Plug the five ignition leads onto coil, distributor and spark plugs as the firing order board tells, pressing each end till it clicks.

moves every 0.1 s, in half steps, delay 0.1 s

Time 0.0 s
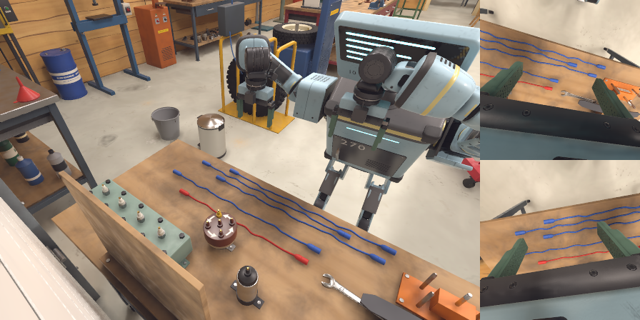C540 R512621448499600500583501445110e511581523 L580609398501600500584500445110e644574359

hold
R500496500 L500496500e495504497
R500484500e494496500 L501484501e486510494
R501470501e492488500 L501470501e482506492
R501456501499500501500e494474500 L500458500e480496496
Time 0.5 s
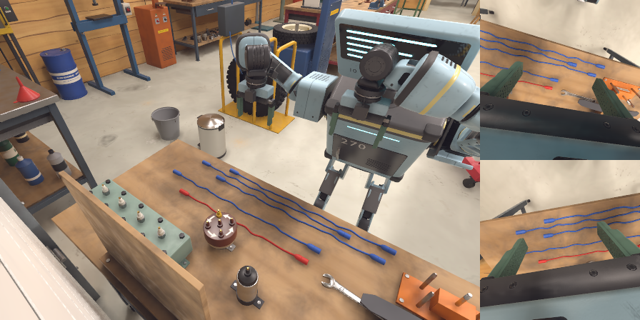C540 R512619448499600500584500445110e511581523 L580606398500600500584500445110e643575359

R500446500e500460500 L501446501499500501500e483484502
R500452500e500458500 L501450501e487478504
R500456500e501458501 L501456501e491472505
R500460500e503460503 L499462501e496472504
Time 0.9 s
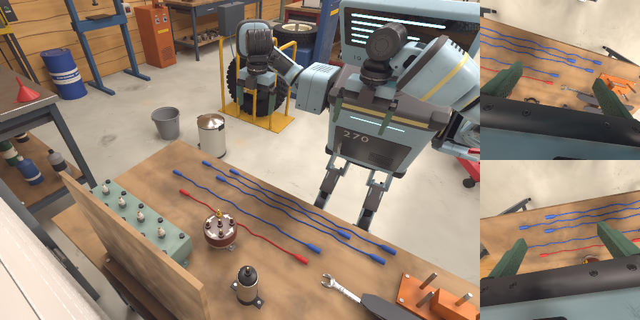C540 R512608448499600499584501445110e511573523 L580595398500600499584500445110e639572358

R500460500e503460503 L500462500e496472504
R500460500e503458503 L500460500e497470505
R501460501e504456504 L500460500e497470505
R501462501e504456504 L500462500e498470507
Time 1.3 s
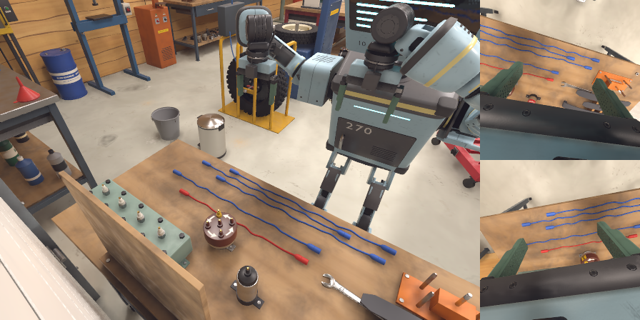C540 R512599448499600499584501445110e511564523 L580586398500600499584500445110e639565360

R500464500e504454504 L500464500e498470507
R499464499e505450503 L500464500e500470508
R499470499e504452502 L499470499e500476506
R499482499e501460501 L499484496501500499500e501482504
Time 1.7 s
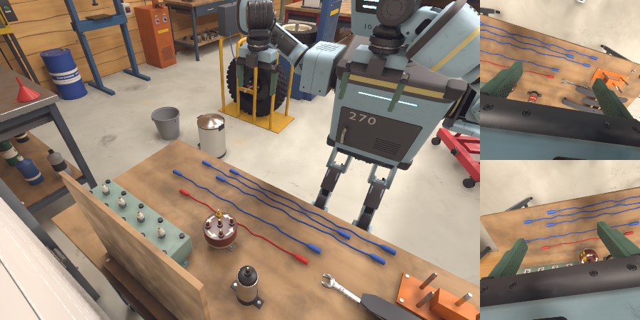C540 R512591448498600499584501445110e512554524 L580578398500600499584500445110e638559361

R497498497501500499500 L499498496e500496500
L499506499e499504499
hold
hold
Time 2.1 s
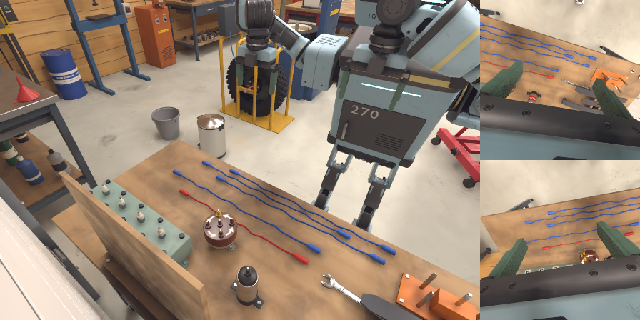C540 R511590447499600501584501445110e512548523 L580578398500600501584500445110e638558361

L501496501
hold
R500498500499502499500
R499500501499504499500
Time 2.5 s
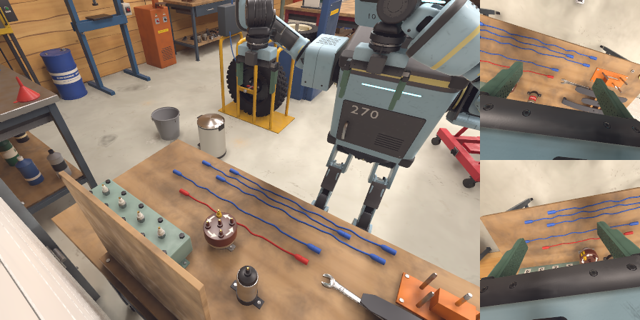C540 R512590448499600500583501445110e512548524 L580578398500600500584500445110e638557361

R494502503499508499500
R491504505497512497500
R488506505495516497500e501512516
R485508508493518495500e503512519
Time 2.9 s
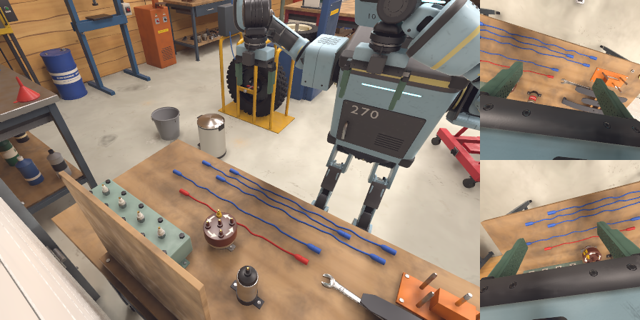C540 R510591448501600498579498439110e512550525 L580578398500600500584500445110e638557361

R484508509493522493500e500518518
R484510509493526490500e497524521
R483514508493530490500e497526521
R480518507492532488500e497528521
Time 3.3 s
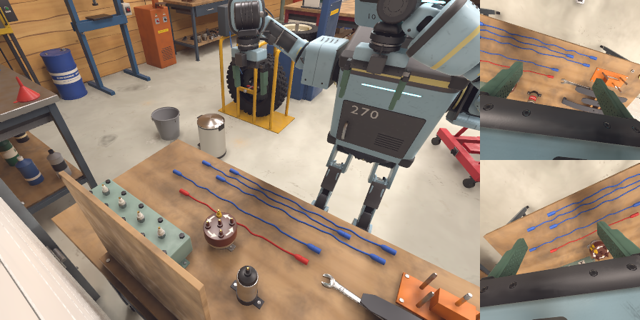C540 R506593450507599491564489424110e512555530 L580577398500600500584500445110e638557361

R478522506491534487500e497534521
R480522505491534484500e497536521
R482528500492536483500e493544519
R482530498492538483500e492544515
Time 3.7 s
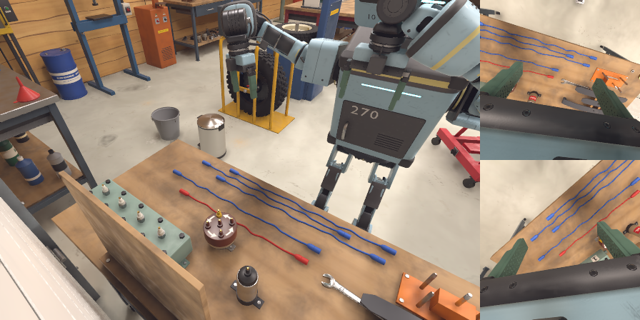C540 R502598452514598483544478413110e511561534 L580578398500600500584500445110e638558361

R485534495493538480500e492548512
R488536489493538477500e492550510
R489538485496536474500e489548499
R491538478499536474500e486548494
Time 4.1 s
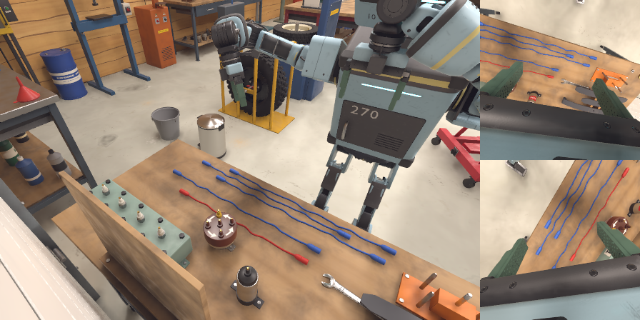C540 R499606450523593472513469406110e509572536 L580578398500600500584500445110e638558361

R496542471499536474500e486550491
R502542466500534473500e485550486
R506540459502532472500e483546481
R511540455503530473500e483542472
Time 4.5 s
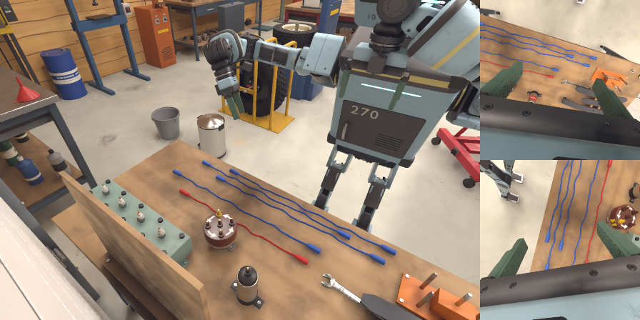C540 R498615444533587464481469407110e506583534 L580577398500600500584500445110e638557361

R514542450506528473500e481544466
R518536446508526474500e481536461
R523532442510524475500e481528455
R526532442512522478500e483524454
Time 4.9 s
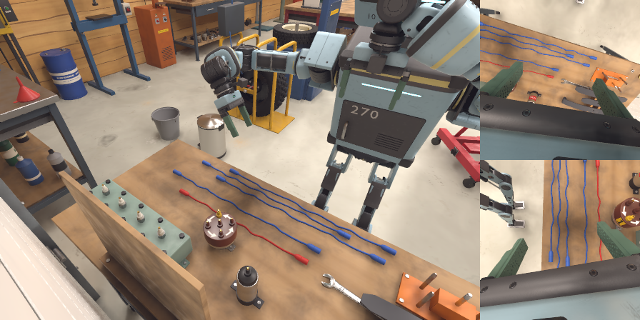C540 R502624431544581460454482413110e501593525 L580577398500600500584500445110e638557361

R530532441515520481500e483520451
R530526444515518484500e484510452
R530522444516518485500e484502447
R530520446518518487500e486498445
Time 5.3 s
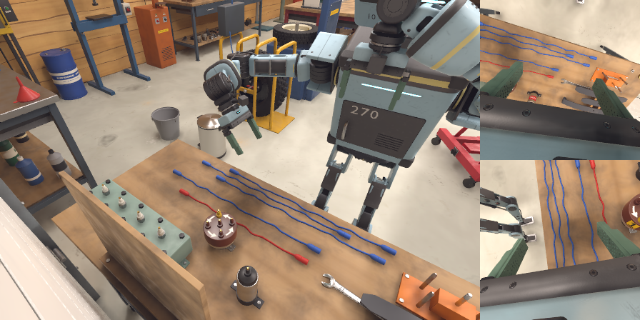C540 R507630420548579462442497419110e499596516 L580578398500600500584500445110e638557361

R528520451519516491500e489492448
R528520453519516494500e490488450
R525516456517516495500e493484453
R522516462517516498500e494480454
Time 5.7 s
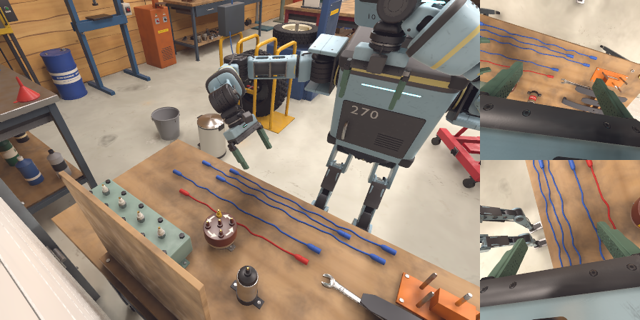C540 R514635409549580467432512428110e496594504 L580578398500600500584500445110e638557361

R516510467517516501500e497476457
R513512470517516504500e498474459
R508508474515516505500e499472463
R507510478515514505500e500474467
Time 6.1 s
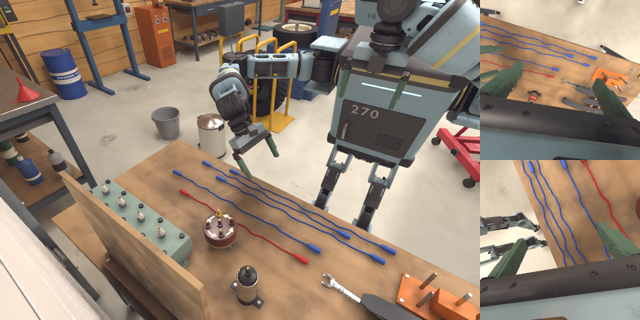C540 R517637401545585472424520438110e495590494 L580577398500600500584500445110e639557361

R502506482512514505500e502470472
R499506484511514506500e503470476
R498504486510512505500e503478476
R498502489508510506500e503480479
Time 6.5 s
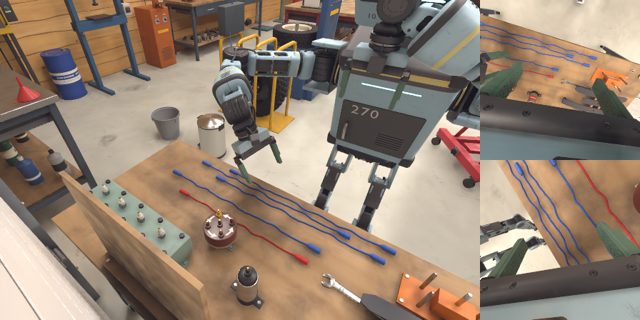C540 R517639397539589475417522449110e495584488 L580577398500600500584500445110e638557361

R496504493508510506500e502482485
R495500494505508506500e503480489
R495500494504506504500e503484489
R496500496503504503500e502492493
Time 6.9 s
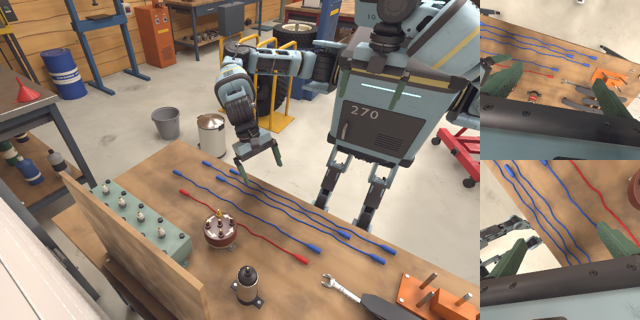C540 R516639396533591477413521456110e496579484 L580577398500600500584500445110e638557361

Re500498497
R499500499500502500500
hold
hold
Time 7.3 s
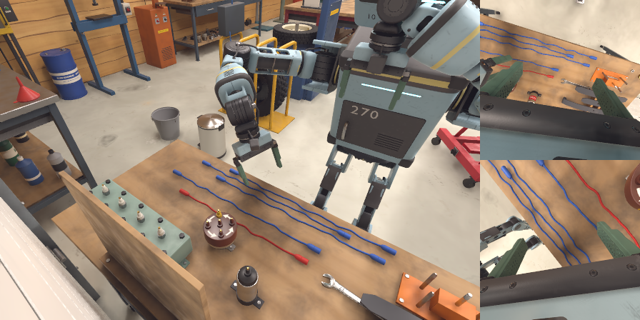C540 R516639395532592478412521458110e496578483 L580577398500600500584500445110e638557361

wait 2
B501497500
B502492499
B504487498
B505482498
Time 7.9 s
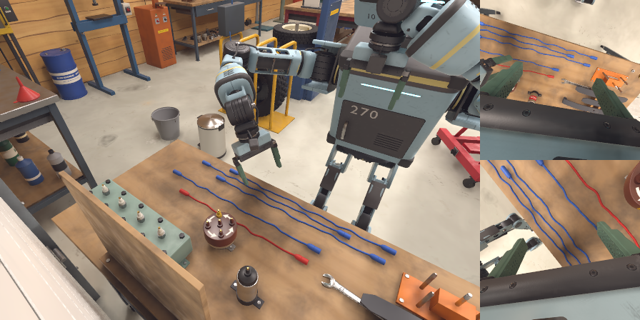C540 R515639395532592478412521458110e495578483 L579577398500600500584500445110e637557362

B506478497
B507475497
B508471497
B509468496
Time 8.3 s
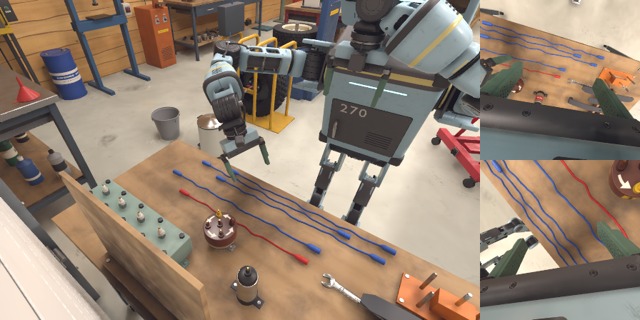C540 R505639399532592477411521459110e486578487 L569577402500600500583500444110e627557365

B510466496
B510465496
B510463495
B510463495
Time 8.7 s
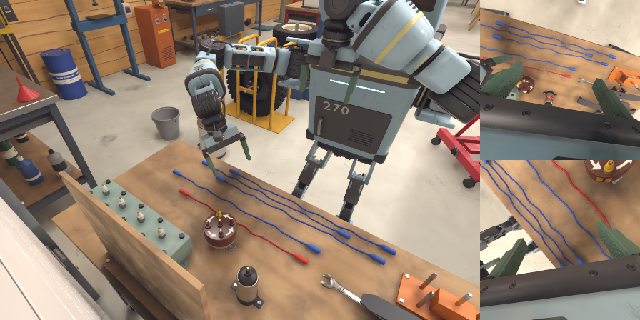C540 R489639406532592477411521460110e471578494 L553577407500600500582500443110e611557369

B510464496
B510465496
B510466496
B509468496
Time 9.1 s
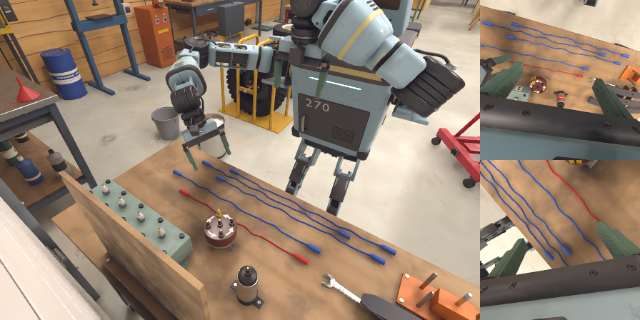C540 R473639413532592476410521461110e456578501 L537577413500600500582500442110e594557375

B508471496
B507474497
R503498500 B506478497
B505482498
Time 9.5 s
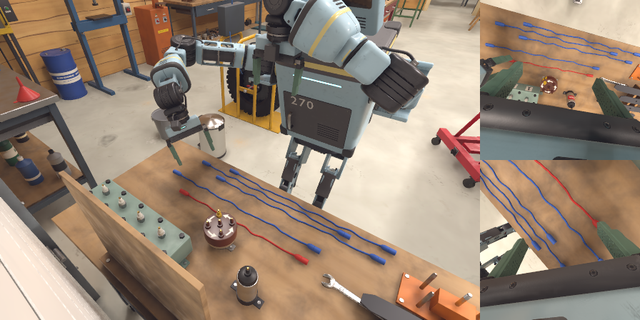C540 R459639419531592476410521462110e444578507 L523577418500600500581500441110e580557379

B504487498
B502492499
hold
hold
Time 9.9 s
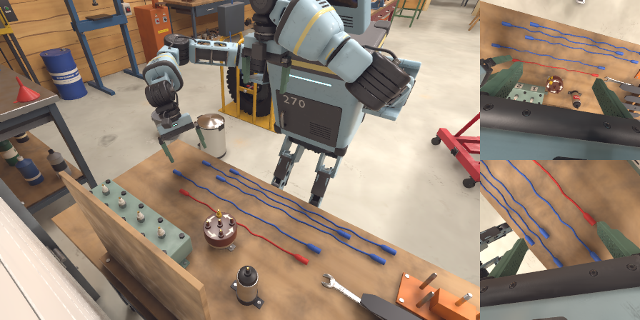C540 R453639422531592476410521462110e438578510 L517578421500600500581500441110e574557381

hold
hold
hold
hold
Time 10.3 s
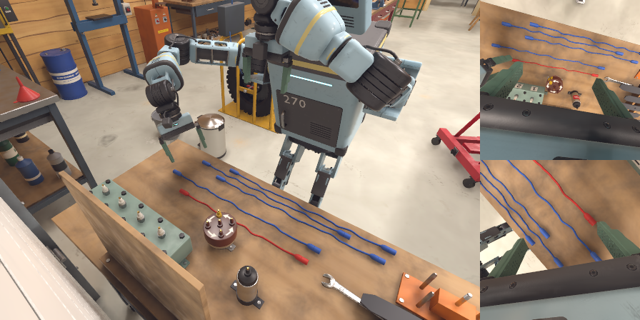C540 R453639421531592476410521462110e438578510 L518577421500600500581500441110e574557381

R500500500
hold
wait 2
E507504
E527515
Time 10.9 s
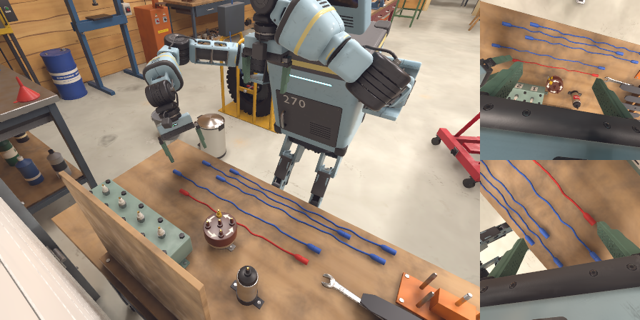C540 R453639421531592476410521462110e438578510 L517577421500600500581500441110e574557381

E550529
E562536
E552530
hold
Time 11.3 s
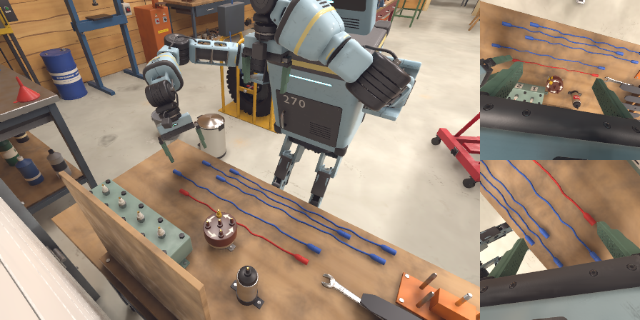C540 R453639422531592476410521462110e438578510 L517577421500600500581500441110e574557381

hold
hold
hold
hold
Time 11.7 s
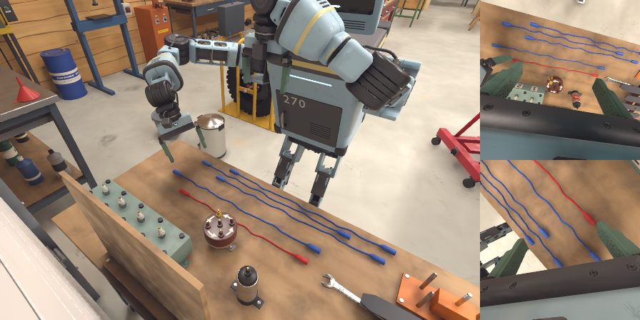C540 R453639422531592476410521462110e438578510 L517577421500600500581500441110e574557381

hold
R500500500500500500460 L502502499500500500460
R497502504500500500460 L504508491500500500460e514496492
R494506506500500500460 L510518481500498500460e526488485
R491510509501498502460 L517532470498496501460e545482477
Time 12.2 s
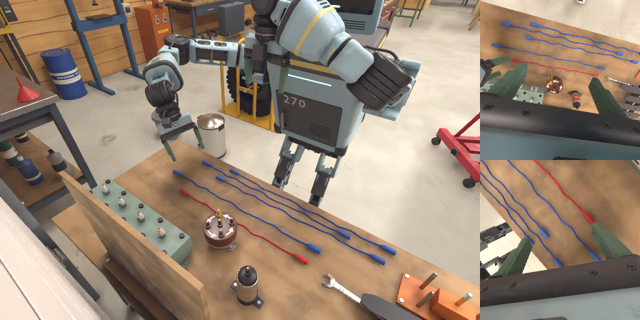C540 R453639422531592476410521462087e438578511 L518578420500600500581500441090e575557381

R490514510503496505460 L525544459496492500460e556480473
R486520517508494509471 L533558445493484499468e565478473
R483518519511490512500 L539566435490476499500e567486472
R481520520512488514500 L541570431487470498500e559506469
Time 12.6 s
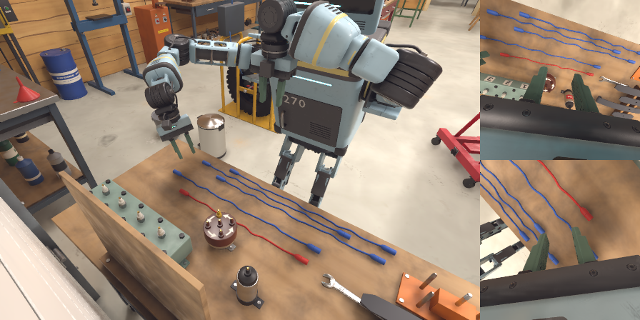C540 R450642424528594479410519461030e438579511 L523588411501600497585498447032e587553375

R479524521513486515500 L541574431486466496500e547522469
R480524522514486517500 L539574435486466496500e543526471
R481522520513486518500 L537572436485466497500
R483524519514486517500 L538572437485466497500
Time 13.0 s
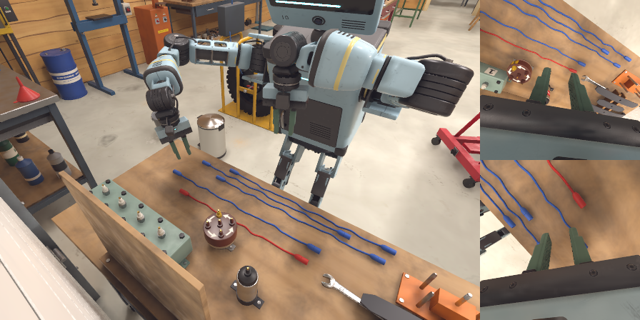C540 R446647429519598491412513453030e438578509 L531604397504599488595492469029e598556369

R484520516514486517500 L536566441485466497500
R484520516514486517500 L533564445485466497500
R485520518513486518500 L531564448485466497500
R486520517513488518500 L531562453485466497500
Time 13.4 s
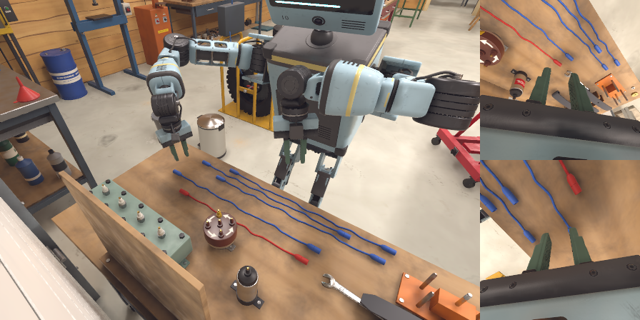C540 R443652433507600503417507445030e438577505 L539619384511597478599488496029e604562365

R487520514514488517500 L529560454485466497500e513520490
R487520514514486517500 L527560455485466497500e508516493
R488518511514486517500 L527558458485466497500e505522493
R488518511514486517500 L522556462485466497500e501524493
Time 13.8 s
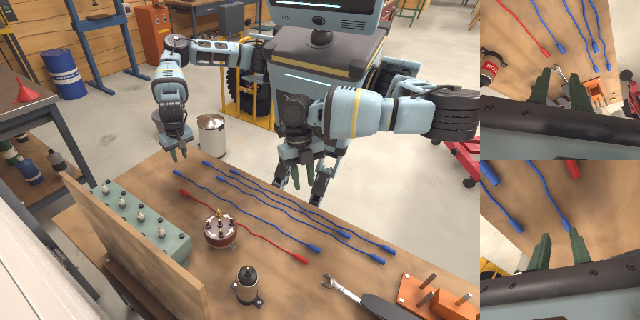C540 R440656436493599514422503438030e439577501 L546632373520594471596487523029e606567363

R491520512514486517500 L522554465485466497500
R491518509514486517500 L521550468483466498500
R491516509514486517500 L520550470486466499500
R491516509513486515500 L518548474486468499500
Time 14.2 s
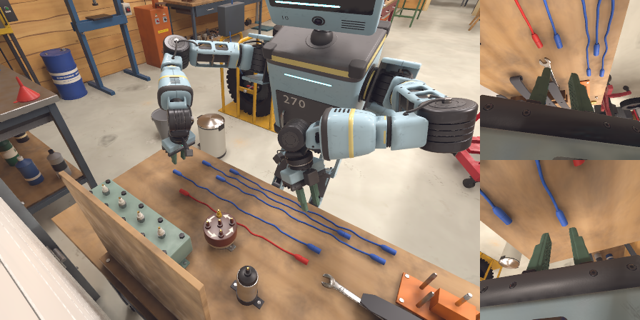C540 R437660439476594524430500429030e441577494 L551645365531589467585490551029e605574361

R492516507513486515500 L516546475485468497500
R492516507513488518500e505516476 L513544479485466497500
R494516506513488518500e504520479 L511542482485466497500
R496514505511488515500 L510540485487470498500
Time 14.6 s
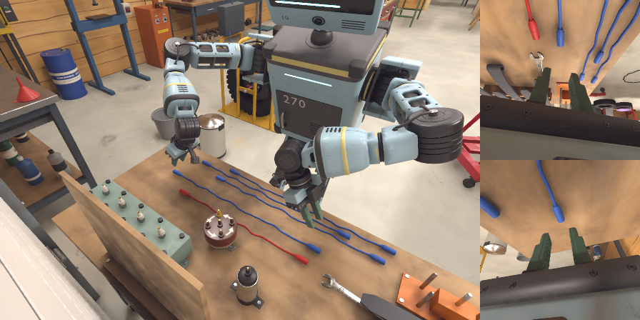C540 R436663440464588530436500423030e442579490 L554654360540585466571494570029e602579361

R497514504511490512500 L509540488490476499500
R497516504507494508500 L508542489493486499500
R497518504502496503500e499520498 L507544492496494500500
R497514502e496522505 L503536494
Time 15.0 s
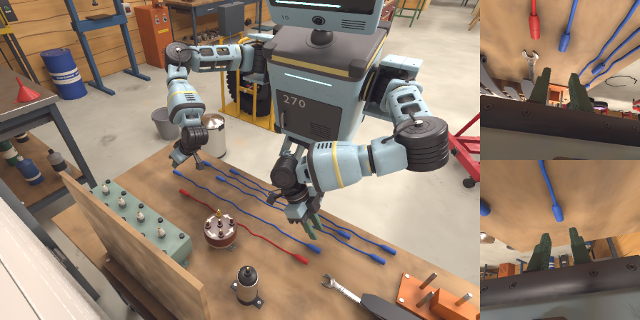C540 R435666441454582533442500419030e443581486 L556663357547582468558499582029e599585362

R498510501e497520504 L501524497
L500512500
R500500500
hold
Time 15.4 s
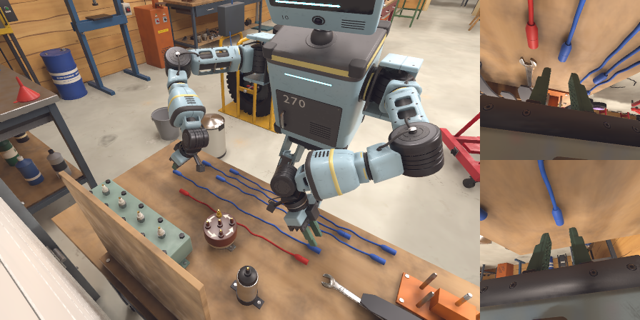C540 R434668442453582533442500418030e442585487 L556669356547582467557500582029e598588362

L500500500
L500500500
R495506503 L502506499
R491514505 L505514497
R487524510500502500500 L507524496
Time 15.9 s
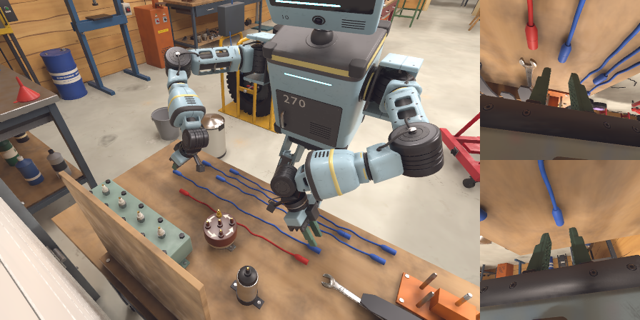C540 R434669442453582533442500418030e442585487 L557670357547582467557500582029e598588362

R487528510500504500500 L507530496
R491534508 L504536500502502499500
R494534506500502500500 L503536501
R497530504 L502530499
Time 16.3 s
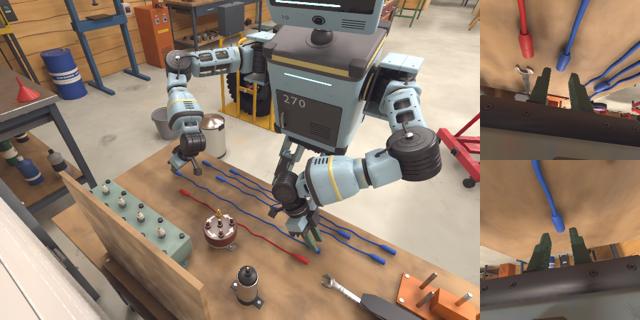C540 R432675444454582534441500419030e442588487 L558676356547582467557500582029e598592362

R498524501 L502524499
R500514500 L500516500
R500508500 L500510500
R500504500
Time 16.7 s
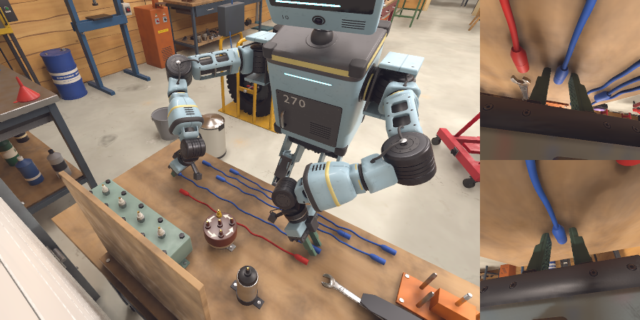C540 R431680444454582534441500420030e442592487 L558681356547582468558499582029e597595362

hold
R502502499500500500471 L500504500500500500471
hold
R499502498
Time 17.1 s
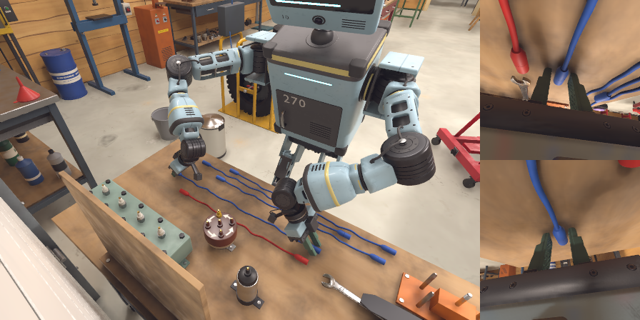C540 R431681445454582534441500420020e442592486 L558681356547582467558500582020e597596362

L501504497
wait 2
R499488498 L501490497
R498474497497502499500 L499476498499498503500
R497454495492506498500 L495454498500496509500
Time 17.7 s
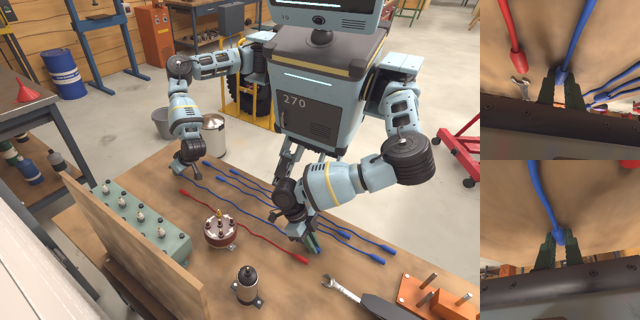C540 R431680444454582534441500420015e442591487 L558681356547582467558499582015e597595362

R495440496487508493500 L491440500502494515500
R492430491479512491500 L485430502504490523500
R491430484472518491500 L480432502504486528500
R488432479472520491500 L475434500505484529500e540460494
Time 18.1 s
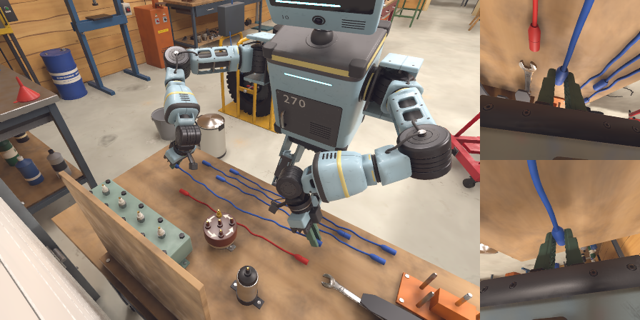C540 R430668443459587528436494424015e440585494 L556669356539587470553505584015e604588360

R487436477471518489500 L470436501505486529500
R485438474469518490500 L464438502504486532500
R483440470469518490500e497478536 L460442502504484532500
R481442467471518489500 L454444503504484532500
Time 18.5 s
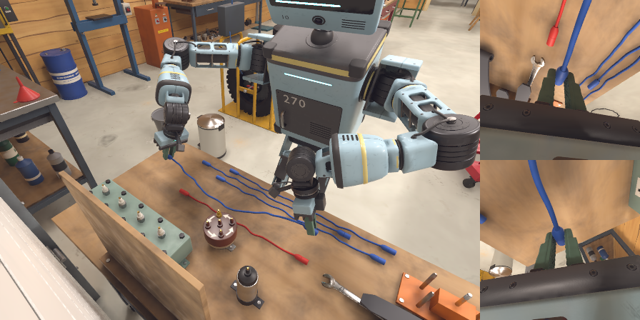C540 R428654438469594512425483436015e438580504 L550655356521595477542513590015e612581359

R481446462471518489500 L451448502503486530500
R479452459469518490500 L446452503503486530500
R477456460468518488500 L442458503504486532500
R477460458468518488500 L440462504504486532500
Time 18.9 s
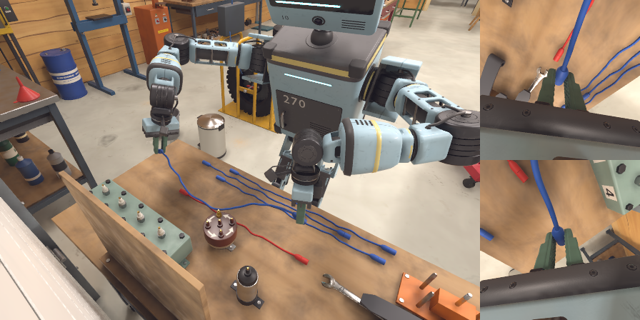C540 R424642430477597494415477452015e438577509 L539643357501598481527518595015e615578359

R477464455469518490500 L438466505504486532500
R476470454471518489500 L434472505504486532500e489498501
R474474453471518489500 L434476505503486530500e485500502
R473478451469520490500 L430480505503486530500e480506502
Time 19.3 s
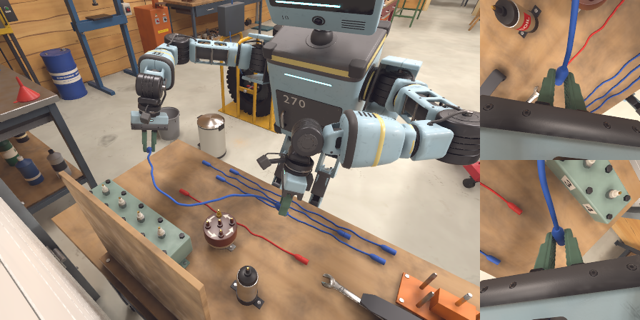C540 R418634421483595474408475470015e438578511 L526636358480596483512520597015e613577359

R474482450469520490500 L430486507504486532500e482512501
R474486450468518488500 L431490504504486532500
R474494450468518488500 L431496504504486532500
R474496450469518490500 L430500505504486532500
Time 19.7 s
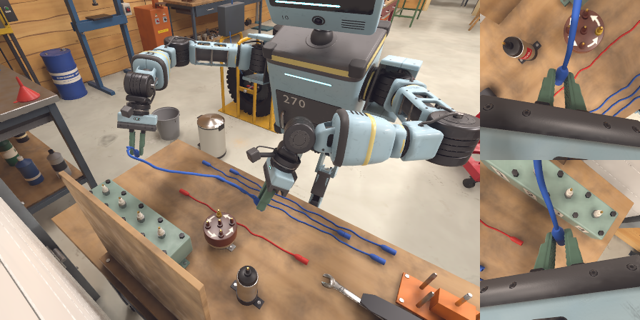C540 R412630410485588455403478489015e438580509 L510632359460590483497517598015e609580360

R474502450469518490500 L432506506503486530500
R475508452469518490500e500516488 L434508505503486530500
R476510454469518490500 L436512504504486532500
R478514457469518490500 L441518501502486533500
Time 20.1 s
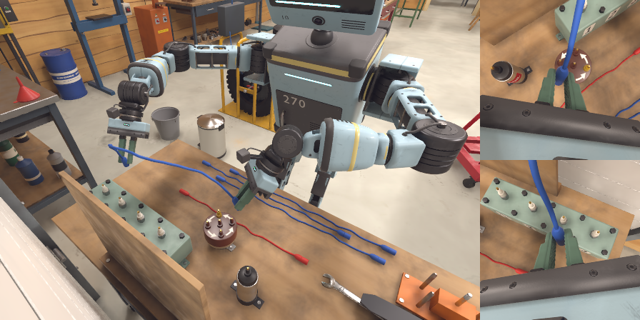C540 R406630399484577438401485507015e438584507 L495633360442579480483512598015e604585360

R479522459471518489500 L445524501503486530500
R480524461474516490500 L450526501504488528500
R482524464477514492500 L453528499502490524500
R486530467484510495500 L460532497500492516500e475536512
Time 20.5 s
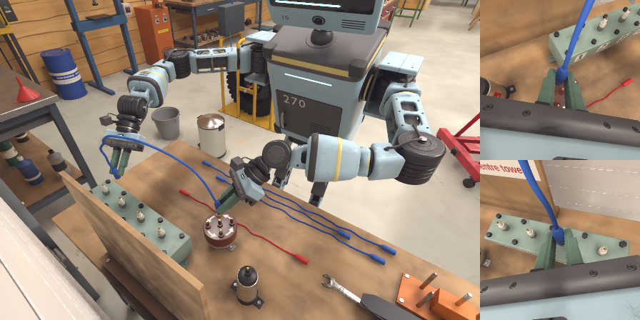C540 R401635389480562424403497523015e438592502 L482638360427564476470502595015e597598362

R490530469491506496500 L466532496500496509500
R493526479 L476526495
R495518487 L485518497
R499510494 L493508499
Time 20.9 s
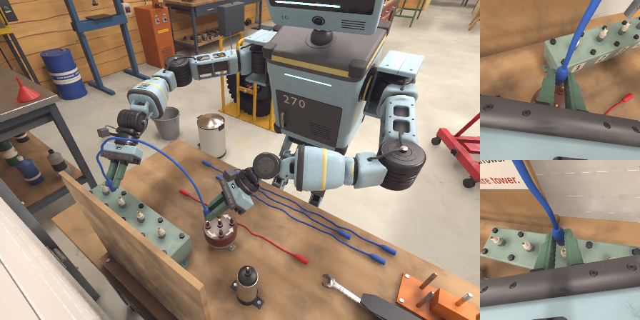C540 R399641384478558421404501527015e439595497 L475644360424560474467500594015e593602364

hold
hold
hold
hold
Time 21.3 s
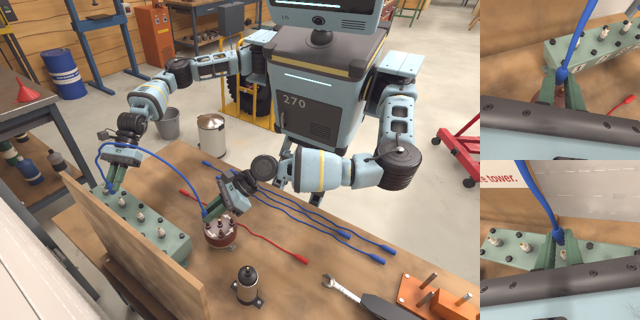C540 R399642383478558421404500527015e440596496 L475645360424560474467500594015e592603365

R504504503498500501500 L501506506
R508510507 L502510515
R509520509498500501500 L501516518498498501500
R507522508 L499518514499498503500
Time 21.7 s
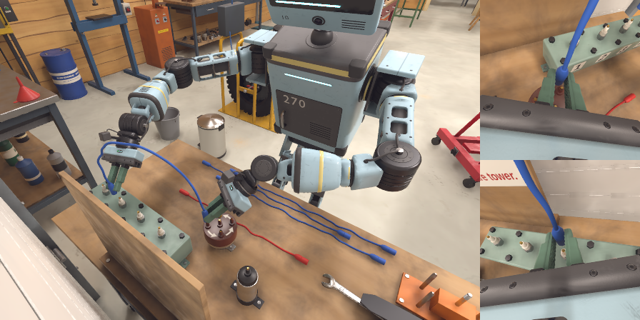C540 R400643384478557421404500527015e439596497 L475646361424560474467500594015e592604365

R505522504498500501500 L500520509
R501516502 L502516503
R501514502 L501514502
R500514500 L500512500
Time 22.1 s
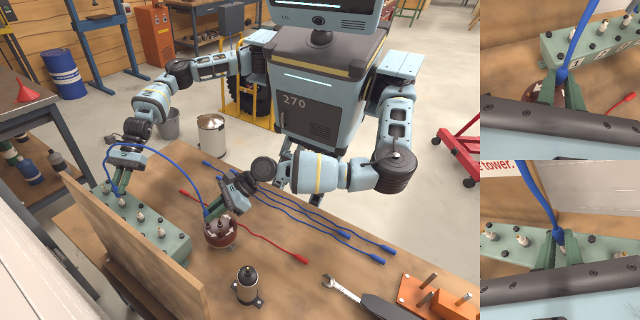C540 R401647385477556420404500527015e439598498 L475650363424559473466500594015e592607366

R500514500 L500512500
R500512500 L500514500
R500512500 L500514500
R502512499 L500512500
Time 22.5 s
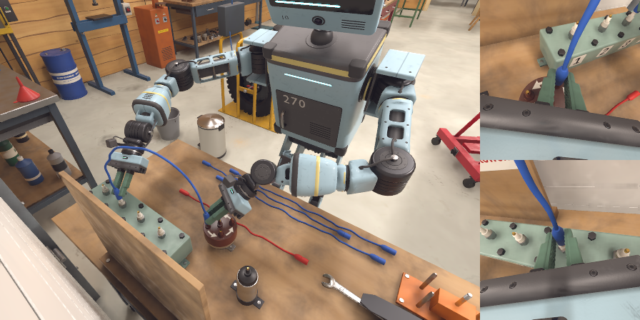C540 R401650385477556420404499527015e439600498 L475653363424559473466500594015e592609366

R500510500 L502512499
hold
hold
hold
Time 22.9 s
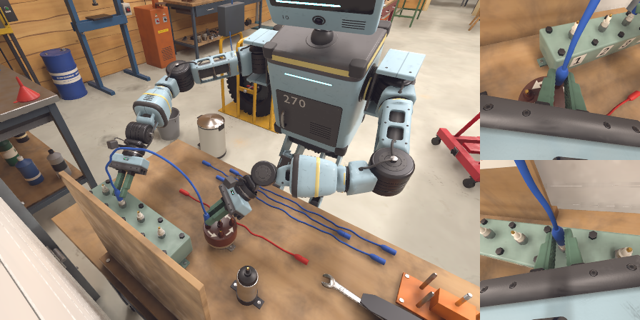C540 R401651385477555420404499527015e440600498 L475653363423558473466500594015e592610366

R500516500 L500520500
R500524500 L502530499e495506503
R500530500 L502538499
R500538500 L502544499
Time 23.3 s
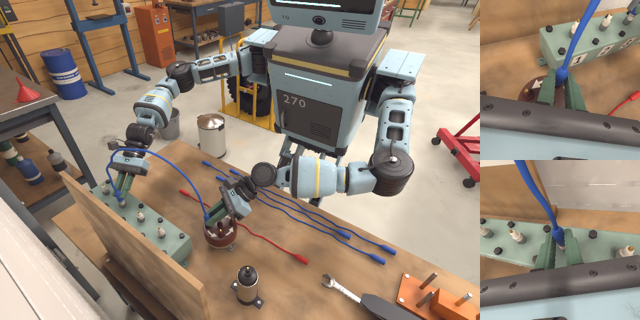C540 R401652385477555420404499527015e440601497 L475654363423557472466500594015e592610367

R500544500 L502552499
R500548500505500497500 L502558499
L500560500
R500550500 L500552500505500488500
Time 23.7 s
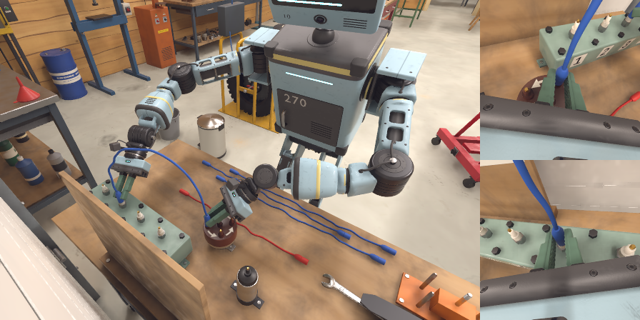C540 R401653385476552418404499527015e440603497 L475656363421554472466500594015e593613367

hold
hold
hold
R500532500e499494494 L500534500
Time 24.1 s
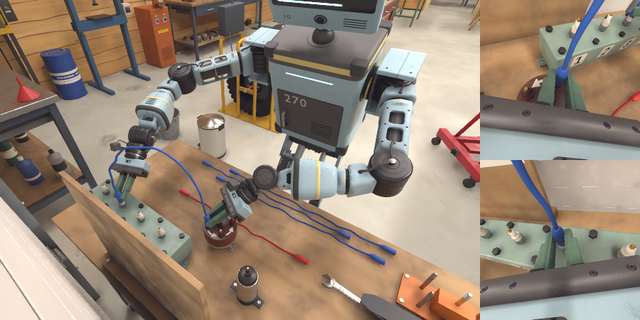C540 R401653385476551418404499527015e440603497 L475656363421554472466500594015e593613367

R500516500 L500518500
R500506500 L500506500
R500498500 L500498500
R500496500 L502496499
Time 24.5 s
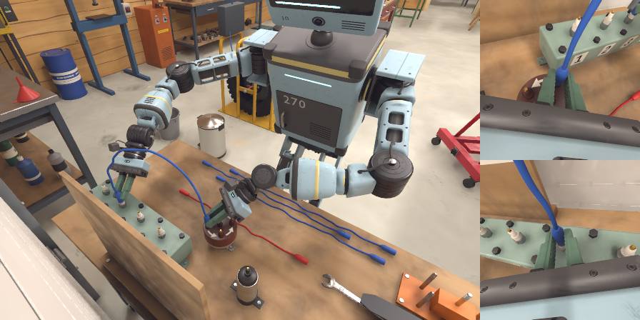C540 R401654385477555419404499527015e440601497 L475656363423557473466500594015e593612366

hold
hold
hold
hold
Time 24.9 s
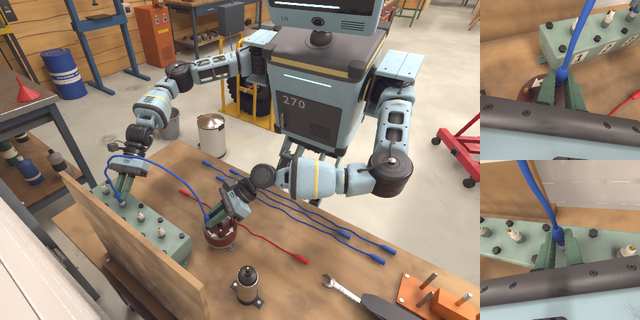C540 R401653385477556420404500527015e440601497 L475656363424559473467500594015e592611366

R501498502500500500500 L501498502
hold
hold
hold
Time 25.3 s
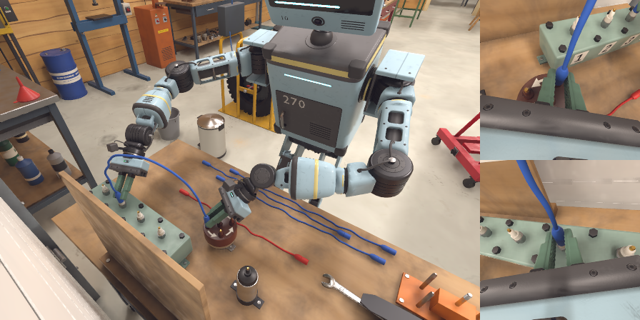C540 R401653385478557421404500527015e440600497 L475656363424559473467500594015e592611367

hold
R503498501498500501510 L503498501500500500510
R503498501498500501509 L503498501500500500509
hold
hold
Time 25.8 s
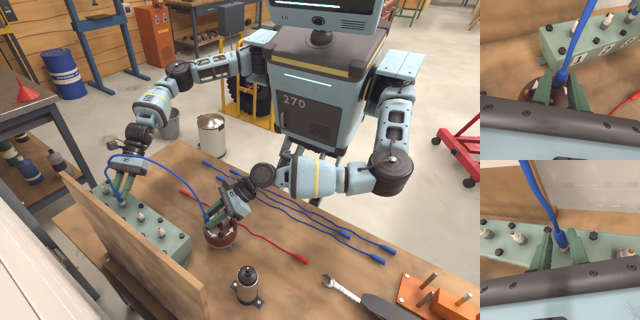C540 R401652385477556420404499527024e440600497 L474654363423558473467500594024e592610366

R500504504 L505504502
R503492514 L515492503
R511480528 L531480506
R520474539 L546474509
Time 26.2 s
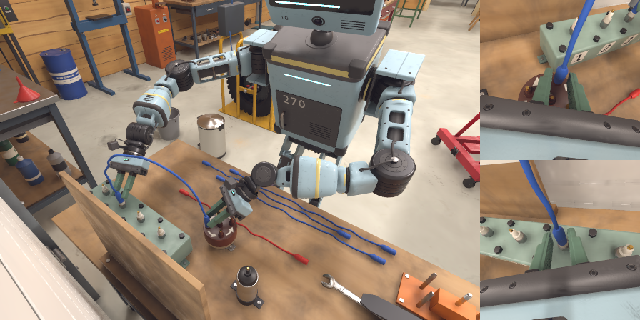C540 R401651387477556420404499527024e439598501 L477653364424559473467500594024e596609365

R529472548506496503500 L564472508498504492500
R541472553517488506500 L581472505496508481500
R547476551525484509505 L588474501497512474505e557436475
R550484548531482510500 L589482498497514470500e554432481
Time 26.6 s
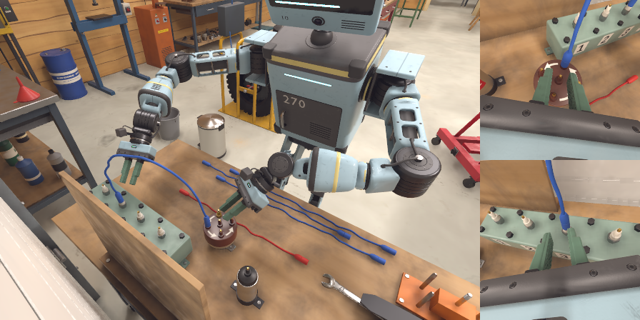C540 R407646396479560423403496523024e437594510 L490648365427563474469503595024e605604361

R551488545534480511500 L589486496498516467500
R553488541532478512500 L591488495498516467500
R556498542532480512500 L596494492497514465500
R559496540532480512500 L598494491497514465500
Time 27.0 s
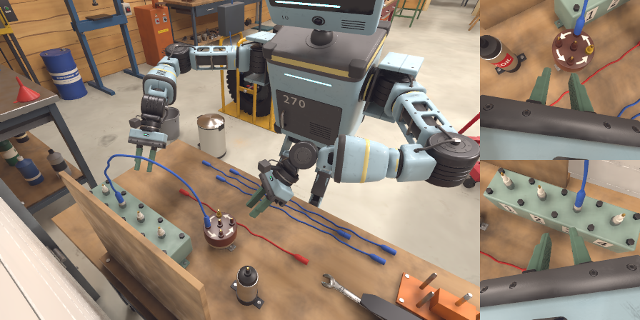C540 R418642406483575436402484507029e437588516 L509644364440577479482512598029e617592358

R561498539534480511500e501472497 L600498490497516465500
R561502539534480511500e500472488 L603500488498516467500e553468505
R562504536532480512500e502476483 L604504485498514467500e554472506
R563506535532480512500 L601504484498514467500
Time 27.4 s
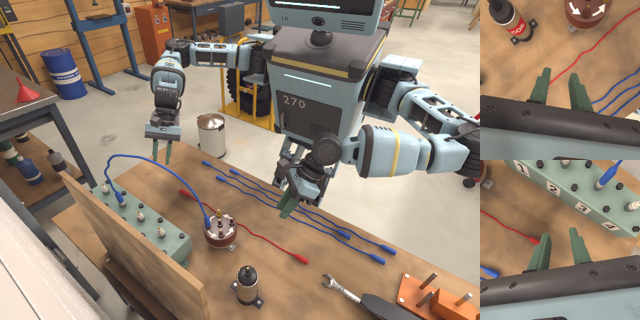C540 R431642414485587453403477488029e437583515 L531643362459589482497518598029e629585358

R563510535532482512500 L601510484497516465500
R564514533532482512500 L600512483497516465500
R563514531532482512500 L599514484498514467500
R562516529531480510500 L597516485496514468500e541492511
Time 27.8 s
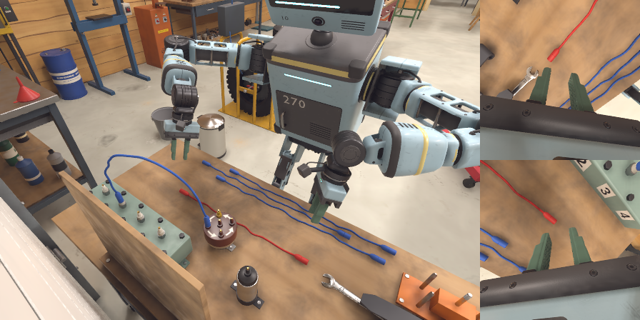C540 R445644422482594472409473469029e438579510 L553645359479596483512520597029e640582360

R560520528531480510500 L594518484496516468500
R557522528532482512500 L589520482495514466500
R556526526534482511500 L585524484495514466500
R554526522534480511500e520490429 L581526484498514467500
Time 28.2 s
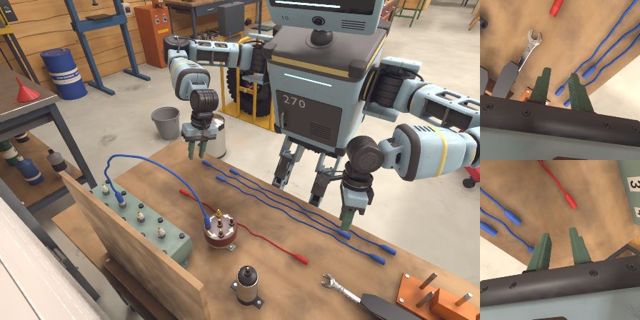C540 R459648428476597492417475450029e440577499 L573649355501598481528518594029e649582363

R550528520531480510500e525494426 L574528484498514467500
R545530518531482510500 L569530484496514468500
R539534517531482510500 L559530487496516468500
R536536514531480510500 L553532489496516468500e491504496
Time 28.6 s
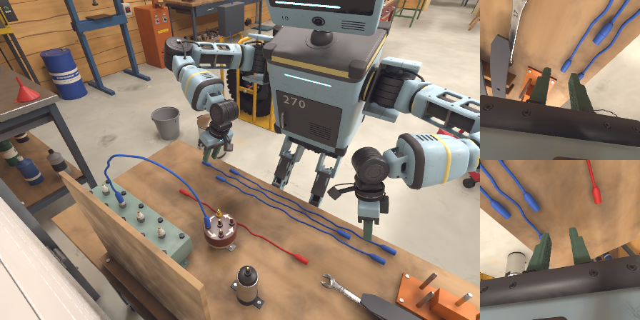C540 R470654432468594511427483434029e444576483 L590655351522595477542513590029e652583364

R529534511529482511500 L543534492495514471500e483504494
R523532508526484510500 L533532493496512472500
R517530506521486509500 L525532495496510477500
R512534505516490505500 L519532496497508483500
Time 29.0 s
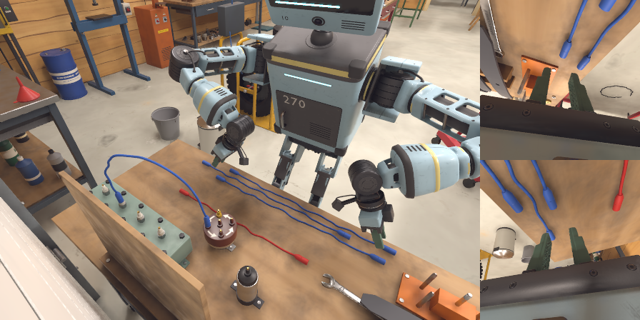C540 R476661434458587527438494422029e452580469 L599662349539587470553505585029e649585362

R508532502511494503500 L512530498498506488500
R505526502506496503500 L506526499
R503518501 L503520501501500497500
hold
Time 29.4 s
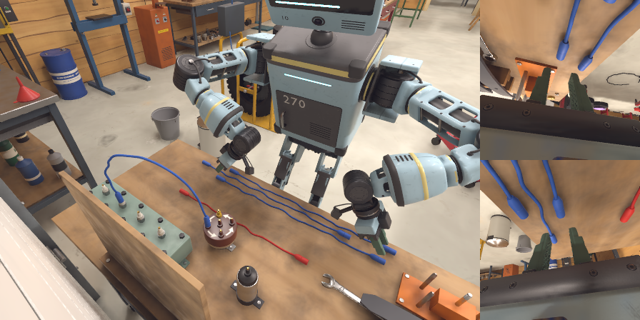C540 R478668435454582532442500418029e456585463 L602668349546582467557501582029e646588361

R500502500
hold
hold
R497510499 L503510494
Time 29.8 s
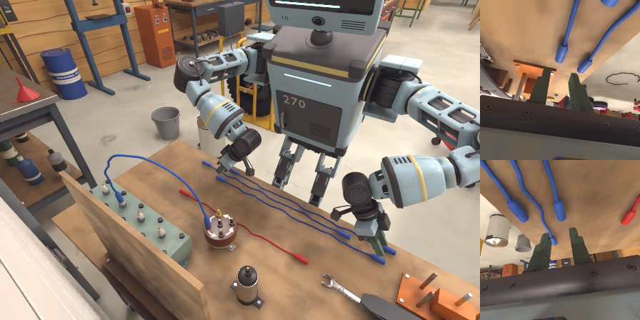C540 R478669435453582532442500418029e456585462 L602669349547582468557500582029e645588361

R494522497502502499500 L507522492499502498500
R493534495 L507534492
R495542496500502500500 L503540494
R496540497 L503538494
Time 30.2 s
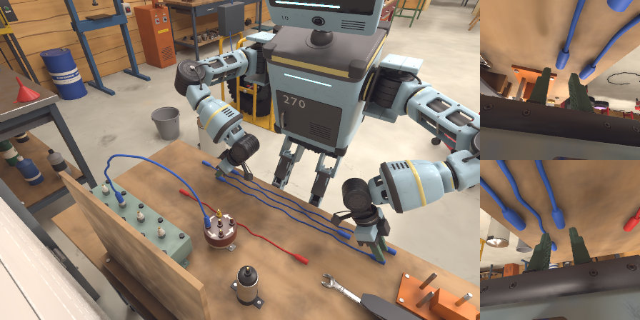C540 R477674434454582534442500419029e456588462 L603675347547582467558500582029e644590361

R500532500 L502532499
R500522500500500500500 L500522500
R500514500 L500514500
hold
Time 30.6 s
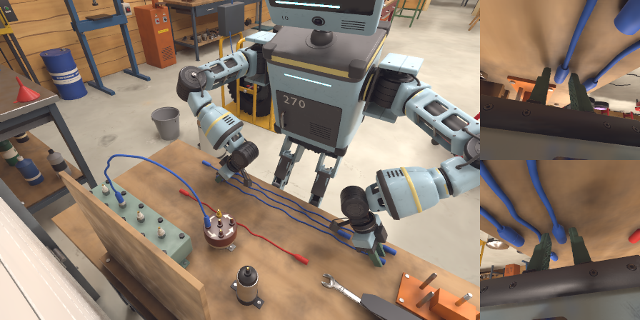C540 R477680434454582534441500419029e457593461 L604681347547582467558500582029e643594360

hold
R500500500500500500471 L500502500500500500471
hold
hold
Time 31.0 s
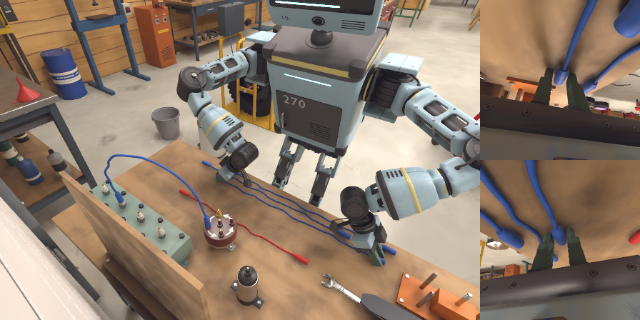C540 R477681434454582534441500419016e457593461 L604681347547582467558500582017e642594360

hold
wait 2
R499486498 L499488498499500503500
R499470498497502499500 L497472499e510480501
R494452497492506498500 L493452499500496509500
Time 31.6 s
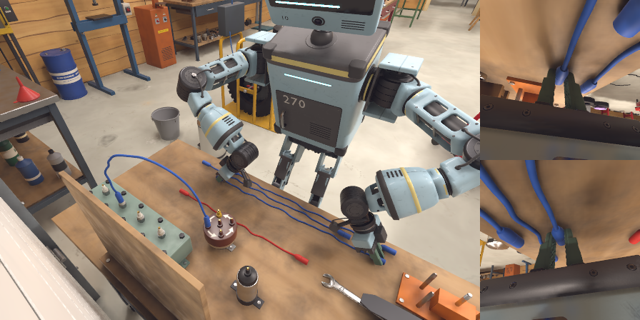C540 R476680434454582534441500419015e457593461 L604680347547582467558500582015e643594361

R489442497486510496500 L487440501502492515500
R482434492478516494500e468448545 L479432500504488523500
R476432490472518491500 L473432501504486528500
R468432488469520490500 L464432502504486532500
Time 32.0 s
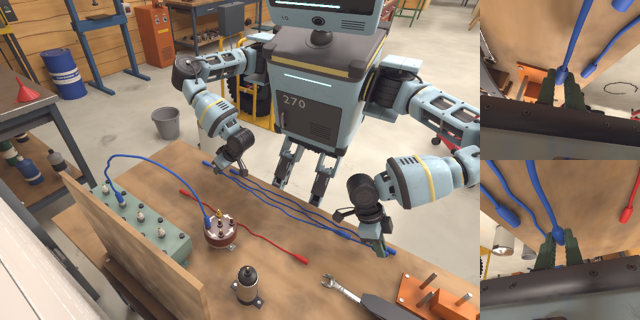C540 R474668433459587528435494424015e452584468 L601668347539587470553505585015e649588362

R460434486469520490500 L454434503504486532500
R454438484470520492500 L446438503506486531500
R450440480468520493500 L439442502506486531500e504480503
R444444478467520491500 L433446503504484532500e493478499
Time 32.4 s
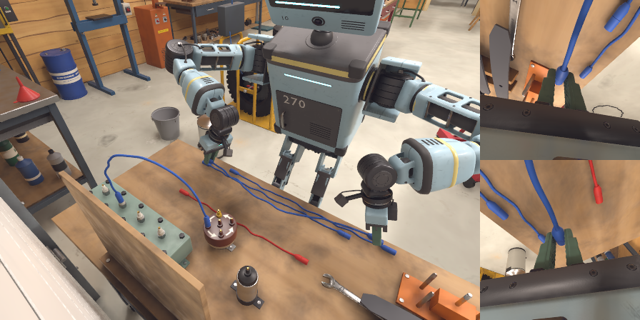C540 R466653430468594512424482437015e444576484 L591654347520595476542514590015e655584365

R440448479469520490500 L429448503504486532500
R434452477469520490500 L422452505504486532500
R430458477469520490500 L416458506504486532500
R425460473468520493500 L412462506504486532500
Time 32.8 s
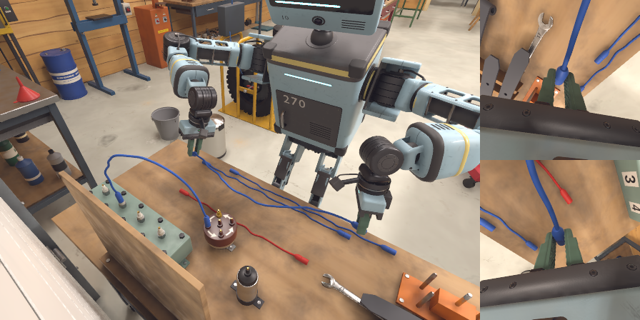C540 R453642426476597493414475455015e440574499 L576642348499598481527519594015e653580364

R421462473468520493500e493504550 L407466506504486532500
R419470474469520490500e494506542 L404472505504486532500e465490490
R417472471469520490500e495512537 L401474507502486533500
R417478471467520491500e497514527 L401480507502486533500
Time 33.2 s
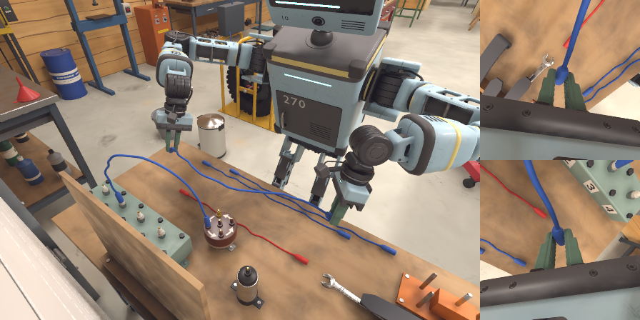C540 R434633420480594472406473477015e438576512 L553634350476595483510520597015e643578361

R413482471467520491500 L398484507504486532500
R413488471467520491500 L396490508504484532500
R414494470469520490500 L396496508504484532500
R414498470467520491500 L398500507502486533500
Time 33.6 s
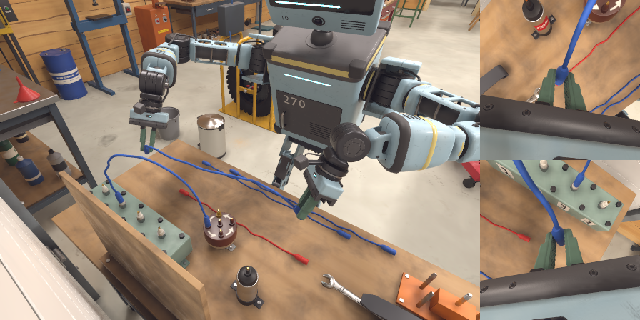C540 R418630415481587455403476495015e437579515 L534631352458589482496518598015e634579359

R417502471467520491500 L402504505502486533500
R421508473467520491500 L404510505503486535500e445528496
R424512471469520490500 L408514504504486532500e449532499
R431518472469520490500 L415520504504486532500e450542501
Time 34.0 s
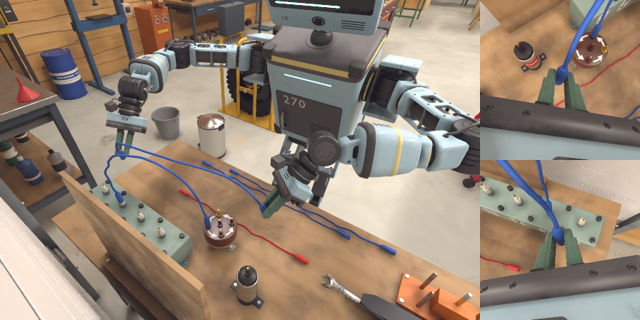C540 R399630409478576438402484515015e437585515 L512632353440577479482512598015e622584358

R436522472470520492500 L421524503502486533500
R446528473473518492500 L431528500502488529500
R456526474475514493500 L439528498501490522500
R466530476484510495500 L451532498502492515500
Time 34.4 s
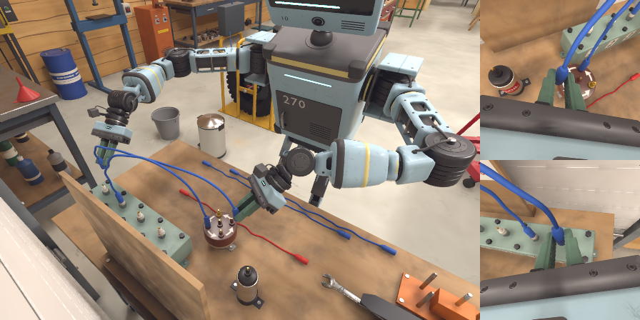C540 R385635403473563427405495531015e437592510 L495637354426563475470503595015e612594359

R472530479492506498500 L461532496500496509500
R483524482 L472524495
R492518486 L484518495
R499510494 L495510498
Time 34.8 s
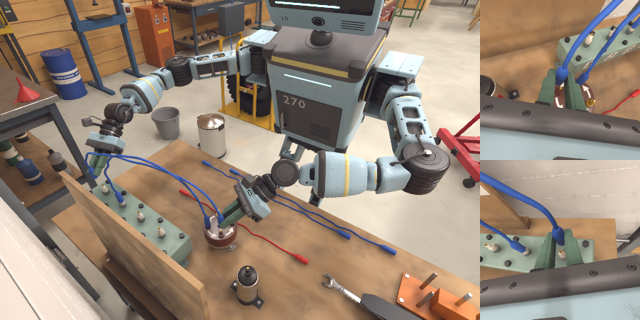C540 R379641399471557423407500535015e438598503 L485643353423557473467500594015e604602361

hold
hold
R500500500
hold
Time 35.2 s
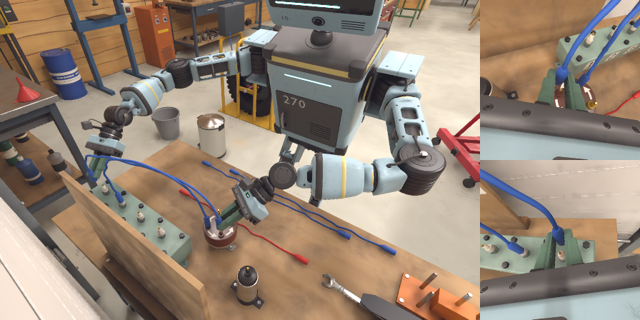C540 R379642398471557423407500536015e438599502 L485644353423557473467500594015e604603361

hold
hold
R506504503 L501504506
R513510507 L500510512e498500501
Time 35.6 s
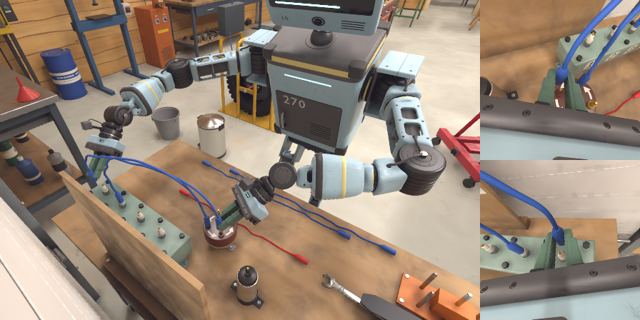C540 R379642398471557423407500536015e438599502 L485644353423557473467500594015e604603361

R514514508 L501518513
R514518508499500498500 L501520513501500497500
R510520506 L502522508
R504516503 L499516503
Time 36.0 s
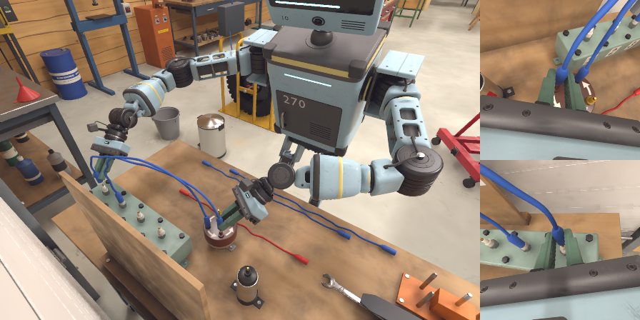C540 R382646400471557423407500536015e438599505 L485648356424558473467500594015e603604361

R502514499 L500514500
R502512499 L500512500
R500512500 L500512500
R498514501 L500512500
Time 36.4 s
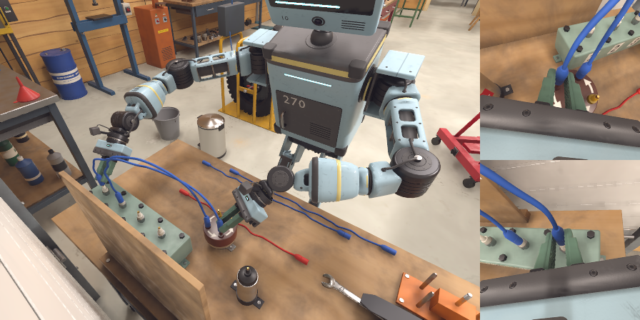C540 R382649400471557423407500536015e438600505 L485651356424559473467500594015e603606362

R500514500 L500514500
R500512500 L500514500
R500508500
hold
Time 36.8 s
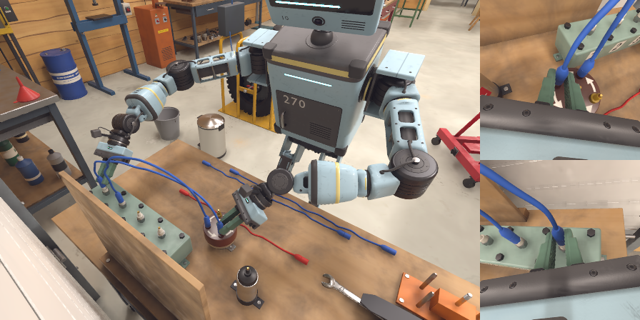C540 R382651400471557423407500535015e439602504 L485653356423558473467500594015e603608362

hold
R500516500 L500516500
R500526500 L501526502
R498534501 L502536499
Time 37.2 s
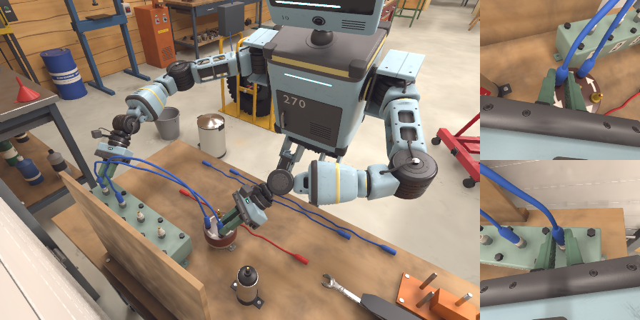C540 R382652400471556423407500536015e439602504 L485654356423557472467500594015e603608363

R498538501 L500542500
R498546501 L500548500
R498548501 L500554500
R498546501 L500556500
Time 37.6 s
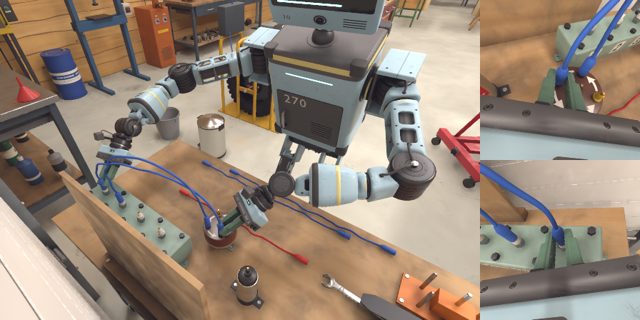C540 R382653400470554421407500536015e439605503 L485655356421554472467501594015e603611363

Le491500500
L500552500507500487500
hold
hold
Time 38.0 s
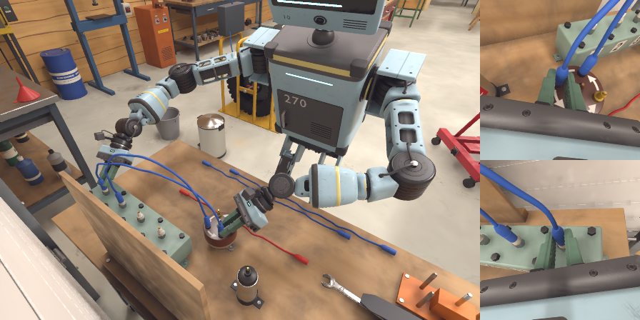C540 R382653400470553421407500536015e439606503 L485656356421554472467501594015e603611363

hold
R498530501 L500530500
R498514501e496482497 L500516500
R498504501 L500504500
R499496503 L500496500
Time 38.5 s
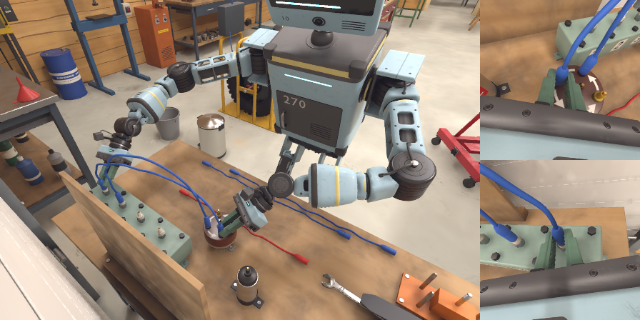C540 R382653400471556422406500535015e439604504 L485656356422557473467500594015e603610363

R499494503
L500494500
hold
hold
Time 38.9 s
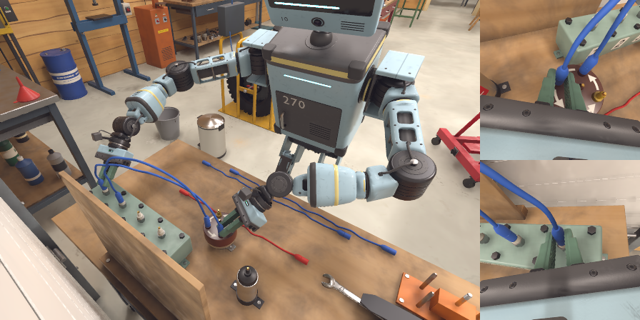C540 R382653399471557423406500535015e439602504 L485656356424559473467500594015e602609362

hold
R501498502 L501498502500500500500
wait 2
R501498502500500500500
R501498502500500500510 L501498502500500500510
R501498502500500500509 L501498502500500500509
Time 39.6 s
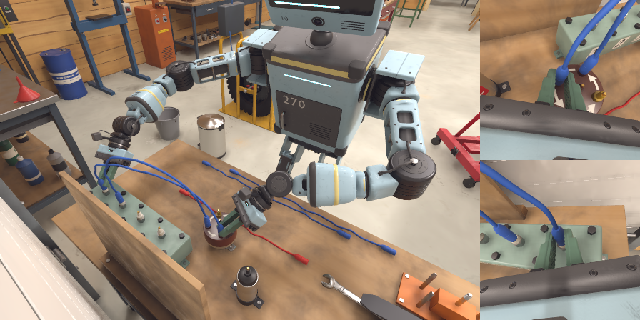C540 R382653399471558424406500535015e439602503 L485656356424560473467500594015e602608362

L504506503500500500500
hold
R502504503500500500500 L504504500
R505492513 L514490504
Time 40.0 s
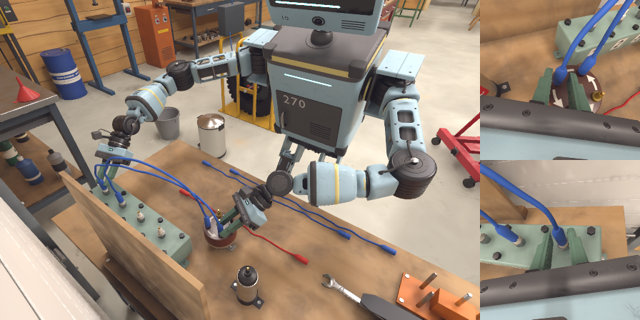C540 R382653400471558423406500535024e439602504 L485655356424559473467500594024e603608362

R512478525 L527478508
R523468537503498501500 L543470510499502498500
R534468540509494504500 L554468511500504491500
R540472539520486507500 L557470507498508480500
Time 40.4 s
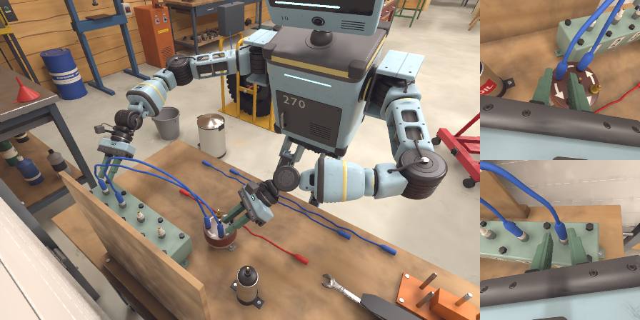C540 R385648405471558424406500535024e437597511 L491651357424559473467501595024e608606361

R542478534528480509505 L555476504498512471505
R541484528533478509500 L549482502498514467500e514432492
R541490520534480511500 L546488500498514467500e507438496
R542492518531480510500 L546490497496514468500
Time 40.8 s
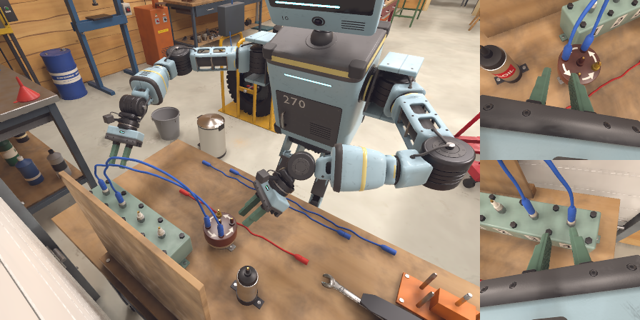C540 R393643412476570432403489522029e437590518 L502645358434572478476508597029e614594358

R546494516531478510500 L548492496496514468500
R547498515531478510500 L545494495498514467500
R550498511531480510500 L544498493498514467500
R549502509534480511500 L543500494497514470500
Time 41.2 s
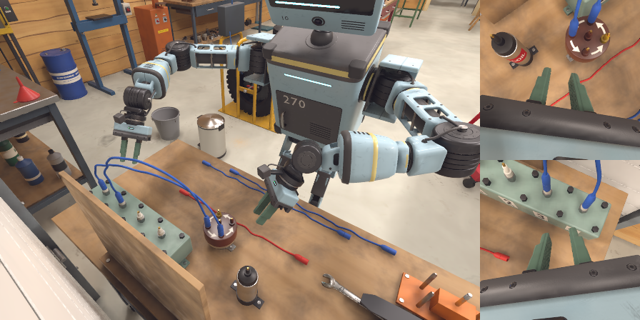C540 R403642415480582447402478503029e437586517 L513643358451585481489515598029e616585358

R551506508533480509500 L544502493497514470500
R550508507531480510500 L543506492498514467500
R550510507531480510500 L541508491498514467500
R549512505531480510500 L538510490497514470500
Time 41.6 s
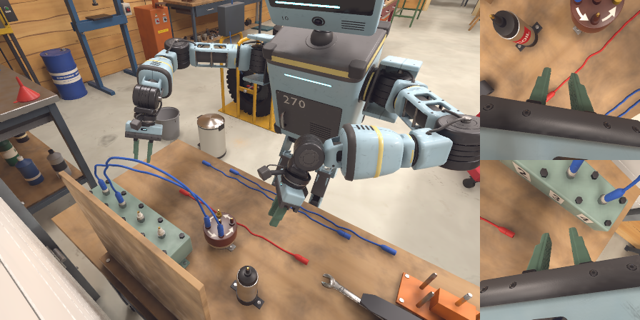C540 R414642417480591465405473482029e437582511 L522644356470594484504518598029e615580359

R549516502531480510500e508478452 L539512487496514468500
R547516499531480510500e509480447 L537516488496514468500e480486505
R546518500533480509500 L535518489496514468500
R546522500533478509500 L535520489496514468500
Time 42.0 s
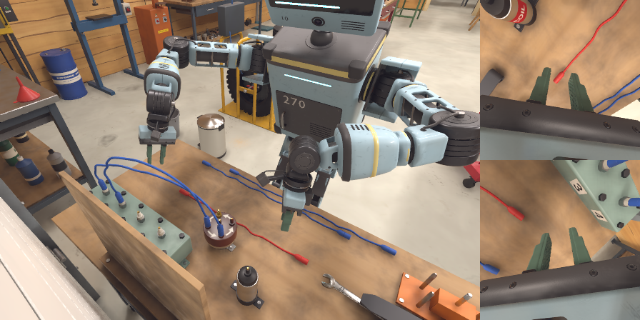C540 R425645417477596483412472462029e439578501 L531646354491598483519518596029e611578359

R543526499531478510500 L531522490497514470500
R540528498531480510500 L528524489497514470500
R537528497531480510500 L526526490496514468500
R533530498531480510500 L525530491496512468500
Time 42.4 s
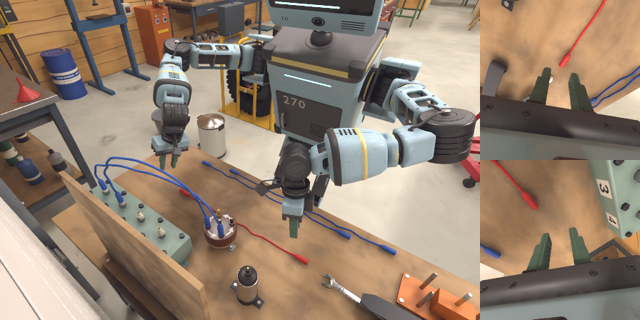C540 R434650417471596503421478443029e442578488 L538651351512597480534515593029e606578360

R531534499531480510500 L523532492496514468500
R529536498531480510500 L518534492497514470500
R523536496528480509500 L515534494495514471500
R517534497525482509500 L513532495495512475500
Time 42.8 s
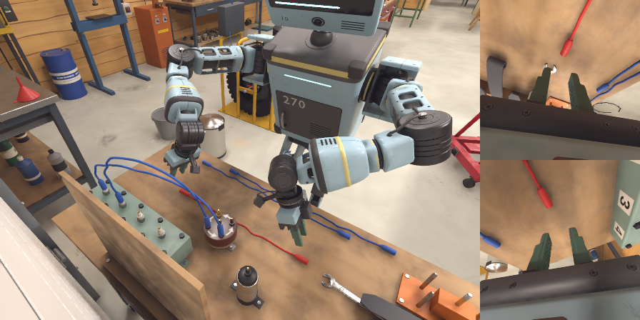C540 R441657416462590520433488427029e448580475 L542658349532591475546508588029e597581362

R513532499523486508500 L509530495497510479500
R511532499517490506500 L507530496498508480500
R508530498512492505500 L504532500499506487500
R503528501508494502500 L502528499499504494500
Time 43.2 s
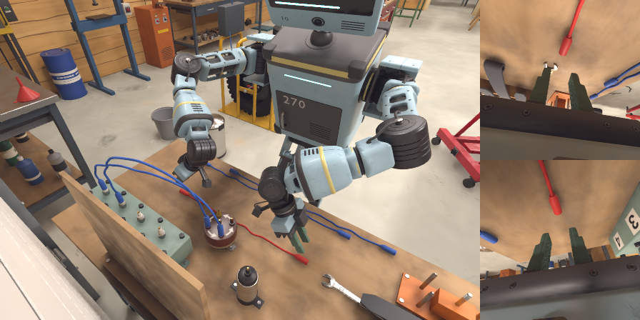C540 R444665415454583531442498419029e454586464 L545666348546583470554501584029e589587365

R500520500 L502520499498502497500
R500510500
hold
hold
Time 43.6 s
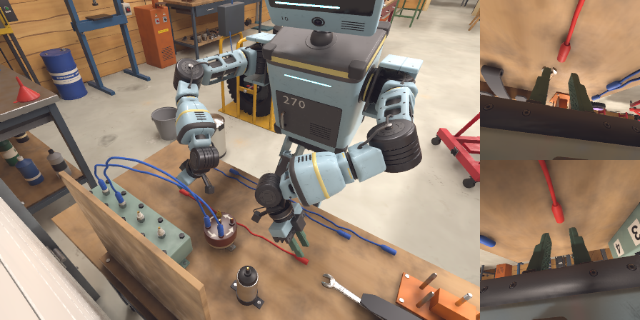C540 R444668415453582532443500418029e455588463 L545669348548582468555500583029e588588365

hold
R498510501 L503512498
R494520501 L505524497
R492534502502502499500 L507536496
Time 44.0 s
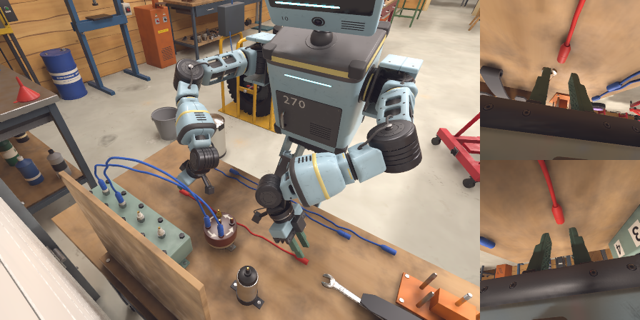C540 R444670416453582532443500418029e455588463 L546671348548582468555500583029e588589365

R494540501500504500500 L506542494500502500500
R497540499500502500500 L505540497
R497530499 L502532499
R498520501 L500522500
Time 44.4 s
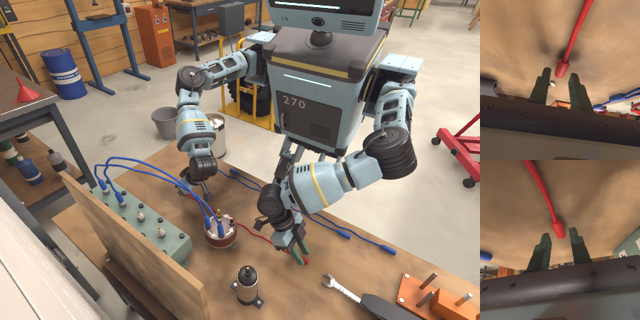C540 R443678416454582533442500418029e456594462 L547680347547582468556500583029e587595366

R501514502 L500514500
L500506500
R500502500
R500500500500500500471 L500502500500500500471
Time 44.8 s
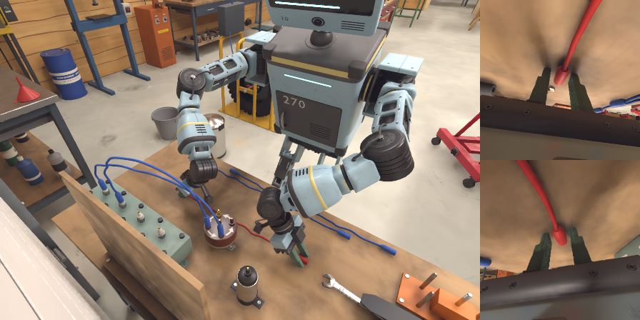C540 R443680416453582533442500418029e456595462 L547681347547582468556500583029e587596366

hold
hold
R499500498
L499502498
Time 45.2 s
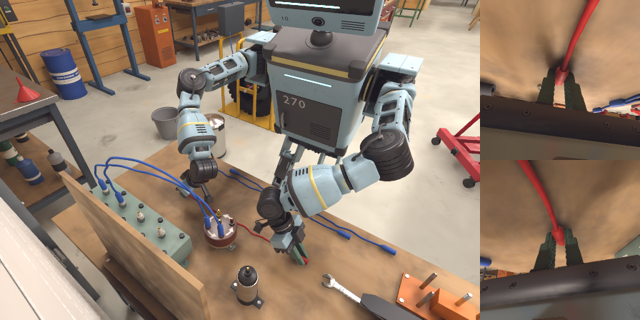C540 R443680416453582533442500418015e456595462 L547681347548582468556500583015e586596366

hold
hold
R500488500 L499488498499500503500
R499472498497502499500 L499472498500500504500
R502452495493504495500 L496452497500496509500e517460490
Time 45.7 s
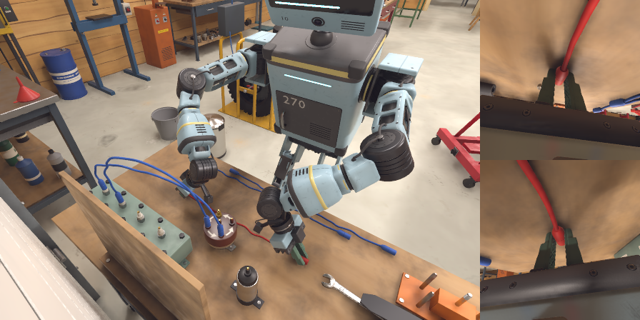C540 R443679416453582533442500418015e456595462 L547681347547582468556500583015e587595366

R503440494486506492500e480454525 L496438497502492515500
R506432490480510488500 L493428495502488524500
R509428488475514484500 L489424492503484530500
R513428481472516483500 L485424490502482533500
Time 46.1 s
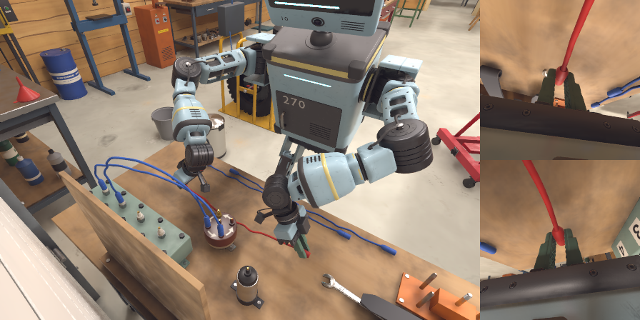C540 R443667414460588526438495421015e452586467 L545668347539588471551506586015e594586363

R515430478471516484500 L482426489503482535500
R518434474470514483500 L479430487503484535500
R519438473471514482500 L478434485503484535500
R524442468471514482500 L475436484503484535500
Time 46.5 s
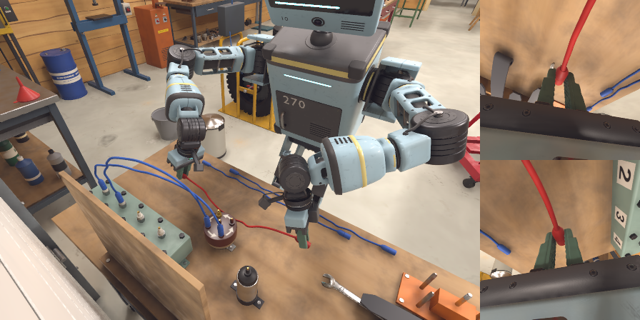C540 R447652410473596510429487431015e447579476 L542652344519595477537515592015e606578360

R527446466471516482500 L473440481503484535500
R529452465470516483500 L471446482502484533500
R530458463471514484500e495486516 L470450480502482533500
R532462459472514483500 L468456479502482536500
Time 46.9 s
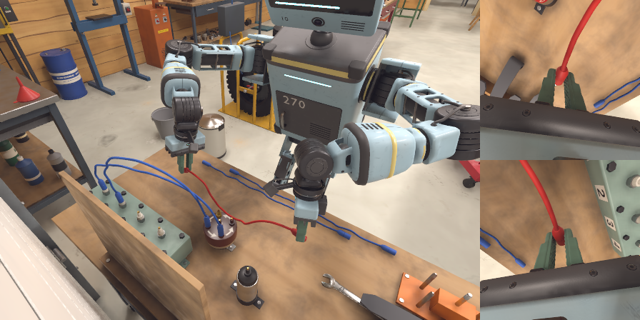C540 R453639402487598487419482445015e445575483 L535637340494598480518521596015e616574359

R534466458471514482500 L467460477502484536500
R537476459471514482500 L467468477502484533500
R536478457470514483500 L464470477503484535500e518502499
R537484456470514483500 L462476478502484536500
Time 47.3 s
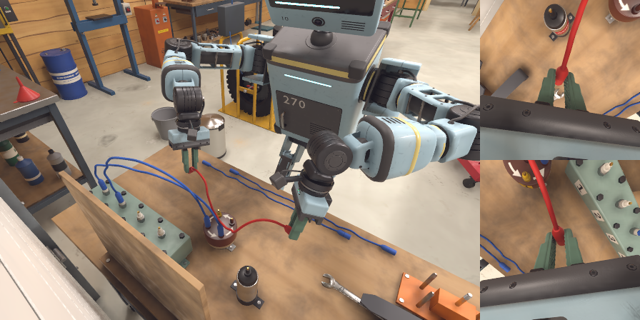C540 R460633393496595470412482456015e444575484 L529630336474594480502521598015e619575359

R536490454470516483500 L464480477502484536500
R537496456470514483500 L464490477502484533500
R536500457470514483500 L464494477502484533500
R534506458471514482500 L464500477502484536500
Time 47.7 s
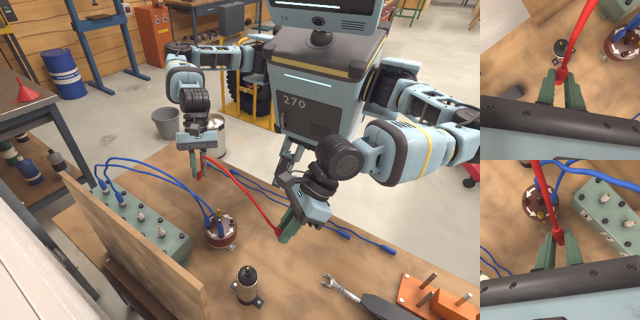C540 R468631384503586449406485470015e444579484 L521625331453585477485517597015e622577359

R533510456471514482500 L467504477502484536500
R531516457470514483500 L468510479501484534500
R528522459470514483500e501540490 L466516480502484533500
R523524464473514485500 L470522483503486530500
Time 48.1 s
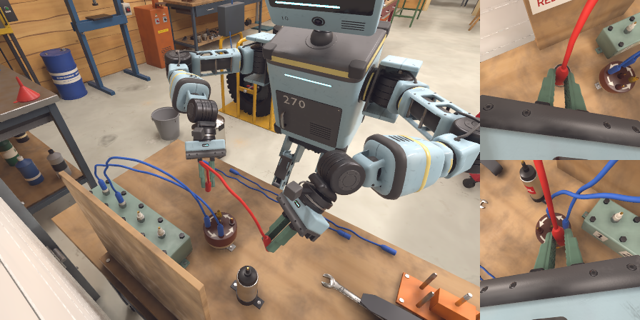C540 R475634373506570429401493485015e444588482 L512627325434569471467508594015e624585358

R520526466479512487500 L472524483501488527500e495530498
R516528468485508490500 L473524485499490519500
R511532471490504494500 L474530487500494509500
R506528478 L479528491
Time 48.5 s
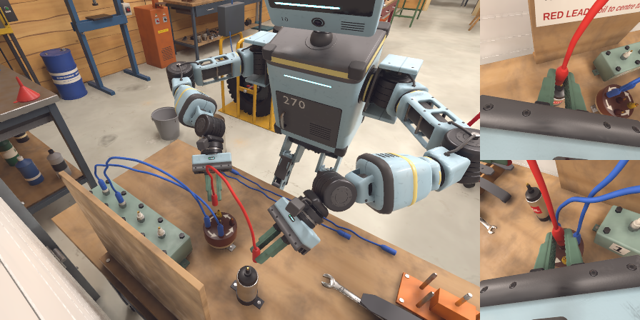C540 R479639366506559420400500492015e445596480 L507631322426558466459501591015e622590358

R503520485 L487520493
L494510497
R502504499
hold
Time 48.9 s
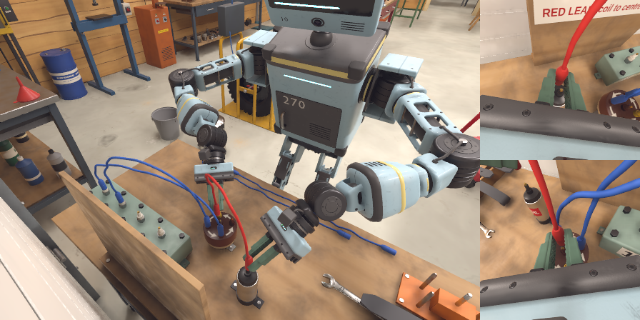C540 R480644363506557418400500492015e447601477 L503636320426557466458500591015e619593358

hold
hold
R500504500 L500506509
R503510501 L499512514
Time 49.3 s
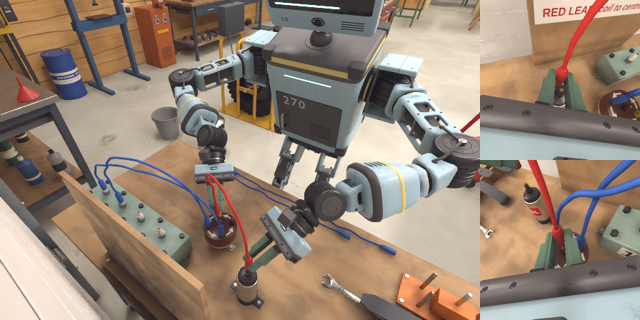C540 R480644363506557418400500492015e447601477 L503636321426558466458500591015e619593358

R505518502497500499500 L497520515
R505522502 L498522513500502500500
R501520502 L499520510
R500516500498502501500 L500516504
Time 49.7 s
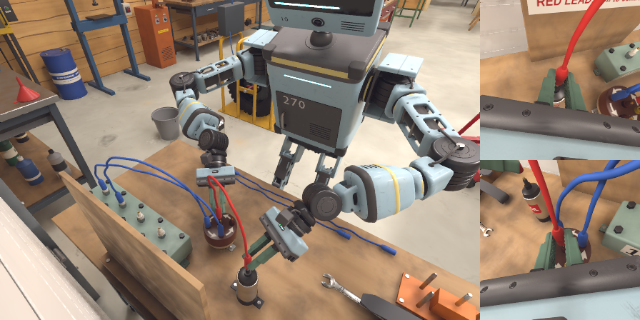C540 R481648363507557418400500492015e447604477 L503640324426558466459500591015e619595358

R500514500e503506501 L501516502
R500514500 L500514500
R500510500 L499512498
R501516502 L500516500
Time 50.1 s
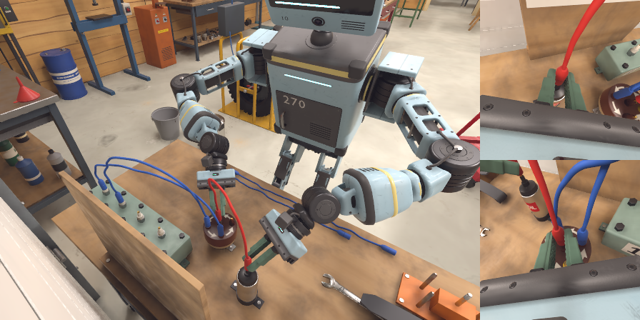C540 R481651363505556417400500493015e448606477 L503643324425557466459500591015e619597358

R500512500 L500512500
R500512500 L500510500
R502508499 L500510500
hold
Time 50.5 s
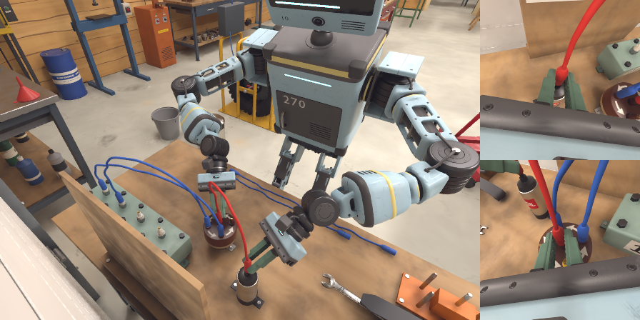C540 R481653363506556417400500493015e448608478 L503645324425557466459500591015e618599358

L500508500
hold
R497506499 L500510500
R497514499 L500518500
R497524499 L500528500
R497532499 L498532501
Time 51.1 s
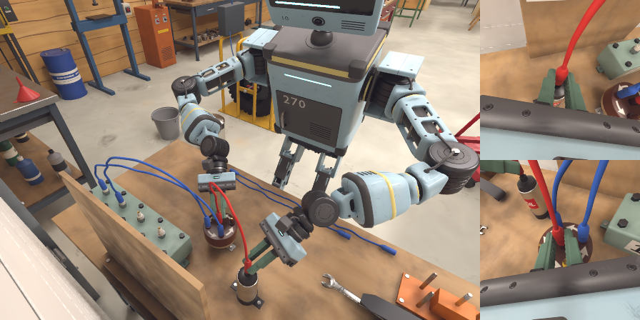C540 R481654363506555417400500493015e449609478 L503646324425556466459500591015e618600359

R497536499 L500540500503500496500
R497544499 L498544501e491508500
R497550499506500499500 L499548503
R499546498 L501550502
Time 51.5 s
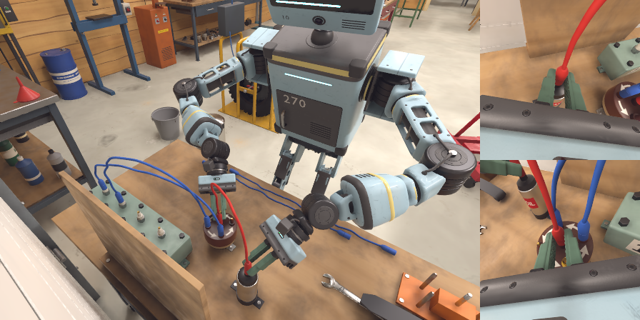C540 R481656363506553416400499493015e449612478 L503647324424555465459500591015e618601359

R497544499
hold
hold
R497528499 L498534501
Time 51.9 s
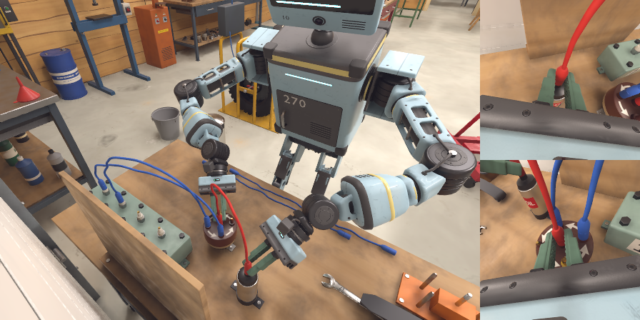C540 R481656363506552415400499492015e449613479 L503647324423554465459500591015e618602359

R497514499e498480492 L498518501
R497504499e498474492 L501506502
R497496499 L501498502
L501496502
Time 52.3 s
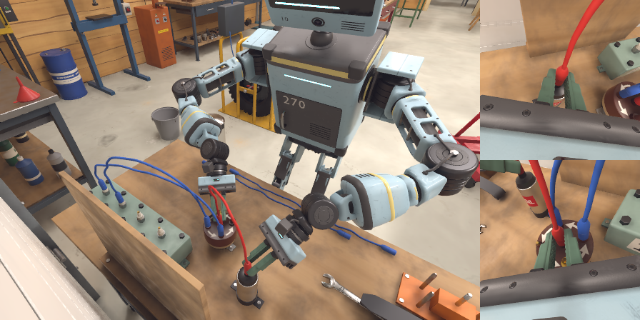C540 R481656363507555417400500492015e448610478 L503647324425557466459500591015e618600358

hold
hold
R501498502500500500500 L501498502
hold
hold
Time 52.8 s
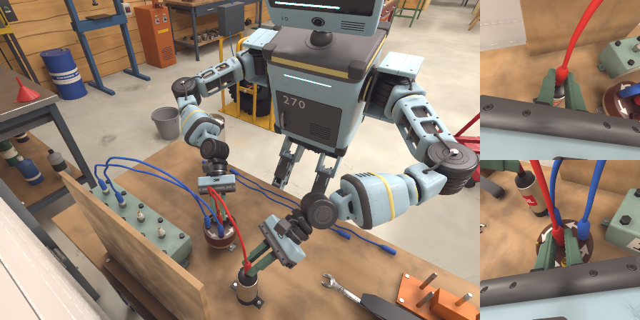C540 R481656363507556417400500492015e448609477 L503647324426558466459500591015e618599358

hold
R501500502500500500510 L501498502500500500510
R501500502500500500509 L501498502500500500509
L501500502
R501506502500500500500 L503510501500500500500
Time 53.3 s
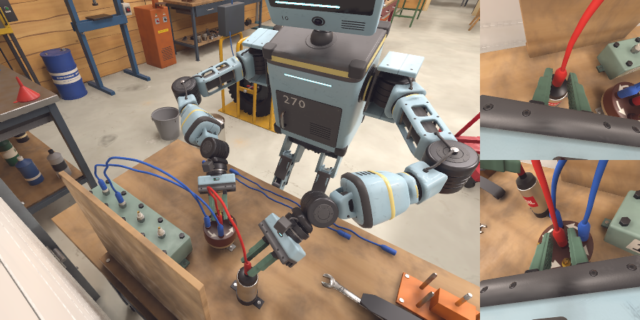C540 R481655363506556417400500492024e449609477 L503646324426558466459500591024e618598359

R497502504 L504504500
R496492514 L512492505
R497480527 L525480511
R497474540501500502500 L542476518501500497500
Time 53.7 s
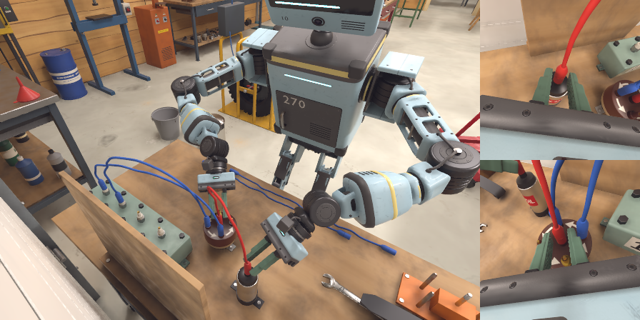C540 R481654365506556417400500492024e448609479 L505645325425558466459500591024e619599358

R500472553506498503500 L557474523501504493500
R501472564516494507500 L572476526500508484500
R502476570524488514505e478432526 L580480528499512473505
R505484566528486517500e485430518 L579486527499516469500e550452507
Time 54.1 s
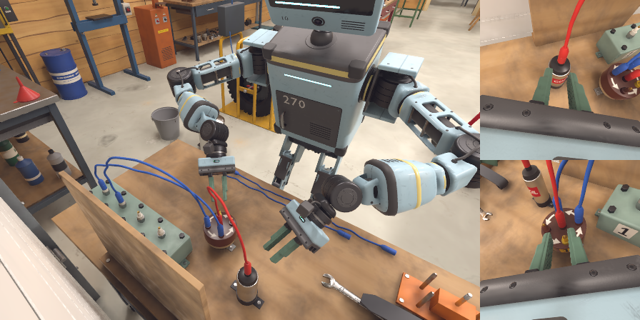C540 R481647377506562422401497489024e443603486 L518639330429563469462504593024e631594358

R504488564530486517500e491436512 L579490527498518467500e546456509
R505488562530486517500e494444510 L581492526498518467500
R506494563529486516500e498454508 L584502526498516464500
R507494562529486516500e500458504 L583500525497516465500
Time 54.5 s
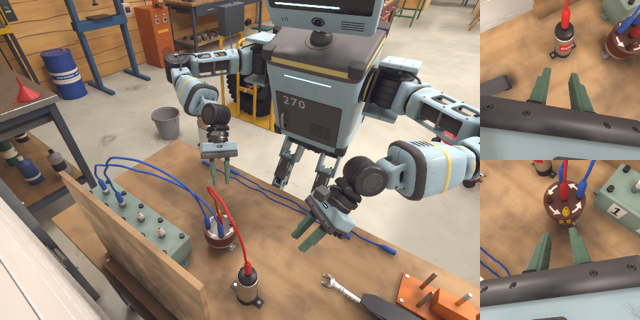C540 R482644391505578437403488478029e441589490 L536637335443578475477514596029e642585360

R507498562530486517500e501462502 L585504525498518467500
R508502564530486517500e503466498 L588508526499518466500
R507502562529486518500e505468497 L587510524499516466500
R507504562529486518500 L587512524497516465500
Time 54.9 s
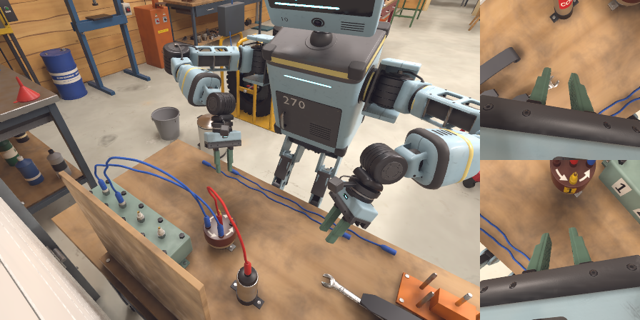C540 R484643407499591458409482463029e441579491 L557638342463591479495520598029e653581364

R508508560529486516500 L587516524497516465500
R509512557529486516500 L586520523498516467500
R511512556529488516500 L583520522498516467500
R510514554529488516500 L582524523498516464500
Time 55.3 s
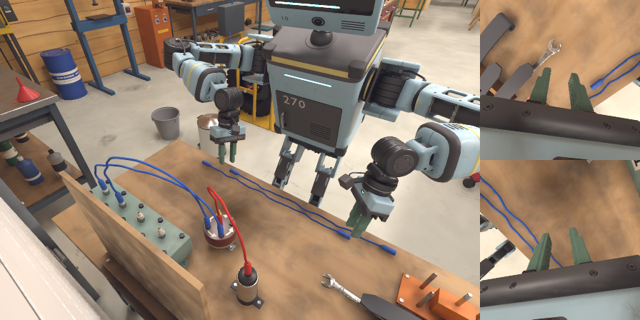C540 R486645418493597476415481452029e442576489 L573641346481596480510522597029e659581367

R509516552528486517500 L579526522499516466500
R508520551529486518500e517482465 L575528520498516467500
R509522548530486517500e520488459 L573530519498516467500
R508522543529486516500e520498459 L567530517498516467500
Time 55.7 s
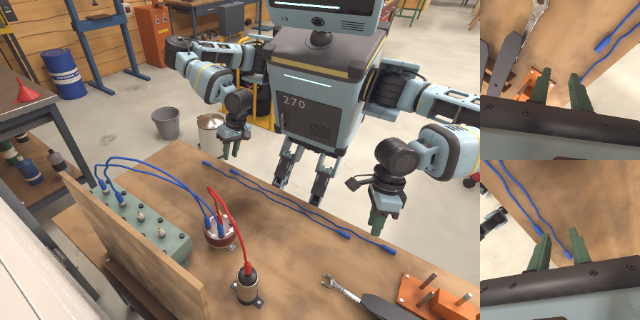C540 R488649429482598496422483440029e445573483 L590647351503598479528519594029e665583370

R508526539528488517500 L562532516498516467500
R507530537528488517500 L557536516497516465500e498500497
R507530533529486516500 L552536515496516468500
R506532531529486516500 L544536510496516468500
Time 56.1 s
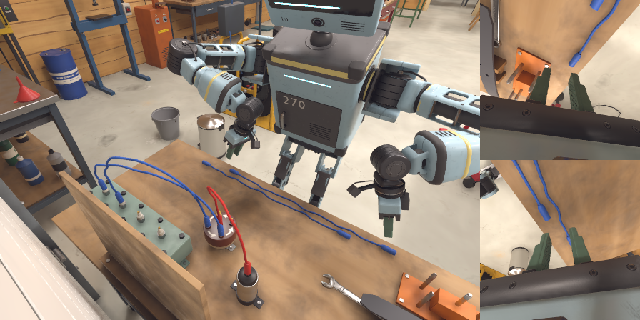C540 R490655438469594514431488429029e450574473 L604654354524594475543513589029e666584370

R507532524527488515500 L539538508499516469500
R504532519523490512500 L529536507498514471500
R502532512520490512500 L522534506498510476500
R503532510517492509500 L515534506498508480500
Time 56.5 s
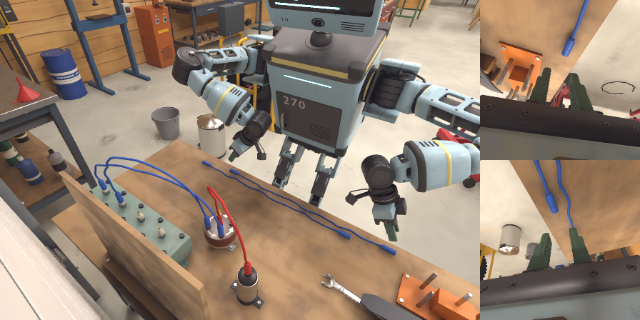C540 R491661442458586529438496422029e456578463 L611662356541586469555504583029e661586367

R501530506510494506500 L511532503499506487500
R502526503505496504500 L505526502499504494500
R501520502 L503518501499502498500
R500510500500500500500 L500510500
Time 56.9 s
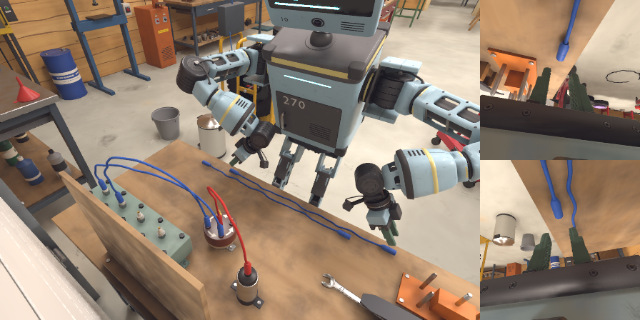C540 R492668444453582533441499419029e460583458 L613668356547582466559500581029e656589365

hold
L500500500
hold
R500504500 L502504499
R498514501502502499500 L504512495
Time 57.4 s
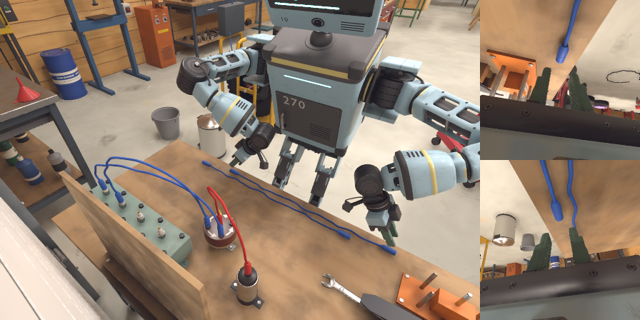C540 R491668444453582533441499419029e460584457 L614669356547582466559500581029e656589365

R497526502 L508524493
R496538500500504500500 L509536492500502500500
R496544500500504500500e504524495 L508542493e501526502
R498540501e506520494 L504538495
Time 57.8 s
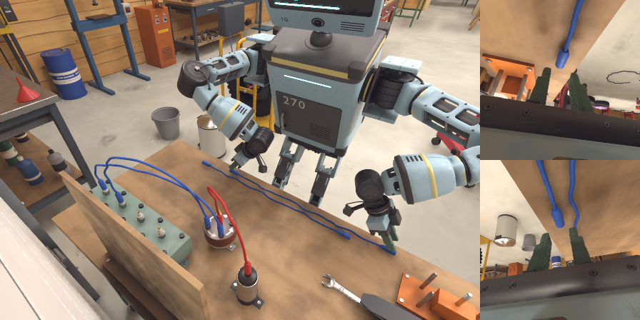C540 R491674444454582535440500420029e460588457 L615674355547582466559500581029e656591365

R500528500 L501530497
R500520500 L500520500
R500512500 L500510500
hold
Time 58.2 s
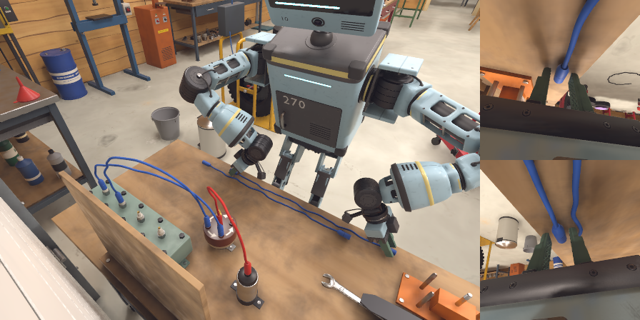C540 R490680444454582535439500421029e461592456 L615681354546582466559500581029e655595365

hold
R500500500500500500471 L500502500500500500471
hold
hold
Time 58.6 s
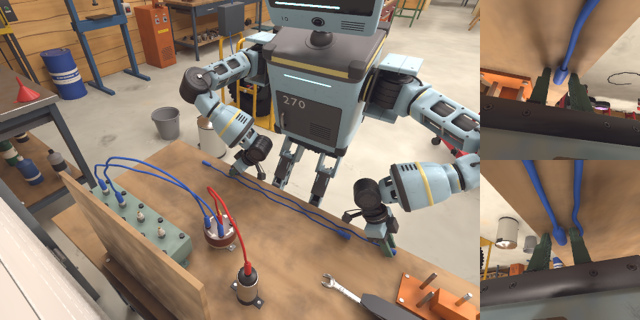C540 R490681444454582535439500421028e462592456 L615681354547582466559500581022e655595364

hold
hold
hold
R499486498499500498500 L499488498501500502500
R499472498499502498500 L497474499502500503500
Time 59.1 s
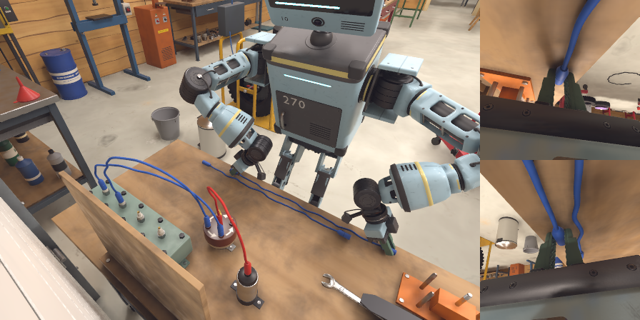C540 R490681444454582535439500421015e462592456 L615681355547582466559500581015e655595364

R495454496494504497500 L493454499500496509500
R492442493487508493500 L489442501501492513500
R486434487479512491500 L479434500503488521500
R482430480474514490500 L469430501503486530500
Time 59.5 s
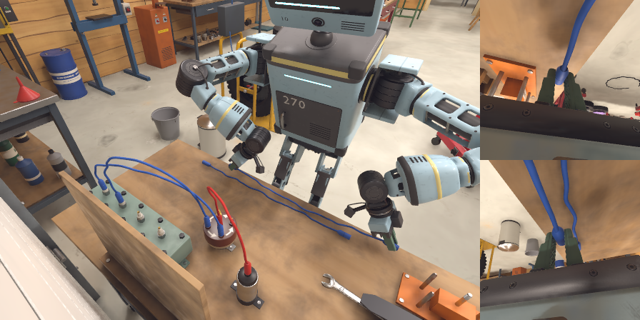C540 R489672443458585532437498423015e457585460 L614672354542585468557503582015e660592367

R476430474473516488500 L461430504502484533500
R471434473472516486500e464454571 L454434503504484532500
R466438468470516487500 L445438504504484532500
R462440462470516487500 L437440503504482532500
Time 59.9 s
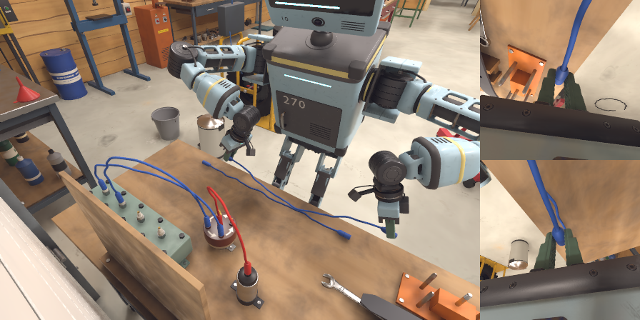C540 R485657438469593517428489432015e449575474 L606657355525593474545513588015e667588371

R458444457470516487500 L431444504504484532500e488476495
R454446455471514489500 L425448505502484533500
R450450452471514489500 L417452508502484533500
R448456449472516486500 L414458510504484532500
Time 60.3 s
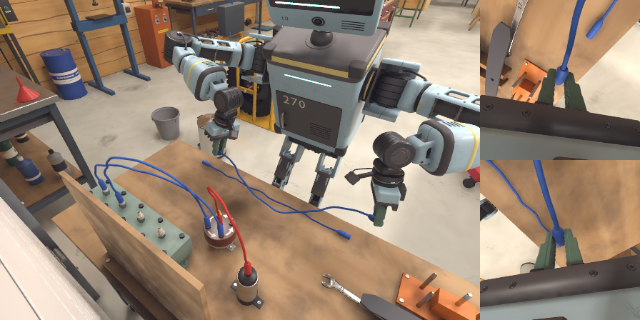C540 R475644429479598498419481444015e443570489 L591645356504597478530520594015e666583370

R443460443470516487500 L408460508502484533500
R441466444470516487500 L404466508502484533500
R440470442470516487500e492508530 L400472510502484533500e453482481
R436472439470516487500e494510522 L397474509502484533500
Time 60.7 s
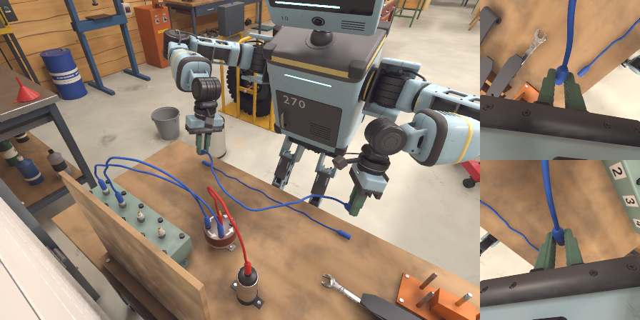C540 R463635418487597479411479459015e440572499 L571636358483597480513522597015e658581366

R435476438470516487500e494514515 L395478509502484533500
R434482436470516487500 L391484511502486533500
R436490435470514487500 L391492511502486533500
R436492435470516487500 L393494510502484533500
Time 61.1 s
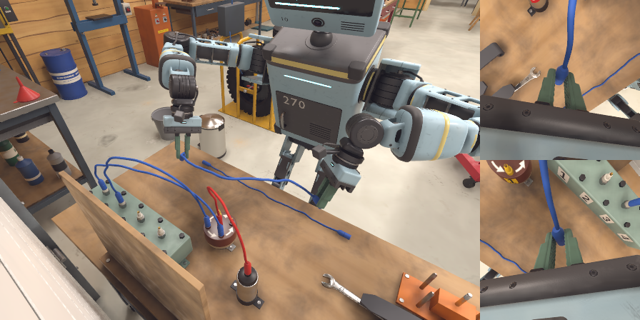C540 R449630405492591459405481475015e439575502 L548632361463591479496521598015e645579362

R437498437470516487500 L397500509502484533500
R438502438469516485500 L397506509502484533500e434522489
R443508440469516485500 L401510507502484533500e436526492
R446514441470516487500 L404514505502484533500e442536494
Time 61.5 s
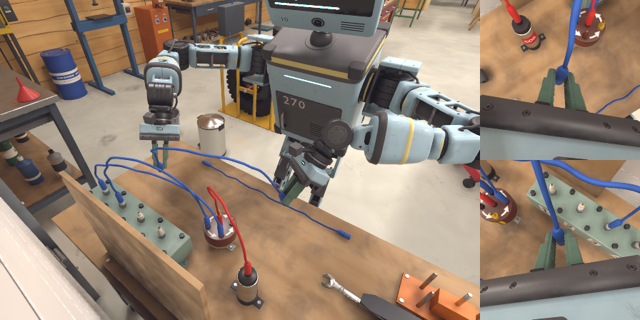C540 R434629391495580440401486490015e438581500 L525631363445580476479515597015e631582358

R450520443470516487500 L413522505502484533500e443550497
R455524448472516486500 L421526503502484533500e447558500
R464524452474514490500 L429526501501486530500
R469530458479510491500 L437530499499488523500
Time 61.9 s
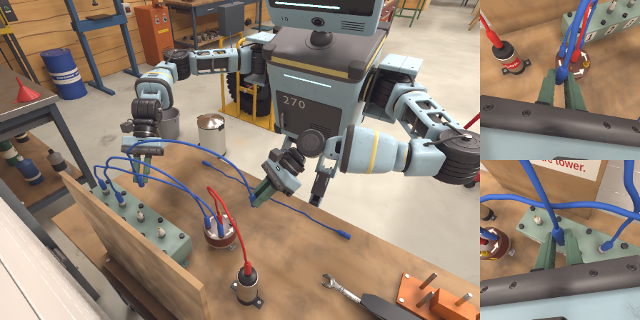C540 R423633380494566425400495504015e439589496 L506635364431566470465505593015e618592358

R478528462485506494500 L451528495499492514500
R485530469494504497500 L463530496
R492524477 L475526496499500503500
R497518486 L486518496
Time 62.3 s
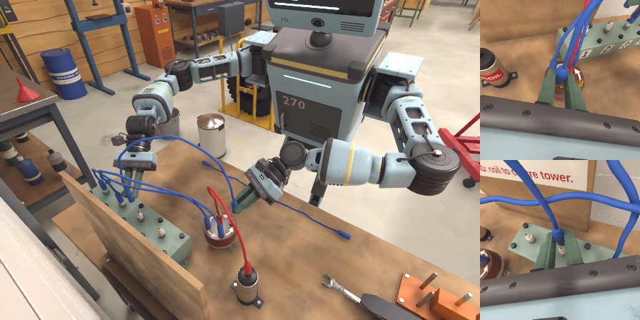C540 R417639372492557418400500509015e441597490 L494641364425557466459501591015e609601359

L494510497
R502502499
hold
hold
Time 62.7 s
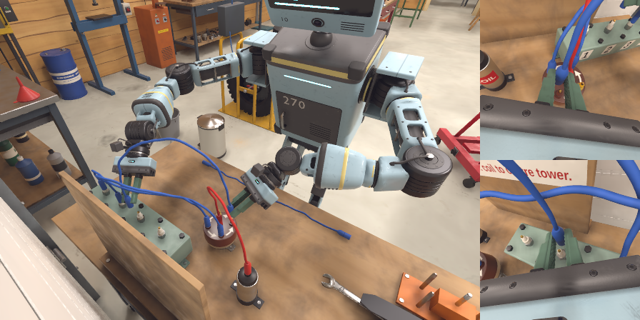C540 R417642370492557418400500510015e442599487 L492644363425557466459500591015e607603360

hold
R508506502 L504504507
R514512504 L505510513502500499500
R514516504e499496503 L503518514e497504502
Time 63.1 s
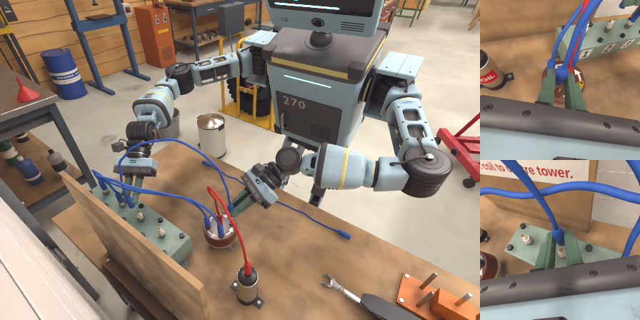C540 R418643370492557418400500510015e442599488 L493645364425557466459500591015e607604360

R510520506 L501520511501498497500
R506518503 L501520506
R504520503502500499500 L501518502502500499500
R502512499 L500514500
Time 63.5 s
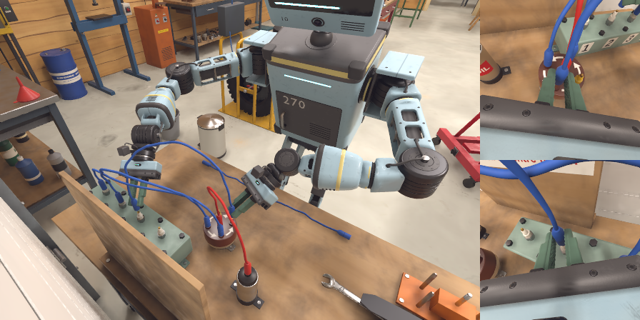C540 R420647371492557419400500510015e442599488 L493649366426558466459500591015e606606361

R499512498 L500512500
R500512500 L500512500
R500514500 L500512500
R500514500 L500512500
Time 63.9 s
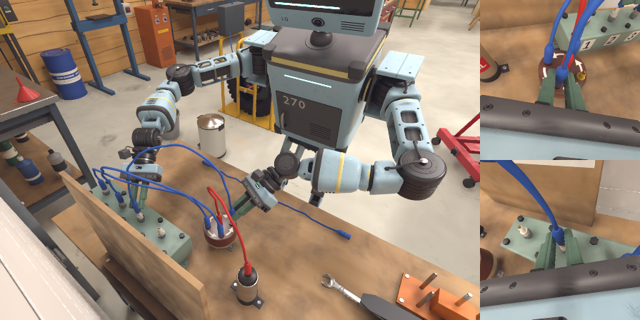C540 R420649371492558419400500510015e442600488 L493652366426558467459500591015e607607361

R500512500 L500514500
R500506500
R500506500
hold
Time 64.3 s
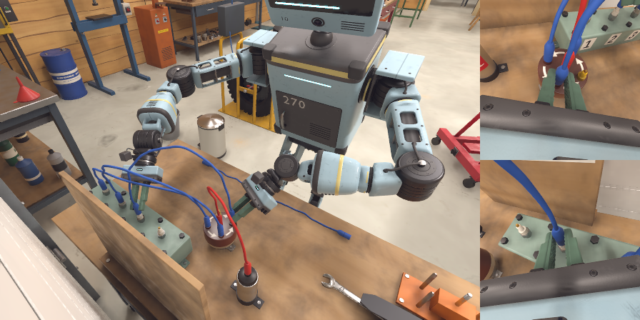C540 R420651371492557418400500510015e442601488 L493653366425558467459500591015e607609361

hold
R500514500 L503516501
R500526500 L503526501
R501534502 L503532501
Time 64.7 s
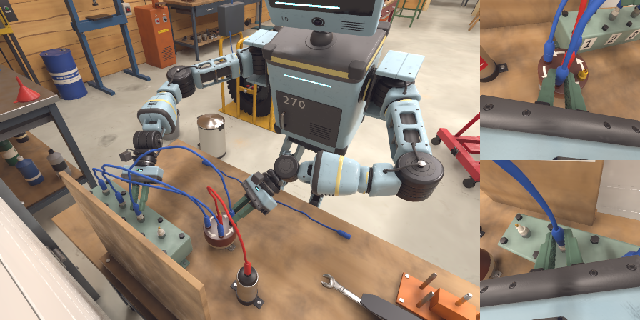C540 R420651371492557418400500510015e442602487 L493654366425557466459500591015e607609362

R499536503 L503534501
R500546500 L503540501e495510503
R500552500 L503542501
R500550500 L503544501
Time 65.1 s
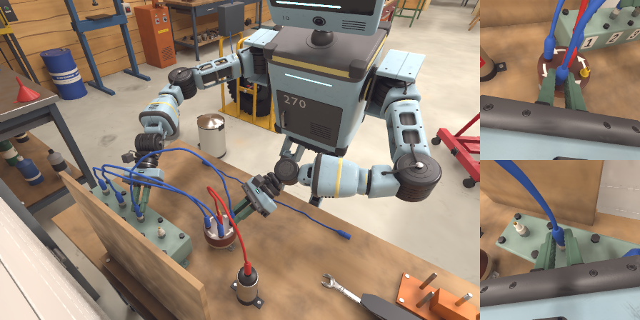C540 R420653371492554417400500510015e443604487 L493656366424555466459500591015e607612362

hold
R500546500510500497500
hold
hold
hold
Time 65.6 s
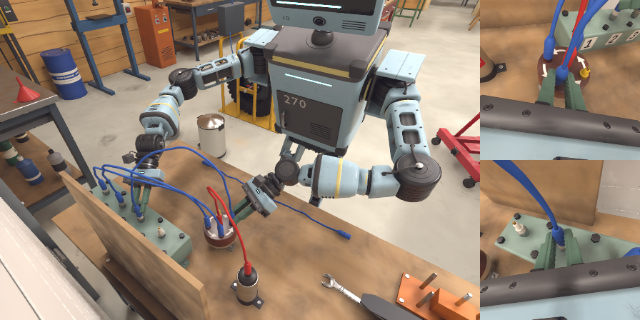C540 R420653371491554416401500510015e443605487 L493656366423554465459500591015e607612362

R500530500 L503528501
R498516501 L503514501
R499506503 L503504501
R499498503 L503496501
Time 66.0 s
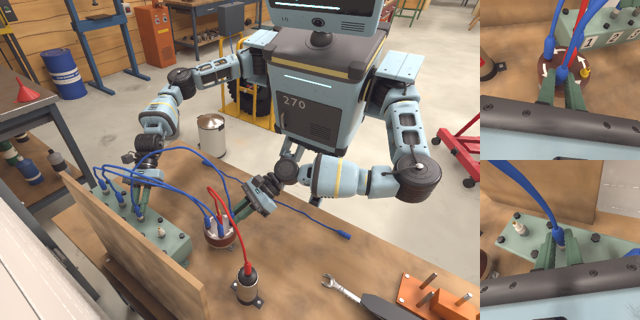C540 R420653371492556417400500510015e443604487 L493656366425557466459500591015e607612362

R501496502 L503494501
hold
hold
R501498502 L501498502
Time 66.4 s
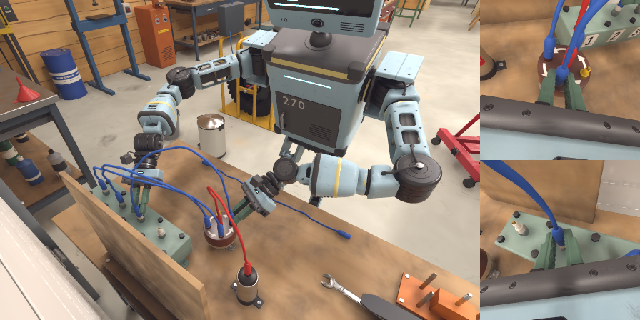C540 R420653370492558419400500510015e442603487 L493656366426559467459499591015e606610362

hold
hold
hold
R501498502500500500510 L501498502500500500510
R501498502500500500509 L501498502500500500509
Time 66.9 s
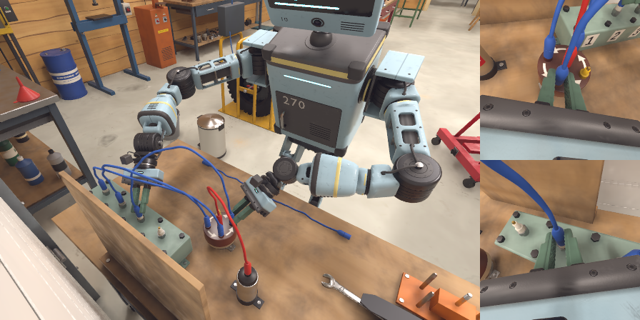C540 R420653370492558419400500510015e443603487 L493656366426559467459500591015e606610362

R502502503500500500500
R502512503
L502506499
R500496509 L511496503
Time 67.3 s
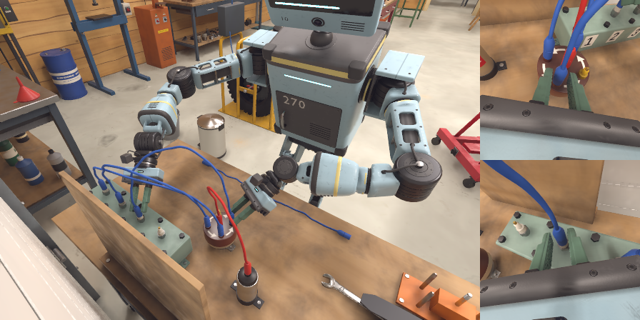C540 R420653371492558419400500510024e443602487 L493655366426559467459500591024e606610362

R503486521 L521486509
R505478538 L534476511
R510472550503498501500 L547472515499502498500
R516472562512494505500 L559470515498506488500
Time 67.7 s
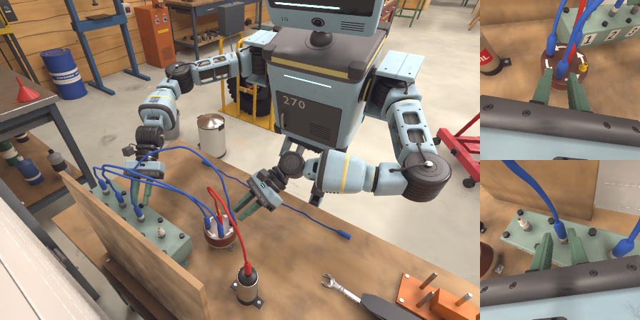C540 R421649376492558419401500510024e441600492 L498651368426559467459500591024e610609361

R524472571522488511505 L570470514498512476505e542440485
R526478570526484513500 L571476513499514469500e539432487
R525486569528482514500 L569482509498516467500e535438492
R526490566531482515500 L566488507498516467500e532446496
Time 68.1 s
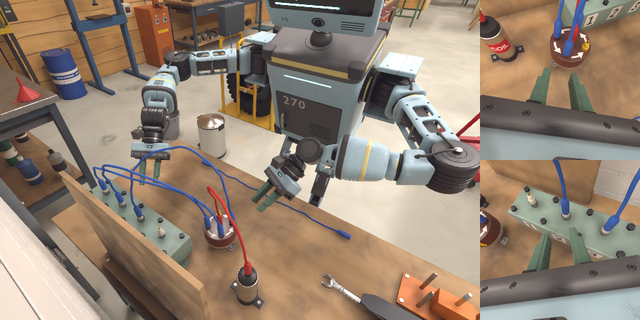C540 R426643391494569428400492501029e437592504 L513645371435570471468508594029e619598358

R528492567533484514500 L567492506498516467500e531452499
R531494567531484515500 L569494505498516467500e532456500
R531498567531482515500 L571496504498516467500
R533500566530482513500 L570498502498516467500
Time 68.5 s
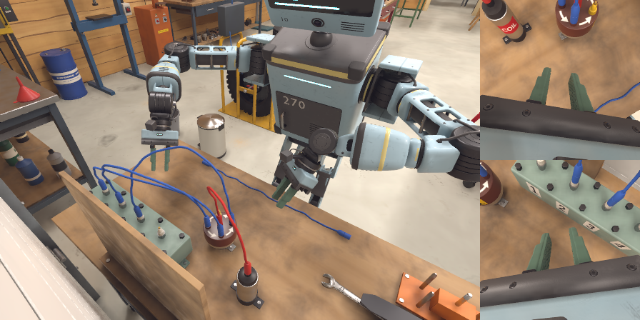C540 R432642406493583445402483486029e437586511 L528644372450583477483517597029e626588358

R533504566530484513500 L570502502498516467500
R534508568531484515500 L569504500498516467500
R534508568531482515500e502480508 L571506499498516467500
R533510564530482513500 L568510499498516467500
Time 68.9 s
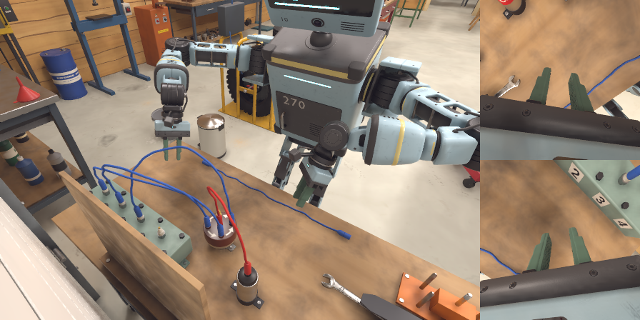C540 R439642420490593464407478470029e437583515 L543644372469593480500521598029e632582359

R533512562530484513500 L565510498498516467500
R533518562531484515500 L565514498498516467500e511486503
R533518559530484513500 L563516497498516467500
R533520555530484513500 L561518498498516467500
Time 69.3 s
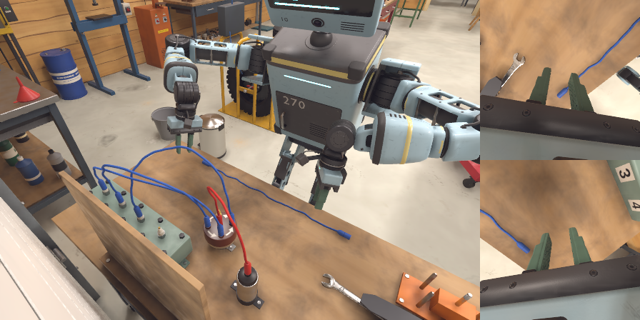C540 R447645434484597483414478453029e437580516 L558646372490597480517522596029e636580359

R530522554530484513500 L558520497496516468500
R528526551530484513500e502492471 L555524496496516468500
R526528547530484513500e502492467 L551526497498516467500
R526530543530484513500e503498460 L546530497498516467500
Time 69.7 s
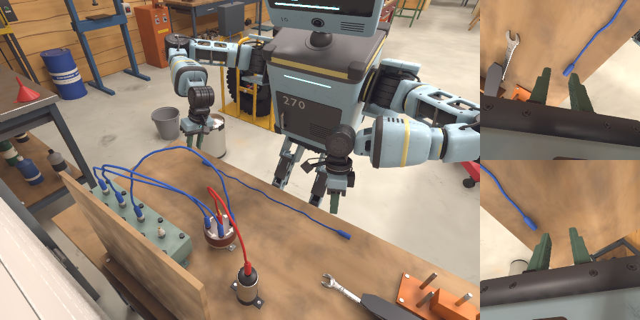C540 R454650445475597503423482439029e437579512 L571651371511597477534518592029e636579359

R524530539528484514500e504504454 L541530495496516468500
R521534534528484514500e506506446 L537532496496516468500
R519536530530484513500 L533534498498516467500
R514532522527486512500 L526532497498514471500
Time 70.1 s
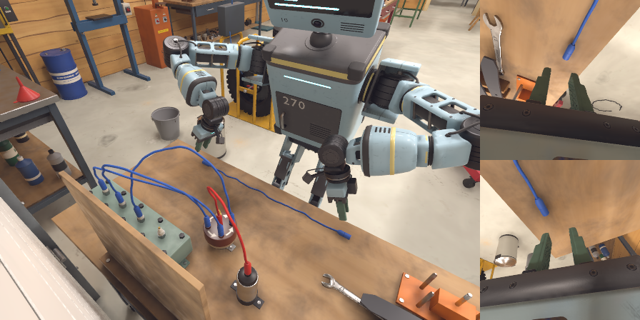C540 R459658454463590522434491426029e439579499 L580659370533590472550508586029e629582358

R510532517522488511500 L520532498497512474500e461512496
R508534514518490508500 L515532498497510479500e462512498
R506534510515492506500 L509532500497508483500e467514498
R506530506509494504500 L506530499499506489500e477516499
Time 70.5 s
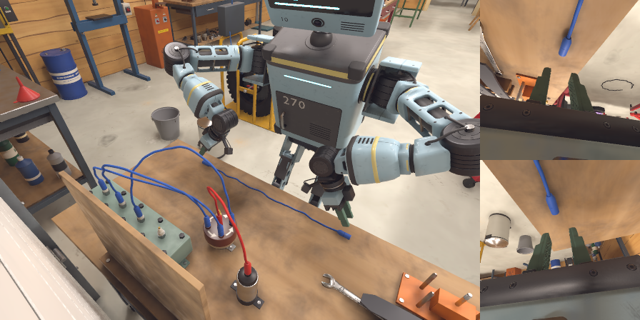C540 R461664457455584531440498420029e441582491 L583665370544584467557502582029e623584358

R504522503 L503524501
R501512502503500501500 L500512500
R500506500
L500500500
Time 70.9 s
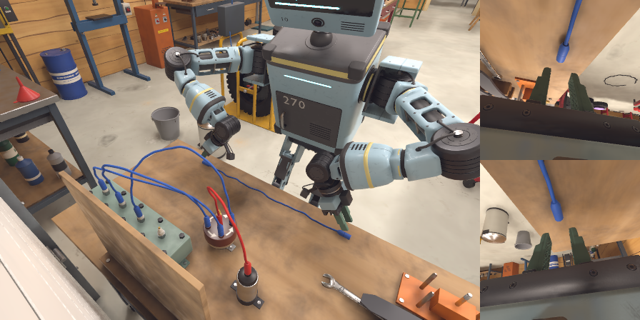C540 R461668458453582534441500419029e442585487 L584669370546582466559500581029e619587358

hold
R500502500
R498508501 L503508498
R495520503 L506520494
R495534503497502499500 L508532493
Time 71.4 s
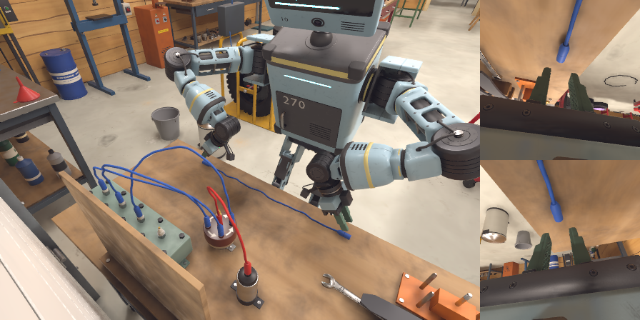C540 R461669457454582534441500419029e442586487 L584670370546582466559500581029e619587358

R496544505499504498500 L508542493500502500500
R497542504 L504542495
R498534501500502500500 L501534497
R500524500 L500524500
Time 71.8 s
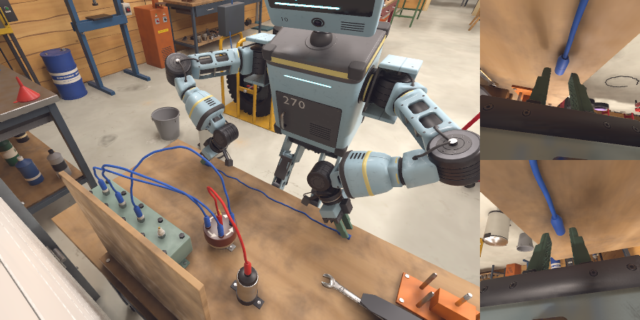C540 R460677458455582534440500420029e442591486 L586678368546582466559500580029e619592358

R502516499 L500514500
L500506500
R500502500 L500502500
R500500500500500500471 L500502500500500500471
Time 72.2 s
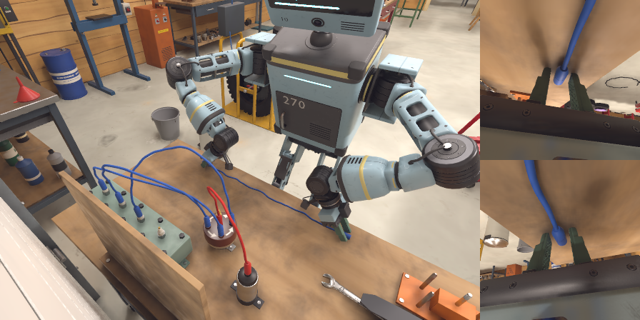C540 R460681458455582534439500421029e442593485 L586681368546582466559500580029e618594358

hold
hold
hold
hold
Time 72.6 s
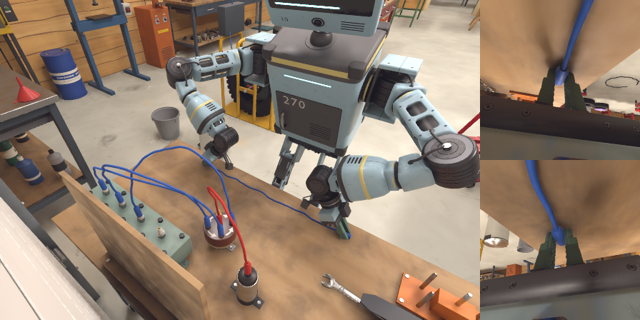C540 R460681458455582534439500421015e442593485 L586681369546582466559500580015e618594358

hold
R499488498 L498488497
R499472498497500499500 L496472497499498503500
R497454495491504496500 L495454498498494508500
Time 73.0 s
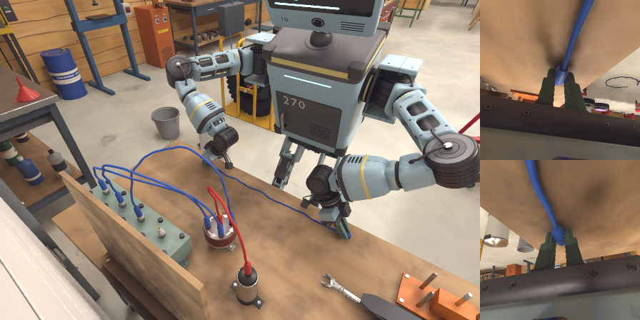C540 R460679458455582534439499421015e442593486 L585679368546582466559500580015e619593358

R497442490487508493500 L491444500499490514500
R496436484482510492500 L482436501498484522500e537460500
R494434478476512490500e490460552 L477436499497480527500e538460502
R491436471475514489500e492462551 L470438501496478530500
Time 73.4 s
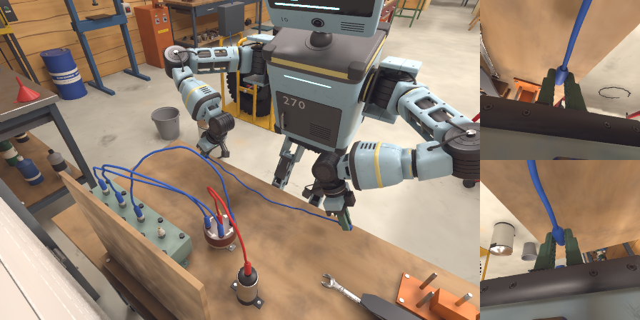C540 R459667455461588526434493425015e440586494 L582667368538587469551509586015e625586358

R489438465473516488500e496470546 L464438502497478531500
R489442460473516488500 L459442500497480531500
R489442456473514488500 L454444500497480531500
R488446450474514487500 L448448502496478530500
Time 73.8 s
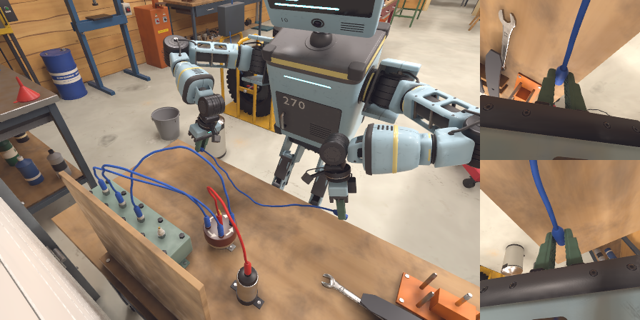C540 R457653447471595511425485435015e438579504 L574654368521593471533521592015e632580359

R488450445474514487500 L445450504496478530500
R485454440474514490500 L440454504497480531500
R485456437473514488500 L436456504497480531500e485484502
R486460434473514488500 L431462504496480530500e475482500
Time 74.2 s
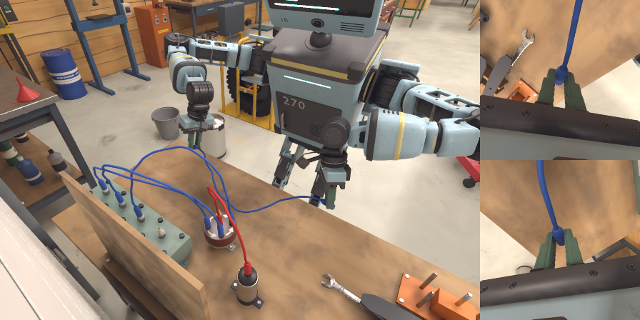C540 R454641433482598492417480449015e438576509 L560642369502596471509529595015e631576359

R483464429473514488500 L427464504495480532500e469486501
R484470426473514488500 L425470505497480531500
R484472422473514488500 L422472505497480531500
R483474420473514488500e503498480 L419478507496478530500
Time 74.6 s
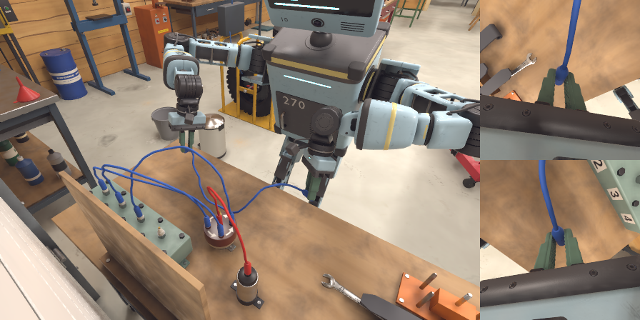C540 R451635420488596476411479461015e438576507 L546635370487594468490531594015e626574359

R483478420473514488500 L419482507494480531500
R480484419471516489500 L419484507495480532500
R483490420473516488500 L419490507497480531500
R482492418473514488500 L418494505497480531500
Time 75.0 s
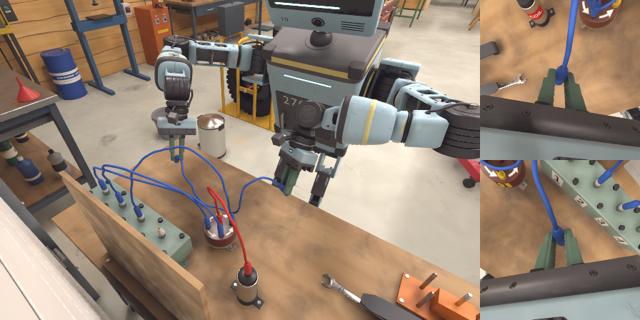C540 R446630400492589456405481477015e439578500 L526632372470587461465528589015e612575360

R482496418473514488500 L418498505494480531500e442510507
R483500420473514488500 L421502506494480531500e443512509
R482504423471514489500 L422504505494480531500e442520512
R483506425470514487500 L426508503497480531500e445528512
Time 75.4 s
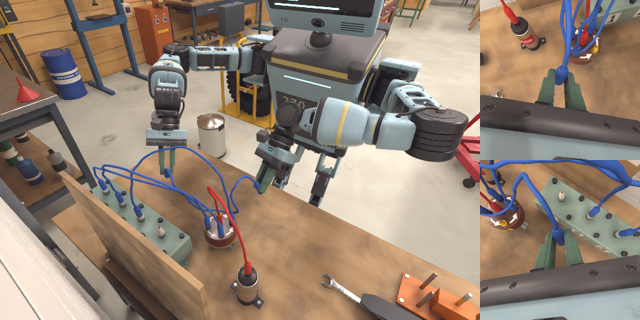C540 R442630385494581441402485489015e440582494 L511631373459578453448522583015e602577361

R485514428472516486500 L430516502497480531500
R485520433473516488500e509530467 L434520500497478531500
R487518436473514488500e510528469 L439518498494480531500
R488522442475512489500 L447522495494482526500
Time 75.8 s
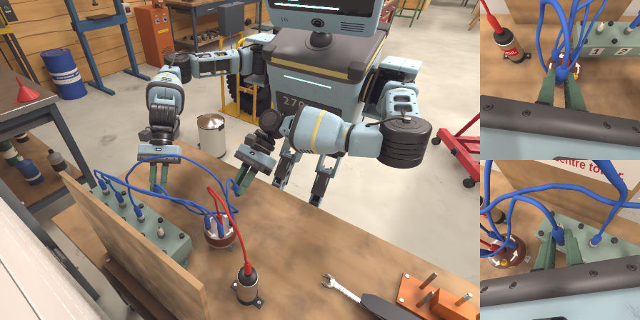C540 R438633369494567426400493503015e442588487 L495635373450567445432509572015e590584364

R489528449479512491500 L453528494497486523500
R492528454485508494500 L459530493497490515500
R495530462494504497500 L469530490499496507500
R496526472497502499500 L478524489500498504500
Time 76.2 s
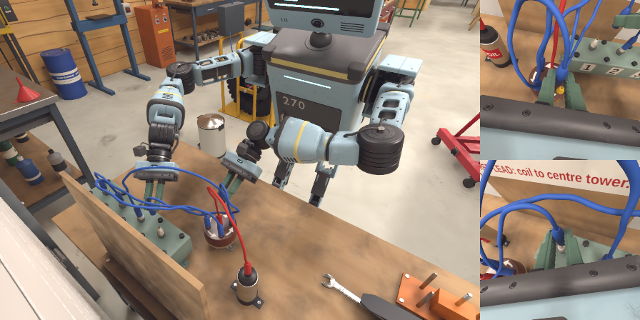C540 R436639359492558419400500510015e445595480 L486641372447558438424501565015e581593368

R497518483 L488518491
R501510493 L494510497
R499502498
hold
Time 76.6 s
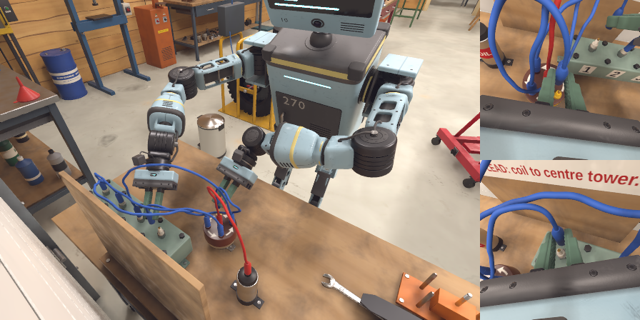C540 R436642355492557418401500510015e447598476 L483644370447557438424499565015e579596370

hold
hold
hold
hold
R508506502 L501506506
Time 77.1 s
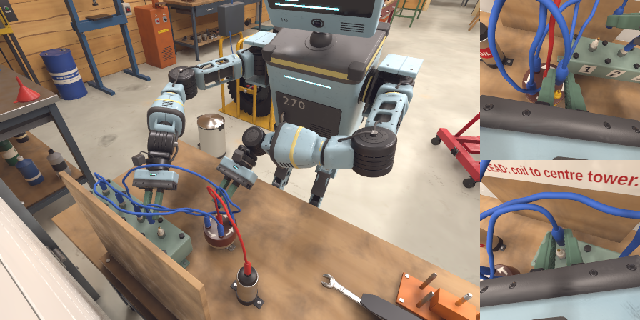C540 R435642355492557418401500510015e447598476 L483644370447557438424499565015e579596370

R514512504 L501512513499500498500
R514518504499500498500 L499520514501502497500
R511518503497500499500 L497522511
R508518502 L498522505e494504506
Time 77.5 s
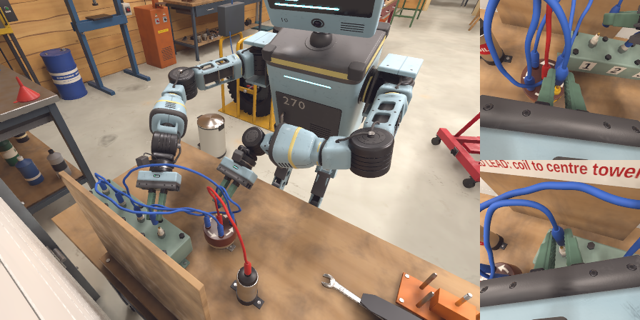C540 R438644356492557418401500510015e447599476 L483646372447558438424500565015e578597370

R503516501 L499516503e496502505
R500512500 L500512500
R500516500 L501514502
R500512500 L500512500
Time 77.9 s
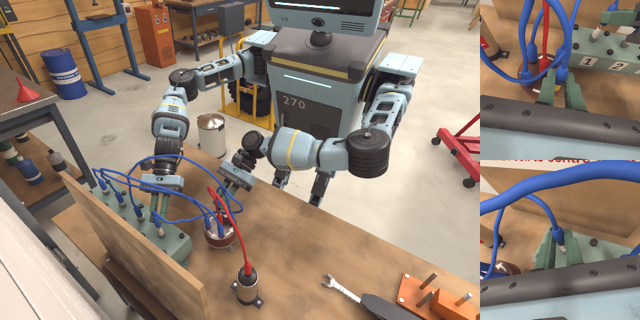C540 R439648356492556418401500510015e447601476 L483650373447558439424500565015e578599371

R500512500 L499514498
R500514500 L499514498
R500514500 L500512500
L501508502
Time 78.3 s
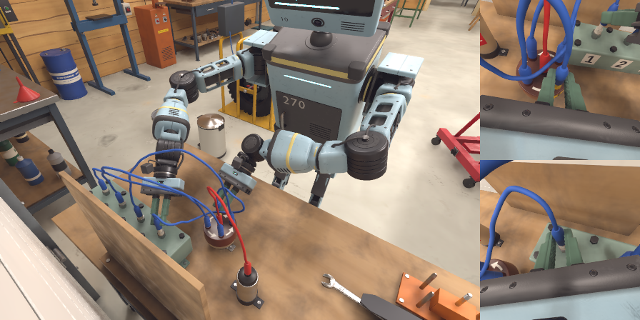C540 R439650356492556418401500510015e447602476 L483653373447558438424500565015e577600371

R500506500 L501506502501500497500
hold
hold
hold
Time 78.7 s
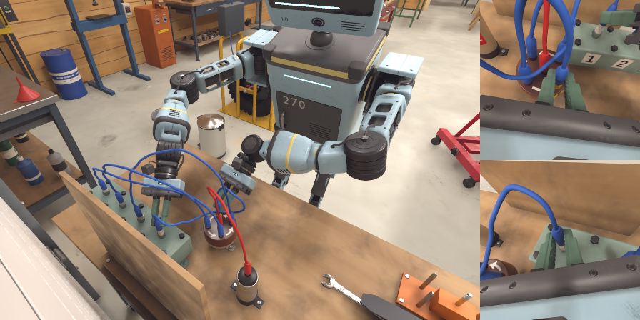C540 R439651356492556417400500510015e448603476 L483653373447558438424501565015e577601372

hold
R500514500 L500516500
R500524500 L500526500
R500534500 L503534501
R498538501 L503540501
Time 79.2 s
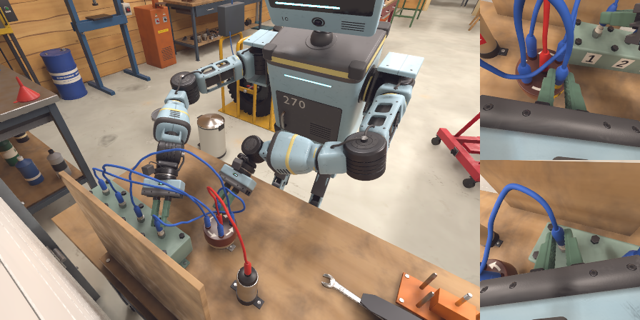C540 R439652356492555417401500510015e448604476 L483655373447557438424501565015e577602372

R498544501 L501546502
R498552501 L500554500
hold
hold
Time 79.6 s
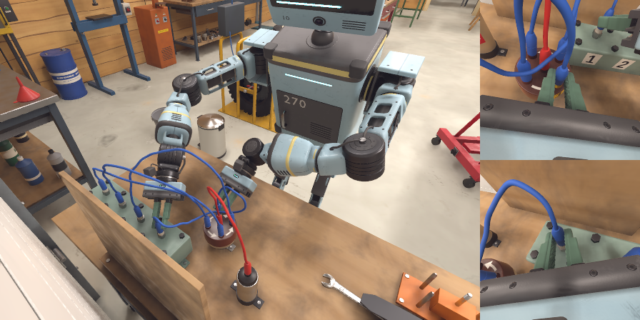C540 R439654356491553416400499510015e449606475 L483656373446554436424500565015e577604373

L503546501
R498542501 L502544499
R498530501e500494496 L500530500
R498516501 L500516500e498490497
R498506501 L501506502
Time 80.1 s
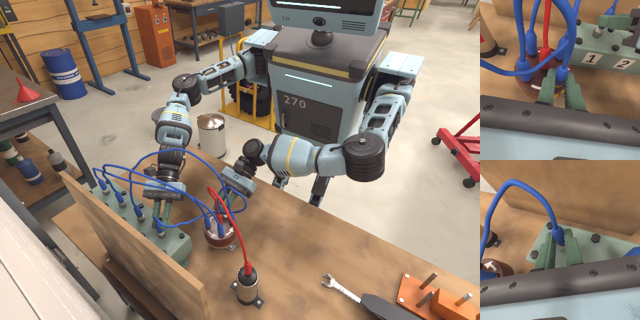C540 R439654356491553416400500510015e448606475 L483656373446555436424500565015e577604372

R499498503 L503498501
R499496503 L503496501
hold
hold
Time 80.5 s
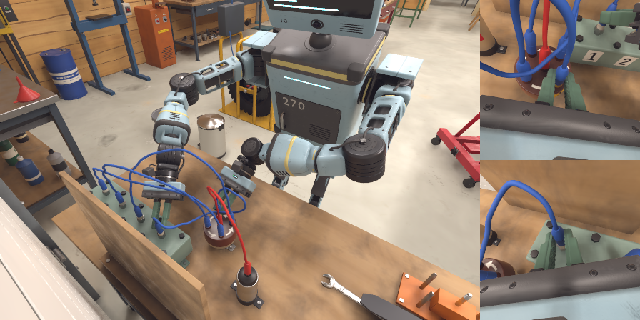C540 R439654356492556417400500510015e448604476 L483656373447558439424501566015e577602371

R501498502 L501498502500500500500
hold
hold
hold
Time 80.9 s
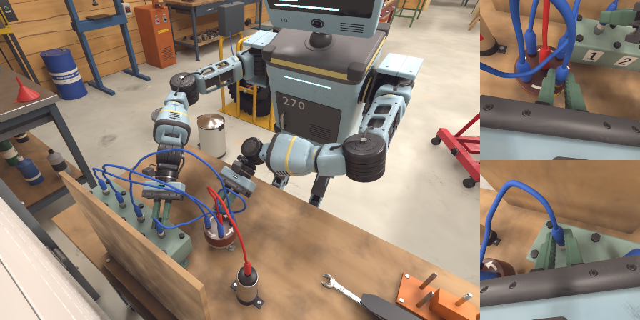C540 R439654356492556418401500510015e448604475 L483656373447559439425501566015e577602372

R501498502498500501510 L501498502498500501510
R501498502498500501509 L501498502498500501509
hold
L501506502502500499500
R500504504502500499500 L504504503
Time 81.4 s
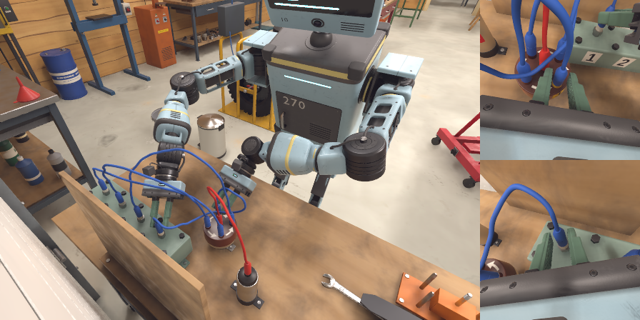C540 R439653356491555417400499510024e448604476 L483655373447558438424501566024e577602372

R501494513 L509494509
R502482529 L517482518
R505474545 L526474526
R509470561 L537470530
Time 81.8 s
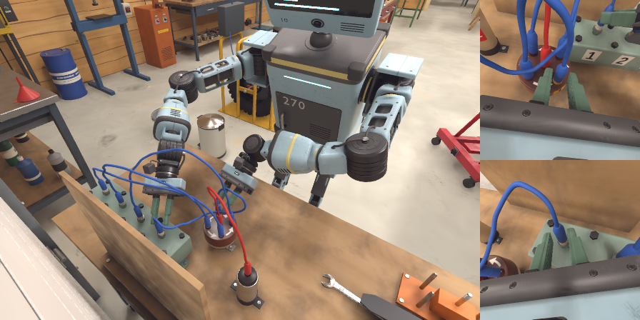C540 R439651359492556418400500510024e446603479 L485653375447558439425500566024e578601371

R514466577 L550466524
R517466587 L565464514
R513472589e476484587 L580470499e556474469
R509478585e482482581 L588476481e573474466
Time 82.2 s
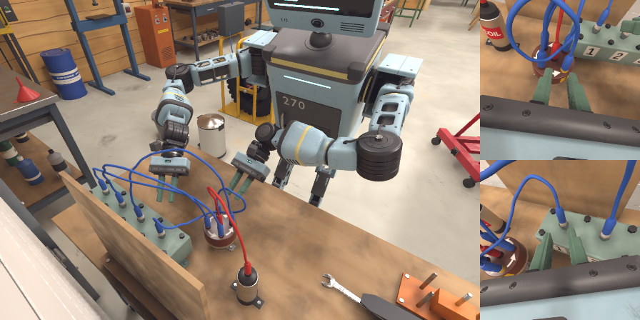C540 R442644375491556418401500510024e440601496 L496646380447558439425501566024e584597367

R504484576 L593482466e589480466
R502486565 L591486458e600484469
R497492557 L589494455e604490476
R493494550 L587494451e609490482
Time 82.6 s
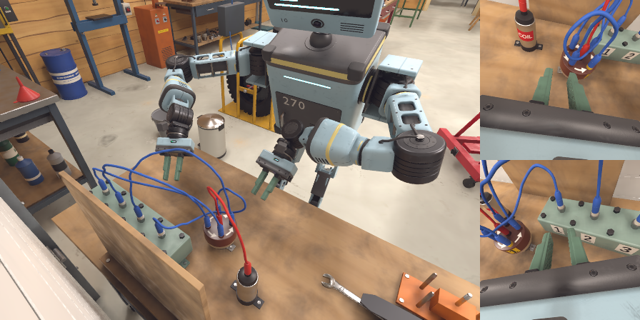C540 R443639392491556417401500510024e437598512 L515641374447558439425500566024e603592360

R490494544 L587494447e616488490
R491498542 L586498445e619492500
R488498539 L585496443e622494509
R486498536 L586498445e621494519
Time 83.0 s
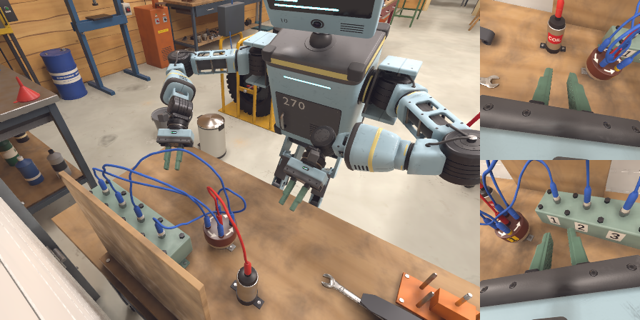C540 R441638402492556418401500510024e437596522 L534640363447558439425500566024e627590358

R486500533 L584500446e617496528
R487500530 L579498444e612500536
R487500526 L571500451e595500538
R488500520 L560502460
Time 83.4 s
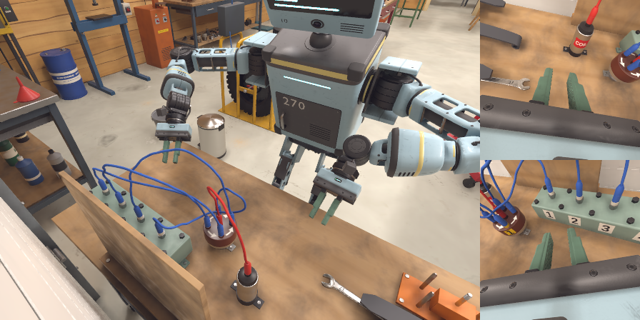C540 R439638409492556418401500510024e438595530 L552639351447558439425501566024e653589364

R491500517 L548500466
R492502514 L537500472
R493502508 L526500481
R496500505 L516500488
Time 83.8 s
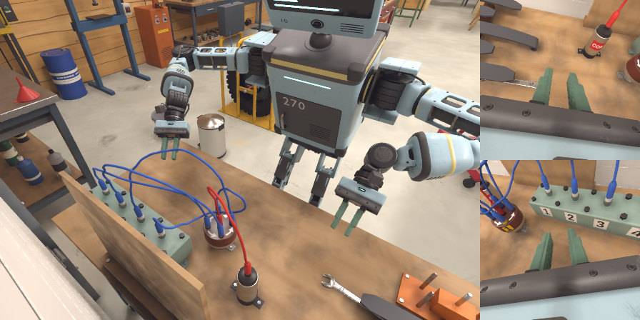C540 R437638414492556418401500510024e439595534 L563639343447558438425501566024e667590371

hold
hold
hold
hold
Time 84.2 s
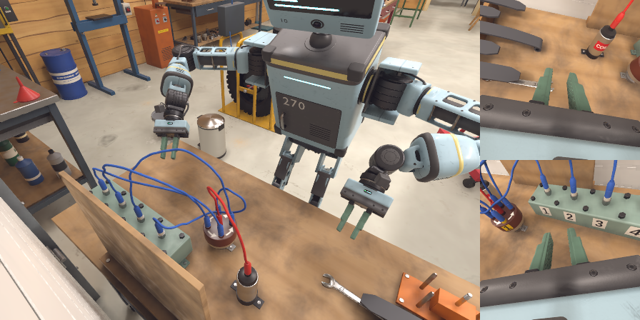C540 R436638414492556418401501510024e439594535 L565639342447558438425501566024e670590372

L500502500
hold
hold
hold
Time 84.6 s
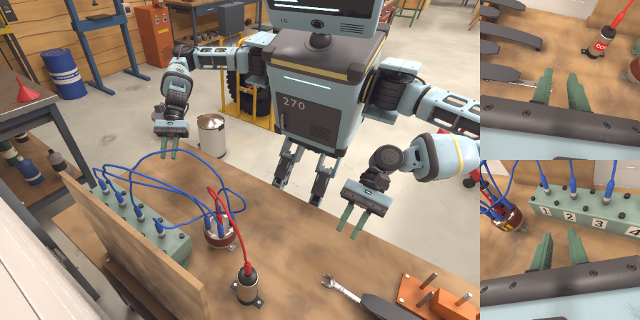C540 R436638414492556418401501510024e439594535 L565639342447558438425501566024e669591372

hold
hold
hold
hold
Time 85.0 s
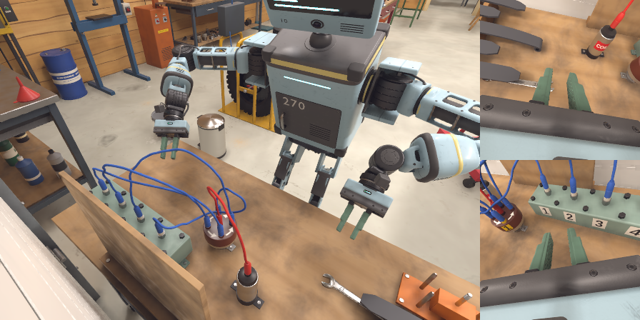C540 R436638414492556418401501510024e439594535 L565640342447558438425501566024e669591372

done
